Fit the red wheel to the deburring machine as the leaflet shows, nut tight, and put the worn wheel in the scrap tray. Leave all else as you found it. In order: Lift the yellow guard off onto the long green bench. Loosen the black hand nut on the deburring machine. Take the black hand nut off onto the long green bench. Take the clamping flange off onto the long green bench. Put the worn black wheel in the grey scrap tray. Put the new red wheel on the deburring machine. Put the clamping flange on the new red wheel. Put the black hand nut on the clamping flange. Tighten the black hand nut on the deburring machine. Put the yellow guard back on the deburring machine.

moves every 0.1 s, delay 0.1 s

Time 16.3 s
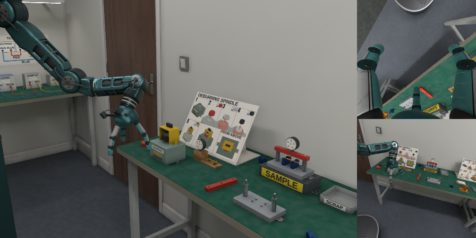C517 R450621553500600500564500577148t500416653i573542653m427542653e395561575

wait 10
B501500498
B503500492
B505500483
B508500473
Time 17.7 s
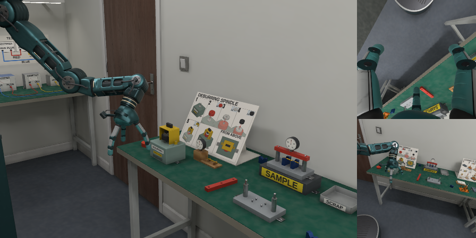C517 R450620551500600500565500576148t500416653i573542653m427542653e396561575

B511500465
R500500499 B514499457
B516499450
B518499444
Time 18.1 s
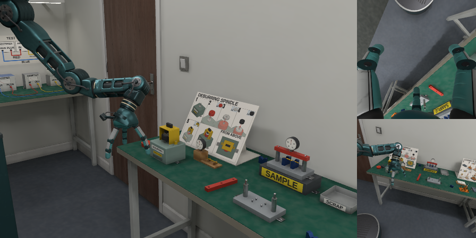C517 R451620540500600500574500567148t500416653i573542653m427542653e400561570

B520499438
B522499432
B524498426
B525498422
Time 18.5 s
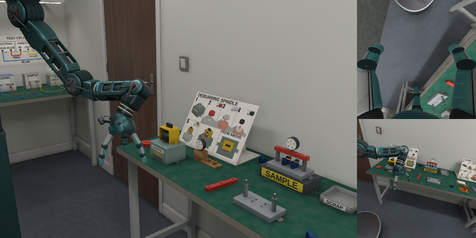C517 R449620522500600500586500551148t500416653i573542653m427542653e406561561

B526498420
R500500499 B527498420
B527498417
B527498416
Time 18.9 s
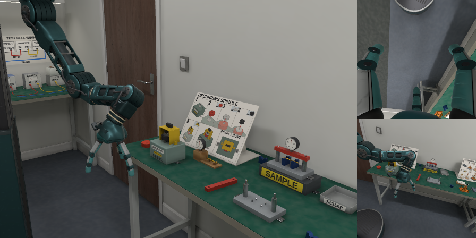C517 R443620501500600500596500529148t500416653i573542653m427542653e410561550

B527498416
B527498417
B526498420
B525498424
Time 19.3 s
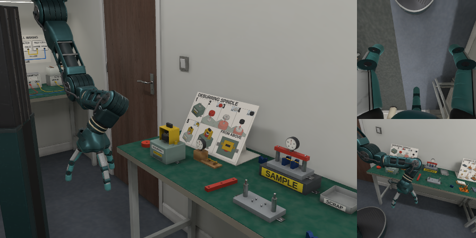C517 R431620482500600500600500505148t500416653i573542653m427542653e412561538

B523498428
R500500500 B522498433
B520498438
R500500500 B518499445
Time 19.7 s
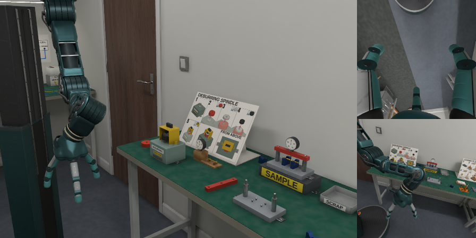C517 R419621469500600500599500484148t500416653i573542653m427542653e411561527

B516499452
B514499459
B511499466
B508499474
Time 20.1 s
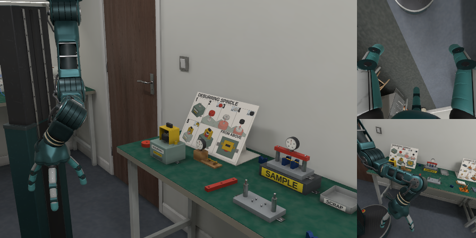C517 R410621462500600500596500472148t500416653i573542653m427542653e409561521

R500500501 B505499483
R501500501 B502499492
hold
hold
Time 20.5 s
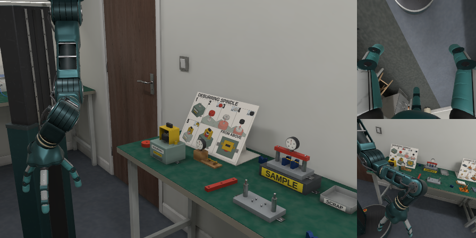C517 R408621461500600500595500469148t500416653i573542653m427542653e409561520

R514501498497501499500t500501500i499500500m501500500 B500500500
R529502496493502497500t500507500i494497500m506497500
R543502496490503495500t500512500i490494500m510494500
R552501497488503494500t500511500i490494500m510494500
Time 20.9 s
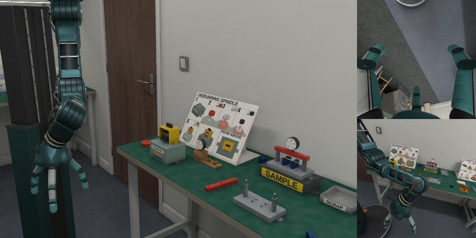C517 R418621460504600491594493467137t500423653i567538653m433538653e413562522

R556501500488504493500t500508500i491495500m509495500
R556500503489504492500t500505500i491495500m509495500
R555499506490505492500t500505500i491495500m509495500
R555498509491505491500t500506500i491495500m509495500
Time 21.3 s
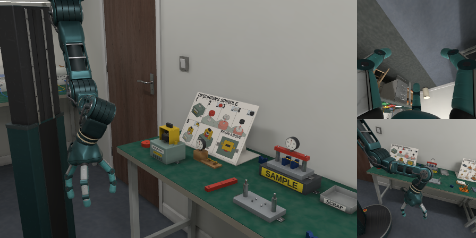C517 R443621460513596474590478463113t500433653i555532653m445532653e421563527

R554498513492505491500t500507500i491495500m509495500
R553498516493506490500t500508500i490494500m510494500
R553497519494506490500t500508500i490494500m510494500
R552496522495506490500t500508499i490494497m510494497
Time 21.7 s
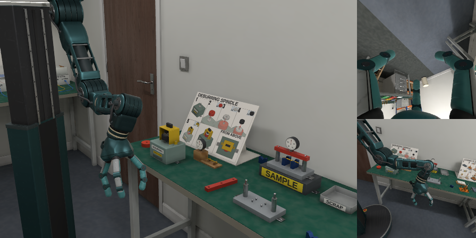C517 R466620466522590463583462459089t500442653i544525653m456525653e428564533

R549496526496507490500t500508500i490494492m510494492
R547496530497507489500t500508500i490494488m510494488
R545496533498507489500t500510497i490494487m510494487
R543496535499507490500t500512492i490494491m510494491
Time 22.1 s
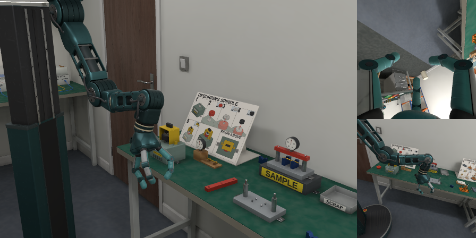C517 R487618479531584455571448453060t500453652i530517641m470517641e433566541

R541496538500507490500t500512489i492496496m508496496
R538497541502508491500t500512488i498499499m502499499
R535497544503508491500t500511492i498499500m502499500
R533497545504508491500t500508496
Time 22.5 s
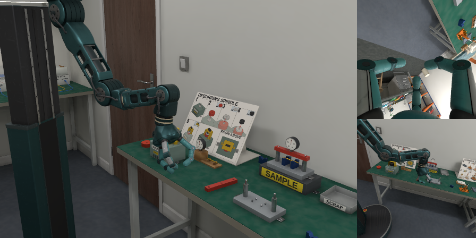C517 R503617496536580452558441444040t500469638i524514637m476514637e437567549

R529498548505507492500t500503501i496498498m504498498
R526498550505507493500t500505498i485491490m515491490
R522499551506507494500t500497499i499500500m501500500
R519499552507508495500t500502498i503501502m497501502
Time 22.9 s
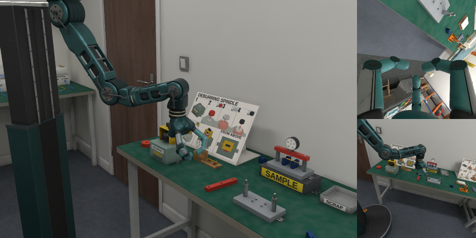C517 R515616517539580454545440434023t500474636i514508632m486508632e440568557

R515499553508507496500t500501500i508504505m492504505
R512499554509507496500t500502500
R509499555509507497500
R506500556509507498500
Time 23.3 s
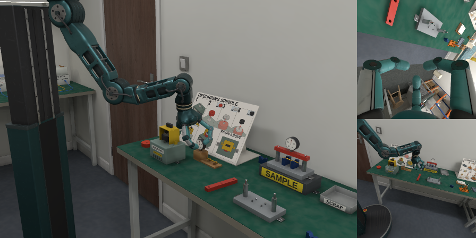C517 R520615541538583459533446423033t500475636i522512637m478512637e441569565

R503500556509506499500
R500500555510506500500
R496500555510506501500
R493500555510506502500
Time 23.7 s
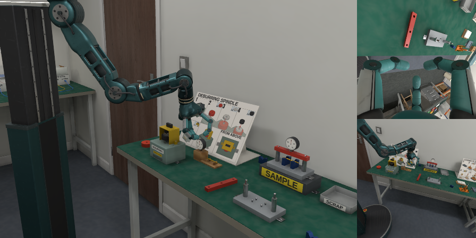C517 R520616565535588467525457413034t500475636i522513637m478513637e440570573

R491500555510505503500
R488500554510505504500
R485499553510505505500
R482499552510504506500
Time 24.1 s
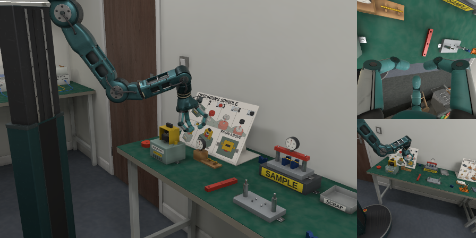C517 R515616588527593477520471406034t500475636i522513637m478513637e438571580

R480499552509504507500
R478498551509504507500
R475497549509504507500
R473496547509503508500
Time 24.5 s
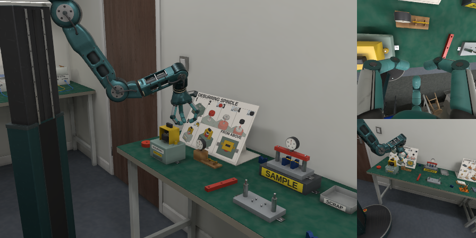C517 R505615610516598488516486402034t500475636i522513637m478513637e436572585

R470496546508503510500
R469496543507503510500
R474496535506502508500
R481497525504501506500
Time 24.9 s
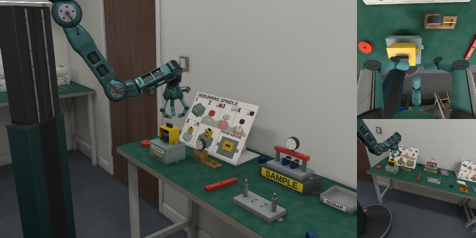C517 R492613629503600498513497401034t500475636i522513637m478513637e433573590

R490498512
R497499504501500501500
R500500500
hold
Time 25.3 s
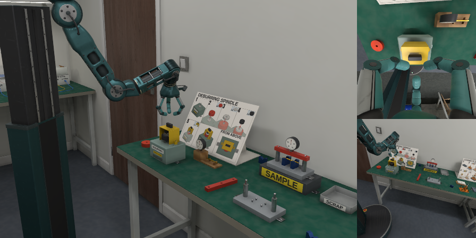C517 R489613632500600499513499401034t500475636i522513637m478513637e433573591

hold
hold
R500509502
R501517503
R500522503
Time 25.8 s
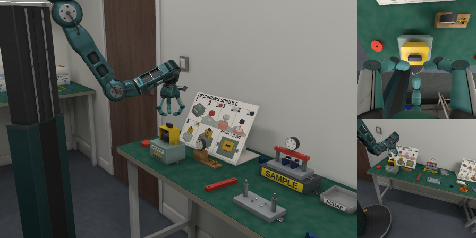C517 R489615633500600500513500401034t500475636i522513637m478513637e432573591

R500523503
R500522502
R500519500t500504500i497498500m503498500
R500515500t500506500i495497500m505497500
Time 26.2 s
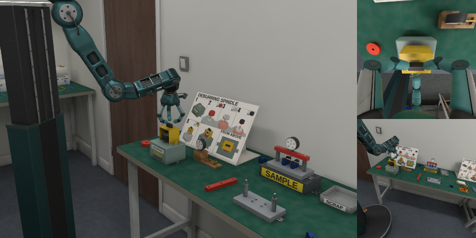C517 R490625634500600499513499401034t500475636i522513637m478513637e431574591

R500511500
R500506500t500504500i495497500m505497500
Rt500503500i495497500m505497500
Rt500503500i495497500m501500500
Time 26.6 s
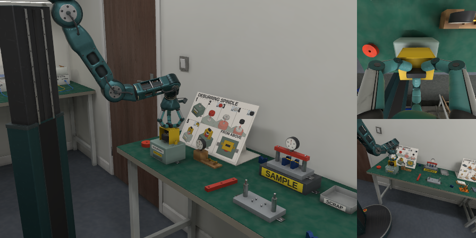C517 R490629634500600499513499401021t500481637i516509637m483510637e431574591

Rt500498500i495497499
Ri497498499
Rt500505496i492495493m509495494
Rt500512493i485491488m517490488
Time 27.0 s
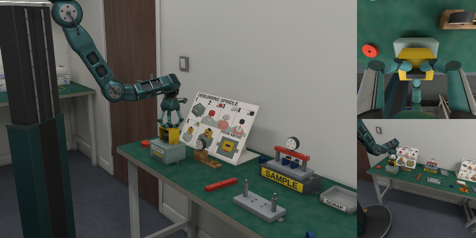C517 R490629634500600500513499401019t500481636i514508637m483510637e431574591

Rt500516490i480488482m522487483
Rt500512492i481489483
Rt500510493
Ri484491485m523487482
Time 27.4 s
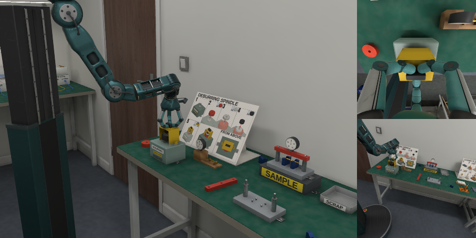C517 R490628634500600500513500401012t500489633i510506635m482511637e431574591

hold
hold
R499489500
R499477500
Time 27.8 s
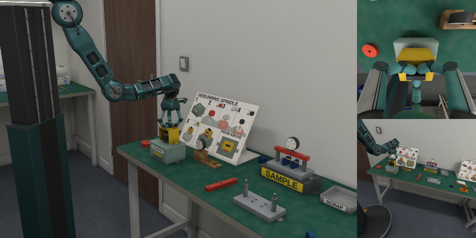C517 R490627633500600499513499401011t500490632i509505634m481511637e431574591

R500468500t500504496i488493488m522487483
R500466499t500502498i491495492m519489488
R502469496t500503497i489494490m520488486
R504474491t500505496i488493488m522487483
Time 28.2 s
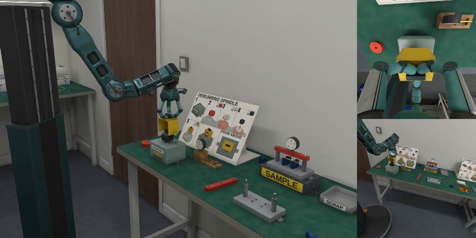C517 R490614633501600500513500401011t500490632i509505634m481511638e433573591

R510486477500500501500t500506495i486492486m524486481
R515497463
R519506453
R520511450
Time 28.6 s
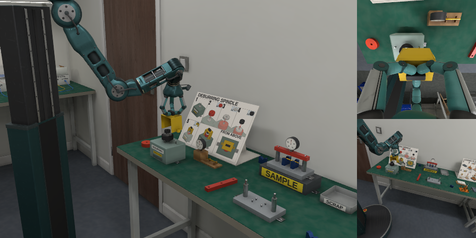C517 R495611619500600500513500401011t500490632i508505634m481511637e436572586

R520514450
R519517452
R516527458
R513538467
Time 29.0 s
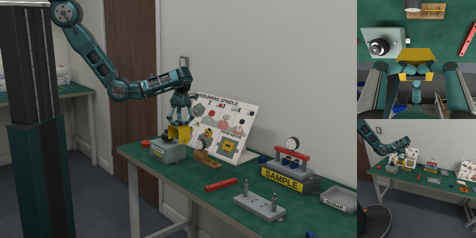C517 R503620599499600500513500401011t500490632i508505634m481511637e441570578

R508546481
R503549491
R501540497
R500527500
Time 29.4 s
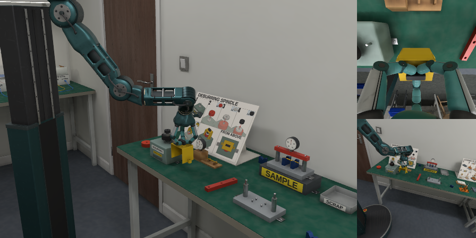C517 R506639593499600500513500401011t500490632i508505634m481511637e444568576

R500514501
hold
hold
hold
R501507501499500501500
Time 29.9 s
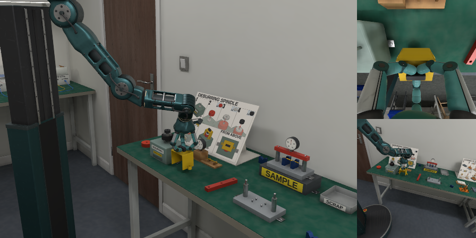C517 R506642593500600500513500401011t500490632i508505634m481511637e444567576

R502514502498500502500
R502515502
R501512500
R500510499
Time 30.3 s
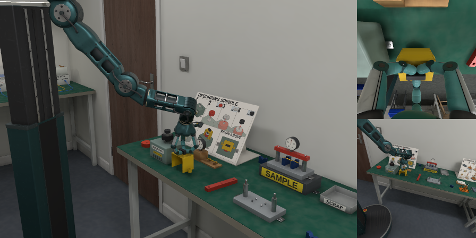C517 R506648594498600498513498401011t500490632i508505634m481511637e449564577

R500507499500500500500i486492487m523486482
R499503500t500501498i492495492m518490487
Rt500492503i503502499m507496495
Rt500486504i512507502m499501499
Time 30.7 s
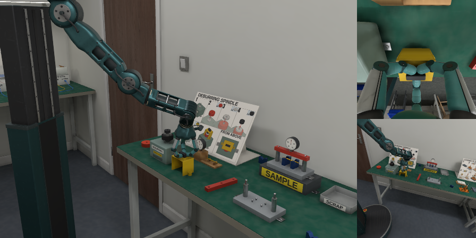C517 R506650594498600498513498401011t500490632i509505634m481511637e451562577

Rt500486504i513508502m497502499
Rt500489503i512507503
Rt500496501i505503501
Rt500499501i501501501
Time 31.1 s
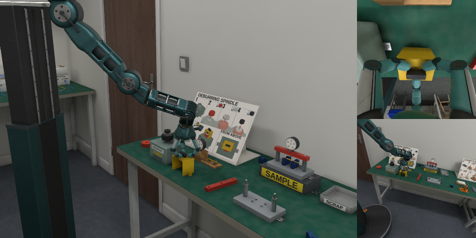C517 R506650594498600498513498401033t500475636i522513636m479512636e451562577

hold
R500498500t500498500i502501500m498501500
R500489500501500499500t500495500i504502500m496502500
R500478500502501498500t500496500
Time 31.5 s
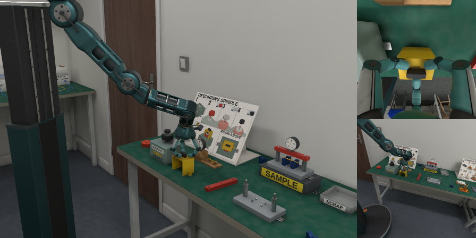C517 R506648594498600498513499401038t500472637i524514637m477513636e449564577

R498474501502506498500t500498500i502501500
R497473503501512499500
R495475508500516500500
R493476514500518500500
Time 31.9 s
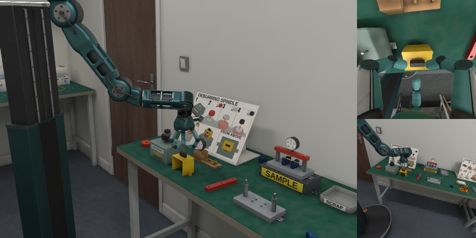C517 R505637595500600500498500400042t500470637i526515637m475515636e439571577

R490480520500519500500
R488483524500519500500
R486487527500519501500
R485489529500519500500
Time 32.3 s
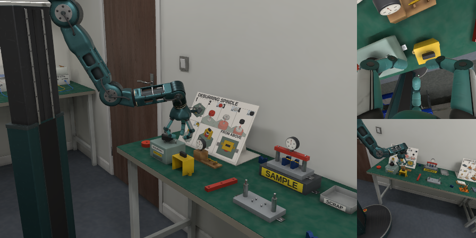C517 R500629605500600500471500404042t500470637i526515637m475515636e430576580

R484490530500519500500
R483491531500519500500
R483491532500519500500
R483491532500518500500
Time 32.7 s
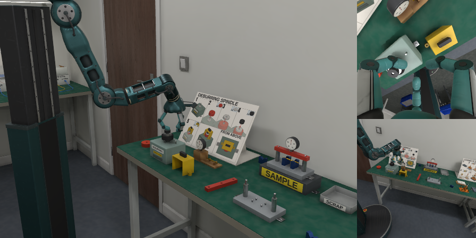C517 R493625618500600500445500416042t500470637i526515637m475515636e421579584

R484491530500517500500
R485492527501516500500
R489494521501513500500
R493496514500508500500
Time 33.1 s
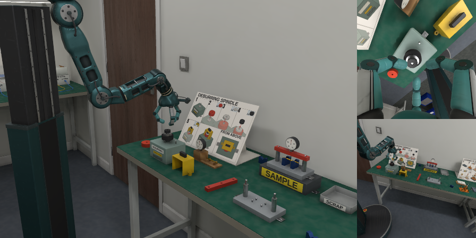C517 R487622630500600500428500431042t500470637i526515637m475515636e417579588

R497498507500504500500
hold
hold
hold
hold
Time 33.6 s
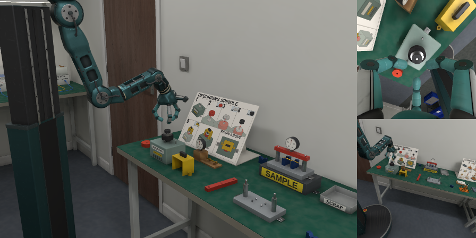C517 R486621631500600500425500434042t500470637i526515637m475515636e417579588

R500511499
R500522499
R500526499
R500524500t500504500i497498500m502499500
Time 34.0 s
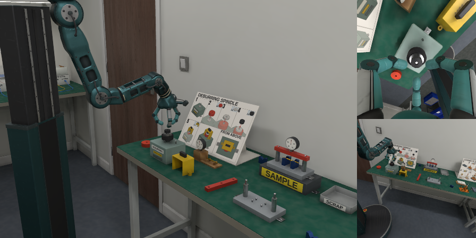C517 R486629631500600500425500434042t500470637i526515637m475515636e416580588

R500520500t500510500i492496500m507496500
R499515500500500500500t500513500i489494500m510494500
R500508500t500504500i496497500m505497500
Rt500503496i493496494m507496495
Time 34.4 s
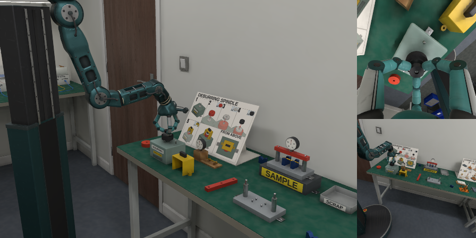C517 R487635631500600500425500434026t500480637i519511637m481511637e416580587

Rt500512489i481489483m518490484
Rt500521483i473484472m527485473
Rt500521484i473484472m527484473
Rt500519486i473484474m526485476
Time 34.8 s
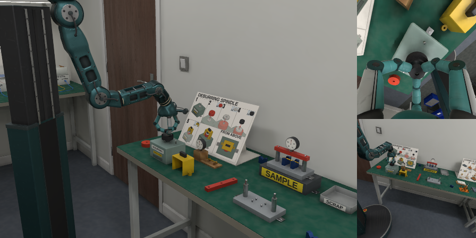C517 R486636631500600500425500434022t500481633i517510634m483510633e416580587

hold
hold
R500498499500478500500
R499498499500456500500
R500498498500446500500
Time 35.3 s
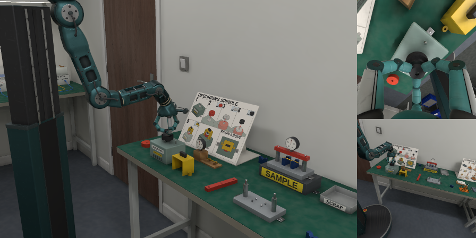C517 R486636631500600499441499420022t500482633i518510634m484509633e418579587

R500498499501444501500t500518487i474484476m524486478
R501498499501443501500t500515490i477486481m521488483
R501498499501442500500t500510494i482489488m515491489
R501498499501442500500t500504497i492495496m507496496
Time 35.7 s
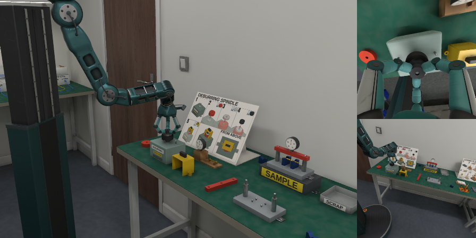C517 R486636631500600499517499402022t500481634i518510634m484509633e429575590

R501499500500445501500t500500499i499499500m501500500
R501499500500464502500t500499499i500500499m500500499
R501499500500488501500t500499499i500500499m500500499
R501499500500517500500t500499499i501500499m500500499
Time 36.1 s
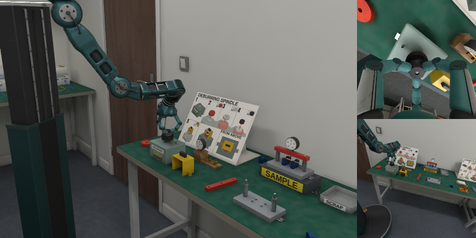C517 R486635631500600500572500430026t500479634i519511635m482510634e438569594

R501499500500542500500t500496500i504502500m497502500
R500500500500554500500t500491502i508504501m493504501
R499500500500556500500t500498503i500500502m497502502
R499500500500556500500m498501502
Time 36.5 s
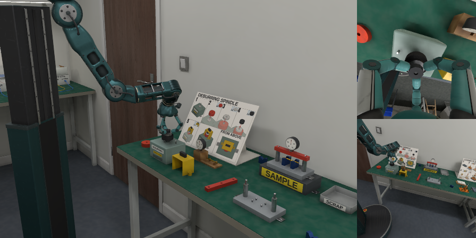C517 R486635631500600499520499402038t500472635i524514635m477513635e427576589

R499500500501556500500t500495502m499501501
R499500501500555499500i496498500
R499500501500553499500t500511495i489494493m511493494
R500500501500536499500t500508499i498499500m503498500
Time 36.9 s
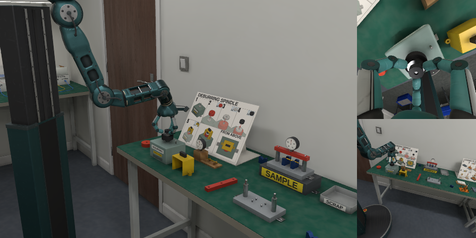C517 R486635631499600500442499418037t500469637i519511636m476514636e417580587

Rt500506500i501501501m503498501
R499500500500485500500t500500501i497498499m502499500
R499501500499461500500t500510493i483490488m516491489
R500501500499448500500t500517487i476486479m523487480
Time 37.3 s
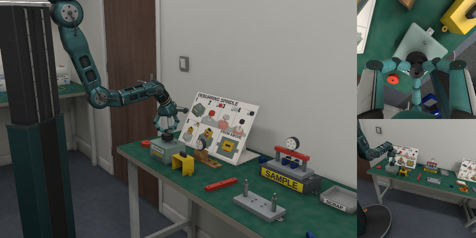C517 R486635631500600500438500422026t500478636i518510636m481511635e418579587

R501500501500444500500t500518487i475486478m523487480
R501499501501444501500m521488482
R500498502501444501500t500515491i480488484m518489486
R500498502500443501500t500507496i490494494m509495495
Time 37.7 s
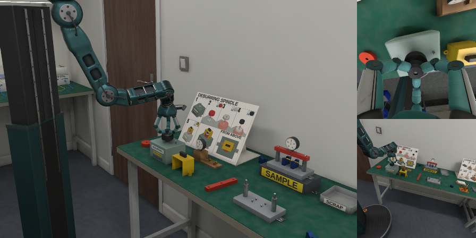C517 R486636631500600500514500401022t500479634i516509634m484510633e429575589

R500498502500443501500t500500499i499500500m501500500
R499499502500459501500t500499500i501500500m500500499
Rt500499499m500500499
R499500501499512501500t500498499i501500499m500500499
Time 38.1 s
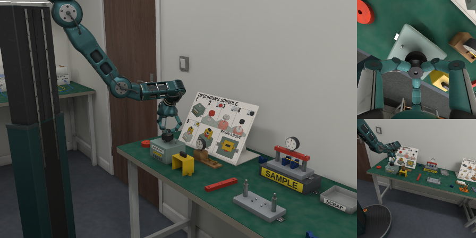C517 R487635631500600501572500431026t500477635i518510636m481511635e438569594

R499500500499538500500t500496500i502501499m498501499
R499500499499553500500t500493501i508505500m494503500
R498500500500557500500t500500502i503502502m497502502
R499500500500558500500t500503501i499500501m499500502
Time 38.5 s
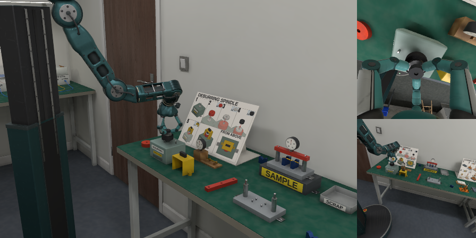C517 R487635631500600500525500403036t500472635i522513635m477513634e428575589

R499500500500557500500t500511496i487493494m511493495
R500500500500556500500t500504500i498499500m502499500
R500500500500554499500t500500502m503498502
R499500500500540499500t500505498i491495495m507496497
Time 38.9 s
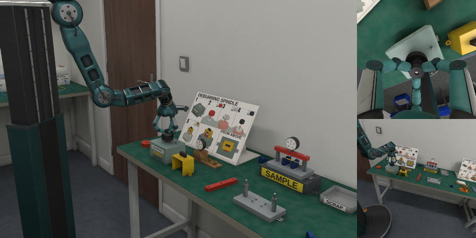C517 R487635631499600500445499416027t500478635i519511635m481511635e417579587

R499500500500519499500t500515490i478487483m521488484
R500500500499492499500t500522482i470483470m528484471
R500499500499466500500t500519486i474485476m524486477
R500499501500450500500t500515490i479488483m519489484
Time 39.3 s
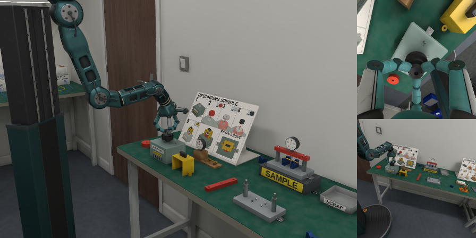C517 R486636631500600500435500424022t500480634i517510634m484509634e417580587

R500498501500444500500t500512493i483490488m515491489
R500498501500443500500t500508495i487492491m511493492
R500499501500443500500
R500499501500443500500t500504497i493496495m506496496
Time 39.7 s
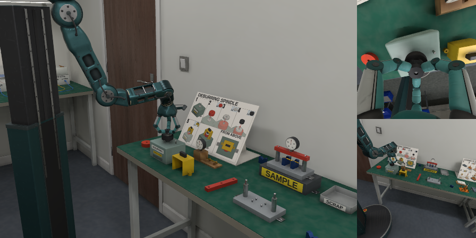C517 R486635631500600499510499401023t500480635i517510635m483510635e428575589

R500499501500444501500t500501500i499499500m501499500
R499499501500456501500t500499500i499500500m501500500
R499499500500478501500t500499500i500500499m500500499
R499500500499506501500t500498499i501500499m500500499
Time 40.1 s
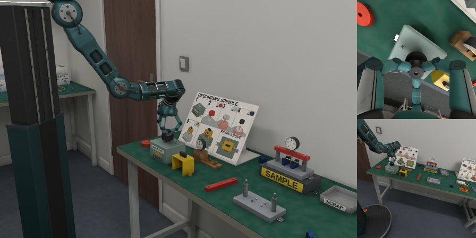C517 R486635631500600501572500430027t500478635i519511636m481511636e438569594

R500501499499534500500t500497500i501501499m499501499
R499501499499551500500t500493501i507504500m494504500
R499500500500557500500m493504500
R499500500500557499500t500502501i500500501m499500501
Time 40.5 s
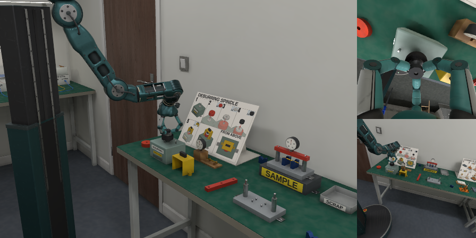C517 R486635631499600499528500404036t500473636i523513635m477513635e429575590

R500500500500557499500t500511497i488493496m511494496
R500500500500556499500t500497501i499499501m501500501
R500500500500555499500t500498501i498499501m502499501
R500500500500544499500t500505498i492496496m507496497
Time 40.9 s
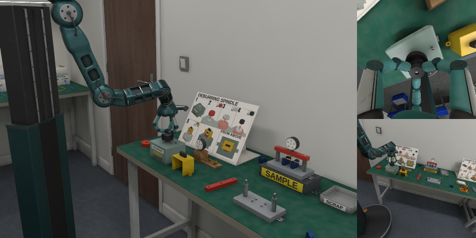C517 R486635631499600500449500414031t500475636i520511636m480512635e417579587

R500500500500523499500t500519490i479488484m521488485
R499500500499497499500t500525482i471483471m528484473
R500500500499470500500t500520485i473484473m526485475
R499499500499452500500t500517488i476486478m523487480
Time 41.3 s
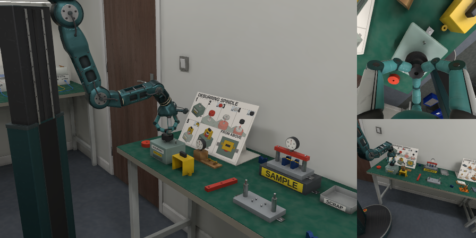C517 R487635631500600500432500426022t500481634i517510634m483510634e417580587

R499498500500445500500t500514491i479488483m521488484
R499499500501443500500t500512492i481489485m518490486
R499499500501443500500t500510494i484491488m516491489
R499499500500443500500t500506496i490494493m510494494
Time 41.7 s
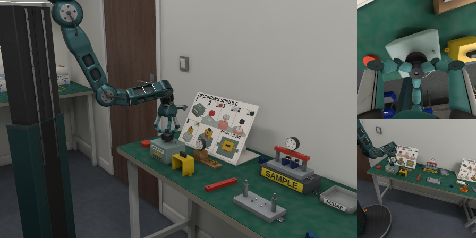C517 R487635631500600500506500400022t500481634i517510635m482510634e428575589

R499499500500444500500t500501499i497499499m503499499
R499499500500452501500t500499500i499500500m501500500
R499499500500473501500i500500499m499500500
R500500500500500500500t500499499i500500499
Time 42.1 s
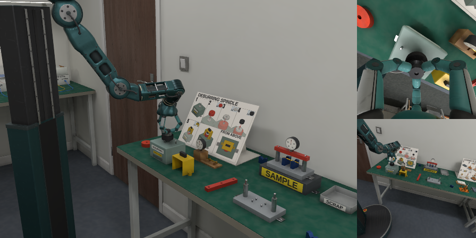C517 R486635631500600500571500430026t500479635i519511636m481511635e438569594

R500500499500529500500t500498499i501501499m499501499
R500500499500549500500t500492501i507504500m494503500
R499500499500556500500t500491502i508505501m492504501
R499500500500557500500t500503502i498499501m498501502
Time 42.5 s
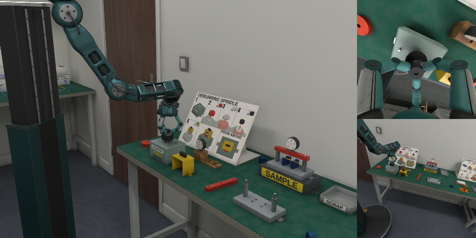C517 R486635631500600500532500405035t500474635i522513635m478513635e429575590

R500500501500557499500t500511497i488493495m511494496
R500500501500556499500t500498501i500500501m500500501
R500500500500555499500t500495501i500500501m502499501
R500499500500547499500t500504499i493496497m506497498
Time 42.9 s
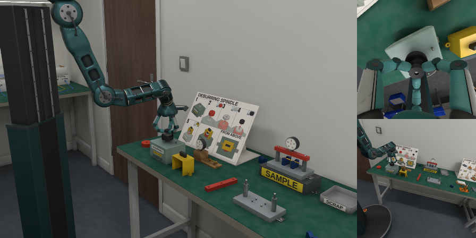C517 R486635631499600500452499412031t500475636i520512635m479512635e418579587

R501499501500527498500t500519490i479488484m520488485
R500500501500509499500t500525482i472484472m528484473
R500499501t500521484i473484473m526485474
Rt500518487i475486477m525486478
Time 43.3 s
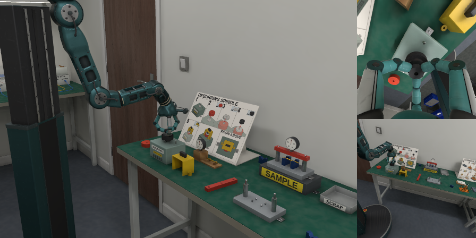C517 R487635631500600500425500434022t500481633i516509633m483510633e415580587

R499498501500493499500t500516490i477487481m523487482
R499498501500474500500t500514491i479488484m521488484
R498499500499455500500t500512492i482490486m518490487
R499499500500446500500t500510494i485492489m515492490
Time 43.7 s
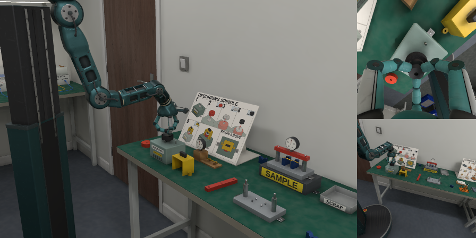C517 R487635631500600500443500418022t500481634i516509634m482510634e418579587

R499499500500443500500t500508495i487493491m513493492
R499499500500443501500t500507496i488494492m511494493
R499499500500443501500t500505497i491496495m508496495
R499499500500443501500t500502499i497498499m503499499
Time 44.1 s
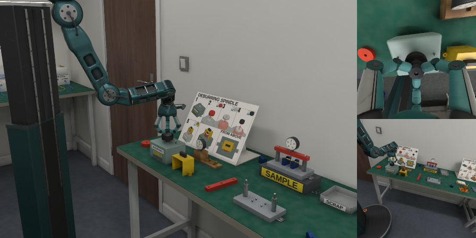C517 R487635631500600499522499403023t500480634i517510635m482510634e431574590

R499499500500449500500t500500499i499500500m501500500
R499499500501469501500t500499500i500500499m499500500
R499500500500494501500t500498499i501500499m499501499
R499500499500524500500i501501499m499501499
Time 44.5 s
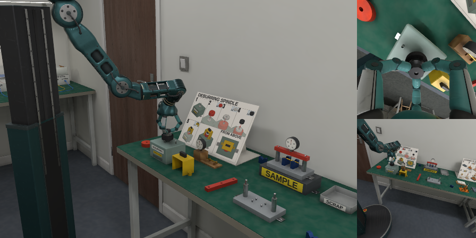C517 R486635631500600500572500431027t500478635i518511635m481511635e438569594

R499500499500546499500t500494501i506503500m495503500
R499500499500556500500t500493502i508505501m493504502
R500500500500557500500t500503502i502501501m501500502
R500500500500557499500t500507501i501501501m503499501
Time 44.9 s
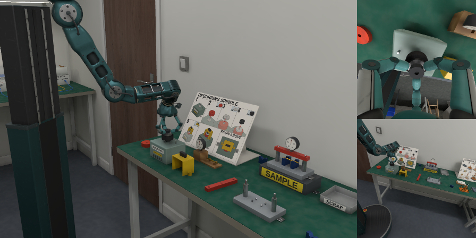C517 R486635631499600499516500401040t500472636i524514635m476514635e427576589

R500500501500557499500i501500501m504498501
R500499501500555499500t500499500m504498500
R501499500500550499500t500501499i497498499m503499499
R501499500501532498500t500509494i485492492m513493491
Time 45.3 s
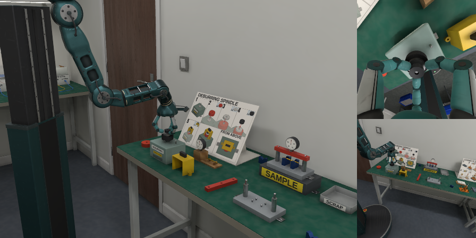C517 R486635631499600499439499420033t500477637i525514636m480511636e417580587

R500500500501509499500t500519487i475486481m522487481
R500500499500480500500t500523482i473484474m527484472
R500499500499458500500t500519486i477487481m523487479
R499499500500447500500t500516489i481489485m520488483
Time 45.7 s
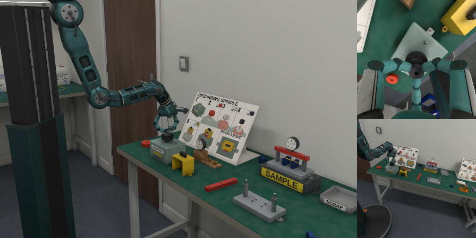C517 R486635631500600500440499420023t500481634i518511633m483510634e418579587

R499499500501443500500t500517488i479488483m521488482
R500499500501443501500
R500499500501443501500t500514491i483490488m517490487
R500499500501443501500t500505497i493496496m507496496
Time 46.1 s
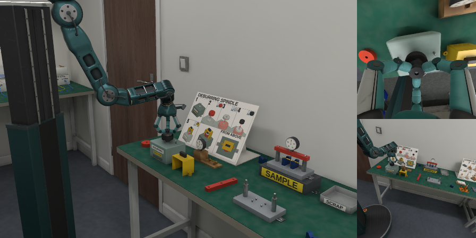C517 R486635631501600499518499402023t500481635i519511633m483510634e430575590

R500499500500446501500t500499500i500500501m501500500
R500499500500464501500t500499500i501500500m499500500
R500499500500489501500t500499500i502501500
R500500500500519500500t500498499i502501499m499501499
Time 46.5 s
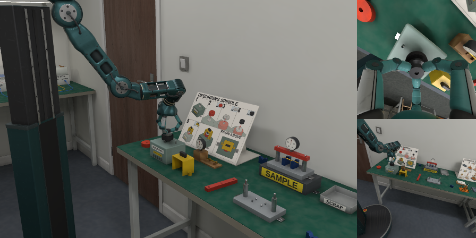C517 R486635631500600500573500431027t500478635i520511634m481511635e438569594

R500500499500542500500t500494500i505503500m496502500
R499500499500554500500t500492500i506503501m493504500
R499500500500557500500t500502502i500500503m499501502
R499500501500557500500t500506502m502499502
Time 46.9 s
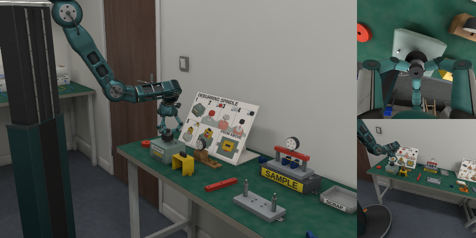C517 R486635631499600499520499402039t500472635i524514635m477513635e427576589

R500500501500556499500t500507501m503498501
R500500501500555499500i496498500m504498500
R500500500500553499500t500499499i498499500m501499500
R501500500500536498500t500504497i493496496m506496496
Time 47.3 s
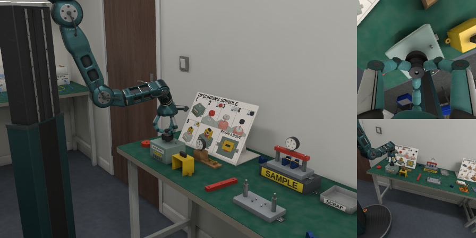C517 R486635631499600500442499418029t500478637i521512637m480511636e417580587

R500500500t500513491i483490488m517490488
R499500500500486500500t500520486i475486478m524486478
R499499500500461501500t500516489i480488483m520488483
R499499500500448500500t500512492i484491487m517490487
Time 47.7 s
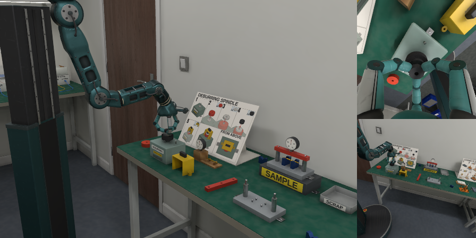C517 R487635631500600500437500422023t500481634i517510634m483510634e418579587

R499498499500444500500
R499498499501443500500
R499499499501442501500t500510494i486492490m515491490
R499498499500443501500t500505497i493496496m507496496
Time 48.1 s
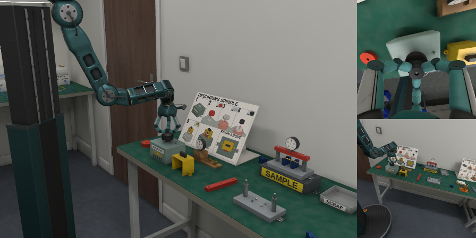C517 R486635631501600500514500401023t500481635i517510635m483510634e429575590

R500498499500444501500t500499500i499500500m501500500
R499499500501460501500i501500500m499500500
R499499500t500499500
R500499499500512500500t500498499i501501499m499501499
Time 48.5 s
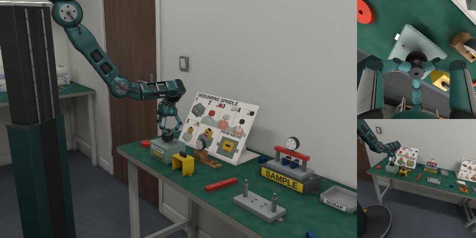C517 R486635631500600500572500431027t500479635i519511636m481511635e438569594

R500500499499538500500t500496499i502501499m497501499
R500500499499553500500t500492500i507504500m493504500
R499500500500557500500t500498502i501501502m499501502
R499500501501557499500t500505502i497499502m502499502
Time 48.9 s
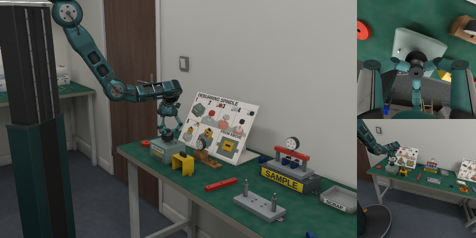C517 R486635631499600499524499403037t500473635i523513635m477513635e428575589

R499500501500556499500t500506501i497498501m503498501
R500500500500555499500t500505500i495497500m504498500
R500500500500554499500t500503498i495497497m505497497
R500500500500540499500t500512492i484491488m516491488
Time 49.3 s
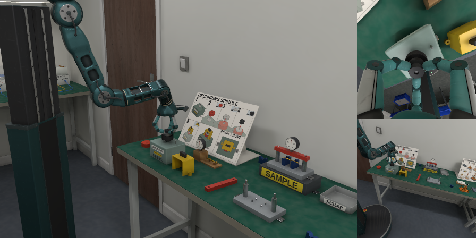C517 R486635631499600500445499416028t500478637i519511637m480511636e417580587

R500499500500519499500t500520485i476486477m524486478
R500499500500491499500m522487481
R500498499500466500500t500516489i478487482m519489485
R500498499500450500500t500513492i481489486m516491489
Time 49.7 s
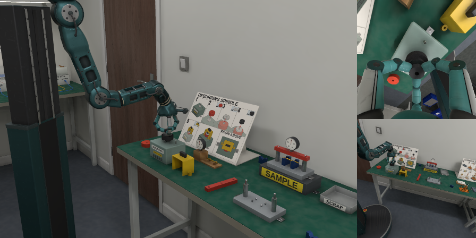C517 R486635631500600500435500424022t500481634i518510634m484509633e417580587

R500498499500444500500t500512493i483490488m514492491
R501498499501443500500t500510494i485491490m512493492
R501498499501442501500t500508494i487492491m510494493
R501498500501442501500t500504497i493496496m506497497
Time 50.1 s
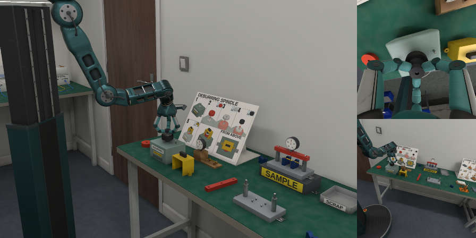C517 R486635631500600499509499400023t500480635i518510635m484509634e428575589

R501499500500442501500t500501500i499500500m501500500
R500498501501455501500t500499500i501500500m500500499
R500498501501477501500m499500500
R501499501500505501500t500498499i501501499m499500499
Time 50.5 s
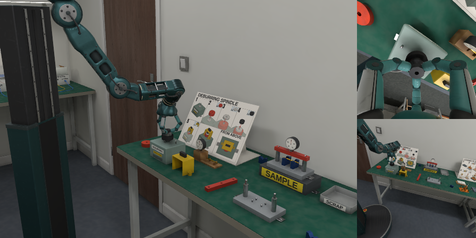C517 R486635631500600500571500430027t500478636i519511636m482510635e438569594

R500500500500533500500t500498499i502501499m499501499
R500500499500550500500t500492500i507504500m494504500
R499500499500556500500t500492501m492504501
R499500500500556500500t500505501i497498501m498501502
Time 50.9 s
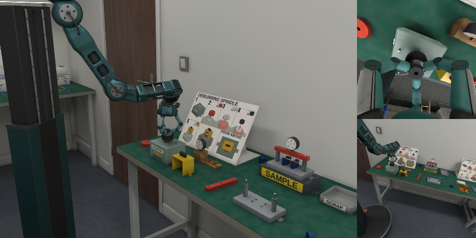C517 R487635631500600499528499404036t500473635i523513635m478513635e429575589

R499500501500556500500t500508501i497498501m499501502
R499500501500556499500i496498501m499501501
R499500500500555499500t500499500i496498500
R499500500500544499500t500508494i488493492m514492492
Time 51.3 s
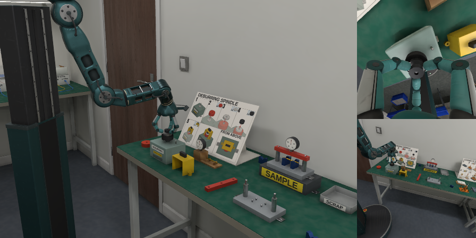C517 R486635631499600500448499414033t500478637i521512637m475515637e417579587

R500500501500523499500t500518487i477487480m526485480
Rt500524482i472484471m530482472
R500499500t500521485i474485475m525486479
Rt500517488i478487481m521488484
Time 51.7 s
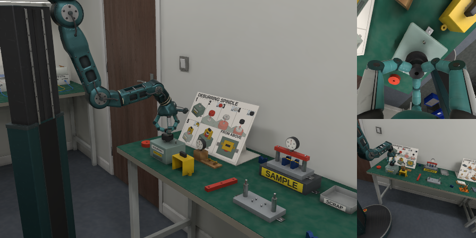C517 R486635631500600500425500434023t500481634i517510634m482511633e416580587

Rt500514491i482489486m517490488
Rt500512492i484490488m516491490
R499499499t500511493i485491489m514492491
R499499499t500510493i486492490m512493492
Ri487492490
Rt500509494i488492491m511494493
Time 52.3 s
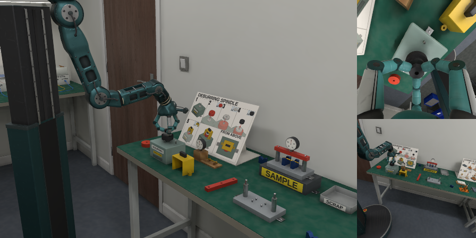C517 R486635631500600500425500434024t500480635i517510635m481511634e415580587

Rt500507495i490493492m509495494
R499499499500498500500t500509494i487492491m511494493
R499499499500480500500t500511493i486491489m513493491
R499499499500460500500t500512492i485491488m514492490
R499499499500448500500i485491488
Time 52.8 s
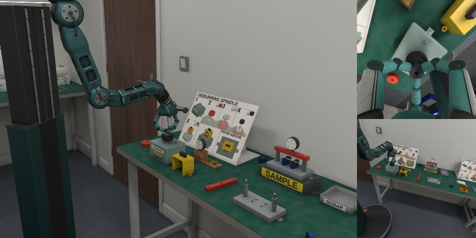C517 R486635631500600500439499421024t500480635i517510635m482511634e418579587

R500499499500444500500m514493491
R500499499501442500500
R500499499501442500500t500509494i487492490m512494492
R500499499501442501500t500504497i494496496m505497497
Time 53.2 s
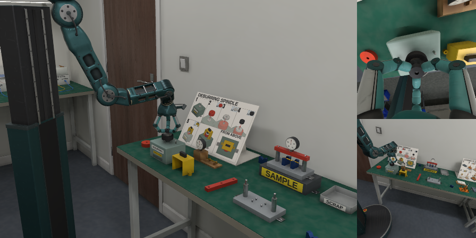C517 R486635631500600499516499401024t500480635i517510635m482511633e429575590

R500499499500445501500t500499500i499500500m500500501
R500499500501462501500t500499500i501500500m499501500
Rt500499500i501501500m498501500
R500499499500515500500t500498500i502501500
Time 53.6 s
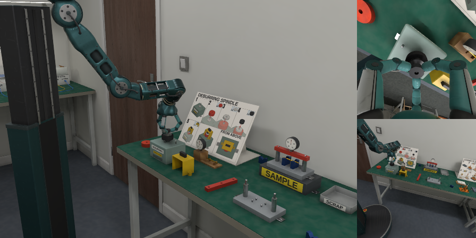C517 R486634631500600500572500431027t500478635i519511635m480511634e438569594

R500500499499540500500t500495500i504502500m496502500
R499500499500553500500t500492501i506504500m494504501
R499500500500557500500t500501501i499500501m499501502
R499500500500557500500t500506501i497498501m502499502
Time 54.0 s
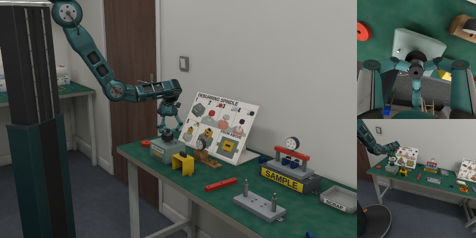C517 R486634631500600499522499402038t500472636i523513635m476514635e427576589

R499500501500556499500i497498501
R499500501500555499500t500501500i496498500m504498501
R500500500500554499500t500499499m504498500
R500500500501538499500t500505496i492495495m508495495
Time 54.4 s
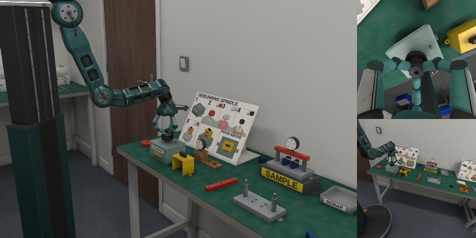C517 R486634631499600499444499417029t500477637i519511637m479512637e417580587

R500500501501516499500t500516490i481489484m519489485
R500500500499488500500t500523483i473484472m527484473
R500499500499463500500t500520486i475485476m525486477
R500499499500449500500t500517489i477487481m521488482
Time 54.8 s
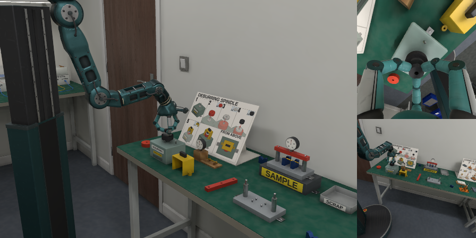C517 R486635631499600499436499423022t500480634i517510634m483510634e418579587

R500498499501444500500t500514491i480488484m518490485
R500498499501443500500t500512492i482490487m516491488
R500498499500442500500t500510494i485491490m513493491
R500499500500442500500t500505497i492495495m507496496
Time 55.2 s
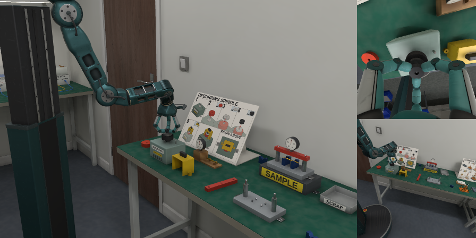C517 R486635631501600500511499401023t500480635i517510635m483510634e428575589

R500499500500443501500t500501500i499500500m501500500
R500499500500458502500t500499500i500500499m501500500
R500499500500480502500i501500499m500500499
R500499500500509501500t500498499i501500499m499500499
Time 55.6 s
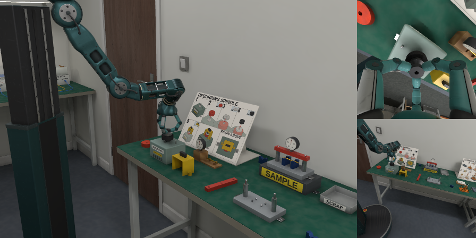C517 R486634631500600500571500430026t500478635i519511635m481511635e438569594

R500500500500536500500t500497499i502501499m498501499
R500500499500551500500t500492500i507504500m494504500
R499500499500556500500t500495502i504502502m495503502
R499500500500556500500t500505502i498499502m502499502
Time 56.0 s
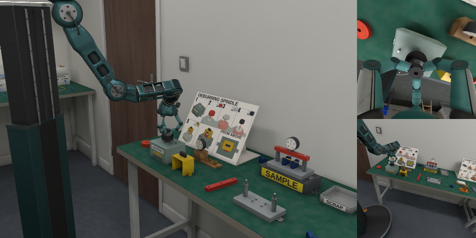C517 R487634631500600499526500403036t500472635i523513635m477513635e428575589

R499500501500556499500t500507501i497498501m503498501
R499500500500556499500t500507500i496498500m504498500
R499500500500555499500t500500499i499500499m501500499
R500500500500542499500t500510493i486492490m514492490
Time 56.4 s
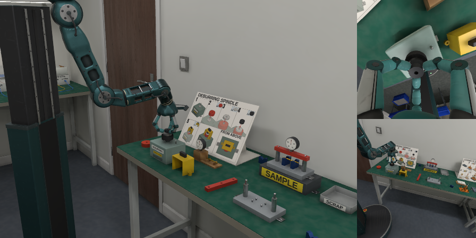C517 R486634631499600500447499415029t500478637i520511636m480512636e417580587

R500500501500521499500t500519486i476486479m524486479
R500500500500494500500t500523482i472484473m528484472
R500499499500467500500t500520485i474485476m526485476
R500499499500451500500t500517488i477487481m522487481
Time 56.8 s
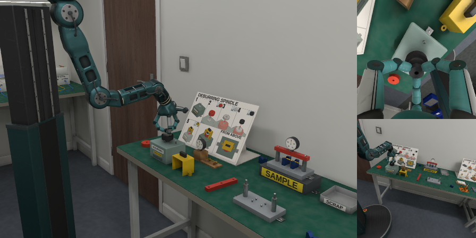C517 R486635631499600500434499425024t500480635i518510634m482510634e417579587

R500499499501445500500t500513491i481489486m519489486
R500499499501443500500
R500499499501442500500
R500500500501442501500t500508495i489494493m511494493
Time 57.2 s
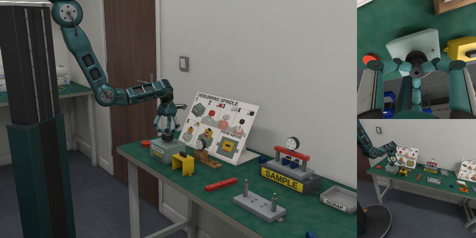C517 R486634631501600499507499400024t500480635i518510635m482510635e428576589

R500500500501442501500t500501499i498499499m501499499
R500499500501453501500t500499500i501500500m499500500
R500499500501475502500t500499500i501501500m499501500
R500500500500502501500t500498500i502501500m499501500
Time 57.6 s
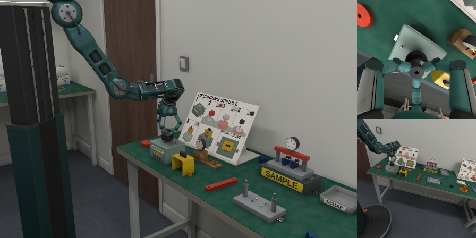C517 R486634631501600500571499430027t500478635i519511635m481511635e438569594

R500500500500531500500t500498500i502501500m498501500
R499500499500550500500t500492500i506503500m494504500
R499500499500556500500t500491501i506503501m493504501
R499500500500556500500t500504501i497498501m503498501
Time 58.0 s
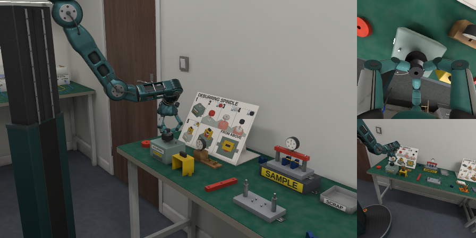C517 R486634631500600499530499404037t500473636i522513635m477513635e429575589

R499500501500556500500i497498501m503498501
R499500500500556499500m504498500
R500500500500555499500t500499500i497498500m504498500
R500500500501546499500t500505496i491495495m509495495
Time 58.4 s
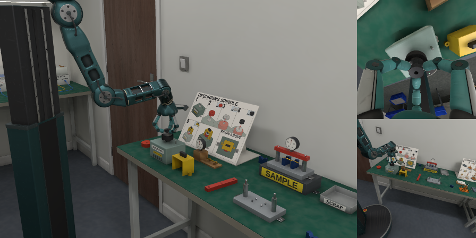C517 R486634631499600499450499413030t500478637i521512636m479512636e418579587

R500499501501525499500t500515490i481489485m520489485
R500500501500500499500t500523483i473485474m528484473
R500499500499472500500t500521485i475486477m525485476
R500498500500454500500t500517489i479488483m521488482
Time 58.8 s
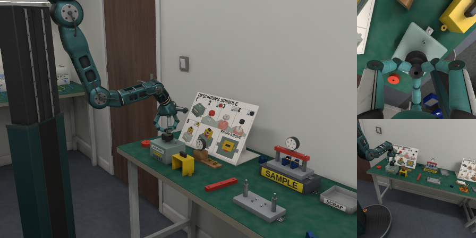C517 R486635631500600500432500427022t500480634i516510634m483510634e417580587

R500498500500446500500t500513492i483490488m517490488
R500498500500443500500t500512493i485491489m515491489
R500498500500443501500t500511493i485491489
R500499500501443501500t500508495i490494493m510494493
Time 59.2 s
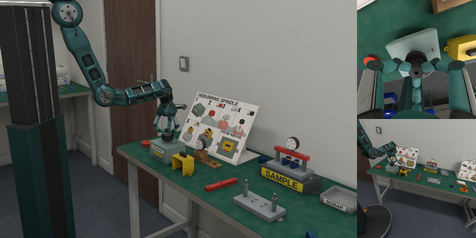C517 R486634631501600499504499400023t500480635i517510635m483510635e427576589

R500499500501443501500t500502499i497498499m503498499
R500499500500450501500t500499500i500500501m501500500
R499499501500471501500i501500500m499500500
R499499500500497500500t500499499i501501499
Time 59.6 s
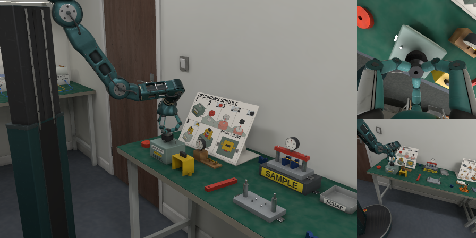C517 R486634631500600500571500429026t500478636i518510636m481511636e438569594

R500500500499526500500t500498499i501501499m499501499
R500500500499547500500t500493500i506503499m495503499
R499500500500556500500t500491502i507504501m492504500
R499500500501557499500t500504501i498499501m502499501
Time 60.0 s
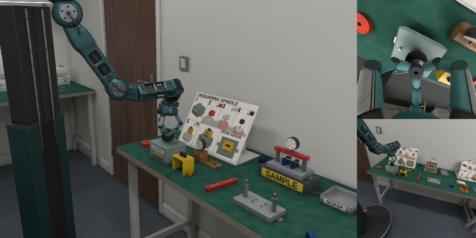C517 R486634631500600499534499406035t500473635i522513635m478513635e430575590

R500500500500557499500t500511497i490494496m510494496
R500500500500557499500t500500501i500500501m500500501
R500500500500555499500t500494500i500500501m500500501
R500500500500549499500t500507496i491495495m509495495
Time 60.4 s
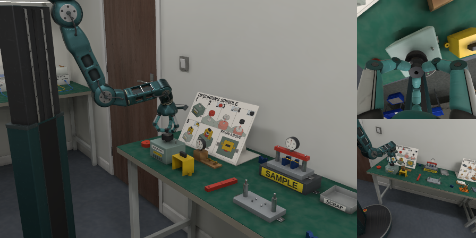C517 R486634631499600500453499412030t500475636i520511635m480511635e418579587

R500499500500529499500t500521488i477487482m523487482
R500500501500511499500t500527482i471483471m529483471
Rt500523484i473484472m527484472
R501498501t500520486i475486476m525486476
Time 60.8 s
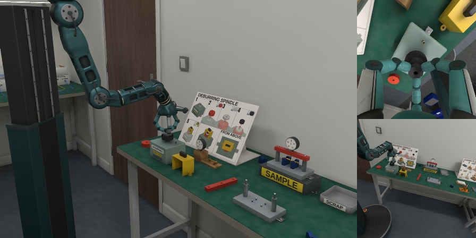C517 R486635631500600500425500434022t500480633i516509633m484509634e415580587

R501498501500494500500t500518489i478487481m522487481
R501498500500475500500t500516490i480488483m520488483
R501498500500456500500t500513492i483490487m517490487
R500499500500446500500t500511493i485492489m515492489
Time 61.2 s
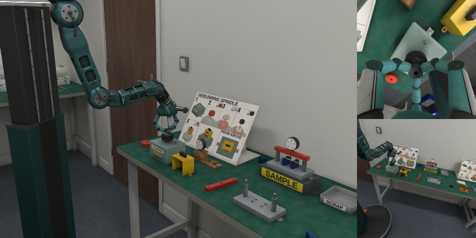C517 R486635631500600500442500418022t500479634i516509634m484509634e418579587

R500499500500444500500t500510495i487493491m513493491
R500499501500443501500t500509495i488493492m512494492
R500499501500443501500t500507496i491495494m509495494
R500499501500444501500t500502499i497498498m504498498
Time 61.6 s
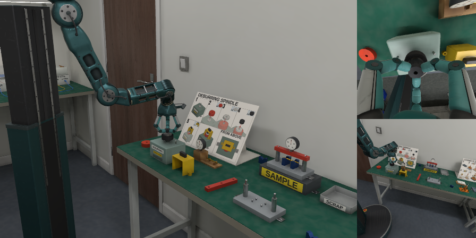C517 R486634631500600500521500402023t500479634i516509635m483510635e430574590

R499499501500448500500t500499500i499500500m501500500
R499499501500466500500i501500500m500500499
R499500500500491501500t500498499m499500499
R499500500499521500500t500498499i501501499m499501499
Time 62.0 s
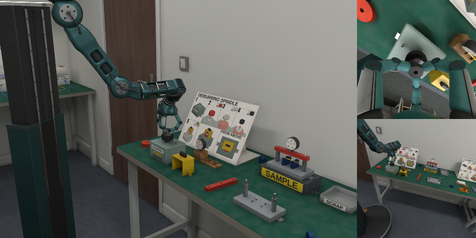C517 R487634631500600501573500431027t500477635i518510636m482511635e438569594

R499500500499544500500t500494501i505503500m495503500
R498500500499555500500t500494502i508504501m492504501
R499500499500557500500t500504502i499499502m497501502
R500500500500557499500t500505499i496498499m503498499
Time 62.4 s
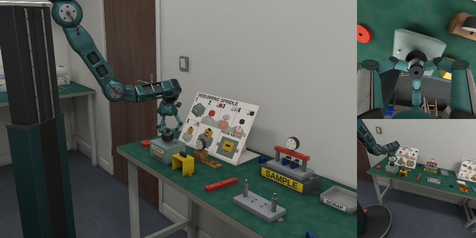C517 R486634631499600499518499402039t500471636i523513636m476514636e427576589

R500500500500557499500t500513494i485491491m516491491
R500501500500556499500t500504500i498499500m503498500
R500500500500552499500t500497502i502501502
R500500500500534498500t500507496i489493493m510495495
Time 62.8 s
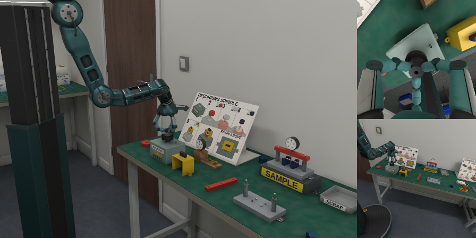C517 R486634631499600500440499420026t500478635i518511635m481511634e417580587

R500501499500511499500t500517488i476486480m522487482
R500501499500482500500t500523483i471483471m527484473
R500500499499459500500t500520485i473484474m525485476
R500500499500447500500t500517488i476486479m522487481
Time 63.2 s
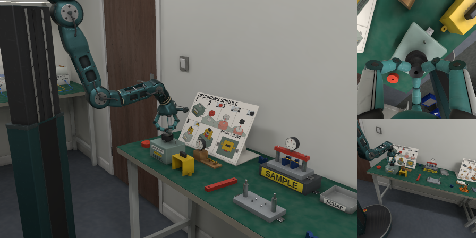C517 R486634631500600500439500421025t500479635i518510635m482510634e418579587

R500500499500444500500t500516489i477487480m521488483
R500500499501443500500t500515490i479488482m519489485
R500500499501443500500t500512492i482490486m516491488
R500500499500443501500t500505497i492495495m507496496
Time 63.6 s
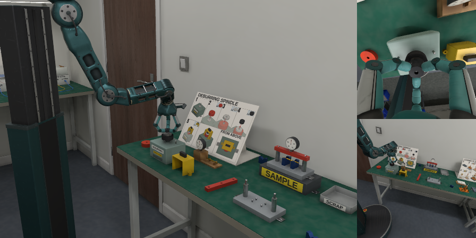C517 R486634631501600500516500401025t500479635i518510635m482510635e429575590

R500500500500444501500t500499500i499500500m500500501
R499500500500461501500i501500500m499500500
Rt500498500i502501500m498501500
R500500499500515501500t500498500i502501500m498501500
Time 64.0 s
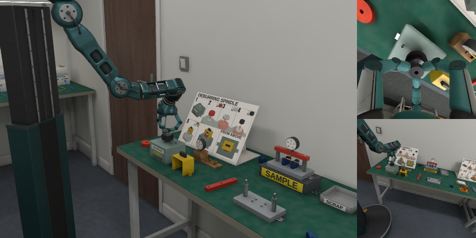C517 R486634631500600500572500431027t500477635i519511636m481511635e438569594

R500500499500541500500t500495500i504502500m496502500
R499500499500554500500t500493501i506504501m494504501
R499500500500556500500t500502502i499500501m500500502
R500500500500556499500t500506501i496498500m503498501
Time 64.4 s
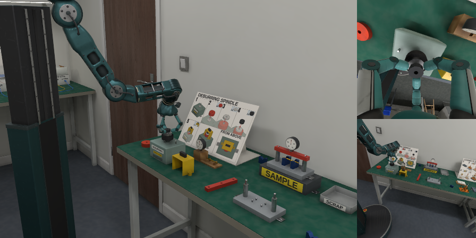C517 R486634631499600499522499402038t500471636i523514636m477513636e428576589

R500500501500556499500t500507500i496498500
R500500501500556499500t500501500m502499500
R500500500500554499500t500504497i494497496m506496496
R500499500501538499500t500514491i482490486m518490486
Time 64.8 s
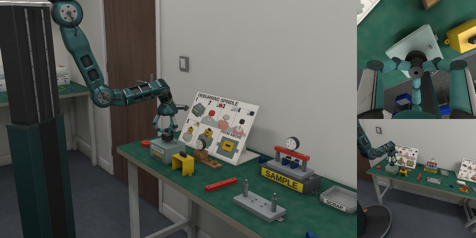C517 R486634631499600499443499418029t500477637i520511636m480511637e417580587

Rt500522483i474485475m527485474
R500499500500488499500t500521484m525485476
R500498499499464500500t500518486i478487480m522487480
R500498499500449500500t500516490i480488484m520489485
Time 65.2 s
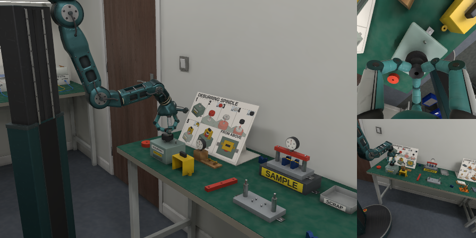C517 R486635631500600500436500423022t500480634i517510634m484509634e417579587

R500498499500443500500t500514491i482489486m517490487
R500498499501442500500t500512493i484491489m515491490
R500498499501442501500t500509494i487492491m512493492
R500498499501442501500t500505497i493496496m506496496
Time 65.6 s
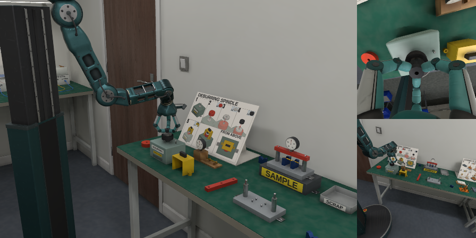C517 R486634631501600499511499401023t500480635i517510634m483510634e428575589

R500499499500443501500t500500499i499499500m501500500
R500498500501457501500t500500499i500500499m500500499
R500499500501479501500t500499499i501500499m500500499
R500499500500509501500t500499499i501500499m499500499
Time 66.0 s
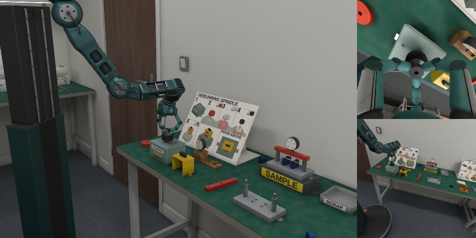C517 R486634631501600500572500430027t500478635i519511635m482510635e438569594

R500499500500536500500t500498500i502501500m498501500
R500500500500551500500t500492501i507504501m493504501
R499500500500556500500t500495502i504502502m495503502
R499500500500556500500t500505502i498499502m502499502
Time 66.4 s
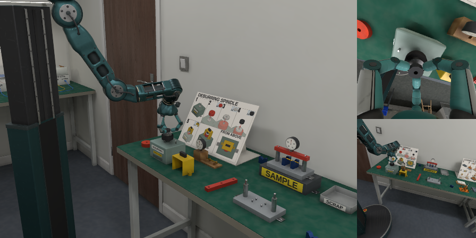C517 R487634631500600499526499403036t500472636i523513635m478513635e428575589

R499500500501556500500t500507501i497498501m503498501
R499500500500556499500t500507500i496498500m504497500
R499500500500555499500t500505497i493496496m507496496
R500500501500542499500t500514489i481489485m519489485
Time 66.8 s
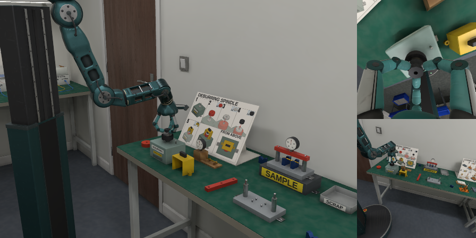C517 R486634631499600499447499416029t500478637i520511636m480511637e417580587

R500500500500521499500t500522482i474485474m527484473
R500499500500494499500t500521484i476486477m525485476
R500498500500467500500t500517489i480488484m521488483
R500498500500451500500t500513492i485491489m516491489
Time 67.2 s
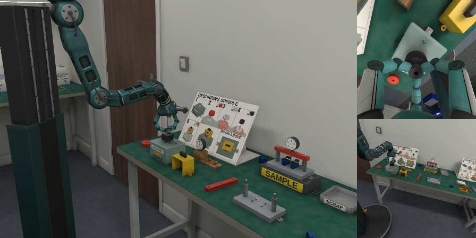C517 R486635631500600500434500425022t500480635i516509633m483510634e417580587

R500498500500445500500t500510494i489493493m512493493
R500498500500443501500
R500499500500443501500t500510493i489493492m511493492
R500499500500443501500t500506497i494496496m507496496
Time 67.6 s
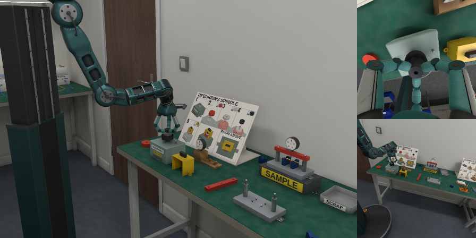C517 R486634631500600499508499400023t500479636i517510635m483510635e428575589

R500499500500444501500t500501500i499499500m501499500
R499499501500454501500t500499500i501500500m500500499
R499499500500476501500t500499499m499500499
R499500500500503500500t500498499i501501499m499501499
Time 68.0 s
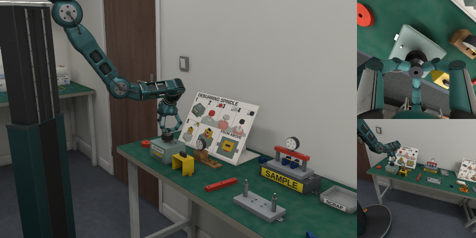C517 R486634631500600500571500430027t500478637i518511635m481511636e438569594

R500500500500531500500t500497499i501501499m498501499
R499500500500550500500t500492500i507504500m493504500
R499500500500556500500t500494501i507504501m492504501
R499500500500557499500t500506501i498499502m502499502
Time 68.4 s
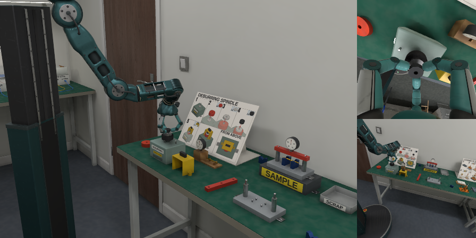C517 R486634631499600500530500405037t500472636i522513635m477513635e429575589

R500500500500557499500t500508500i497498501m503498501
R500500500500556499500t500507500
R500500500500554499500t500499500i496498500m505497500
R500500500500546499500t500508495i489494493m511493493
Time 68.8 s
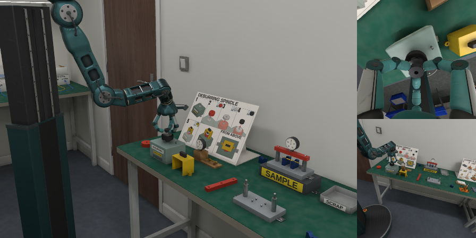C517 R486634631499600500450499413031t500478637i521512636m479512637e417579587

R500499500500525499500t500517488i478487482m522487482
R500499500500508499500t500524481i472484471m528484471
Rt500521484i475486476m525486476
Rt500519487i478487481m522487481
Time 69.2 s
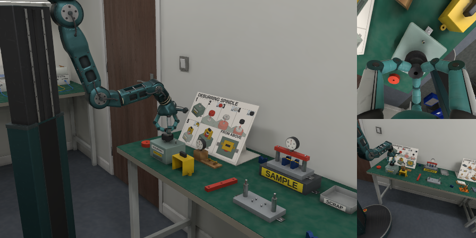C517 R486634631500600500425500434022t500480635i516509634m484509634e415580587

Rt500516490i481489485m519489485
Rt500514491i484491488m516490488
R501497501t500511493i487492491m513492491
Rt500509494i490494493m510494493
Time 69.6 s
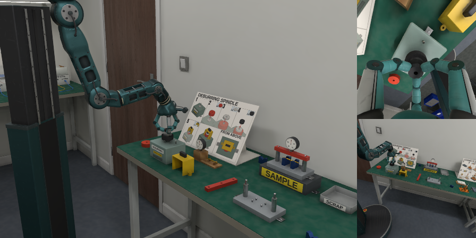C517 R486634631500600500425500434023t500479636i517510635m483510635e415580587

Rt500507496i493496495m507496495
Rt500505497i494497496m505497496
Ri495497496
R501498500500499500500i494496496m506496496
R500498500500486500500t500506496i493496495m507495495
R500498500500469500500t500507496i492495495m508495495
R500498500500459500500t500507495
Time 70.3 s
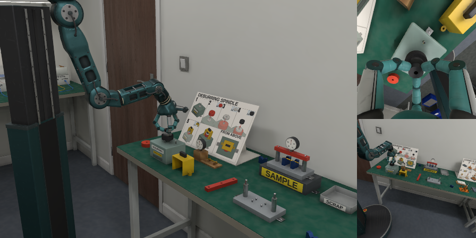C517 R486634631500600500435500424024t500479636i517510635m482510635e417580587

R500498500500457500500
R500498501500457501500m507495495
R500498501500457501500t500506497i494496496m506496496
R500498501501457500500t500502498i497498498m503498498
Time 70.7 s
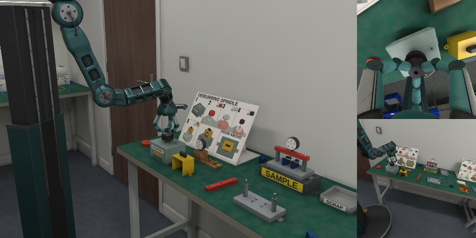C517 R486634631500600499492499400024t500479636i517510635m483510635e425577588

R499498501501458500500t500499500i501500500m499500500
R499498501500471501500t500499500
Rt500498500i501501500m499501500
R499500500499512500500t500497500i501501500m499501500
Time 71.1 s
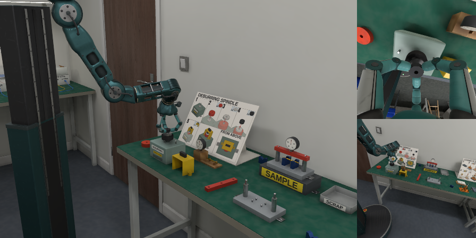C517 R487633631500600501540500409028t500478636i519511636m481511636e432573591

R499501499499531500500t500495500i504502499m497502499
R498501499500541500500t500494500i506504500m493504499
R499500499500543500500t500503501i499499501m500500501
R500500499500543500500t500504500i498499500m502499500
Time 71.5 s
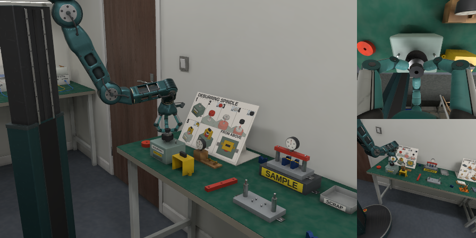C517 R486633631500600500497500400038t500472636i523513636m476514635e424577588

R500500500500543500500t500512495i487492493m514492493
R499501501500543500500t500503500i498499500m502499500
R499500500500542499500t500501500i498499500m502499500
R500500501500529499500t500510494i486492491m514492491
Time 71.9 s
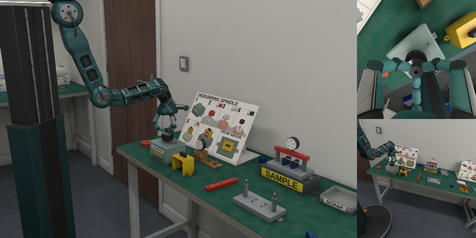C517 R486633631499600500438500421026t500478636i518511635m481511635e416580587

R500501501500510500500t500520485i475486477m525486477
R500500500500484500500t500521483i473484473m527485474
R500500500500462500500t500519486i475486477m524486478
R500499500500461500500t500517488i477487480m522487481
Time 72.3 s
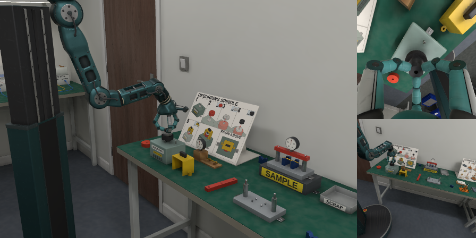C517 R486633631500600500438500422025t500479635i518510635m482510635e417579587

R500497500500473500500t500515490i479488483m520488484
R500497500500486500500t500513491i482489485m518490486
Rt500511492i484491487m516491488
Rt500510493i486492489m514492490
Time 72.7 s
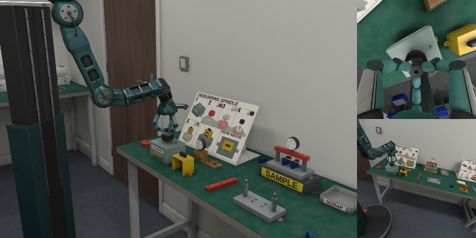C517 R486633631500600500468500405024t500479635i518510635m482510635e420579587

Rt500508494i487493490m512493491
R500497501
R498490501t500510493i485491488m515492489
R496481502t500511493
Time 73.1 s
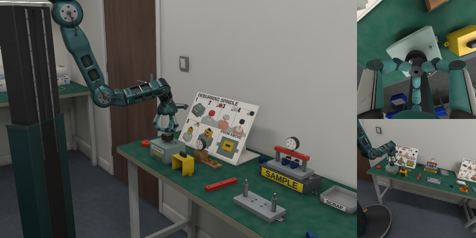C517 R486633631500600500468499405025t500479636i518510636m482510635e420579587

R486479508500499500500
R471485514t500513492i482489486m515492490
R459498517500499500500t500507499i492495498m507496499
R456505519500499500500t500492508i507504508m493504509
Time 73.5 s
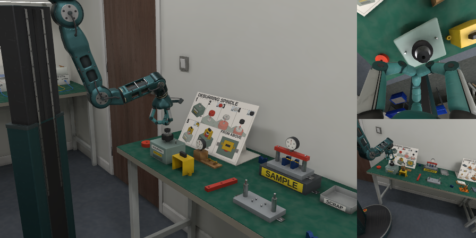C517 R476627636500600500470500405001t500491630i507504629m493504629e414580587

R456510521t500497507i502501507m497502508
R456511521500499501500t500500505i501500505m499501506
R461512518
R478508510501499500500t500505500i496498500m504498500
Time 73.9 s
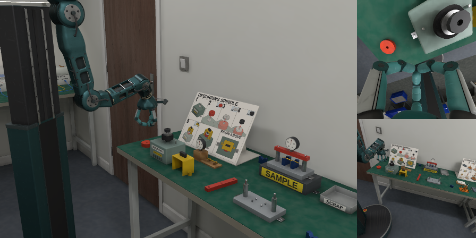C517 R458631644500600499471499404005t500489637i509505636m491505637e404582584

Rt500505500i496498500m505497500
Rt500505500i496498500
Rt500503498i497498498m503498497
R503499499500502500500t500500498i499499498m501499497
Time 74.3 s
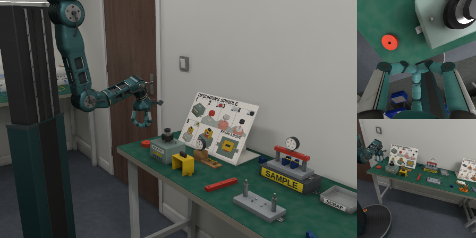C517 R456632645500600500471500404000t500492638i507504638m493504638e403583583

R508497496500505500500t500491499i507504499m493504499
R516493493500508500500t500482500i515509500m485509500
R523491489500512500500t500480501i517510500m483510500
R529489487500515500500t500487501
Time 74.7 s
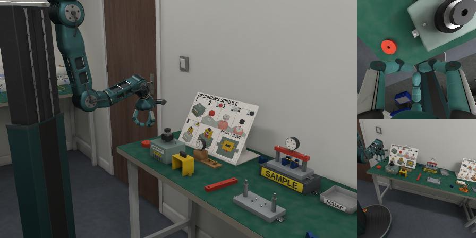C517 R462630642500600500460500408029t500476637i519511636m481511637e405582584

R532488485500516500500t500495500
R533488485499516500500t500499499
R532488485499517500500
R530488486500516500500
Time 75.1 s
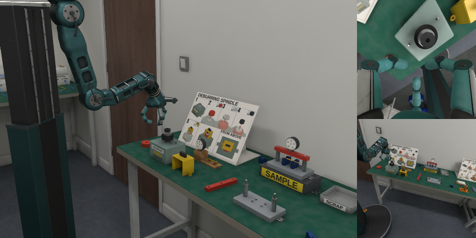C517 R476624636500600500439500420042t500471637i525514636m475515636e411581587

R528489487500515500500
R523491489499512499500
R516494492499508499500
R509496496500505500500
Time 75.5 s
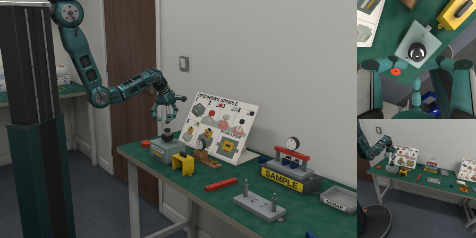C517 R486621631500600500426500432042t500471637i525514636m475515636e417579588

R503498498500502500500
hold
R500500500
hold
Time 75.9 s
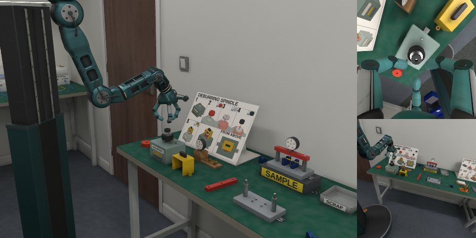C517 R487620631500600500425500434042t500471637i525514636m475515636e418579588

R500505501
R499514501
R499519500
R500518500
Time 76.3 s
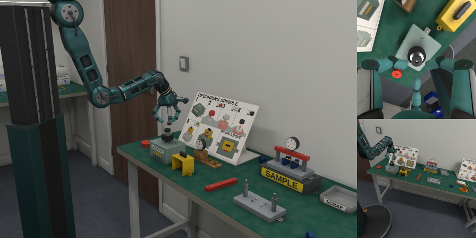C517 R487625631500600500425500434042t500471637i525514636m475515636e417579588

R500516500
R499515500
R499514500t500507500i495497500m505497500
R500512500t500513500i490495500m510494500
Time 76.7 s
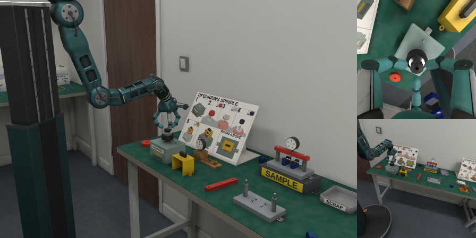C517 R487632631500600500425500434039t500472637i524514636m475514636e416580588

R500509500t500512500i490494500m510494500
Rt500501499i496498498m504498498
Rt500507493i487492489m513493489
Rt500516486i476486477m523487477
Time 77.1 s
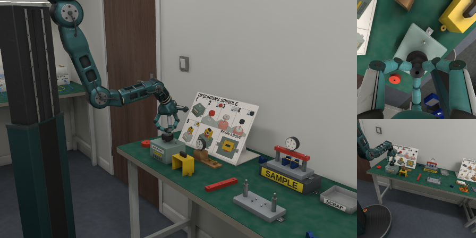C517 R487634631500600500425500434025t500480636i518511636m482511636e416580588

Rt500522482i472484470m528484470
Rt500520484i473484473m528484473
Rt500519486i474485475m528484475
hold
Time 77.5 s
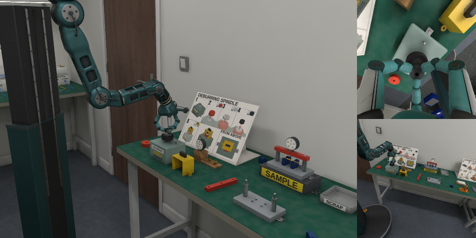C517 R487634631500600500425500434022t500482633i517510633m482510634e416580587

hold
R499498500500481500500t500516489i476486480m525486480
R499498500500461500500t500513491i480489484m521488484
R499498500500453500500t500509494i484491488m517490488
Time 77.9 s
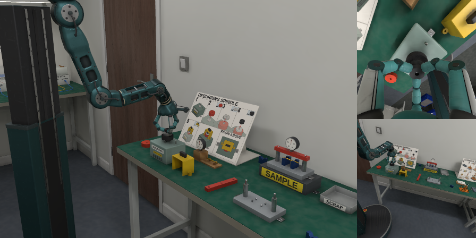C517 R487634631500600500446500416022t500482634i517510634m482510634e418579587

R499498500500452500500t500506496i488493492m513492492
R499498500500452500500t500504498i490495494m510494494
R500498500501452500500t500504498i491495495
R500499500500453500500m510494494
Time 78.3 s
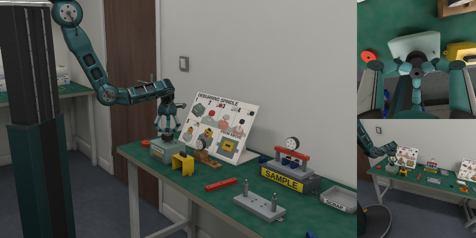C517 R486634631500600500513500401024t500481635i517510635m482510635e427576589

R500499500500455500500t500505497i490495494
R500499500500466501500
R501498500500478501500
R500498499500489500500i490494493m511493493
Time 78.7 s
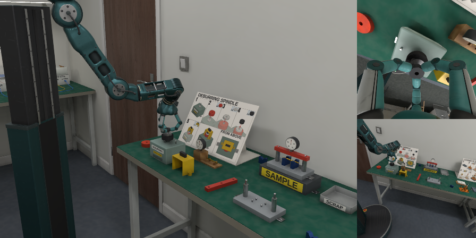C517 R486633631500600500560500420024t500481634i517510635m482511635e436571593

hold
R500500500
hold
hold
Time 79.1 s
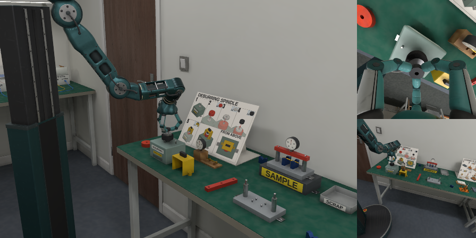C517 R486633631500600500563500422024t500481634i517510635m482511635e436571593

Rt500506497i489494493m511493492
hold
R500501499
R500502499
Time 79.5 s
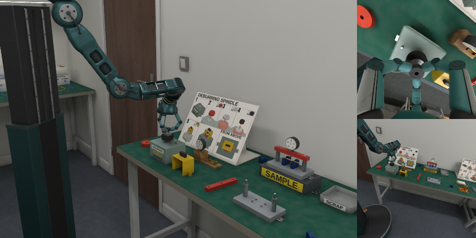C517 R486633631500600500562500422023t500481635i517510635m482510635e436571593

hold
hold
hold
R500496500500503500500t500507495i487493491m513491490
R500492500500505500500t500509495i486492490m515490489
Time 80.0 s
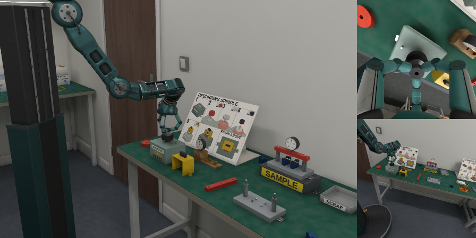C517 R486634631500600500562500422023t500481635i517510635m482510635e436571593

R500490500500506500500m515490489
R500492500500505500500m515490489
R500495500500503500500m515490489
Rm515490489
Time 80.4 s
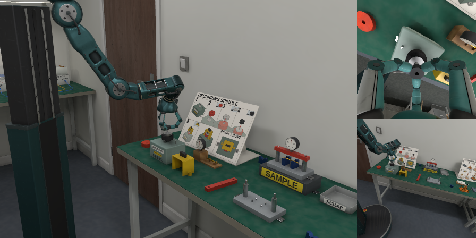C517 R486630631500600500556500417023t500481634i517510634m482510635e435572592

hold
hold
R492494503
R483489508
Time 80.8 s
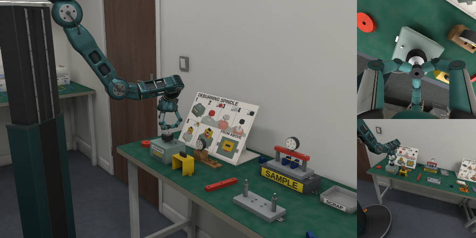C517 R486629632500600500555500417023t500481634i517510634m482510635e434572592

R469494514m515490489
R458502520m515490489
R452508522m515490489
R451510523m515490489
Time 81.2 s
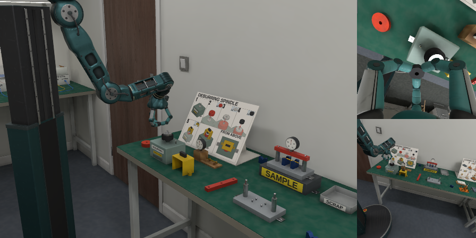C517 R469629639500600499555499417023t500481634i517510634m482510635e422577592

R452514522m515490489
R455519521m515490489
R462529517m515490489
R471540513m515490489
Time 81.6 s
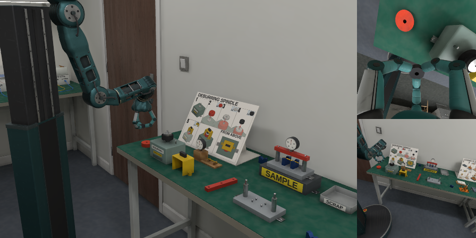C517 R451637648501600499555499417023t500481634i517510634m482510635e411581590

R484548507m515490489
R494549503m515490489
R500539501m515490489
R501527500m515490489
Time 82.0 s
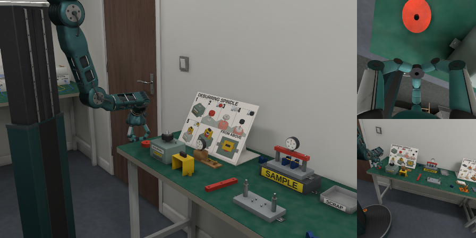C517 R446656650500600499555499417023t500481634i517510634m482510635e411580591

R500514500m515490489
Rm515490489
R500499500m515490489
Rm515490489
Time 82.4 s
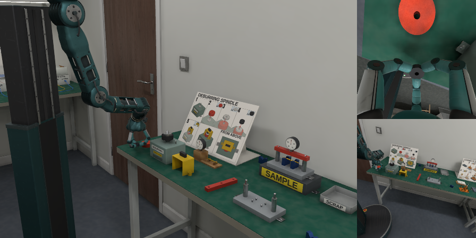C517 R446660650500600500555500417023t500481634i517510634m482510635e411580592

R501501500m515489489
R501507500m515489489
R500513500m515489489
R499514500m515489489
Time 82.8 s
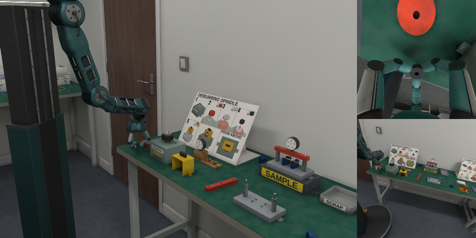C517 R446663650500600500555500417023t500481634i517510634m482510635e412580593

R500512500m515489489
R500510500m514489489
R500507500t500506497i489494493m511492492
R500503500t500502499i496498498m504497498
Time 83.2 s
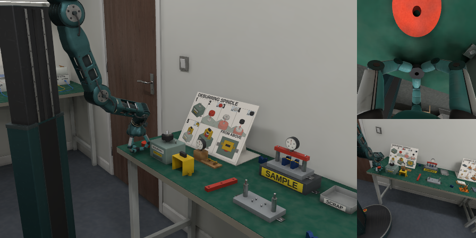C517 R446667650500600500555500417023t500481634i517510634m482510635e414579595

Rt500499500i500500501m500500501
Rt500499500i501500500m499500500
Rt500498500i501501500m499500500
Rt500498499i502501499m499501499
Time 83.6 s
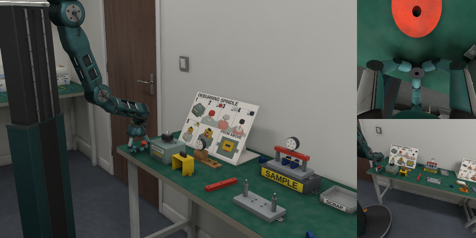C517 R446667650500600500555500417027t500479635i519511635m480512635e414579595

R500500500t500493501i505503500m496503500
Rt500493501i507504500m494504500
R500498500t500497501i503502501m497502501
R500489500t500495501i505503501m495503502
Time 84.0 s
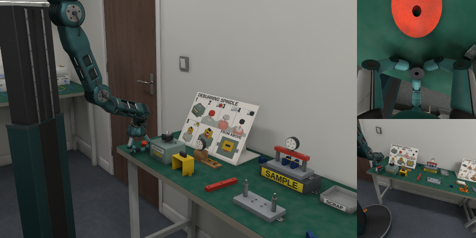C517 R446667650500600500555500417040t500472636i525514635m475514635e414579595

R500477499t500495501m497502501
R500465500
R500457500
R502451499
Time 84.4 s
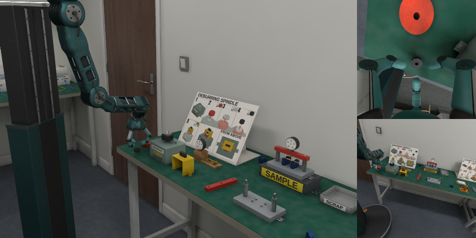C517 R446653650500600500556500417048t500468637i528516636m472516637e410581590

R505450497
R515454493
R526461488
R537471483
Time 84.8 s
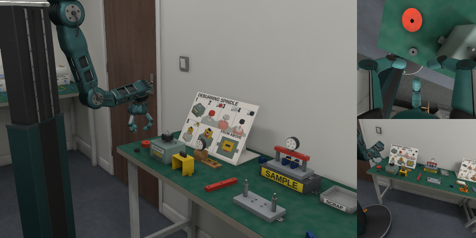C517 R452634647501600500556500417048t500468637i528516636m472516637e411580590

R544481480
R547488478
R547490478
R546490479
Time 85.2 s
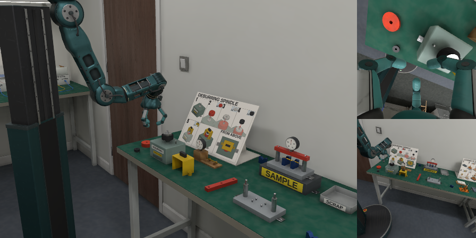C517 R471628638500600500555500417048t500468637i528516636m472516637e424577592

R542491480
R533493484
R522495489
R511498495
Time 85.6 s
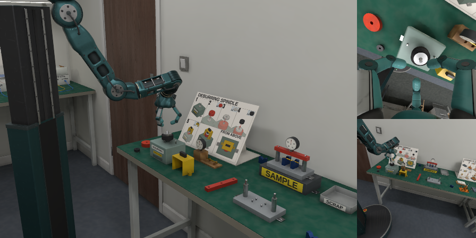C517 R486624631500600500556500417048t500468637i528516636m472516637e434572592

hold
R500499500
hold
R500502500
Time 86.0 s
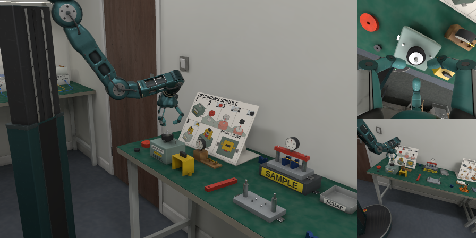C517 R487624631500600500555500417048t500468637i528516636m472516637e435571592

R500511501
R499520501
R499524501
R499524500t500502500i498499500m502499500
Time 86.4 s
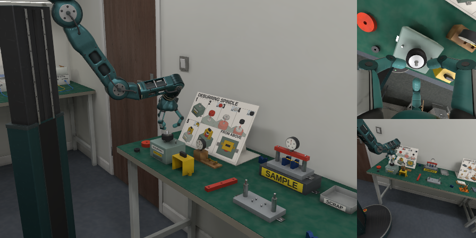C517 R486631631500600500555500417048t500468637i528516636m472516637e435572592

R500520500t500505500i496498500m504497500
R500515500
R500508500t500504500i496498500m504497500
Rt500505500i496498500m504497500
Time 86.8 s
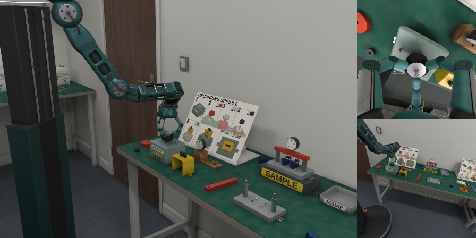C517 R486638631500600500556500417039t500472636i524514636m476514636e435571592

Ri496498500m501500500
Rt500499500i499500500m501499500
Rt500501498i497498498m504498498
Rt500503497i494497496m507496496
Ri493496496m508496496
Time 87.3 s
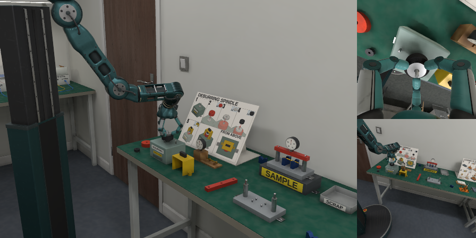C517 R486638631500600500555500417036t500474636i523513636m477513636e435571592

Rt500504498
R500498500
R500489500
R499479501
R495475503500501500500
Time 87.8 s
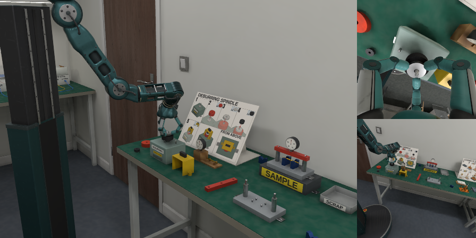C517 R486635631500600500555500417035t500474636i522513635m478513636e435572592

R488476507500502500500
R476484516500503501500
R464494524500503501500
R458502528500503500500
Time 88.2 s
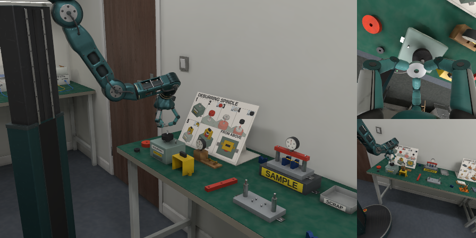C517 R479627636500600500553500415035t500474636i522513635m478513636e427575593

R456506529500503500500
R456508529500503500500
R456508528500503500500
R456507528501503500500
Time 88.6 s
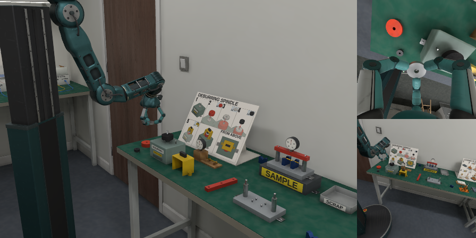C517 R460629648500600499549499413035t500474636i522513635m478513636e416579593

R457508528501503500500
R458512528501503501500
R460519526500503501500
R469530521500503500500
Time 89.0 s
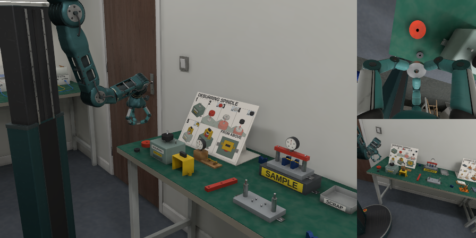C517 R442634660500600499545499411035t500474636i522513635m478513636e408580594

R478541514501503500500
R488547507501503500500
R496547502501502500500
R501537500
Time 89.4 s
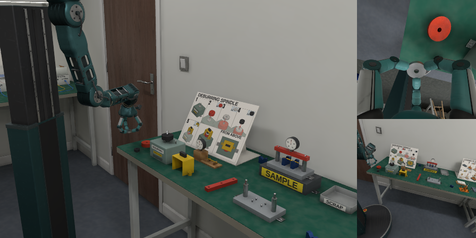C517 R434651666500600499541499409035t500474636i522513635m478513636e407580596

R502525499501501500500
R501513499
R500505499
hold
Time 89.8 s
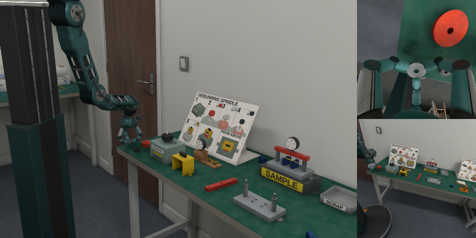C517 R434661666500600499540500408035t500474636i522513635m478513636e408579597

hold
R500507500
R500514500
R501514500
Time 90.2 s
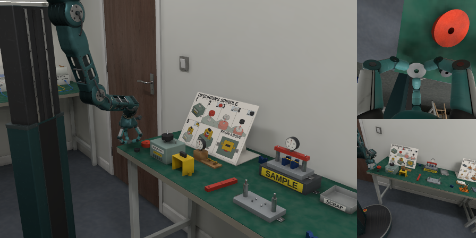C517 R434663665500600500540500408035t500474636i522513635m478513636e409579598

R500511500
R500509500
R500507500t500503499i496497498m504497498
Rt500501499i498499499m502499499
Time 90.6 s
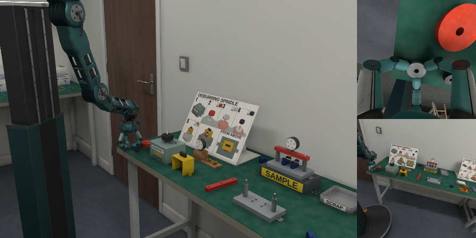C517 R434667666500600500540500408035t500474636i522513635m478513636e410578601

Rt500499500i501500500m499500500
Rt500499500
Rt500498500i502501500m499501500
Rt500497500i502501500m498501500
Rt500496500i504502500m496502500
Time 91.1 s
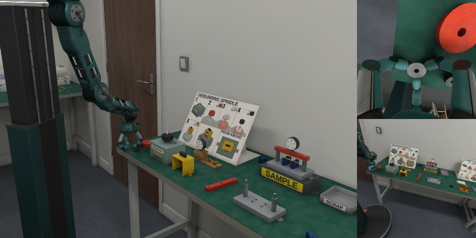C517 R434668666500600500540500408039t500472636i524514636m476514636e410578601

hold
R500497500
R500487501
R500477500500502500500
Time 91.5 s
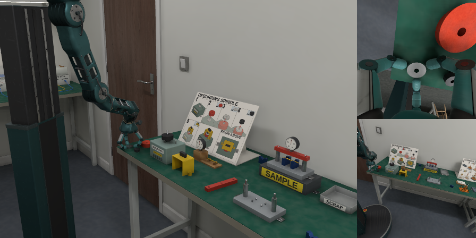C517 R434667666500600500540500408046t500469636i527516636m472516636e410579599

R500469500500507500500
R499464499500512500500
R499458500500515500500
R500457500500516500500
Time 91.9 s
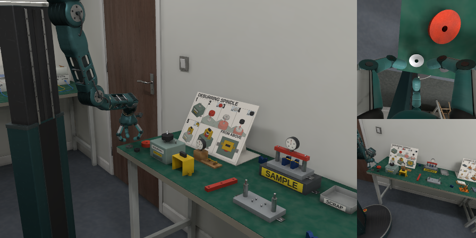C517 R434653666500600500529500404047t500468636i528516636m472516636e405581593

R500461500500514500500
R500469500499511500500
R500477500499508501500
R500486500500506501500
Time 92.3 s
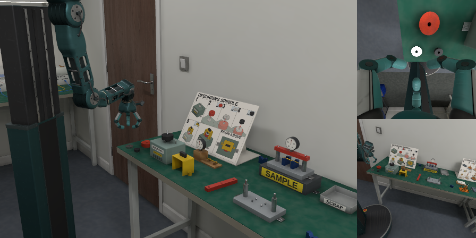C517 R434637666500600500510500400047t500468636i528516636m472516636e403582590

R500494500500503500500
R500498500
hold
hold
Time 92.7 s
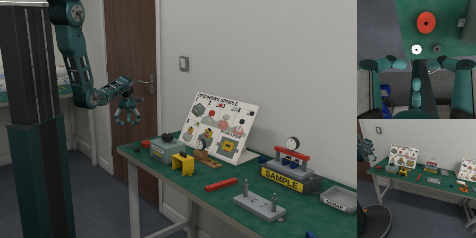C517 R434635666500600500506500400047t500468636i528516636m472516636e403582590

Rt500498501i501501501m499501501
Rt500491508i508505508m492504508
Rt500477515i523513516m477513516
Rt500458515i535520515m465520515
Rt500460508i532518508m468518508
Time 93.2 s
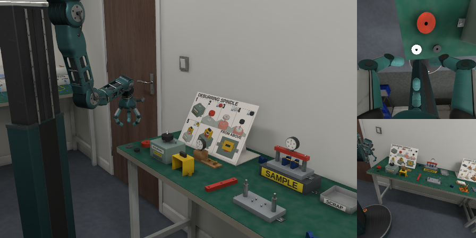C517 R434635666500600500506500400082t500452649i543525649m457525649e403582590

Rt500472501i523514501m477513501
Rm488507499
Ri505503499m495503499
hold
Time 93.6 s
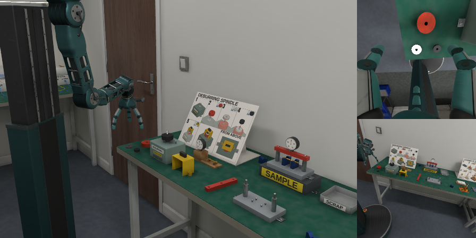C517 R434635666500600500506500400148t500415653i573542653m427542653e403582590

R501498499500501500500t500509500i497498500m503498500
R503493498500503500500t500513500i492495500m508495500
R508488494500507500500t500511500i490494500m509495500
R518487488500511500500t500508499i491495499m508495499
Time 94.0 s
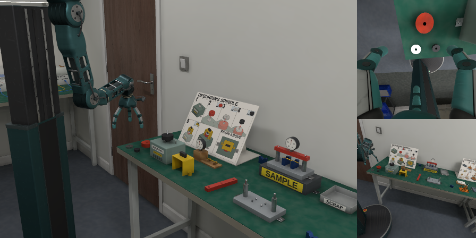C517 R435632665500600500501500400132t500427653i565537653m435538653e403582590

R528488481500514500500i491495499m508495499
R536491477500515500500t500504500i490494500m509495500
R540493474499516500500t500505500i489494500m510494500
R542494473499517500500t500507500i489494500m510494500
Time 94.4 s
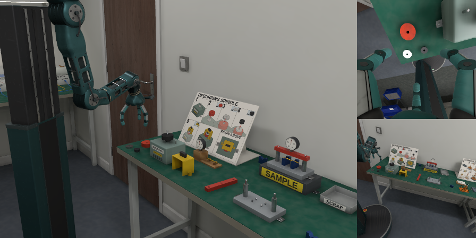C517 R450628655499600500479500402110t500434653i553531652m445532653e405582588

R542494473500517499500t500508500i490494500m510494500
R542495473500517499500t500508500i489494500m510494500
R542495472499517499500t500508500i496497500m510494500
R542495472499516500500t500508500i496498500m504498500
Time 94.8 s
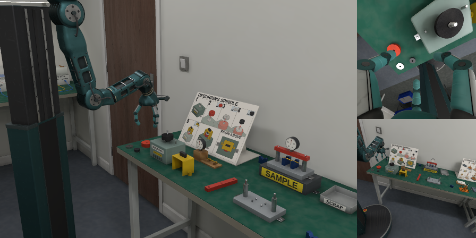C517 R468626644500600500455500411085t500444653i541524652m458524653e409581587

R540495473499516500500t500508500i498499500m503498500
R535496477500514500500t500501500i499500500
R529496481500511499500t500502500i494497499m507496499
R521497486499508499500t500503500i499499500m501499500
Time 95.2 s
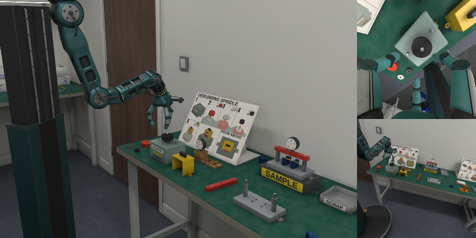C517 R483624634499600501438500422077t500449653i539523652m462522653e416580588

R513498491499506499500t500505500
R506500496t500501500i500500501m499500500
Rt500502500i501501500m499501500
Rt500502500
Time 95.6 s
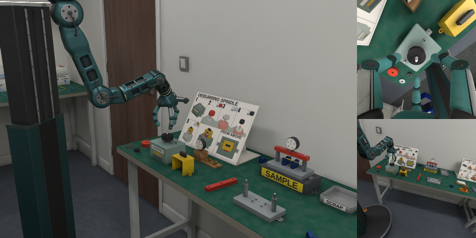C517 R487624631500600500434500425073t500454653i539522652m462522653e418579588

hold
R500502500
R500512501
R499521501t500504500i497498500m503498500
R499525500t500505500i496498500m504497500
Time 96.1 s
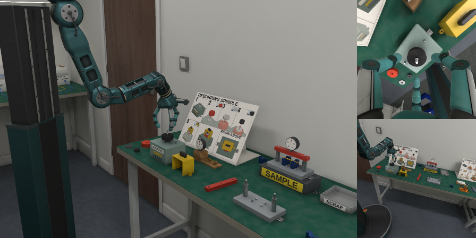C517 R486628631500600500434500425072t500456653i539522652m462522653e417579588

R500524500t500505500i496498500
R500520500t500505500i496498500m504497500
R500514500t500505500i496498500m504497500
R499507499t500505500i496498500m505497500
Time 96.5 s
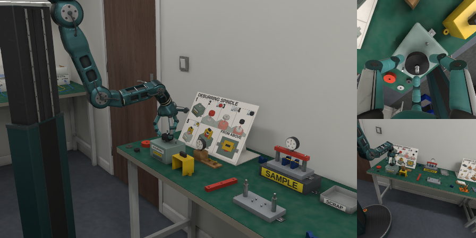C517 R487637631500600500434500425060t500463653i534520652m467519653e417580587

Rt500505500i496498500m505497500
R500500500t500505500i496498500m505497500
Rt500502499i498499499m502499499
Rt500508497i490494497m510494496
Rt500514495i482490494m518490493
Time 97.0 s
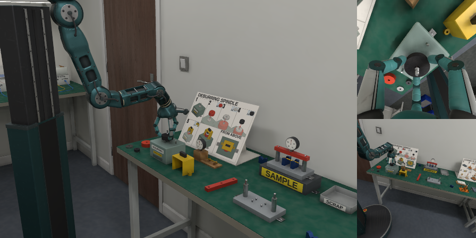C517 R486637631500600500434500425053t500466652i531518652m470517652e416580587

Rt500517494i479488492m522488491
Ri479488492
R500496500
R500485500
R500475500
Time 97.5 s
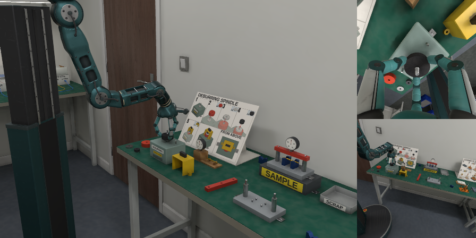C517 R486635631500600500434500425051t500467652i531518652m471517652e416580587

R500471500
R497473498500498500500
R489479493500493500500
R479485487500488501500
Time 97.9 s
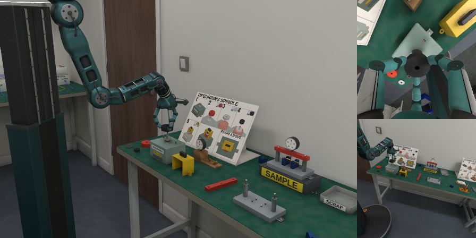C517 R485624630500600500437500422051t500467652i531518652m471517652e416580587

R470487482500484501500
R464486479500482500500
R463487478500482500500
R468490480500484501500
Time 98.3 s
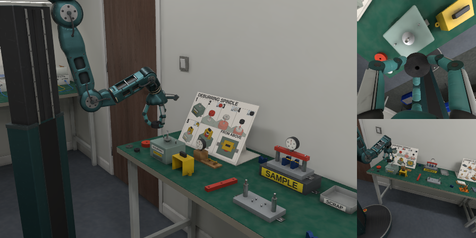C517 R470618622501600500458501409051t500467652i531518652m471517652e406582581

R477493486499488501500
R486495492499493501500
R493498496500497501500
hold
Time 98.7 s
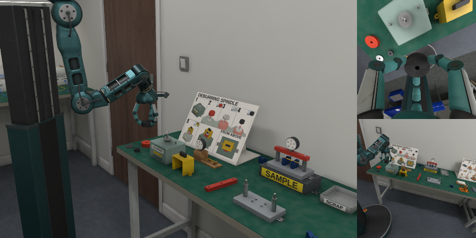C517 R463616618500600500469500405051t500467652i531518652m471517652e401583578

hold
hold
B503500496
B510500485
B520499471
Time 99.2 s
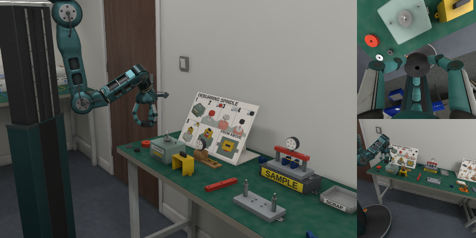C517 R464616617500600500469500405051t500467652i531518652m471517652e402583577

B529499457
R505501497 B537498447
B543498438
B548497431
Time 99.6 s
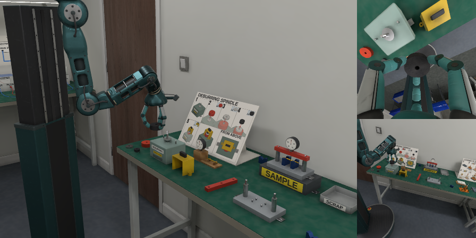C517 R481616599500600500456500410051t500467652i531518652m471517652e415583568

B551497426
R499499499 B552496424
B551496424
B549496429
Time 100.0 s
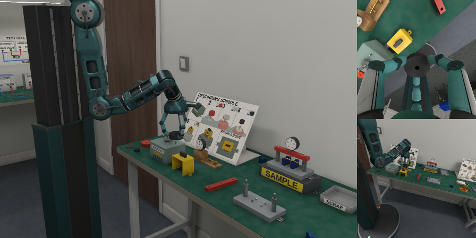C517 R502616567500600500437500422051t500467652i531518652m471517652e431583550

B545497437
B539498445
Ri479489492 B531498455
Ri479489492 B523499466
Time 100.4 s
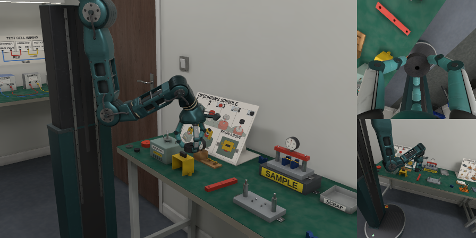C517 R514616536500600501424500435051t500467652i531518652m471517652e441583535

R498499503i479489492m521489492 B514499481
Ri479489492m521489492 B506499494
R499499503i479489491m521489491 B505499505
Ri479489491m521489491 B511500515
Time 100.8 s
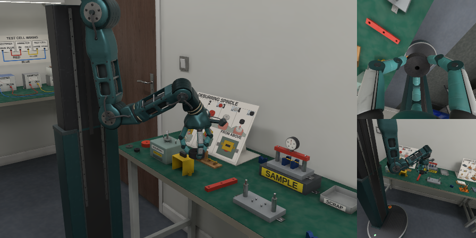C517 R516616528500600501421500438051t500467652i531518652m471517652e443583531

Ri479489492m521489492 B519500526
Ri479489492m522489492 B526500536
R503501497i479489492m522489492 B533501546
Ri479489492m522489491 B540502556
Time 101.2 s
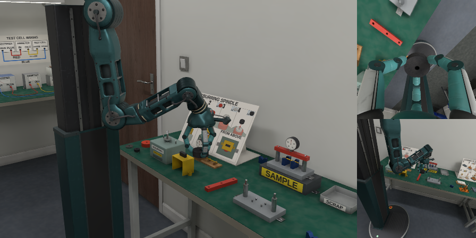C517 R522616529500600500426500433051t500467652i530518652m471517652e451583525

Ri479490492m522489491 B546502564
Ri479490492m522489491 B551503569
R501500501500499500500i479490492m522489491 B555504576
Ri479490492m522489491 B558504580
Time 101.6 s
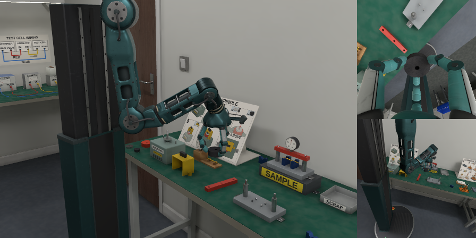C517 R538616533500600500440500420051t500467652i530518652m471517652e469583515

Ri479490492m522489491 B560505582
Ri479490492m522489491 B562505585
Ri479490492m522489491 B563506585
Ri479490492m522489491 B563506583
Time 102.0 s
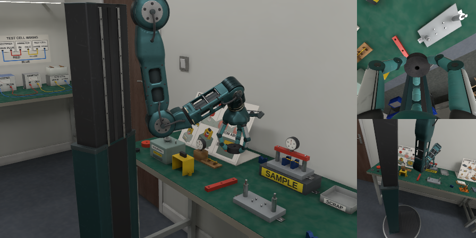C517 R556616542500600500461500408051t500467652i530518652m471517652e494583508

Ri479490492m522489491 B561505581
Ri479490492m522489491 B559505576
Ri478490492m522489491 B556505573
Ri478490492m522489491 B552504567
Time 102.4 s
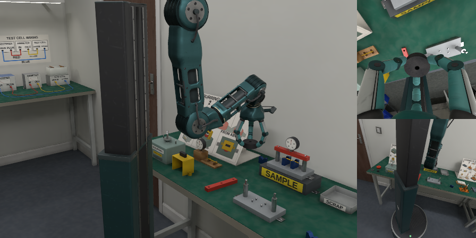C517 R572616555500600500485500401051t500467652i530518652m471517652e519583508

Ri478490492m522489491 B547504559
Ri478490492m522489491 B542503553
Ri478490492m522489491 B536503545
Ri478490492m522489491 B529502536
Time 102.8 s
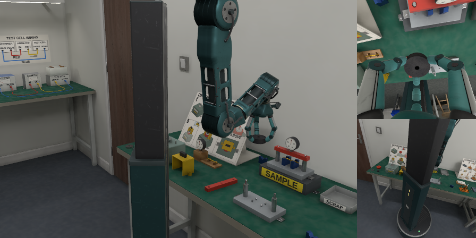C517 R582616568500600500502500400051t500467652i530518652m471517652e537583511

R499499499i478490492m522489491 B522502526
Ri478490492m522489491 B514501517
Rt500515495i478490492m522489491 B507501509
R498499499i478490492m522489491
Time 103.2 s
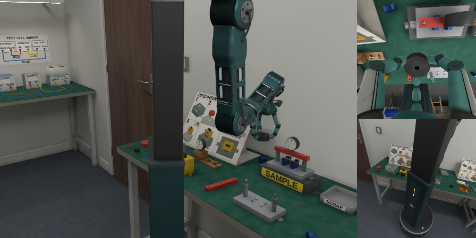C517 R586616573500600500510500400051t500467652i530518652m471517652e544583513

Ri478490492m522489491
Ri478490492m522489491
R500500500500501500500i478490492m522489491
Ri478490492m522489491
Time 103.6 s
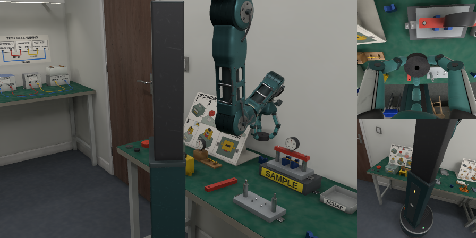C517 R586616573500600500510500400051t500467652i530518652m471517652e544583513

Ri478490492m522489491
Ri478490492m522489491
Ri478490491m522489491
Ri478490491m522489491
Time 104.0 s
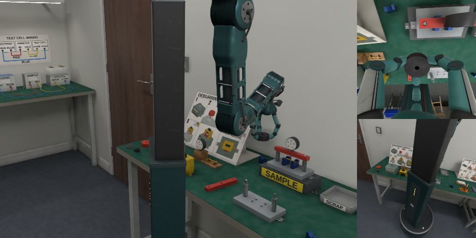C517 R586616573500600500509500400051t500467652i530518652m471517652e543583513

Ri478490492m522489491
R498499498i478490492m522489491 B500500500
R491497493500502500500i478490492m522489491
R485496487500504500500i478490491m522489491
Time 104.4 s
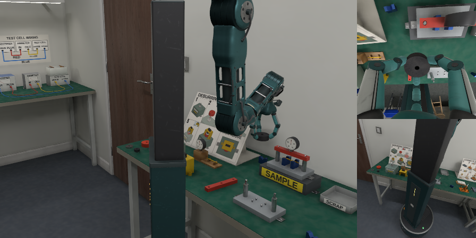C517 R585616573500600500509500400051t500467652i530518652m471517652e542583511

R484497479500506500500i478490491m522489491
R492500473500507500500i478490492m522489491
R511502469500508500500i478490492m522489491
R530503467500509500500i478490491m522489491
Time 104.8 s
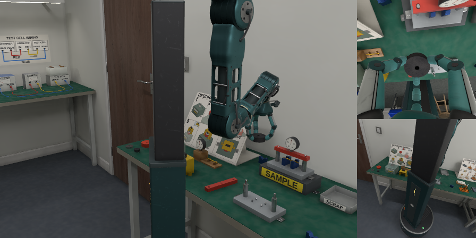C517 R580615563500600501500501400051t500467652i530518652m471517652e535583505

R539504465499509500500i478490491m522489491
R540504463499509500500i478491491m522489491
R537503460499509500500i478491492m522489491
R534503456499509499500i478491492m522489491
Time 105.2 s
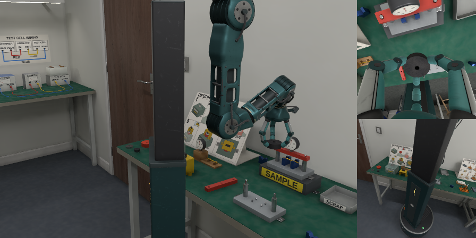C517 R596617548499600501486501401051t500467652i530518652m471517652e537583507

R530503454499508499500i478491492m522489491
R528503453499508500500i478491492m522489491
R528503452499508500500i478491492m522489491
R529503452499509499500i478491492m522489491
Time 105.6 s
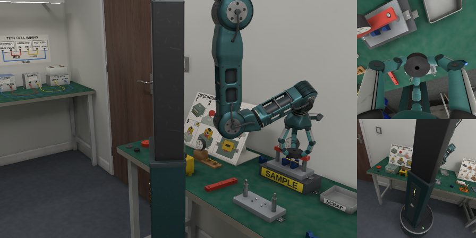C517 R609618528500600501474501403051t500467652i530518652m471517652e544583508

R529503453499509500500i478491492m522489491
R531502459499509500500i478491492m522489491
R539502474499510500500i478491492m522489491
R545501493499511500500i478491492m522489491
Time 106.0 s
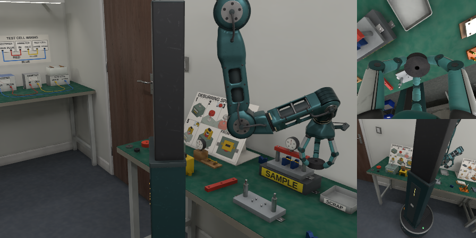C517 R622620510500600501461501408051t500467652i530518652m471517652e555582505

R548500512499511499500i478491492m522489491
R547500525499510499500i478491492m522489491
R543501531500509499500i478491491m522489491
R537502530500507499500i478491491m522489491
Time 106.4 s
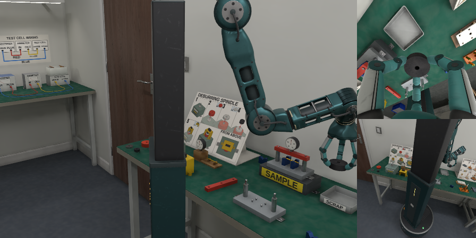C517 R642620515499600500447500415051t500467652i530518652m471517652e570577506

R527505522500505499500i478491492m522489491
R516506513500504499500i478491492m522489491
R506504506i478491492m522489491
R501501502i478491492m522489491
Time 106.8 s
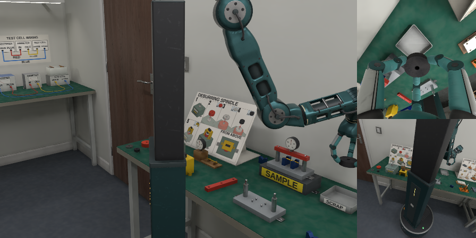C517 R652623523499600500441499419051t500467652i530518652m471517652e576575508

Ri478491492m522489491
Ri478491492m522489491
R500502500i478491492m522489491
R500509500500503500500i478491492m522489491
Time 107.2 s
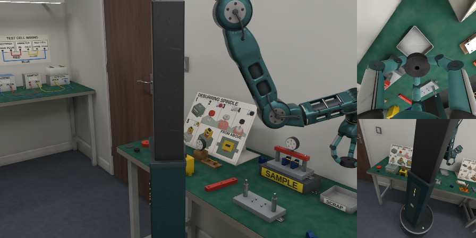C517 R652623523500600500441500419051t500467652i530518652m471517652e576575508

R499518500500507500500i478491492m522489491
R499528500500510500500i478491492m522489491
R499534500500512499500i478491492m522489491
R499538500500514499500i478491492m522489491
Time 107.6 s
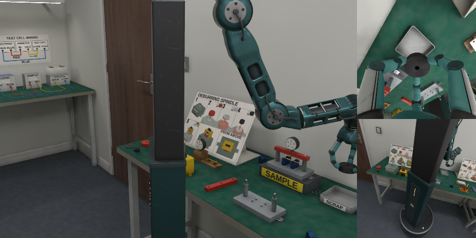C517 R652632523500600500433500426051t500467652i530518652m471517652e573576509

R499538501500514500500i478491492m522489491
R499534500500511500500i478491492m522489491
R500529500500507499500i478491492m522489491
R500527500500504499500i478491492m522489491
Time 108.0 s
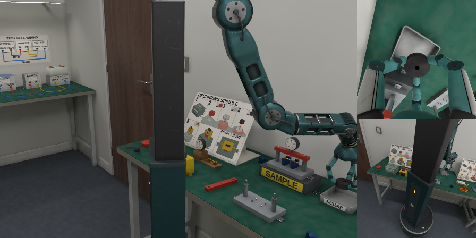C517 R651647523500600500420500439051t500467652i530518652m471517652e573576510

R500525500i478491492m522489491
R499522500i478491492m522489491
R500517500i478491492m522489491
R500513500i478491492m522489491
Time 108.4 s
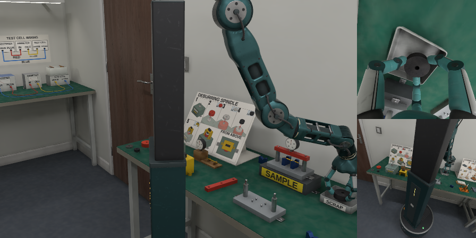C517 R651658523500600500419500441051t500467652i530518652m471517652e576575510

R500510500t500510497i485494495m515493495
Rt500502499i496499499m504498499
Rt500499500i501500500m499500500
Rt500499500m499501500
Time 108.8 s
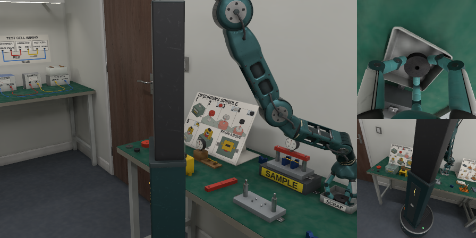C517 R651661523500600500419500441053t500466652i531518652m470517652e578574510

Rt500498500i501501500m499501500
Rt500498500i502501500m498501500
Rt500495500i504502500m496502500
hold
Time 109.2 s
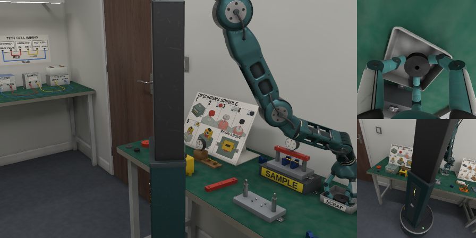C517 R651661523500600500419500441058t500464652i533519652m468519653e578574510

Ri501501500
R500495500
R500485500t500499500
R500474500500499500500t500495500i503502500m496502500
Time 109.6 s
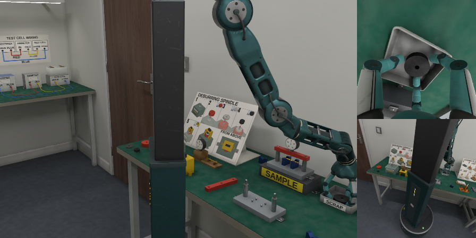C517 R651660523500600500419500441064t500460652i535520652m465520653e576575510

R500467500500498500500
R500462500500496500500
R499454500500493501500
R497450497500491501500
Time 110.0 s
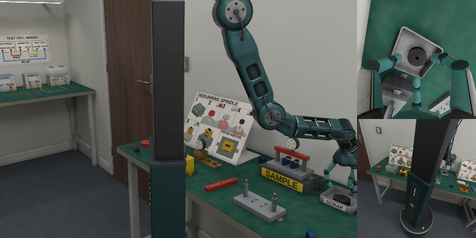C517 R651645523501600500422501438072t500455652i538522652m462522653e572577509

R490451491500490501500
R479460484500489501500
R468474476500489500500
R459486472500489501500
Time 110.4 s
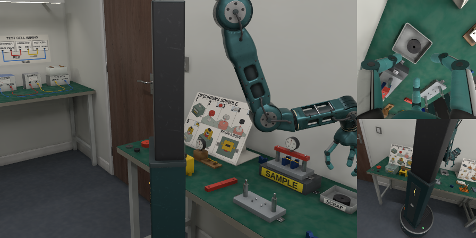C517 R645626519501600500432501427072t500455652i538522652m461522653e566579507

R454495473500489501500
R453499484500488501500
R454499503500487501500
R459498522500488501500
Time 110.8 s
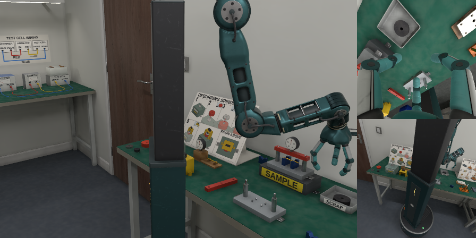C517 R626623510501600500445501416072t500455652i538522652m461522653e551582506

R466498537500489501500
R471498545500490501500
R473497548500490501500
R473497548500490500500
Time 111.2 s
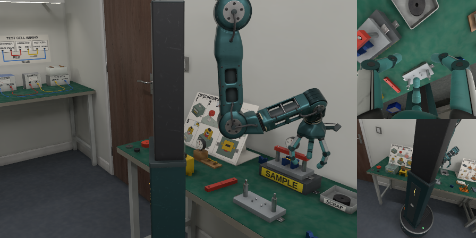C517 R611622526500600500459500409073t500455652i538522652m461522653e540583508

R471497546501491500500
R468496544501491501500
R466496543501491501500
R465497542501491500500
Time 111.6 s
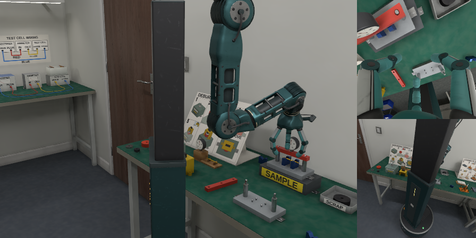C517 R598620545500600499473499404073t500455652i538522652m461522653e534583506

R464497541501491500500
R464496541501491501500
R465497543501491501500
R467497544501491501500
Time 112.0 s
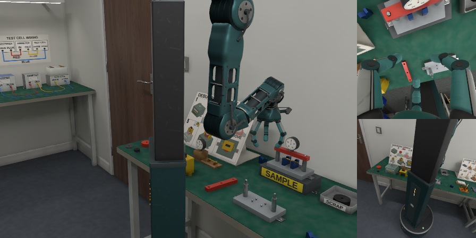C517 R583619563500600499486499401073t500455652i538522652m461522653e535583504

R468497545501491501500
R468497546501491501500
R469497546501491500500
R470497545501491500500
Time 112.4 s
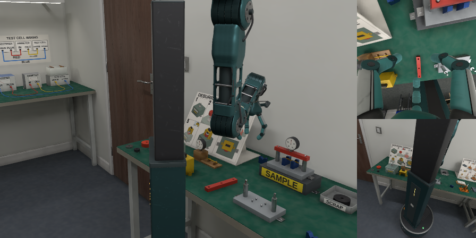C517 R569617581500600499499499400073t500455652i538522652m461522653e540583511

R471497544501491501500
R475497538501492501500
R481498528501494501500
R488499518
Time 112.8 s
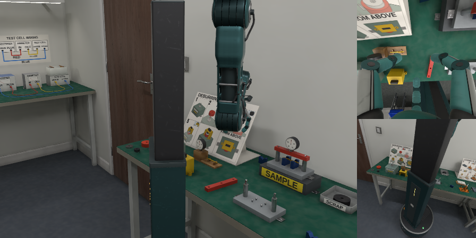C517 R557616598500600499511499401073t500455652i538522652m461522653e543582523

hold
hold
R501500499
R500500500500499500500
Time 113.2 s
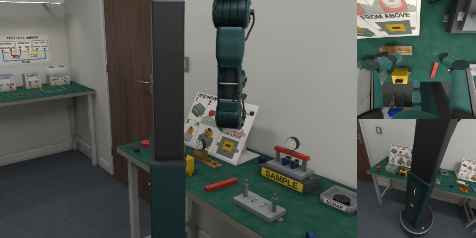C517 R555616602500600500513500401073t500455652i538522652m461522653e543582524

hold
R500500500500500500500
B499500499
B495500493
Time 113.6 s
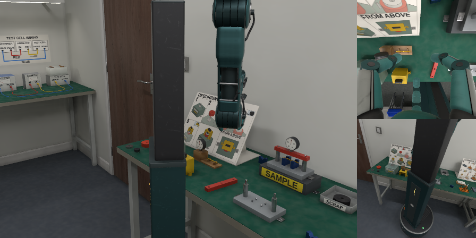C517 R555616602500600500513500401073t500455652i538522652m461522653e543582524

B488500484
B480500473
B473501464
B466501455
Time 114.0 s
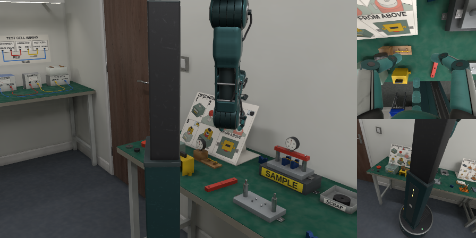C517 R555616599500600500508500400073t500455652i538522652m461522653e536582522

B460502448
R500500500 B454502441
B450503434
B446504428
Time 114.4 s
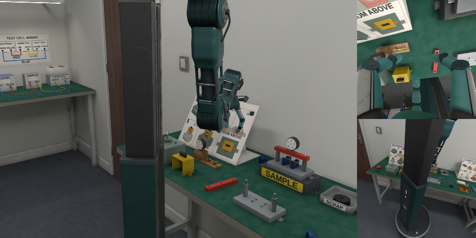C517 R552616592500600500491500400073t500455652i538522652m461522653e520582519

B443504423
B440504422
B438505420
B437505417
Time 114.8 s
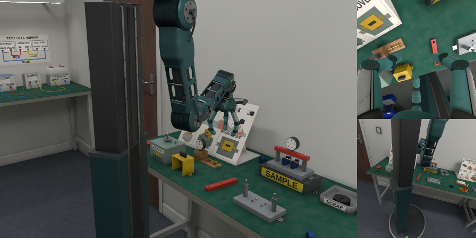C517 R546616582500600500469500405073t500455652i538522652m461522653e497582519

R500500501 B438505418
B440505421
B441505423
B444504428
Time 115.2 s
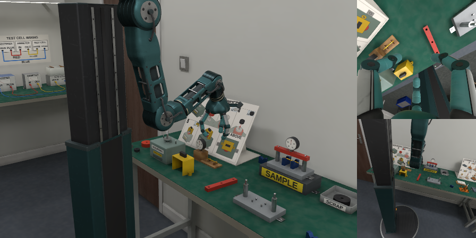C517 R537616574500600500446500416073t500455652i538522652m461522653e475582524

B448504433
B453503438
B458503445
B463502453
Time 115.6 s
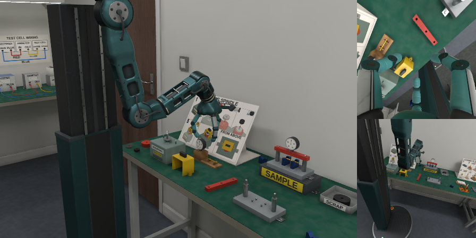C517 R528616570500600500431500428073t500455652i538522652m461522653e458582532

B470502462
R501500500 B477501471
B484501480
B492501489
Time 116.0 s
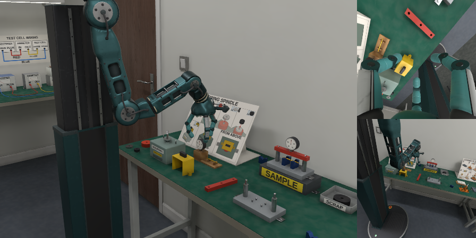C517 R523616569500600500424500436073t500455652i538522652m461522653e451582538

R501501499 B496501498
B492501510
B482500524
R498499503 B472500541
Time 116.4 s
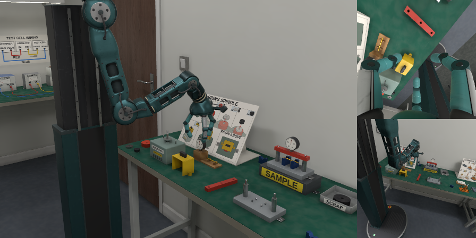C517 R522616571500600501424500435073t500455652i538522652m461522653e448582542

B464499556
B457498568
B452497577
R500500500 B448496581
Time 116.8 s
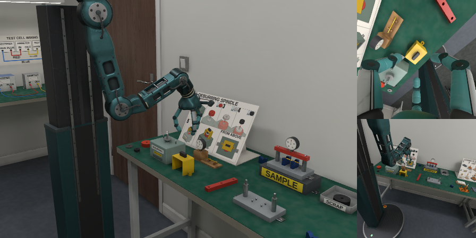C517 R506616599500600500435500424073t500455652i538522652m461522653e438582560

B447496583
B447495581
B449495578
B453496571
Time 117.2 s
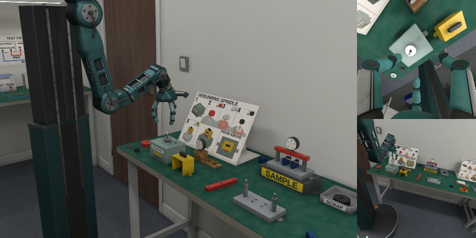C517 R477616634500600500454500411073t500455652i538522652m461522653e420582580

B459497560
B466497549
B474498537
R502500497 B484498522
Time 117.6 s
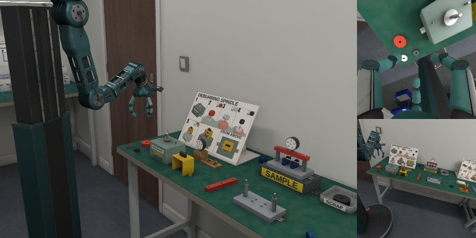C517 R451616655500600500470500405073t500455652i538522652m461522653e406582590

hold
R503500498
hold
hold
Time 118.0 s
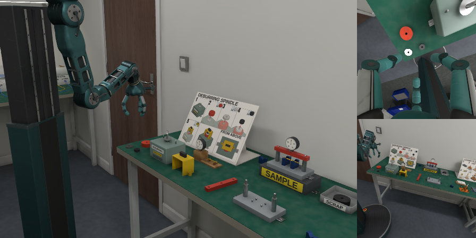C517 R447616657500600500472500404073t500455652i538522652m461522653e404582591

hold
hold
R503506507500499500500 B500500500
R509513515500498500500
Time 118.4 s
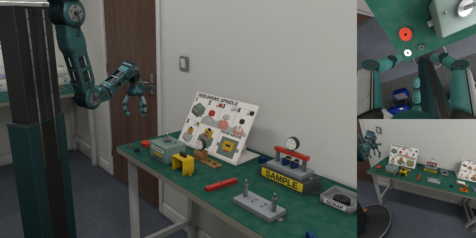C517 R447616657500600500472500404073t500455652i538522652m461522653e405581591

R515521522500496500500
R518527527500495500500
R517535527500495500500
R513539523501496500500
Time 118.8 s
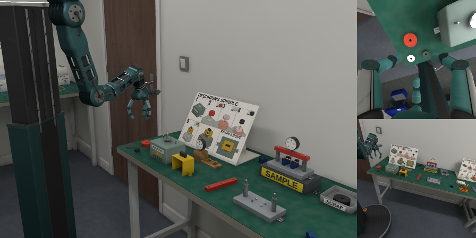C517 R454626666500600499478499403073t500455652i538522652m461522653e411579599

R508541515501496499500
R505540508501497499500
R503533503501498499500
R501522501
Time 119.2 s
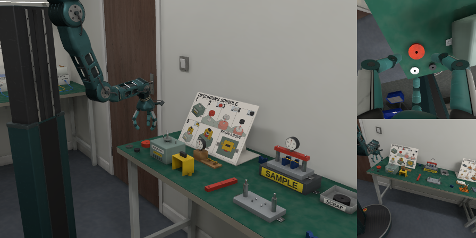C517 R457643672500600499483499402073t500455652i538522652m461522653e414577604

R500511500
hold
hold
hold
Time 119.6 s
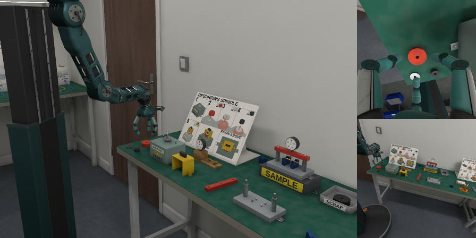C517 R457648673500600500483500401073t500455652i538522652m461522653e414577604

R499512498
R499524497t500502500i498499500m502499500
R499529498t500505500i496498500m504497500
R500526500
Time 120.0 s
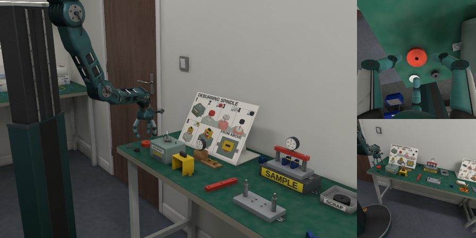C517 R457654672500600500483500401071t500456652i538522652m462522653e416576605

R500522500t500505500i496498500m504497500
R500516500t500505500i496498500m505497500
R500508499t500505500i496498500
Rt500505500i496498500m505497500
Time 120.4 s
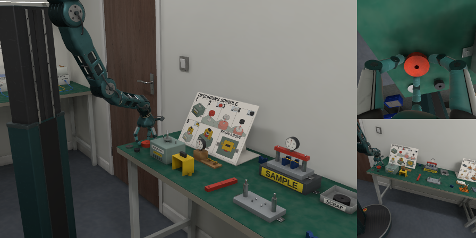C517 R457663672500600500483500401058t500463652i533519652m468519653e418574608

Rt500504500i496498500m505497500
R500500500t500501500i500500501m501499500
Rt500506498i492496498m508495497
Rt500513496i484491494m516491493
Rt500517494i479488491m522487491
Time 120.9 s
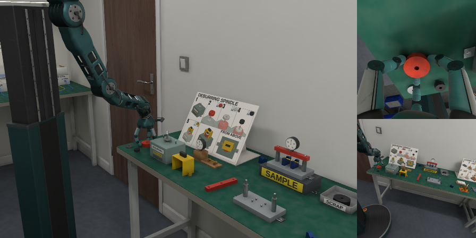C517 R457663672500600500483500401052t500466652i530517652m470517652e418574608

hold
R500497500
R500486500
R500473500
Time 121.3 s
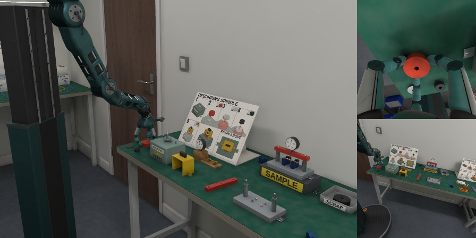C517 R457661672500600500483500401051t500466652i530517652m470517652e417575607

R500458499
R500449499
R501444498
R503445495
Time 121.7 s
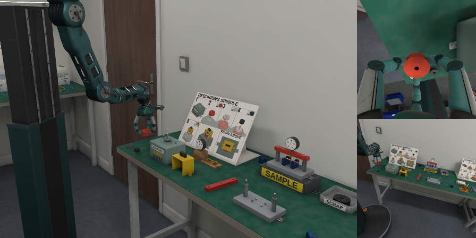C517 R457640671501600501483501401051t500466652i530517652m470517652e413578602

R512452485
R520463474
R527478463
R532490457
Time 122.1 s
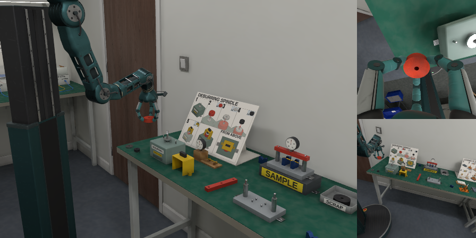C517 R464624661501600500483501401051t500466652i530517652m470517652e415578598

R534497454
R534499455
R533500456
R532500458
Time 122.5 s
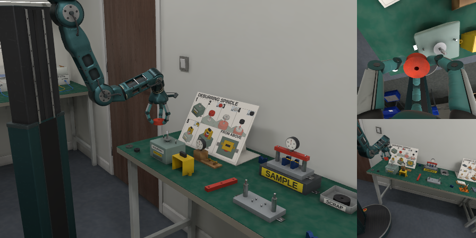C517 R479624642500600501483501401051t500466652i530517652m470517652e419578592

R525500466
R517500477
R508500489
hold
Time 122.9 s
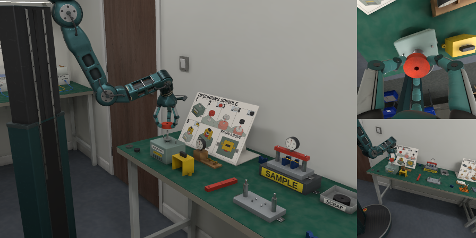C517 R487624631500600500483500401051t500466652i530517652m470517652e423577590

hold
hold
R500499500
R500500499
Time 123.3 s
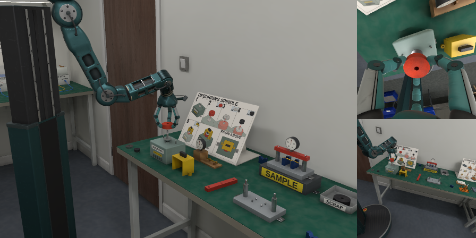C517 R487624632500600500483500401051t500466652i530517652m470517652e423577590

R500505499
R499509499
R498510499
R499510499
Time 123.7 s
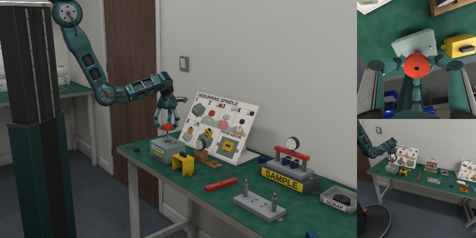C517 R486627631500600500483500401051t500466652i530517652m470517652e422578589

R500513500
R500517500
R500519500
R500519500
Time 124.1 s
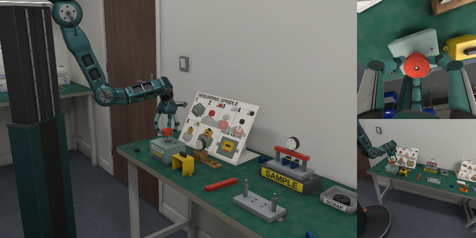C517 R486634631500600500483500401051t500466652i530517652m470517652e422578589

R500515500
R500509500
R500504500
hold
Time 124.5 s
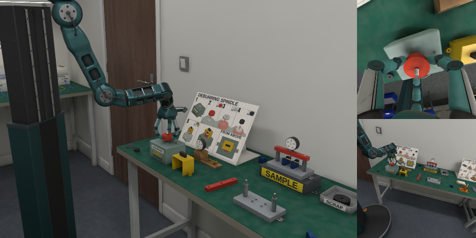C517 R486638631500600500483500401051t500466652i530517652m470517652e422578589

hold
Rt500508498i490494497m511494497
R500500500t500500501i499500500m501500500
Rt500499500i501500500m499500500
Rt500499500i501501500m499501500
Rt500498499i501501500m499501500
R500499500t500498500i502501500m498501500
R500492500t500493500i506503500m494504500
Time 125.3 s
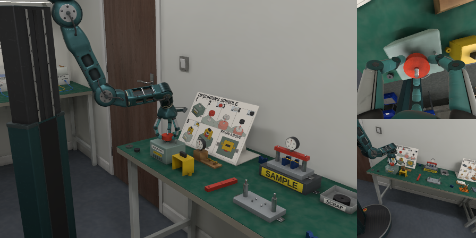C517 R486638631500600500483500401058t500463652i532519652m468519653e422578589

R500484500i505503500m495503500
R500475500
R500471500
R500475500
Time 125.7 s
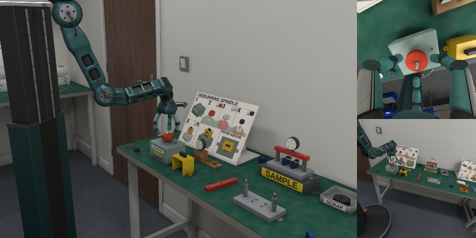C517 R486628631501600500483500401069t500457652i537521652m463521653e422578589

R500483500
R500491500
hold
hold
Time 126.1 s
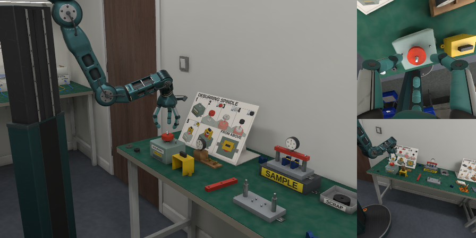C517 R486624631500600500483500401069t500457652i537521652m463521653e423578589

hold
Rt500498501i502501501m498501501
Rt500488503i511506503m489506502
Rt500477503i523513503m477513502
Rt500466500i530517500m470517500
Ri525514497m475515497
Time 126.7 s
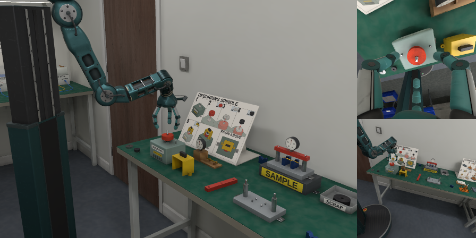C517 R486624631500600500483500401106t500439656i553531656m447531655e423577589

Rt500482497
Rt500493498
Rt500496499
Rt500499500
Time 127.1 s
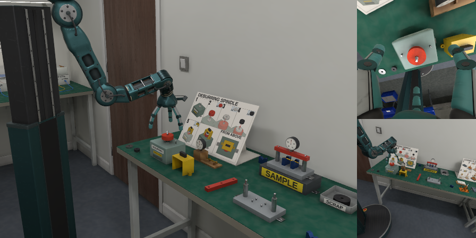C517 R486624631500600500483500401148t500416653i572542653m428542652e423577589

Rt500502500i499500500m502499500
R493501504500499500500t500512500i494497500m506496500
R484503511500497500500t500512500i490494500m511494500
R472505519500494500500t500510499i490494500m510494500
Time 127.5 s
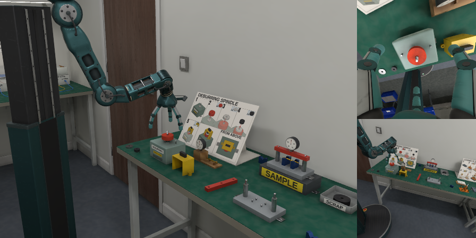C517 R484624632500600500484500401140t500423653i568539653m432539652e421578590

R461506525500492500500t500506500i491495500m510494500
R455507529500491500500t500505500i490494500m510494500
R454507530500491501500t500505500i490494500m511494500
R455507530500491501500t500506500i490494500m510494500
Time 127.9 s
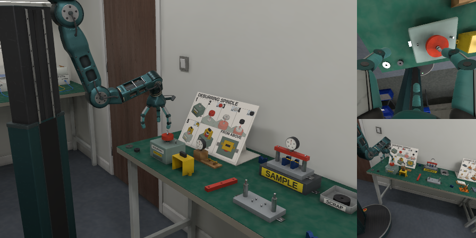C517 R468627643501600500496500400113t500432653i556532653m445532652e412581590

R455508530501491501500t500507500i490494500m511494500
R455508530501491500500t500508500i490494500m511494500
R455509530500491500500t500508499i490494499m510494497
R458517528500491500500t500509500i490494494m510494492
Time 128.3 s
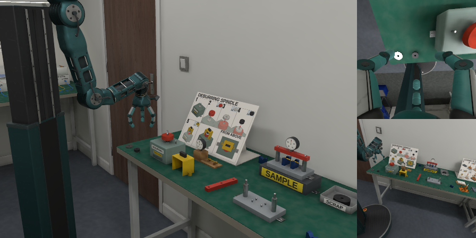C517 R449630656501600499509499400088t500441653i543525653m458524652e405582591

R462528524501490501500t500509500i490494489m510494488
R473538517501491501500t500510500i490494485m505497493
R486545510501493501500t500512494i496498493m504498493
R495541504501496500500t500512490i497498495m503498495
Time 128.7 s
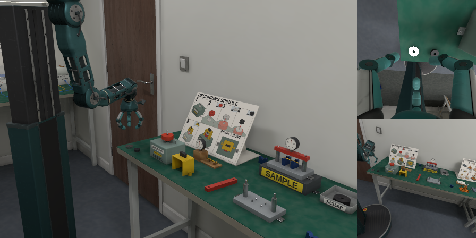C517 R435643665500600499522499403061t500453652i530517639m469518642e404581593

R500531500501497500500t500511487
R501517499t500508494i496498497m502499498
R501507499t500498501i500500499m500500499
R500501500t500499500
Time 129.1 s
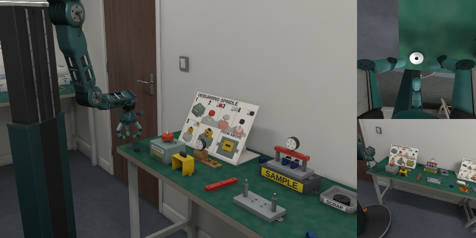C517 R434654666500600500526500403047t500467641i527516636m472516637e405581594

Rt500502496i500500499m501499499
Rt500500499i501500500m499500500
R500508499t500502496
R500519499
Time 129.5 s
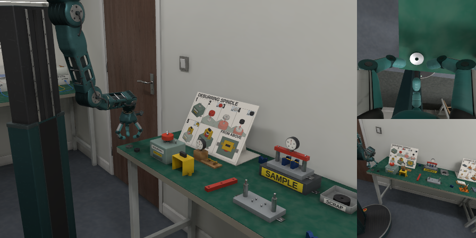C517 R434655666500600500526500403048t500466640i528516636m473516636e405581595

R500525500t500502497
R500525500i499499500m501499500
R500521500t500504500i496498500m504497500
R500516500
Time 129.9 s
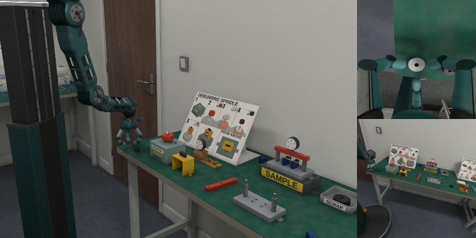C517 R434665666500600500526500403047t500468636i527516636m472516636e407580598

R500509501i496498500m504498500
Rt500505500i496498500m504498500
Ri496498500m504498500
Rt500504500i501500500m499500500
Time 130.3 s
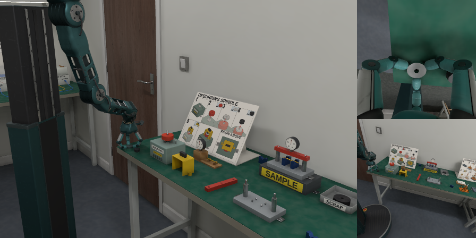C517 R434668666500600500526500403037t500473636i523514636m477513636e408579599

Rt500500499i498499499m502499499
Rt500501498i495497497m505497497
Rt500503498i492495496m508496496
hold
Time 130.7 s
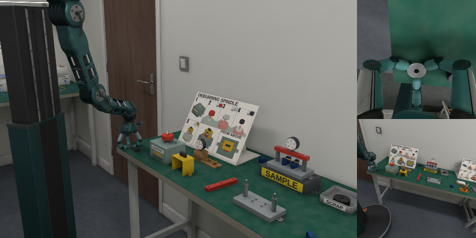C517 R434668666500600500526500403035t500474636i523513636m478513635e408579599

R500500499
R500491499i494497497
R500478499
R500463500
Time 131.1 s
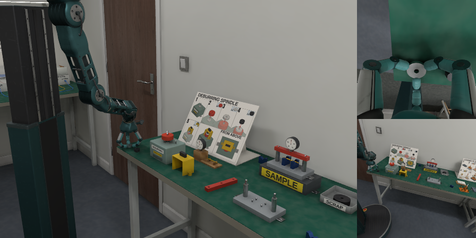C517 R434664666500600500526500403035t500474636i522513635m478513635e406580597

R500452500
R502446499
R505446497
R515452491
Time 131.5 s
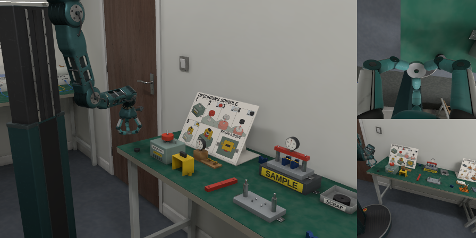C517 R435642665500600501526501403035t500474636i522513635m478513635e403582592

R527461482
R538475475
R545488471
R547495470
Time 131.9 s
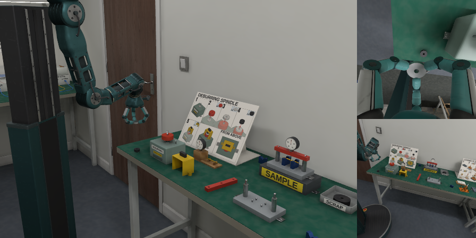C517 R449631655500600501526501403035t500474636i522513635m478513635e408581591

R547497470
R547497470
R547497470
R546497470
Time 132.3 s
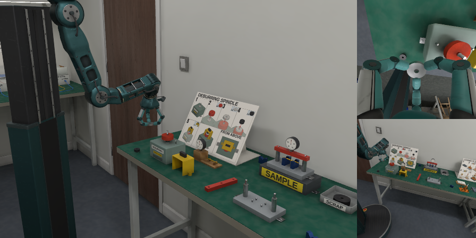C517 R469629643500600501526501403035t500474636i522513635m478513635e417579592

R545497470
R537498475
R526498482
R514499490
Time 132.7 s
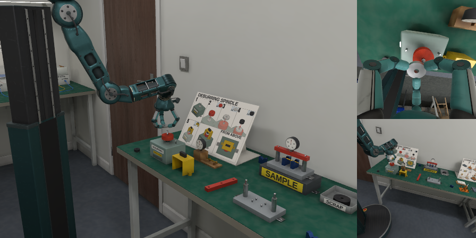C517 R485629632500600500526501403035t500474636i522513635m478513635e428575591

R505499497
hold
hold
R500500500
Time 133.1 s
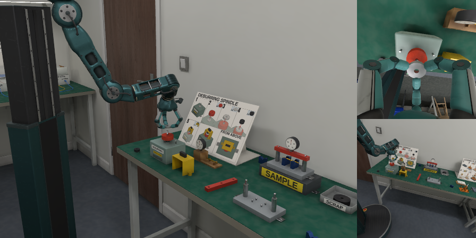C517 R486628631500600500526500403035t500474636i522513635m478513635e429575591

hold
R500502500
R500507499
R500511499
R500511499
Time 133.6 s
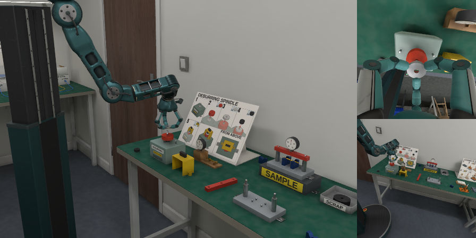C517 R486630631500600500526500403035t500474636i522513635m478513635e429575591

R500510500
R500512500
R500514500
R500512500
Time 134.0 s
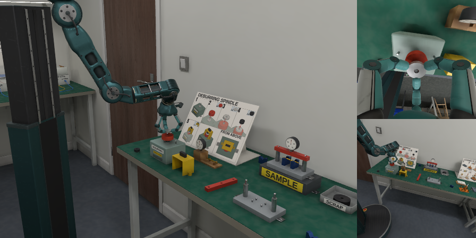C517 R486636631500600500526500403035t500474636i522513635m478513635e429575591

R500508500
hold
hold
Rt500502499i496498499m504498499
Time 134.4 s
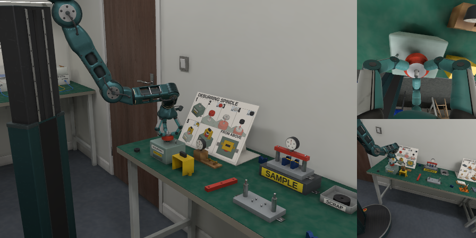C517 R486638631500600500526500403035t500474636i522513635m478513635e429575591

Rt500501500i499499500m501499500
R500500500t500499500i501500500m499500500
Rt500498500i501501500m499501500
Rt500498500i502501500m498501500
Rt500497500i502501500m498501500
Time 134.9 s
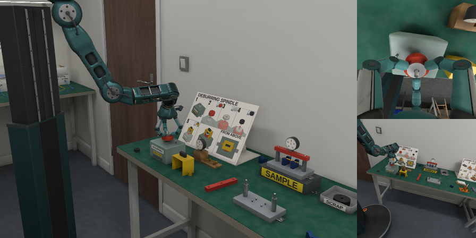C517 R486638631500600500526500403038t500472636i524514636m476514636e429575591

Rt500496500i504502500m496502500
R500498499i504502500m496502500
R500488499
R499479500500499500500t500501501i499500501m501500501
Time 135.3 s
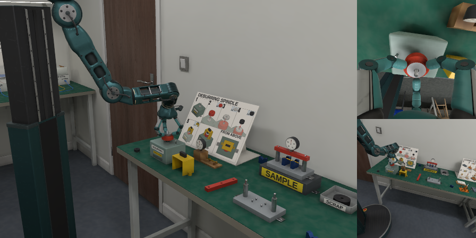C517 R486636631500600500526500403047t500469636i528516636m472516636e429575591

R495476503500497500500t500500501i498499500m502499500
R488480506500494500500t500502500i495497498m505497498
R475489512500491500500i499500500m501500500
R463497518500488501500t500504499i498499499m502499499
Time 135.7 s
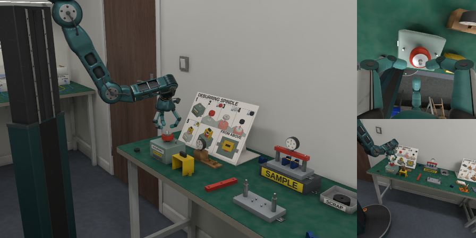C517 R481628634501600500534500406041t500470636i524514635m476514635e426576591

R455503521500487501500t500501500i501501501m499501501
R453506522500487500500
R453509523500487500500t500499501
R455512522500486500500
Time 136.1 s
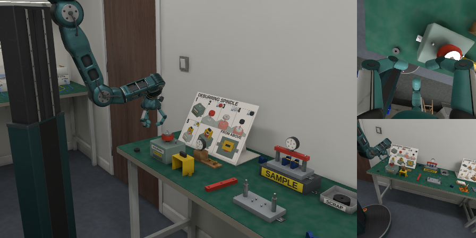C517 R461630643501600500551500414041t500471636i525515636m475515636e415579592

R459521519500486501500i500500501m500500501
R466531516500487501500
R478540511501490501500
R489543505501492500500
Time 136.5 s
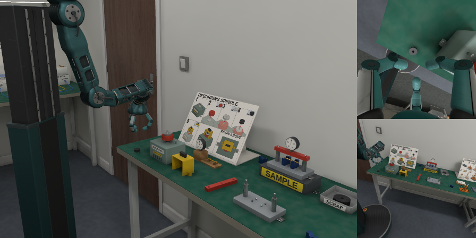C517 R447643650500600499566499425042t500471637i525515637m475515637e410581592

R497534501501494500500
R500522500
R501511500501499500500
hold
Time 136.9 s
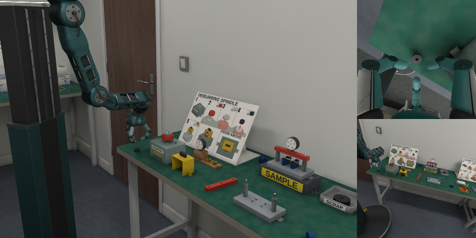C517 R446654650500600500571500429042t500471637i525515637m475515637e411580594

R500500500500500500500
hold
R500502500
R500511500
R500520499
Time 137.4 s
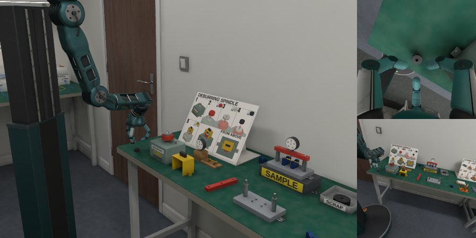C517 R446655650500600500571500429042t500471637i525515637m475515637e412580594

R500525499
R500524499t500504500i497498500m503498500
R500519500t500505500i495497500m505497500
R500514500t500505500
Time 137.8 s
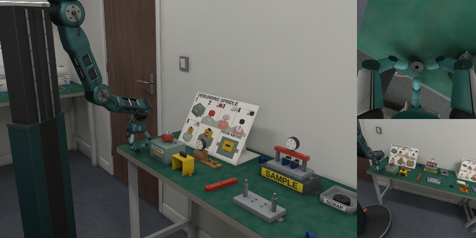C517 R446665650500600500571500429038t500473637i524514637m476514637e415578597

Rt500503500i495497500m505497500
R500502500t500503500i495497500m505497500
R500500500t500503500i495497500m505497500
Rt500501500i500500499m500500499
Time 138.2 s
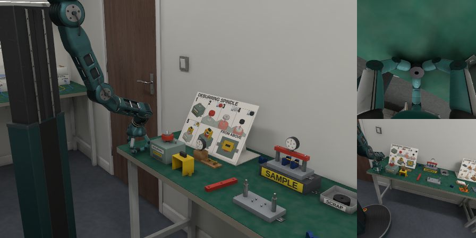C517 R446667650500600500571500429027t500478637i519511637m481511637e416578598

Rt500504497i492496495m508496495
Rt500509493i485492489m515492489
Rt500512491i481489486m519489486
hold
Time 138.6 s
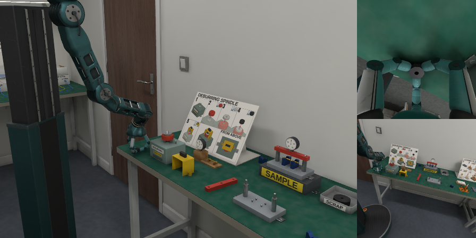C517 R446667650500600500571500429024t500479635i518510636m483510636e416578598

R500497500t500511494m517490488
R500487500t500510494
R500475500
R500463500500501500500
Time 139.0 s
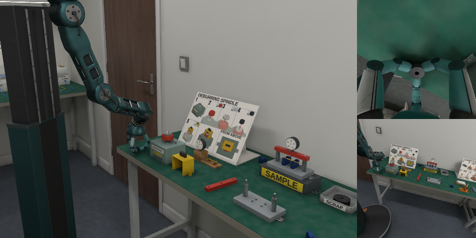C517 R446664650500600500571500429023t500480635i518510636m484510635e414579596

R500454499
R502450498500502500500
R506451497
R516456493499502500500
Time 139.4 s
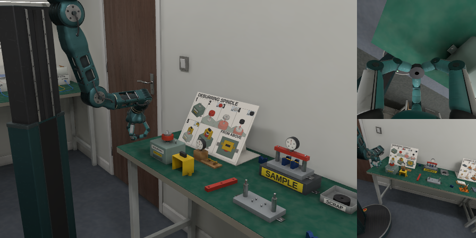C517 R447644649500600501569500428023t500480635i518510636m484510635e410581592

R528463488499502500500
R538476483499502501500
R544487480
R547494478500501500500
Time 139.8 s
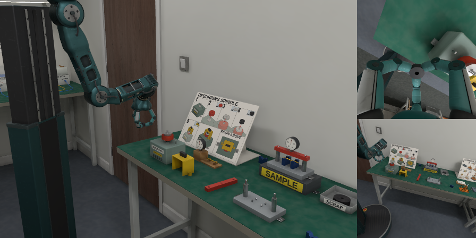C517 R459631644500600500567500426023t500480635i518510636m484510635e418578594

R547496478500502500500
R544496479
R541496481499501499500
R532497486499501499500
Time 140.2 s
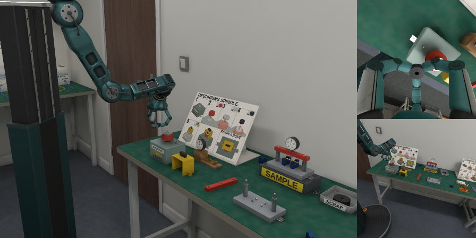C517 R479629635499600500566501425023t500480635i518510636m484510635e432573594

R521498491
R510499495
hold
hold
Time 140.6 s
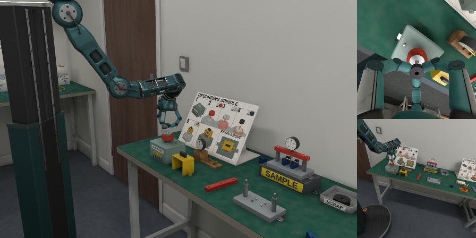C517 R486629631500600500565500424023t500480635i518510636m484510635e436570594

hold
hold
R500505500
R499510500
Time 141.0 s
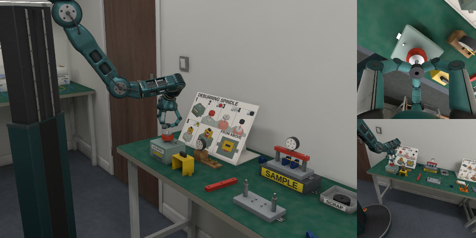C517 R486629631500600500565500424023t500480635i518510636m484510635e436571594

R499512500t500510495i482489486m517491488
R499510500
R500508500
R500507500
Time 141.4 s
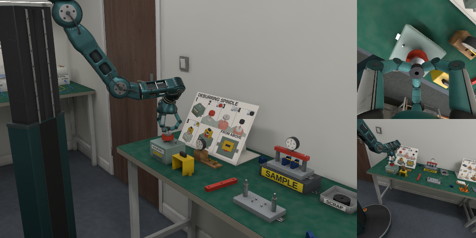C517 R486633631500600500565500424023t500480635i518510636m484510635e436571594

R500505500
hold
hold
R500502500500522500500t500505497i490494494m509495495
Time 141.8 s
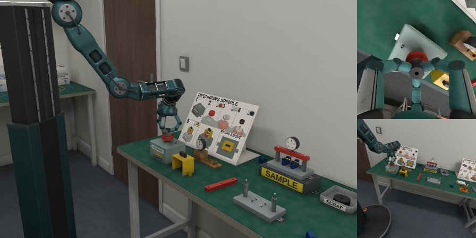C517 R486634631500600500565500424023t500480635i518510635m483510635e436570594

R500501500500544500500t500499500i499500500m501500500
R499501500500553500500t500501500
R499502501500554500500
R499502501500554500500t500503499i495497498m504497498
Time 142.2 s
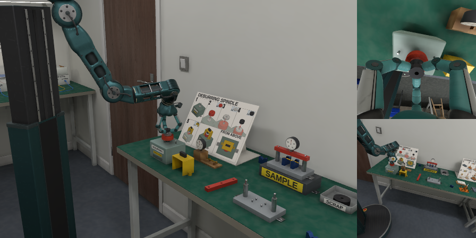C517 R486634631500600499511499401026t500478635i519511636m482510636e425577590

R499502500500554500500t500504499i494497497m506497497
R499502500500554499500t500501500i498499499m502499499
R499501501501551499500t500499500i501500500m499500500
R499501501501532499500t500498500i502501500m498501500
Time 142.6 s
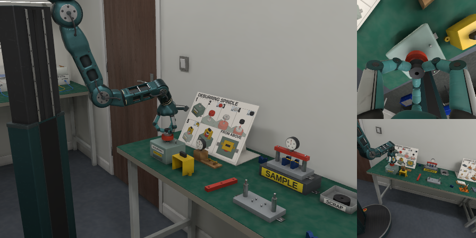C517 R486634631500600499438499421026t500479636i519511636m482510636e416580589

R499501500500509499500t500497500i502501500m498501500
R500501500500481500500t500497500i502501500m497502500
R500500500500459500500t500494500i505503500m494503500
R501499500500447500500t500494500i505503500m494504500
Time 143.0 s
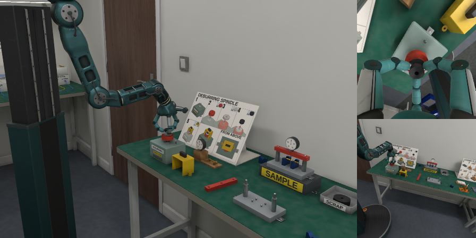C517 R486635631500600500439500420032t500475636i522512636m480512636e417579589

R501499500500444500500t500504501i498499501m502499501
R501499500501443500500t500507501
R501499500501443500500i496498500
R501499500500444501500t500504500i495497500m504498500
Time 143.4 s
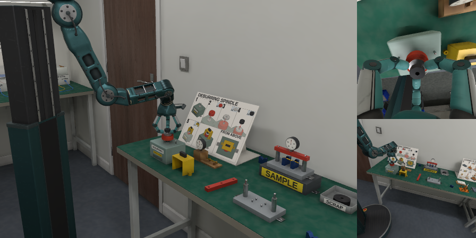C517 R486635631501600500517500401031t500477637i522512637m479512637e428575591

R501499500500446501500t500504497i492495495m508496495
R500499500500464501500t500512491i481489486m518489485
R500499500500488501500t500517487i477487479m523486478
R500498500499518500500t500514491i480489484m521488483
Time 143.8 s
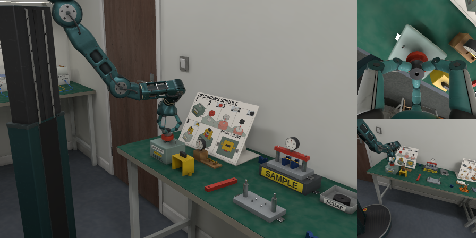C517 R486635631500600500571500430023t500481635i517510635m482510635e437570595

R500497500499543500500t500511493i483490487m519489486
R500497499500555499500t500509494i486492490m517490488
R499497499500557499500t500508495i488493491m515491490
R499497500500557499500t500506496i490494493m512493492
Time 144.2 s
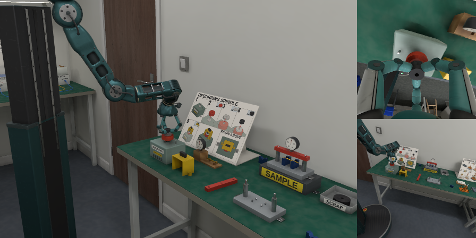C517 R486635631500600499519499402023t500481635i517510635m482510635e426576590

R499498500500557499500t500504497i492496495m509494494
R499498500500556499500t500502499i496498498m504498498
R499497500500553499500t500500499i499500500m500500499
R499498501501536499500t500499500i500500499m499500500
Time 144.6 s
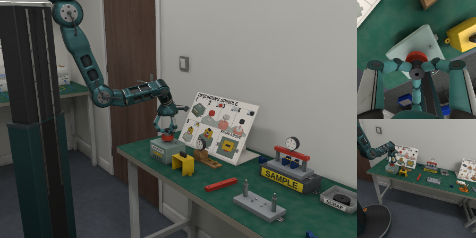C517 R487635631499600499441499419025t500480635i518510636m482511636e416580589

Rt500499499i501500499m499501499
R499499500499486499500t500498500i501500499m499501500
R499500499499461499500t500495500i503502499m496502500
R500500499500448500500t500491501i506504499m494503500
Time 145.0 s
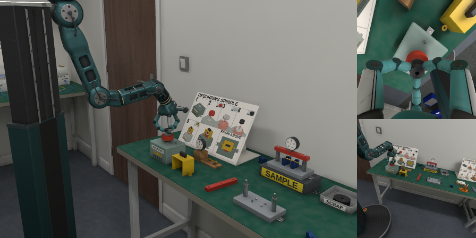C517 R486634631500600500437500423029t500478635i520512636m480512636e417579589

R500500500500445500500t500498501i501501500m500500501
R501500500500444500500t500506501i497498501m504498500
R501500500500443500500t500507501i497498501m504498500
R501500500500443501500t500505501i496498501m504498500
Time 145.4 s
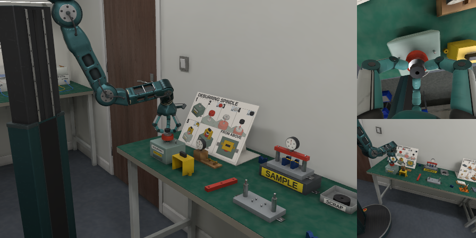C517 R486634631501600499512499401031t500477636i522513636m479512636e428575591

R501500500500444501500t500500499i498499499m502499499
R500499500500460501500t500510493i485491489m516491489
R500499500500483501500t500518485i475486477m526485476
R500499500500513500500t500520485i474485476m527484474
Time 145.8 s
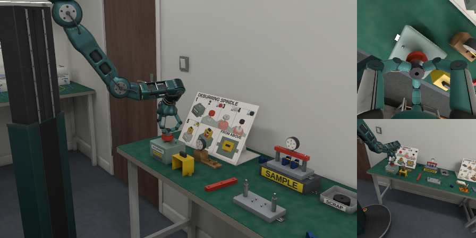C517 R486634631500600500571500430024t500481635i518510635m482510636e437570595

R500498499499539500500t500515490i479488483m523487480
R500498499499553500500t500511494i484491489m519489486
R500498499500556500500t500507496i488493493m515491490
R499499499500557499500i489494493m514492491
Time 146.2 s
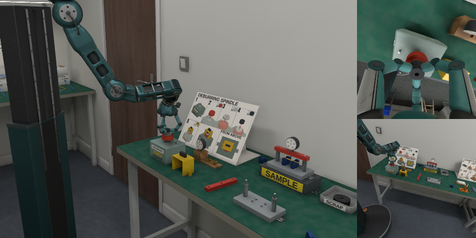C517 R486635631500600499523499403022t500482634i517510634m482510635e427576591

R499499499500557499500t500506496i490495493m512493491
R499499500500556499500t500503498i495497497m506497496
R498499500500555499500t500501500i499500500m501500500
R499499500500541499500t500499500i500500499m499500500
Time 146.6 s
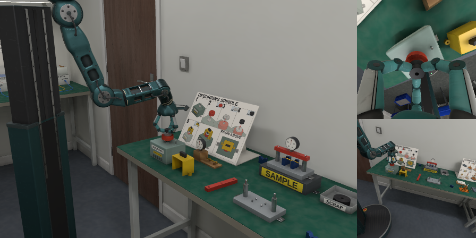C517 R487634631499600499444499417024t500481635i518510635m481511636e417580589

R499500501500519499500t500499499i500500499
R498500500500491499500t500498499i501500499m499501499
R498500500500466500500t500496499i502501499m497502499
R499500500499451500500t500491501i507504500m494504500
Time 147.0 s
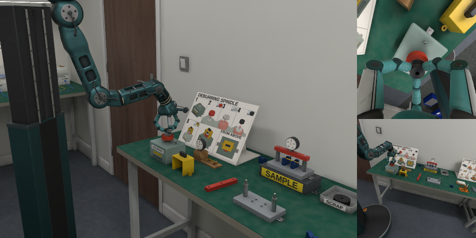C517 R486634631500600500434500425029t500478635i520512635m480512636e417580589

R501500500500445500500t500491502i508505501
R501500500501443500500t500504502i498499502m504498501
R501500499501443500500i497498501m504498501
R501500499500444500500m504498500
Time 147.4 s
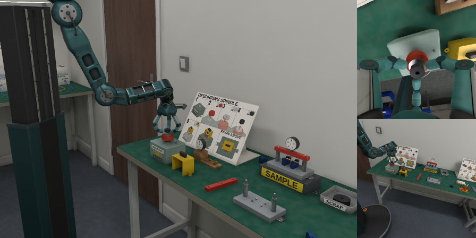C517 R486634632500600500509500400037t500474637i524514637m477513637e427576591

R501500500500444500500t500503500i495497500m504498500
R500499501500456501500t500502500
R500499500500478501500t500502497i494496496m507496496
R501500499499506500500t500512491i483490486m519489485
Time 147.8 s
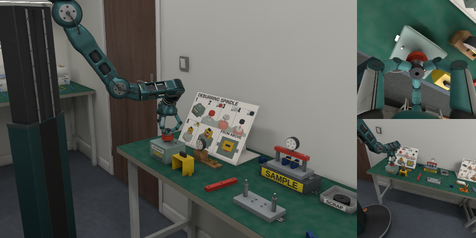C517 R486634632500600501571500429027t500479637i519511637m480511637e437570595

R501500499499534500500t500516487i478487480m524486478
R500499500500551500500t500512492i483490487m519489485
R500498499500557500500t500509495i487492491m516491489
R499498499500557500500
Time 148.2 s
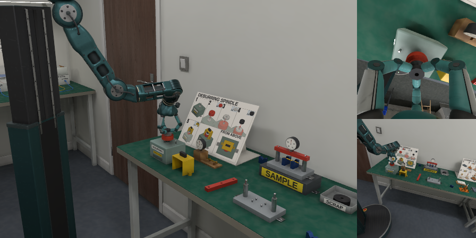C517 R486635631500600499527500404023t500481634i517510634m482510635e428575591

R499498499500557499500
R499499500500557499500t500504498i493496496m509495495
R498499500500556499500t500500499i499500500m501500500
R499498500500544498500t500499500i500500499m499500500
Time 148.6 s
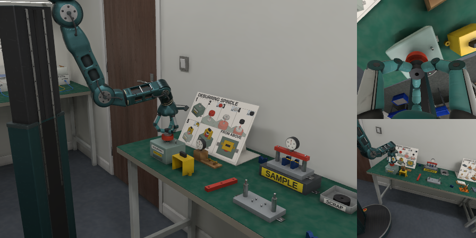C517 R487635631499600499447499415024t500481635i518510635m482511636e417579589

R499499501500523498500t500499499i500500499
R499500501500498499500t500499499i501500499m499501499
R499500500500471500500t500498499i501501499m498501499
R499500499500452500500t500491502i506504500m494504500
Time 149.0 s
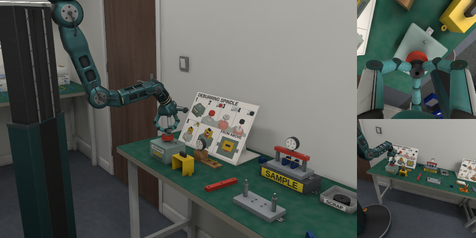C517 R486634631500600500431500427028t500478635i520512635m480511636e416580589

R500500499500445500500t500490502i508504501
R501500500500444500500t500503502i498499502m504498501
R501500500500443500500i497498501m504498500
R501499500500443500500m504498500
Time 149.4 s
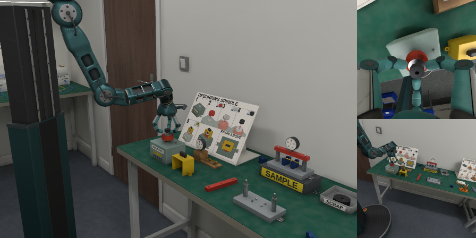C517 R486634631500600500504500400036t500474637i523514637m478513637e427576590

R501499500500444501500t500504500i495497500m503498500
R500499500500453501500t500506496i490494494m510494494
R500499500500473501500t500515488i479488482m522487482
Rt500520483i474485474m528484472
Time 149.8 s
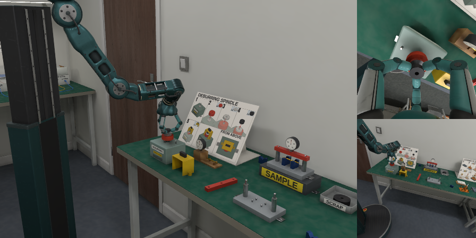C517 R486634631501600500570500428025t500480636i518511636m482511636e437570595

Rt500517487i477487480m524486478
Rt500512492i482490487m520488484
Rt500508495i487492492m516491489
Rt500505497i491495495m512493493
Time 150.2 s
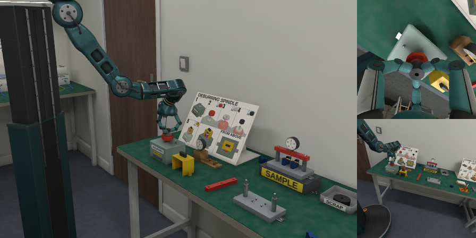C517 R486635631500600500572500430022t500482635i517510634m482510635e438569595

R500497499t500503498i494496496m509495495
R500497499t500502498i495497497m507496495
R500497499t500502498i496498497m506496495
Ri497498498m505496496
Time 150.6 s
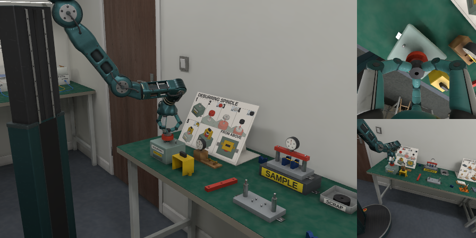C517 R486634631500600500572500430025t500480635i518511636m482511636e438569595

Rt500502498
Rt500503498i495497497m507496495
R500498499500512500500i494497496m508495495
R500498499500534500500t500504497i493496495m508495494
R500498499500551499500m508495494
R500498499500556499500t500505497m509494493
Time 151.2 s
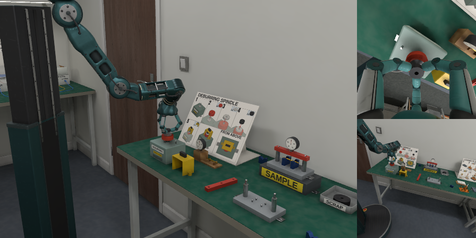C517 R486634631500600500546500411025t500480635i518510635m482511636e431574592

R499498499500557500500t500506497i491495494m511493492
R499498499500557500500t500508495i489494492m513492490
R499498499500556499500t500504498i494497497m507496496
R499498500500555499500t500499500i500500501m500500501
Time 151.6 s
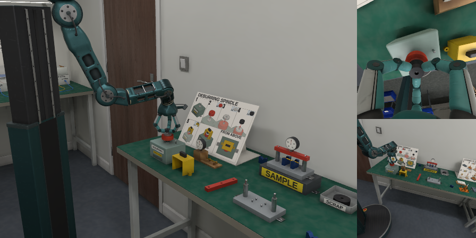C517 R486634631499600499465499406024t500480635i518510635m482510636e419579589

R499498500500544498500i501501500m499501500
R499498500500523498500t500498499i501501499m499501499
R499500500500497499500t500498500i502501499m498501499
R499501500499470500500t500497500
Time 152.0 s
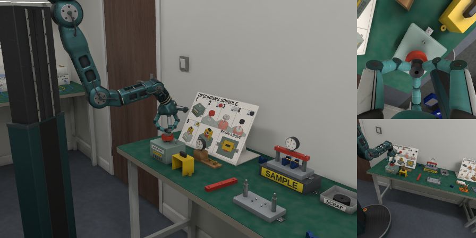C517 R486633631500600500425500434029t500478635i520512636m480511636e415580589

R500501500499453500500t500492501i506504500m494503500
R501500500500446500500t500491501
R501500500501444501500t500505501i497498501m504498500
R501500499500443501500t500508501i496498501m504498501
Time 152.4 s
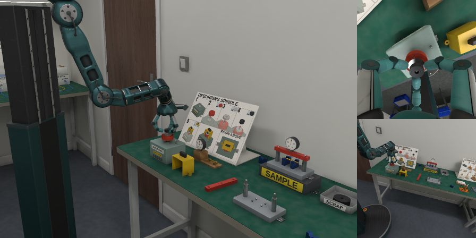C517 R486634631500600499483499401042t500470636i525514636m476514636e424577590

R501500500500443500500m504498500
R500500500500443500500t500501500i498499500
R500499500500452501500t500504496i493496495m507496495
R500499500500473501500t500514490i480488485m520488485
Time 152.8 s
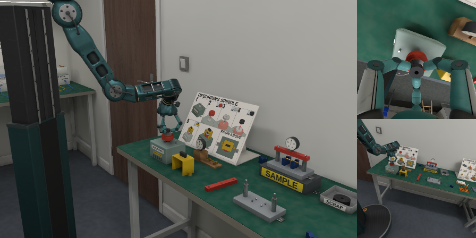C517 R486634631501600500561499421029t500478637i520512637m480512636e436570594

R500500500500500501500t500522483i472484473m528484473
R500499500500529500500m528484474
R500500499500549500500t500520485i474485477m527485476
R500500499500556500500t500518487i476486480m525486479
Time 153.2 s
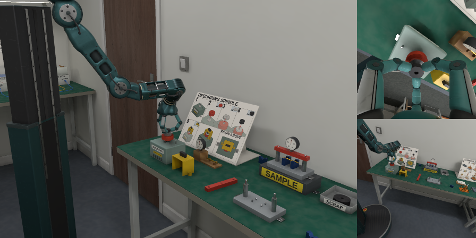C517 R486634631500600500550500413025t500480635i518510635m482511635e432573592

R499500500499557500500t500516489i479488483m522487482
R499500500499557500500t500513491i483490487m518489486
R499500500500557499500t500507495i489494493m511493492
R499500500500556499500t500501499i498499499m502499499
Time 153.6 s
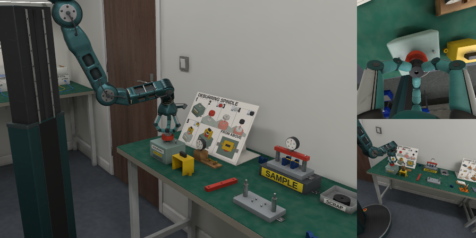C517 R487634631499600499469499405025t500480636i518510635m482511636e419579589

R499500500500548499500t500499500i501500500m499500500
R500500501500528499500t500498500
R500500501500503499500t500498500i501501500m498501500
R499501500500475500500t500497500i502501500m498501500
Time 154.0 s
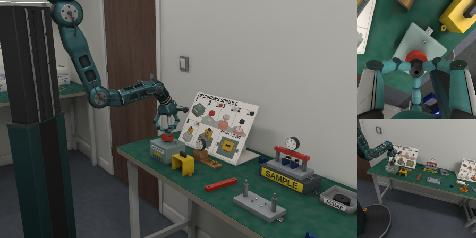C517 R486634631500600500425500434028t500478636i520511636m481511636e415580589

R499501499499455500500t500493500i506503500m494504500
R501500499500446499500t500492501i507504500
R501500500500444500500t500505501i497498501m503498501
R501500500500443500500t500507500i496498500m504498500
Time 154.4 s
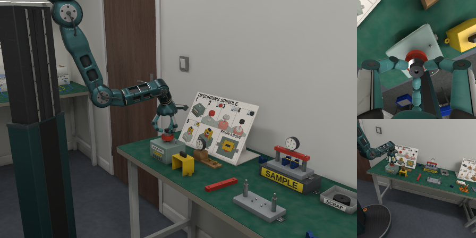C517 R486634631500600500479500402041t500471636i525515636m475514636e423578589

R501499500500443501500t500507500
R501499500500443501500t500500499
R500499500500449501500t500506496i491495494m509495494
R500500500500469501500t500515490i479488484m521488484
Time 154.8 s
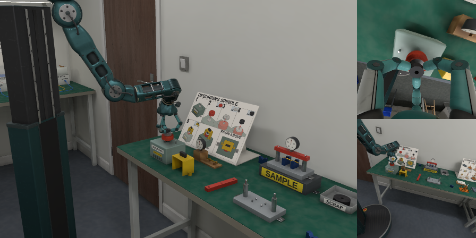C517 R486634631501600500558500419030t500478636i521512636m480512636e436571594

R500500500500494501500t500522484i472484473m528484473
R500500500500524500500t500521484i472484473m528484473
R500500499500546500500t500520485i473485475m527484475
R500500499499555500500t500518486i475486477m525485477
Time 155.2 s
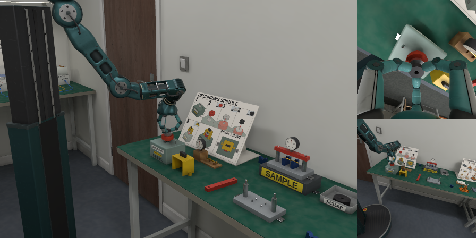C517 R486634631500600500553500415025t500480635i518511635m482511635e432573592

R500500499499557500500t500516488i477487481m523487480
R500500499500557499500t500514491i480489485m520488484
R499500499500557499500t500509494i486492491m514492490
R499500499500556499500t500503499i496497498m505497498
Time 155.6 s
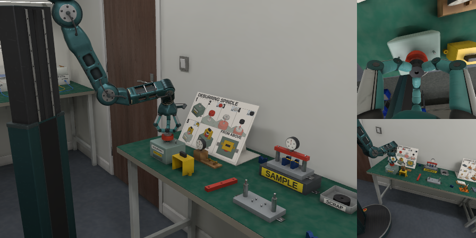C517 R486634631499600500474500404025t500480635i518511635m482511635e420579589

R499500500500551499500t500499500i501500500m499500500
R500500500500532499500t500499500
R500500500500509499500t500498500i501501500m498501500
R500501500499481500500t500498500i502501500m498501500
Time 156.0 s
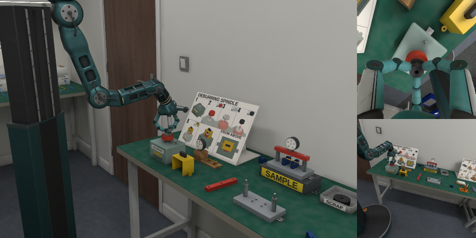C517 R486634631500600501425500434028t500479636i520511636m480511636e415580589

R500501500499458500500t500493500i505503500m494503500
R500500500500447500500t500491501i507504500
R500500500501444500500t500502501i499499501m502499501
R501499500501443500500t500506501m504498501
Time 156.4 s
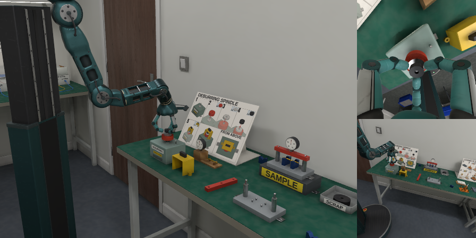C517 R486634631500600499475499403041t500471636i525514636m476514636e422578589

R501499500500443500500t500507500
R501500500500444501500t500504500i495497500m504498500
R501500500500446501500t500501499i497498498m504498498
R500499500500464501500t500509493i487492490m514492490
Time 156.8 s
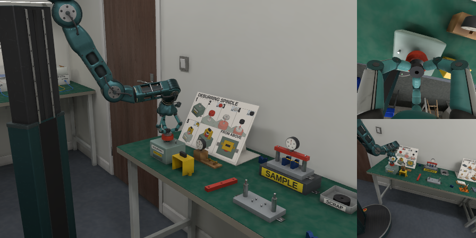C517 R486634631500600500555500416028t500479637i520511637m480511637e436571594

R500499500500488501500t500517487i477487480m524486479
R500499500499519500500t500519485i475485476m526485475
R500499500499543499500t500516488i478487481m522487480
R500499499500554500500t500513491i482490486m518489485
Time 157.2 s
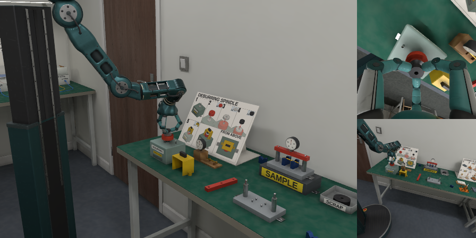C517 R486634631500600500556500417024t500480635i518510635m482510635e433573592

R499499499500557500500t500510493i485491489m516491488
R499499500499557500500
R499499500499556500500t500508495i488493492m513493491
R499499500500556500500t500503498i495497497m505497497
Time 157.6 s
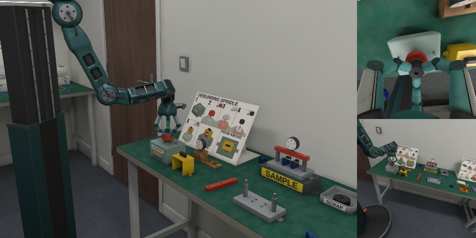C517 R486634631499600500477500403024t500480635i518510635m482510635e420578589

R499499500500553499500t500499500i500500501m501500500
R500499501500536499500t500499500i501501500m499500500
R500499501t500498500i501501500m499501500
R500500500499486499500i502501499m498501499
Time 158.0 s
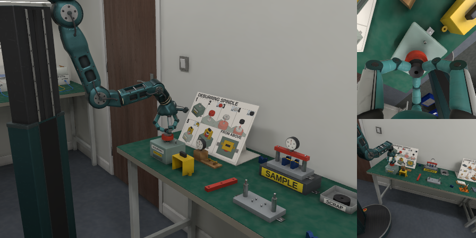C517 R486634631500600501425500434028t500478635i520511636m481511636e415580589

R500501500499461500500t500495500i504502499m496503499
R501500499499448500500t500493501i507504500m494504500
R501500500500444500500t500499501i502501501m500500501
R501500500501444500500t500506501i497498501m503498501
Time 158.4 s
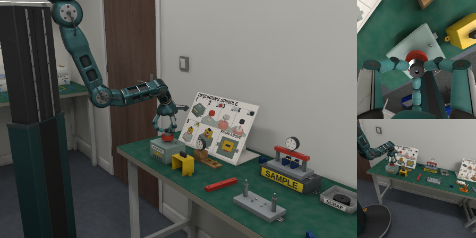C517 R486634631500600499471499404039t500472636i525514635m476514636e422578589

R501499500501444500500i497498501
R500500500500444501500i496498500m504498500
R500500500499444501500t500499500i496498500
R500499500500460501500t500505496i492495495m508495495
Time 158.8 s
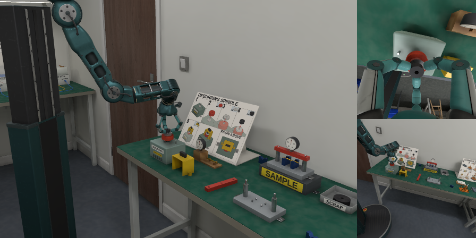C517 R486634631500600500551500414029t500478637i521512636m480511637e435571594

R501499500500482501500t500514489i481489484m520488483
Rt500522483i473484473m529484471
R500499500t500518487i476486478m525485476
R500498500500501499500t500515491i480488484m521488483
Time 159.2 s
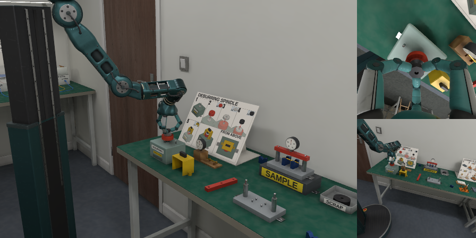C517 R486634631499600500572501431024t500480634i518511635m483510635e438569595

R500499500499517499500t500512493i483490488m518490486
R500499500499539500500t500510493i484491488m516491487
R500499500499553500500t500509494i487492490m515492489
R500499500500556500500i487492491
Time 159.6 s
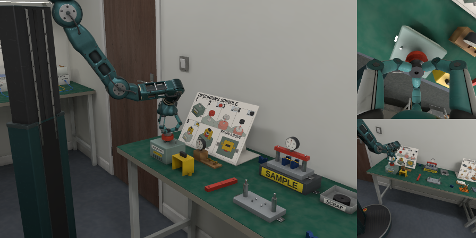C517 R486634631500600500542500409024t500480635i518511635m482510636e430574591

R500499500500556500500t500508495i488493492m513493490
R500499500500557500500t500507496i490494493m512493492
R500499500499556500500t500503498i495497497m506497496
R499499500499554499500t500499500i500500501m501500500
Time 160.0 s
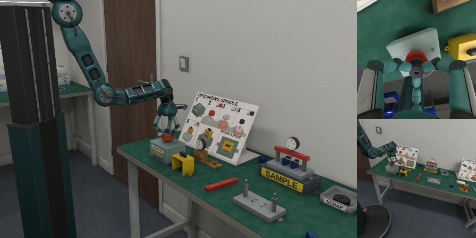C517 R486634631499600500461500408024t500480635i518511635m482510636e418579589

R500499500500540499500i501501500m499500500
R500500501501519499500t500499500i502501500m499501500
R500500500500491500500t500498499i502501499m499501499
R500501500499465501500t500496499i503502499m497501499
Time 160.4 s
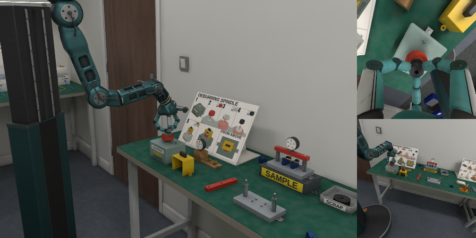C517 R486634631501600500425501434029t500478635i520512636m480511637e415580589

R500501499500450501500t500492501i506504500m493504500
R500500500501445500500i505503501
R500499500501443500500t500506502i497498502m504498501
R500500500500443500500t500508501i497498501m504498500
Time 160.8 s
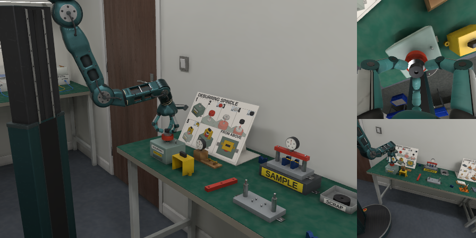C517 R486634631501600500487500401042t500471636i525515636m475515636e424577590

R501500500500444501500i496498500m505497500
R501500500500444501500i495497500m504498500
R500499500500456501500t500504496i492495495m508495495
R499499500500478501500t500514490i481489486m519489485
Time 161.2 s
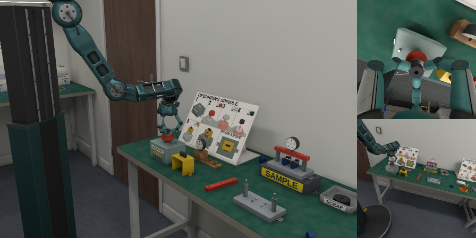C517 R486634631501600500564500423028t500478637i520511637m480511637e437570594

R500500500500506501500t500521483i474485474m527484472
R500499500500534500500t500519486i476486477m525486476
R500499500499551500500t500515490i480488483m521488482
R500499500499556500500t500511493i484490488m517490487
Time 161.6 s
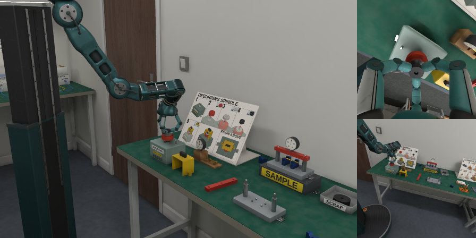C517 R486634631500600500546500411024t500480635i518510635m483510635e431574592

R500499500499557500500t500510493i485491489m515491488
R499499500500557500500t500510494i486492490
R499499500500556500500t500505497i492495495m508495495
R499499500499555499500t500501500i499500500m501500500
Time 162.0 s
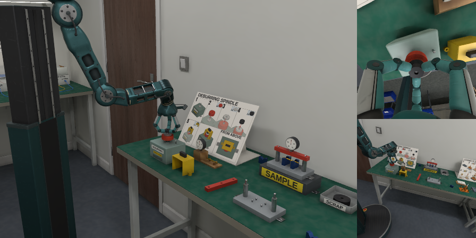C517 R486634631499600500465500406024t500480635i518510635m482510636e418579589

R500499500500544499500t500499500i501500500m499500500
R500499501500523499500t500498500i501501500
R500500500499497500500t500498499i502501499m499501499
R500500500499470500500t500498499i502501499m498501499
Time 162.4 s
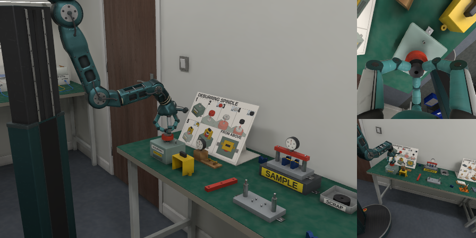C517 R486634631500600500425500434028t500478636i520511636m481511636e415580589

R500500499500452500500t500493500i507504500m493504500
R501500499500445500500t500493501i508504501
R501500500500444500500t500505502i498499502m503498501
R500500500500444501500t500507501i497498501m504498501
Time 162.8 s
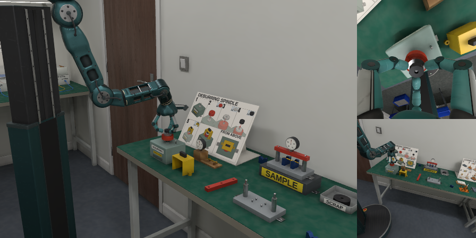C517 R486634631500600499484499401042t500471636i526515636m475514636e423577589

R500500500500443501500
R501500500500443501500t500502500i495497500m504498500
R500500500500452501500t500498500
R500499500501473501500t500503497i493496495m507496495
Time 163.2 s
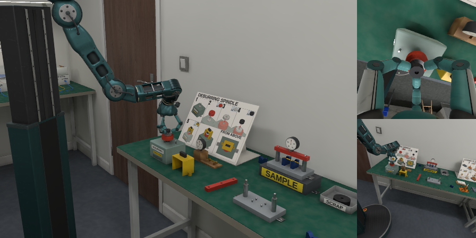C517 R486634631500600500561499421029t500478637i521512637m480512637e436570594

R500499500500501500500t500513490i482490485m519489484
R500500500499529500500t500521484i474485474m527484473
R500499500499548500500t500518487i477487479m525486477
R500499500500556500500t500516489i478487481m524486479
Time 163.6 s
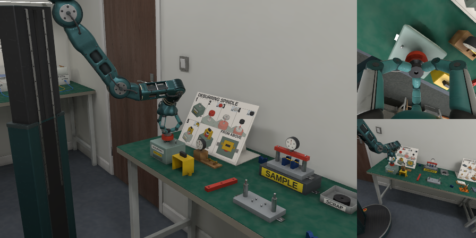C517 R486634631500600499550500413025t500480635i518510635m482511635e432573592

R500499500500557499500t500515490i480488483m522487481
R499499500500557499500t500513491i482489485m521488483
R499500500500556499500t500508495i488493492m513492491
R499500500500555499500t500501499i498499499m503498499
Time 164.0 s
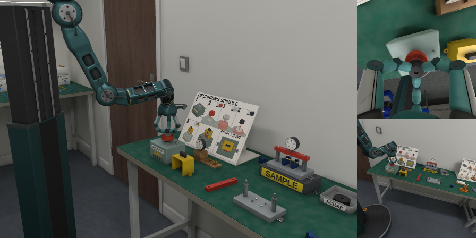C517 R486634631499600500469499405024t500480635i518510635m482510636e419579589

R500499501500548499500t500499500i501500500m499500500
R500499501500528499500t500498500i501501500m499501500
R500500500500503499500t500498500i501501500m498501500
R500501499499475500500t500497500i502501500m498501500
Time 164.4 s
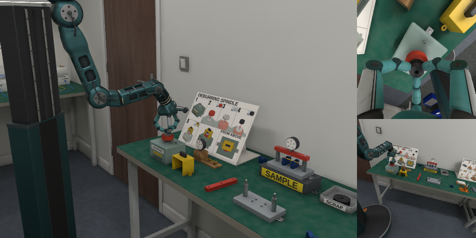C517 R486634631500600501425500434028t500478635i520511636m481511636e415580589

R500501499499455500500t500493501i506504500m494504500
R501500500500446500500i508504500
R501500500500443500500t500505501i497499501m504498500
R501499500500443500500t500507501i497498501m504498500
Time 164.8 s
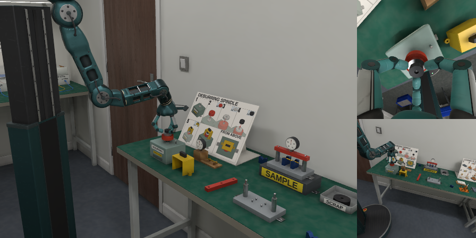C517 R486634631500600499479500402041t500472636i526515636m475514636e423578589

R500499500500443501500m504497500
R500500500500443501500t500503500i495497500m503498500
R500500500500449501500t500502498i495497498m504497498
R500499500500469501500t500511492i484491489m516491489
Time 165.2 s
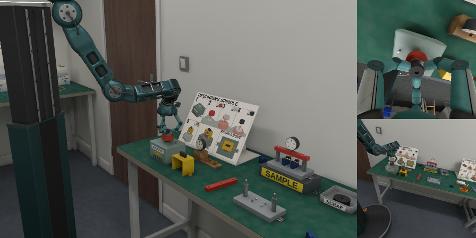C517 R486634631501600500558500419028t500479637i520511637m480511637e436571594

R501499500500494501500t500518485i476486477m526485476
R501499500500524500500t500518486i475486476m526485475
R501499500499546499500t500515490i479488482m522487481
R501498499499556499500t500513492i481489485m519489484
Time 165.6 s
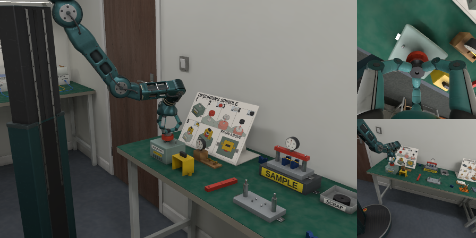C517 R486635631500600500553500415023t500481634i518510635m483510635e432573592

R501498499500558500500t500510494i484491488m517490487
R501499499500557500500t500508495i487492490m514492489
R501499499499557499500t500505497i491495494m509495494
R500499499499556499500t500502499i497498498m503498498
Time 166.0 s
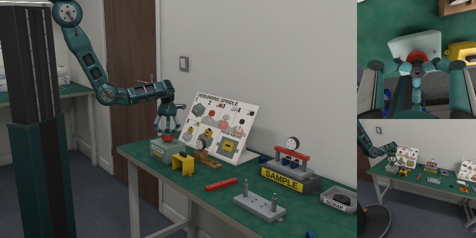C517 R486635631499600500474500404024t500480635i518510635m482510636e420579589

R500499499500551499500t500500499i500500501m501500500
R500499499500532499500t500499500i501500500m499500500
R500499500500508499500t500499499i501501499
R500500499499480500500t500498499i502501499m499501499
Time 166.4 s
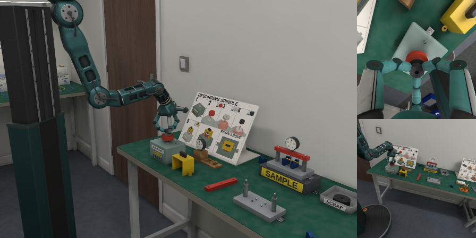C517 R486634631500600500425500434027t500478635i520511636m481511636e415580589

R500500499499458500500t500494500i505503499m495503499
R501500500500447500500t500490502i506504501m492505500
R500500500501444501500t500501502i499499501m501499501
R500500500501444501500t500507501m503498501
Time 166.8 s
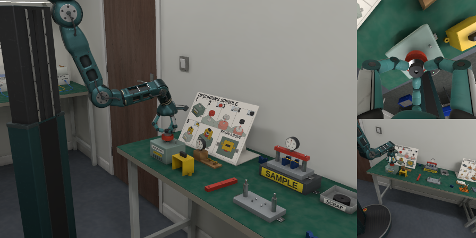C517 R486634631500600499476499403040t500471636i524514636m475514636e422578589

R501500500500444500500t500507500
R501500500500443500500t500504500i496498500m504498500
R500499500500446501500t500504497i493496496m507496496
R499499500500464501500t500513491i483490488m518490487
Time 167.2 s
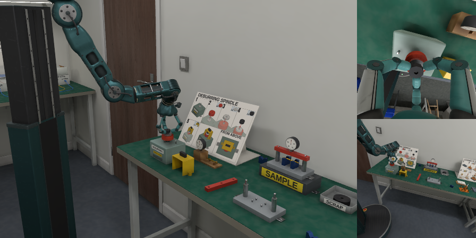C517 R486634631501600500555499416028t500478637i519511636m480511637e435571594

R500499500500486501500t500520484i475486477m526485476
Rt500519486
Rt500516489i478487482m521488481
R501498500500503500500t500512492i481489486m518490486
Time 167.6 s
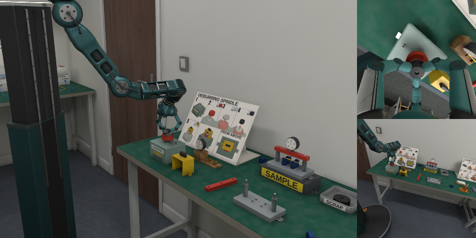C517 R486635631500600500572500430023t500481635i518511635m483510635e438570595

R501498500500521500500t500509494i485491490m514492490
R501498500499542500500t500507495i488493492m512494492
R501499500500554500500t500506496i490494493m510495493
R500499500500557500500t500505497i491495494m509495494
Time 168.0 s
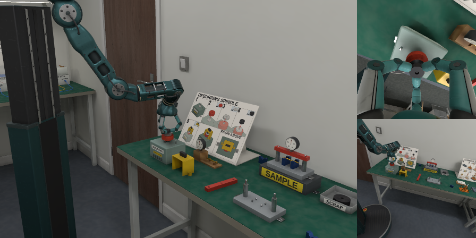C517 R486635631500600499539499408024t500480635i518510635m483510636e429575591

R500499499500557500500m508496494
R500499499500556500500t500504498i493496496m507497496
R500499499500556500500t500502499i497498498m503499498
R500499499500553499500t500499500i501500500m501500500
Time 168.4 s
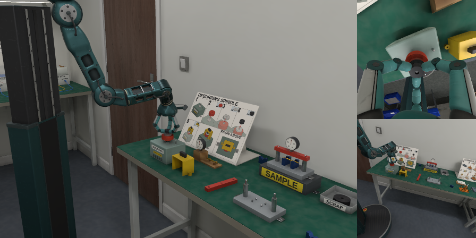C517 R486635631499600499458499409024t500480636i518510635m482510636e418579589

R500499500501536499500m499500500
Rt500498500i501501500m499501500
R499500499500485500500t500498499i502501499m498501499
R499501499499461500500t500495499i504503499m496503499
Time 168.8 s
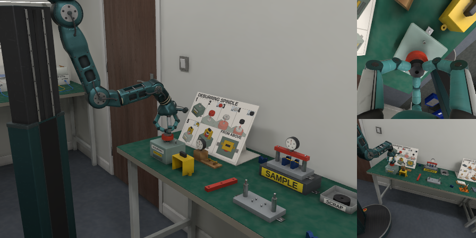C517 R486634631500600500426500433029t500477636i520511636m480511636e415580588

R500501500499448500500t500492500i506504501m494504500
R500500501500444501500t500500501i501500502m500500501
R500499500501443501500t500506501i497498501m503498500
R501499500501443501500m504498501
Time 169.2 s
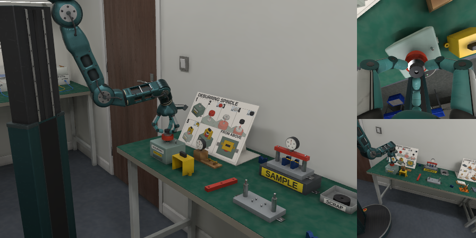C517 R486634631500600499492499400037t500473636i524514636m477513636e425577590

R501500500500443501500t500505500i496498500m504498500
R500500500500444501500t500500499i499499499m501499499
R499500500500460501500t500507495i490494493m511494492
Rt500516488i479488482m522488481
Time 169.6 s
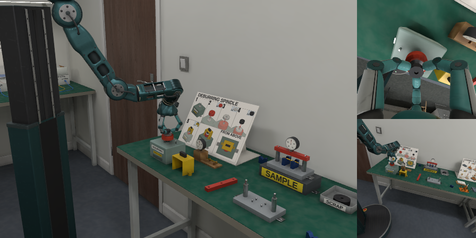C517 R486634631500600500566500425028t500478636i519511636m481511636e437570595

R500499499500513500500t500522484i473484474m528484473
R500499499500539500500t500518488i477486480m524486479
R500499499500553500500t500514491i480489485m521488484
R500499499500557500500i481489485m520489484
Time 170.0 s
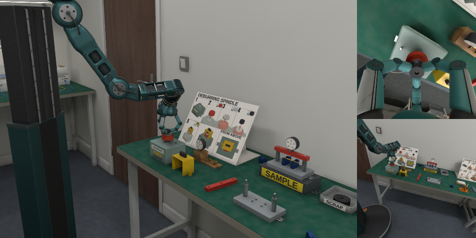C517 R486635631500600500542500409025t500480635i518510635m482511635e430574591

R500499499500557500500t500513491m519489484
R500499499500557500500t500512492i483490487m517490486
R499499499500556499500t500506497i492495495m509495495
R499499499500555499500t500499500i499500500m501500500
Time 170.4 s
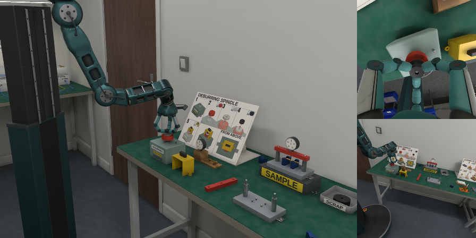C517 R486635631499600499462499408025t500480635i518510635m482511636e418579589

R499499500500541499500i501500500m499500500
R499499500500520499500t500498500i502501500m498501500
R499500499500491499500t500498500i502501500m498501500
R500501499500465500500t500497500i503502500m497502500
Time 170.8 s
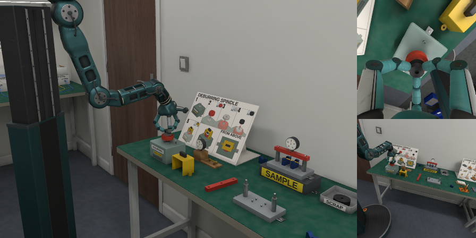C517 R486634631500600500425500434029t500477636i520511636m481511636e415580589

R500500500500450500500t500492500i506503500m494503500
R501500500500445500500
R501500500501444500500t500506501i497498501m504498501
R501499500501444500500t500508501i497498501m504498501
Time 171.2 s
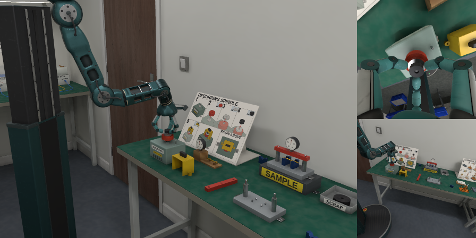C517 R486635631500600499488499401041t500470636i525514636m475514636e424577590

R501499500500444500500i496498501m504498500
R501500500500443501500t500503500i496498500m504498500
R500500501500456501500t500505496i492495495m509495494
R500499500500478501500t500514490i481489485m519489485
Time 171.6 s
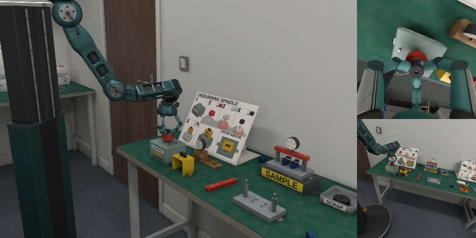C517 R486635631500600500564500423028t500478637i520511637m481511637e437570594

R500499499500507500500t500521483i474485474m527484472
R501498499500534500500t500517488i477487480m524486479
R501498499500551500500t500513492i482490486m519489485
R500497499500556500500t500510493i485491489m516491488
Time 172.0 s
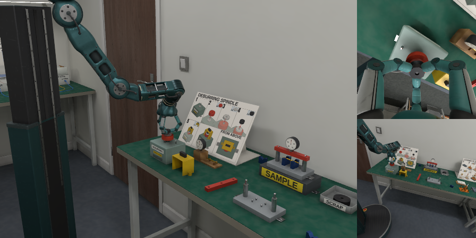C517 R486635631500600500546500411022t500481635i517510634m483510634e431574592

R500498499500557499500t500510494m516491489
R500498499500558499500t500509494i487492490m514492490
R499498499500557499500t500505497i493496495m508495495
R499498499500556499500t500501500i499500500m501500500
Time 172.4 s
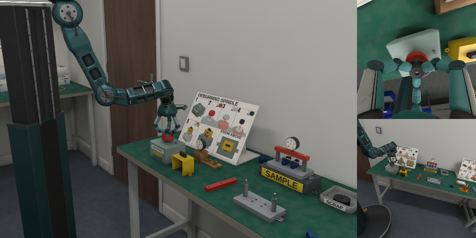C517 R486635631499600499466499406023t500480635i517510635m483510635e419579589

R499498499500545499500t500499500i501500500m499500500
R500498500501524499500t500499500
R499499499500497499500t500499499i501501499m499501499
R499500499499470499500t500498499i502501499m498501499
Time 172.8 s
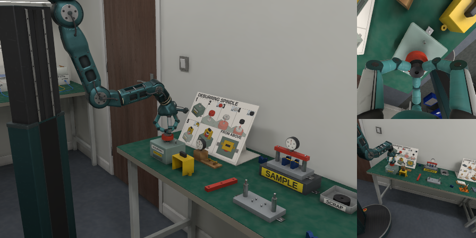C517 R486634631499600500425500434028t500478636i519511636m481511636e415580589

R500500500500453500500t500492500i507504500m493504500
R501500500500446500500t500491501
R501500500501444500500t500504501i497498501m503498501
R501500500501443500500i497498501m503498501
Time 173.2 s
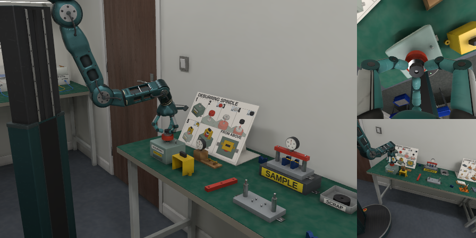C517 R486635631500600499484499401042t500470636i525514635m475514636e423577589

R501500500500443500500m504498501
R501499500500443501500t500504500i496498500m504498500
R500499500500453501500t500503497i494496496m506496496
R500499500500474501500t500511492i483490488m517490487
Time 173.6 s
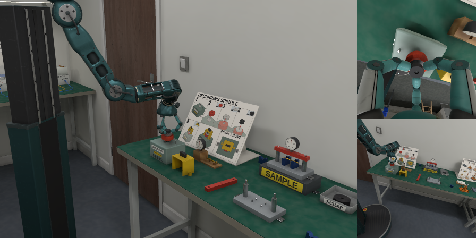C517 R486634631500600500561500421028t500478637i520511636m481511637e436570594

R500500499500500501500t500518485i476486478m524486477
R500499499500529500500t500518487i477487480
R500499499499549499500t500516488i478487482m523487480
R500499499499556500500t500515489i480488484m521488482
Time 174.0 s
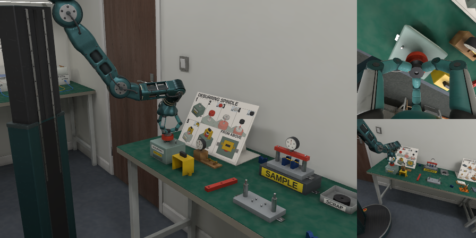C517 R486635631500600500550500413025t500480635i518510635m482510635e432573592

R499499499500557500500t500513491i482489486m519489485
R499499499500557500500t500511492i484491488m517490487
R499499499500557499500t500507496i490494494m511494493
R499499499500556499500t500501499i498499499m502499499
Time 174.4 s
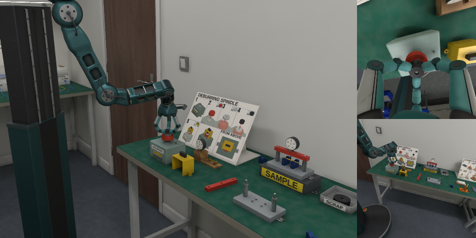C517 R487635631499600499470499405025t500480635i518510635m482510636e419579589

R499499500501549499500t500499500i501500500m499500500
R499499500501528499500t500499500i501501500m499501500
R499500500500503499500t500498500i502501500m498501500
R499500500499476500500t500498500i502501500m498501500
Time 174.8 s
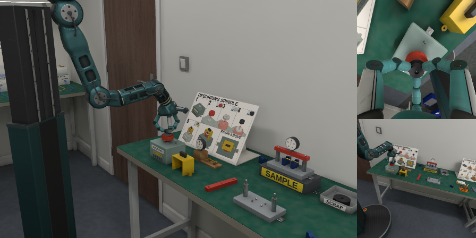C517 R486635631500600500425500434028t500478636i519511635m481511636e415580589

R500500500500456500500t500492500i507504500m494503500
R501500500500446500500t500491500
R501500500501444500500t500504500i497498501m503498500
R501499500501443500500i497498501m504498500
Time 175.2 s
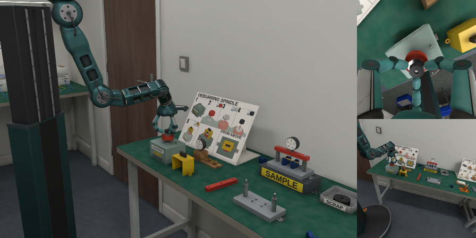C517 R486635631500600499479499402041t500470636i525515635m476514636e423577589

R501499500500443500500
R501500500500443500500t500504500i496498500m503498500
R500500500500449501500t500501499i495497498m504498498
R500499500500469501500t500511492i483490487m517490488
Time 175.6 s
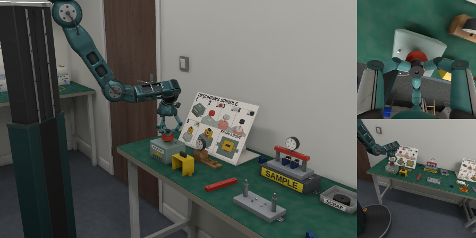C517 R486635631501600500558500419028t500479636i520512636m481511636e436571594

Rt500519485i474485476m526485476
Rt500520484i474485474m526485474
R500499500500500500500t500517488i477487480m523487480
Rt500513491i481489485m519489485
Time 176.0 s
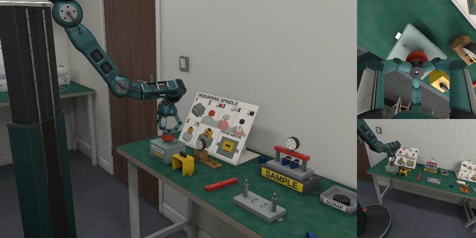C517 R486635631500600500572500430025t500480635i518511635m482510635e438569595

Rt500510493i485491489m515491489
Rt500507495i488493492m512493492
Rt500506496i490494493m511494493
R500500500i491494494m510494493
R500501500t500505497m509494494
Ri492495495m509494494
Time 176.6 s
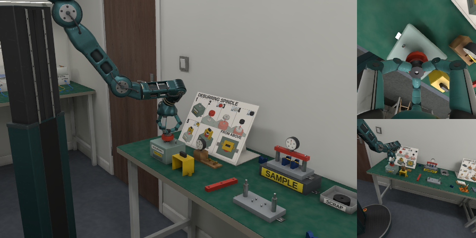C517 R486635631500600500572500430025t500480635i518511635m482510635e438569595

Rm508494494
hold
Rm509494494
R500501500500514500500i492495494m509494494
R500501500500537500500t500507495i489493492m511493492
R500501500500552500500t500506496i490494493m510493493
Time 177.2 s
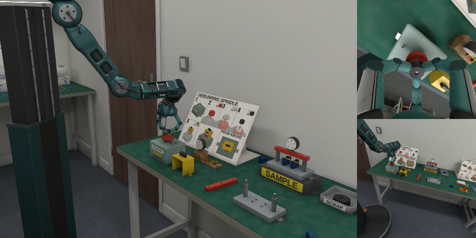C517 R486635631500600500561500421025t500480635i518511635m482510635e434572593

R500501500500557500500t500508495i488492492m513492491
R500501500500557500500t500510493i485491489m515490488
R499501500500557500500i485491489m515490488
R499500500500557500500t500505497i492495495m508495495
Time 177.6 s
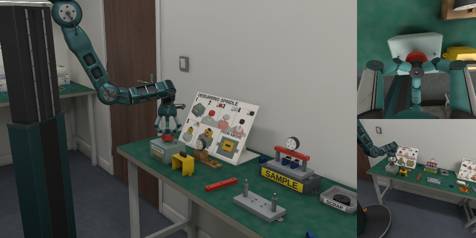C517 R486635631500600499484499401025t500480635i518511635m482510635e421578589

R499500500500556499500t500500501i499500500m501500500
R500500502501543498500t500499500i501501500m499500500
R501500502501521498500t500499500i502501500m498501500
R500500500500494500500t500498499i502501500m498501500
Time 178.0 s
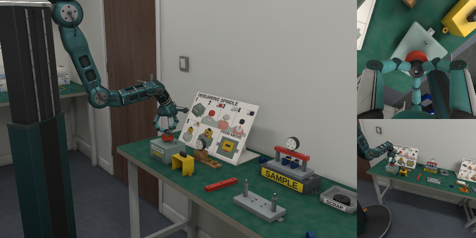C517 R486635631500600500425500433027t500478635i520511635m481511635e415580589

R500500499499469500500t500496500i502501500m497502500
R501500500500453500500t500493501i506503501m494503501
R501500500500447500500t500494501
R501500500500446500500t500506501i497498501m503498501
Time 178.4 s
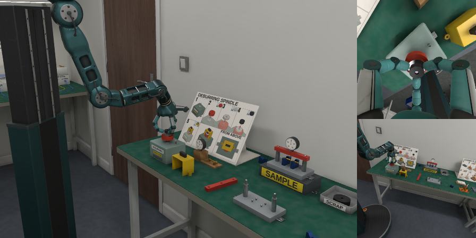C517 R486635631500600499464500407037t500473636i524514636m477513636e421578589

R500500500500446501500t500507501i496498501m504498501
R500499500501446501500
R501499500501447501500t500499500i499500500m501500500
R501500500500459501500t500505496i491495494m509495494
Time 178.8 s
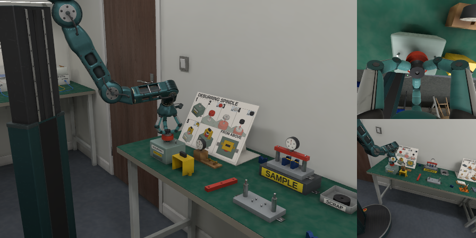C517 R486635631501600500542500409030t500478637i521512637m480512637e433572593

R500499501500479501500t500515489i479488483m521488483
R500499500500505500500t500523482i472484472m528484472
R501498500500529499500t500521485i473485475m527484474
R501498500500533499500t500518488i476486480m524486479
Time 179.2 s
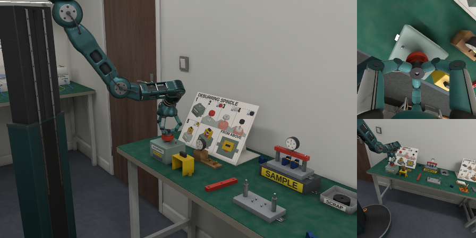C517 R486636631500600500557500418022t500481634i517510634m483510634e433572593

R500497500500519500500t500515490i479488483m522487482
Rt500511492i483490487m520488485
Rt500508495i487493491m516491489
Rt500505497i491495494m513492492
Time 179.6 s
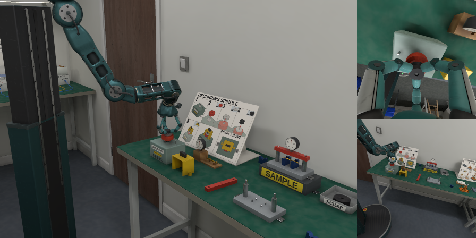C517 R487635632500600500537500407022t500482634i516509634m481511635e431574592

R498499499500504500500t500511493i483491487m521488484
R498499499500507500500t500519485i474486475m530483471
R498499499500513500500t500520484i474485473m530483470
R498499499500519500500i474486474
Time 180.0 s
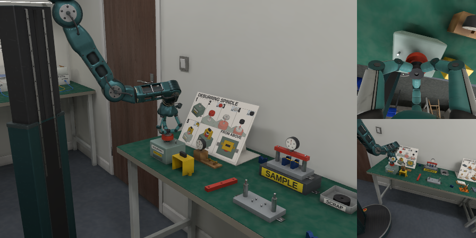C517 R487635632500600500532500405022t500483634i516509634m481511635e430574591

R498498499500524500500t500519485i474486475
R497498499500528500500i475487475m530482471
R497498501500524499500t500521484i475487475m530483471
Rt500523483i475487475m528484472
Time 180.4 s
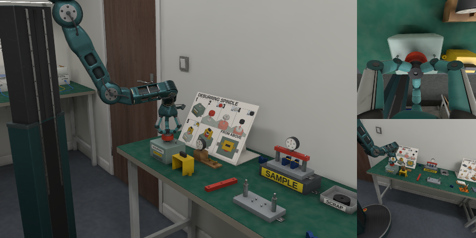C517 R486635631499600500502500400022t500480635i516509634m483510634e425577590

Ri473486474m527484473
Rt500520484i472485473
hold
R501498500t500511493i483491488m516491488
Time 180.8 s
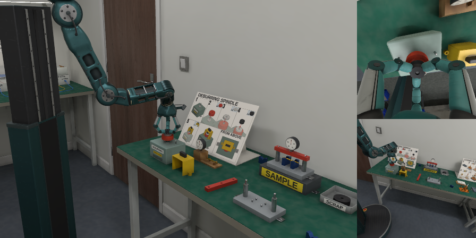C517 R486635631500600500496500400022t500482634i518510634m484509634e424577590

Rt500501500i499499500m501499500
R501498500t500499500i499500500m500500501
Rt500499499i500500499m500500499
Rt500498499i500500499m500500499
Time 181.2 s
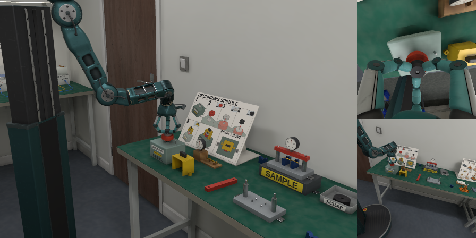C517 R486635631500600500495500400026t500480636i519511636m482511636e424577590

Rt500498499i501500499m499500499
Rt500492500i506503500m494503499
Rt500492501i507504501m493504500
Ri504503501
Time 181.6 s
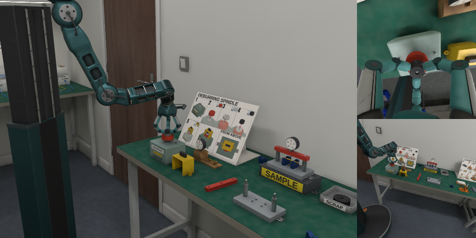C517 R486635631500600500495500400035t500474635i523513635m478513635e424577590

Rt500498501m498501501
R499494500t500501501i497498501m503498501
R499484500
R502481494500499500500t500503500
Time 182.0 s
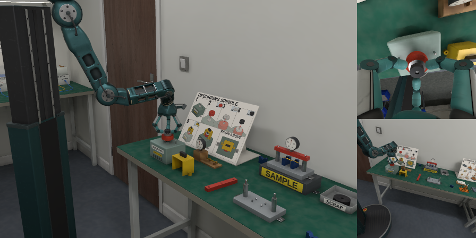C517 R486633631500600500495500400040t500471636i524514637m476514636e424577590

R507485485500497500500t500504499i497498498m503498498
R514493474500496500500t500510496i489494493m510494494
R520500462500495500500t500500499i497498499m502499500
R523505454500494501500t500498501i503502502m497502502
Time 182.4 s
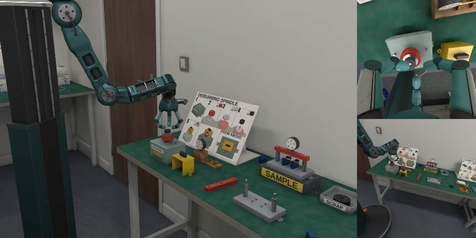C517 R490628624501600500499500400024t500479634i517510633m483510633e428576587

R524507452500493501500
R523508454500494500500
R522508456500494500500t500500501
R518508463499495500500
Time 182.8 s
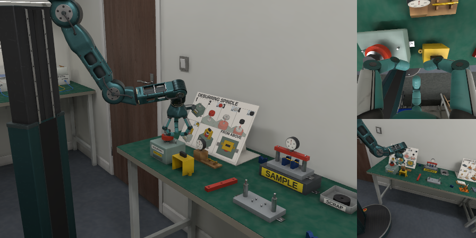C517 R500631604500600501508501400034t500475636i522513636m478513636e437572580

R513509474499496500500
R507507485
R503503494
hold
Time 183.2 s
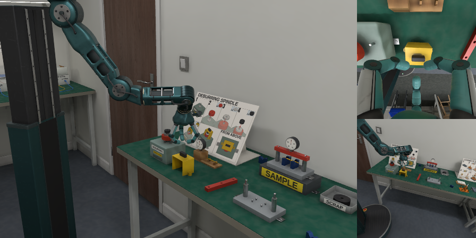C517 R505634594500600500513500401034t500475637i522513636m478513636e442569577

hold
hold
hold
R501508500500501500500
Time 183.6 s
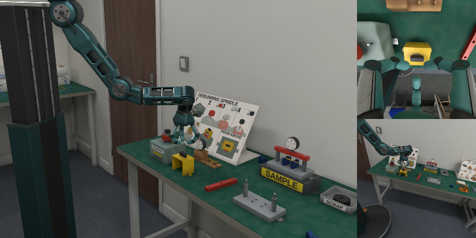C517 R505634594500600500513500401034t500475637i522513636m478513636e442569577

R502517500500503500500
R502522500500503500500
R501522500500502499500
R500521500
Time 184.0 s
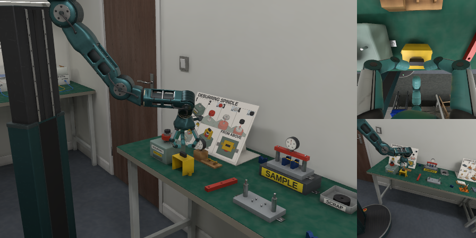C517 R506641594499600500510500400034t500475637i522513636m478513636e444567577

R500519500t500503500i498499500m502499500
R501515500t500506500i496498500m504498500
R500512500
Rt500504500i496498500m504498500
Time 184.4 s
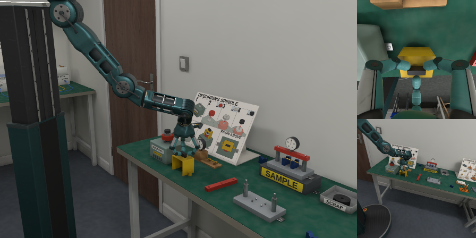C517 R506649594500600500509500400028t500479637i520511636m480511636e447565577

R500502500t500503500i496498500m504498500
Rt500503500i496498500m504498500
Rt500501500i496498500m500500501
Rt500498500i496498500m499500500
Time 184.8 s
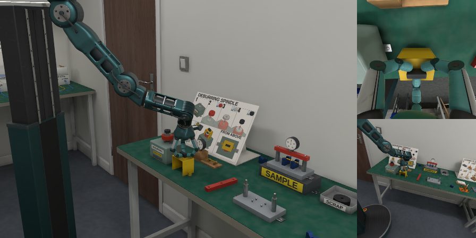C517 R506650594500600500509500400020t500482637i516509637m483510637e447565577

Ri495497500
hold
Rt500504498i496498497m505497497
Rt500510494i490494491m513492492
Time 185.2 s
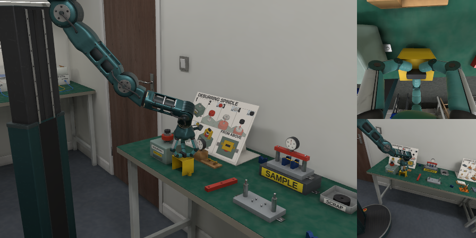C517 R506650594500600500509500400020t500481637i512507637m482510637e447565577

Rt500515490i484491484m519489485
Rt500513491i483490484m520488484
Rt500509493
Rt500507495i486492487
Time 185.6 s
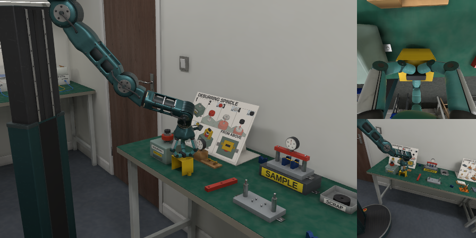C517 R506650594500600500509500400011t500490632i509505634m481511636e447565577

hold
R500498500
R500487500
R500473500500501500500
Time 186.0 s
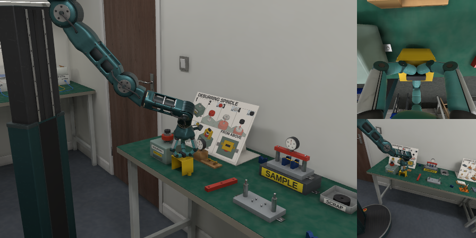C517 R506649594500600500509500400010t500491632i508505634m481511637e446566577

R500458500500502500500
R499448500
R499444502500502501500
R498445506500502501500
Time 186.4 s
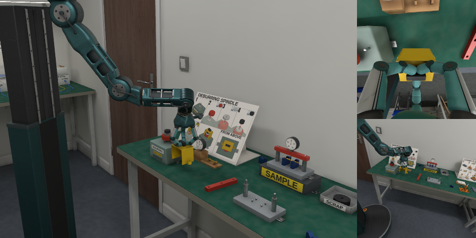C517 R506630594501600500507500400010t500491632i508505634m481511637e441570577

R493452518
R488460530
R483474542500498500500
R480486550500497500500
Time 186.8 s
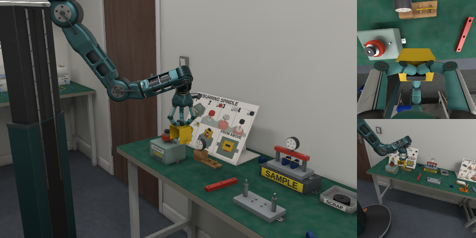C517 R502611603500600500506500400010t500491632i508505634m481511637e439571582

R478494553500497501500
R479499552500497501500
R482508546501497500500
R485518538501497500500
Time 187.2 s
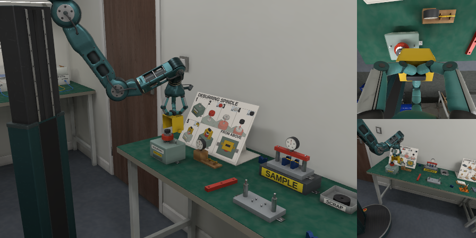C517 R493610625500600499511499401010t500491632i508505634m481511637e434572591

R490523524
R495521510
R499513502
hold
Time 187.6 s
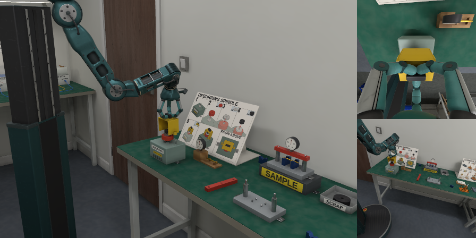C517 R489618634500600499513499401010t500491632i508505634m481511637e432573593

hold
hold
R501508500499499501500
R502516500
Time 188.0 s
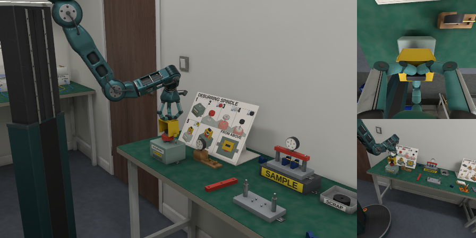C517 R490619634500600500513500401010t500491632i508505634m481511637e432573593

R502516500499499501500
R502511500
R501509500
R500510500
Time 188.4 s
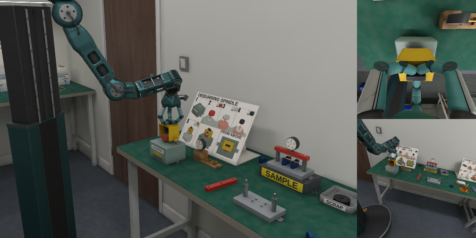C517 R490625634498600498514499401010t500491632i508505634m481511637e433573593

R499510500
R499508500
R500505500
hold
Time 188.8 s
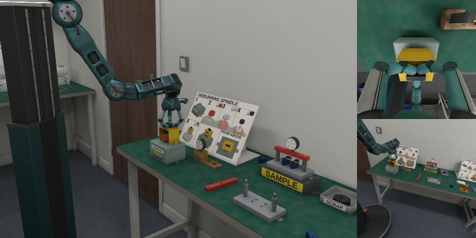C517 R491629634499600499514499401010t500491632i508505634m481511637e433573593

hold
R499502499t500505496
R499501499t500500498i493496492m517490488
Rt500492503i504502499m507496496
Rt500486505i512507503m499501500
Rt500485506i513508504m498501501
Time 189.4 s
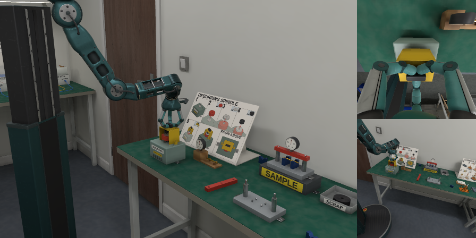C517 R490629634498600498514499401014t500487633i510506633m482511636e432573593

Rt500492503i512507504m496502501
Rt500496501i505503501
Rt500497501i503502501m499501500
R500500500
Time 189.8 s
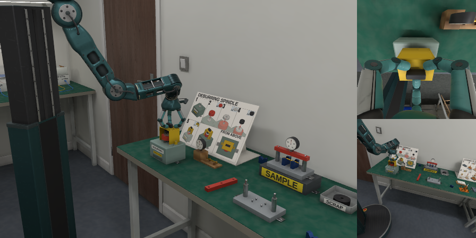C517 R490629634499600499514499401032t500476636i521512636m479512637e432573593

R500490500501500499500
R499478499t500496501i503502501m498501500
R495466497501501499500t500492500i506504500m493504500
R488463493t500490505i510506507m489507508
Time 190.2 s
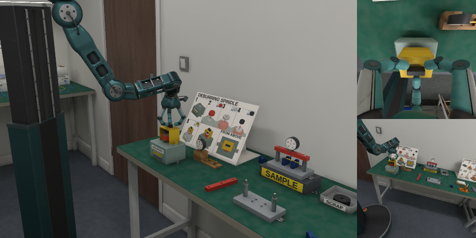C517 R490623634500600500514500401037t500472637i524514637m478513637e431574592

R475469485500503500500t500486514i512507514m486508515
R463478479500505500500t500484514i515508514m485509514
R456485475500506501500t500484509i513508508m487508508
R456489475499506501500m492505502
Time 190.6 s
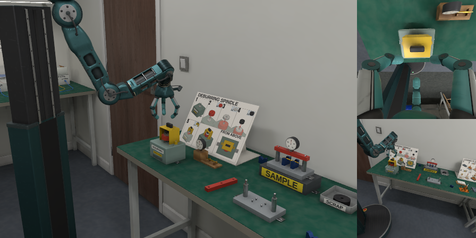C517 R478611627501600501509500400076t500454651i540523651m460523652e420579587

R465493480499504501500
R477495487500503501500
R489498494
hold
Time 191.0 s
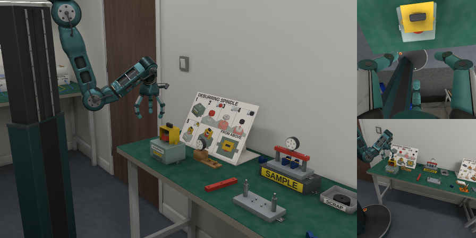C517 R465607619501600501503501400089t500447653i546526653m454526652e410582583

hold
hold
hold
hold
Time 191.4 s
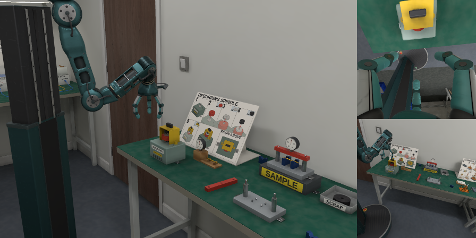C517 R465608619500600500503500400089t500447653i546526653m454527652e411581583

hold
hold
hold
hold
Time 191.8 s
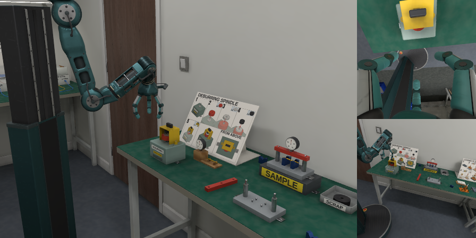C517 R465608619500600500503500400089t500447653i546526653m454527652e411581583

hold
hold
hold
hold
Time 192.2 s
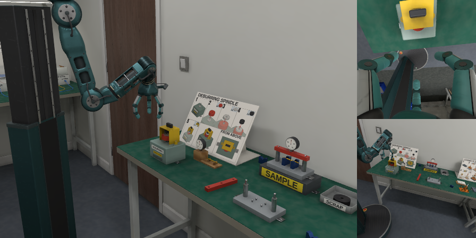C517 R465608619500600500503500400089t500447653i546526653m454527652e411581583

hold
hold
hold
hold
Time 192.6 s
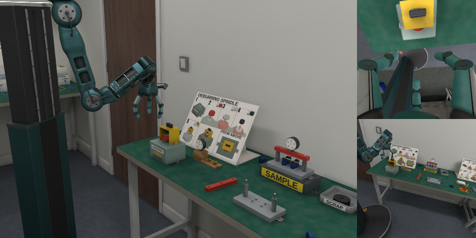C517 R465608619500600500503500400089t500447653i546526653m454527652e411581583

done
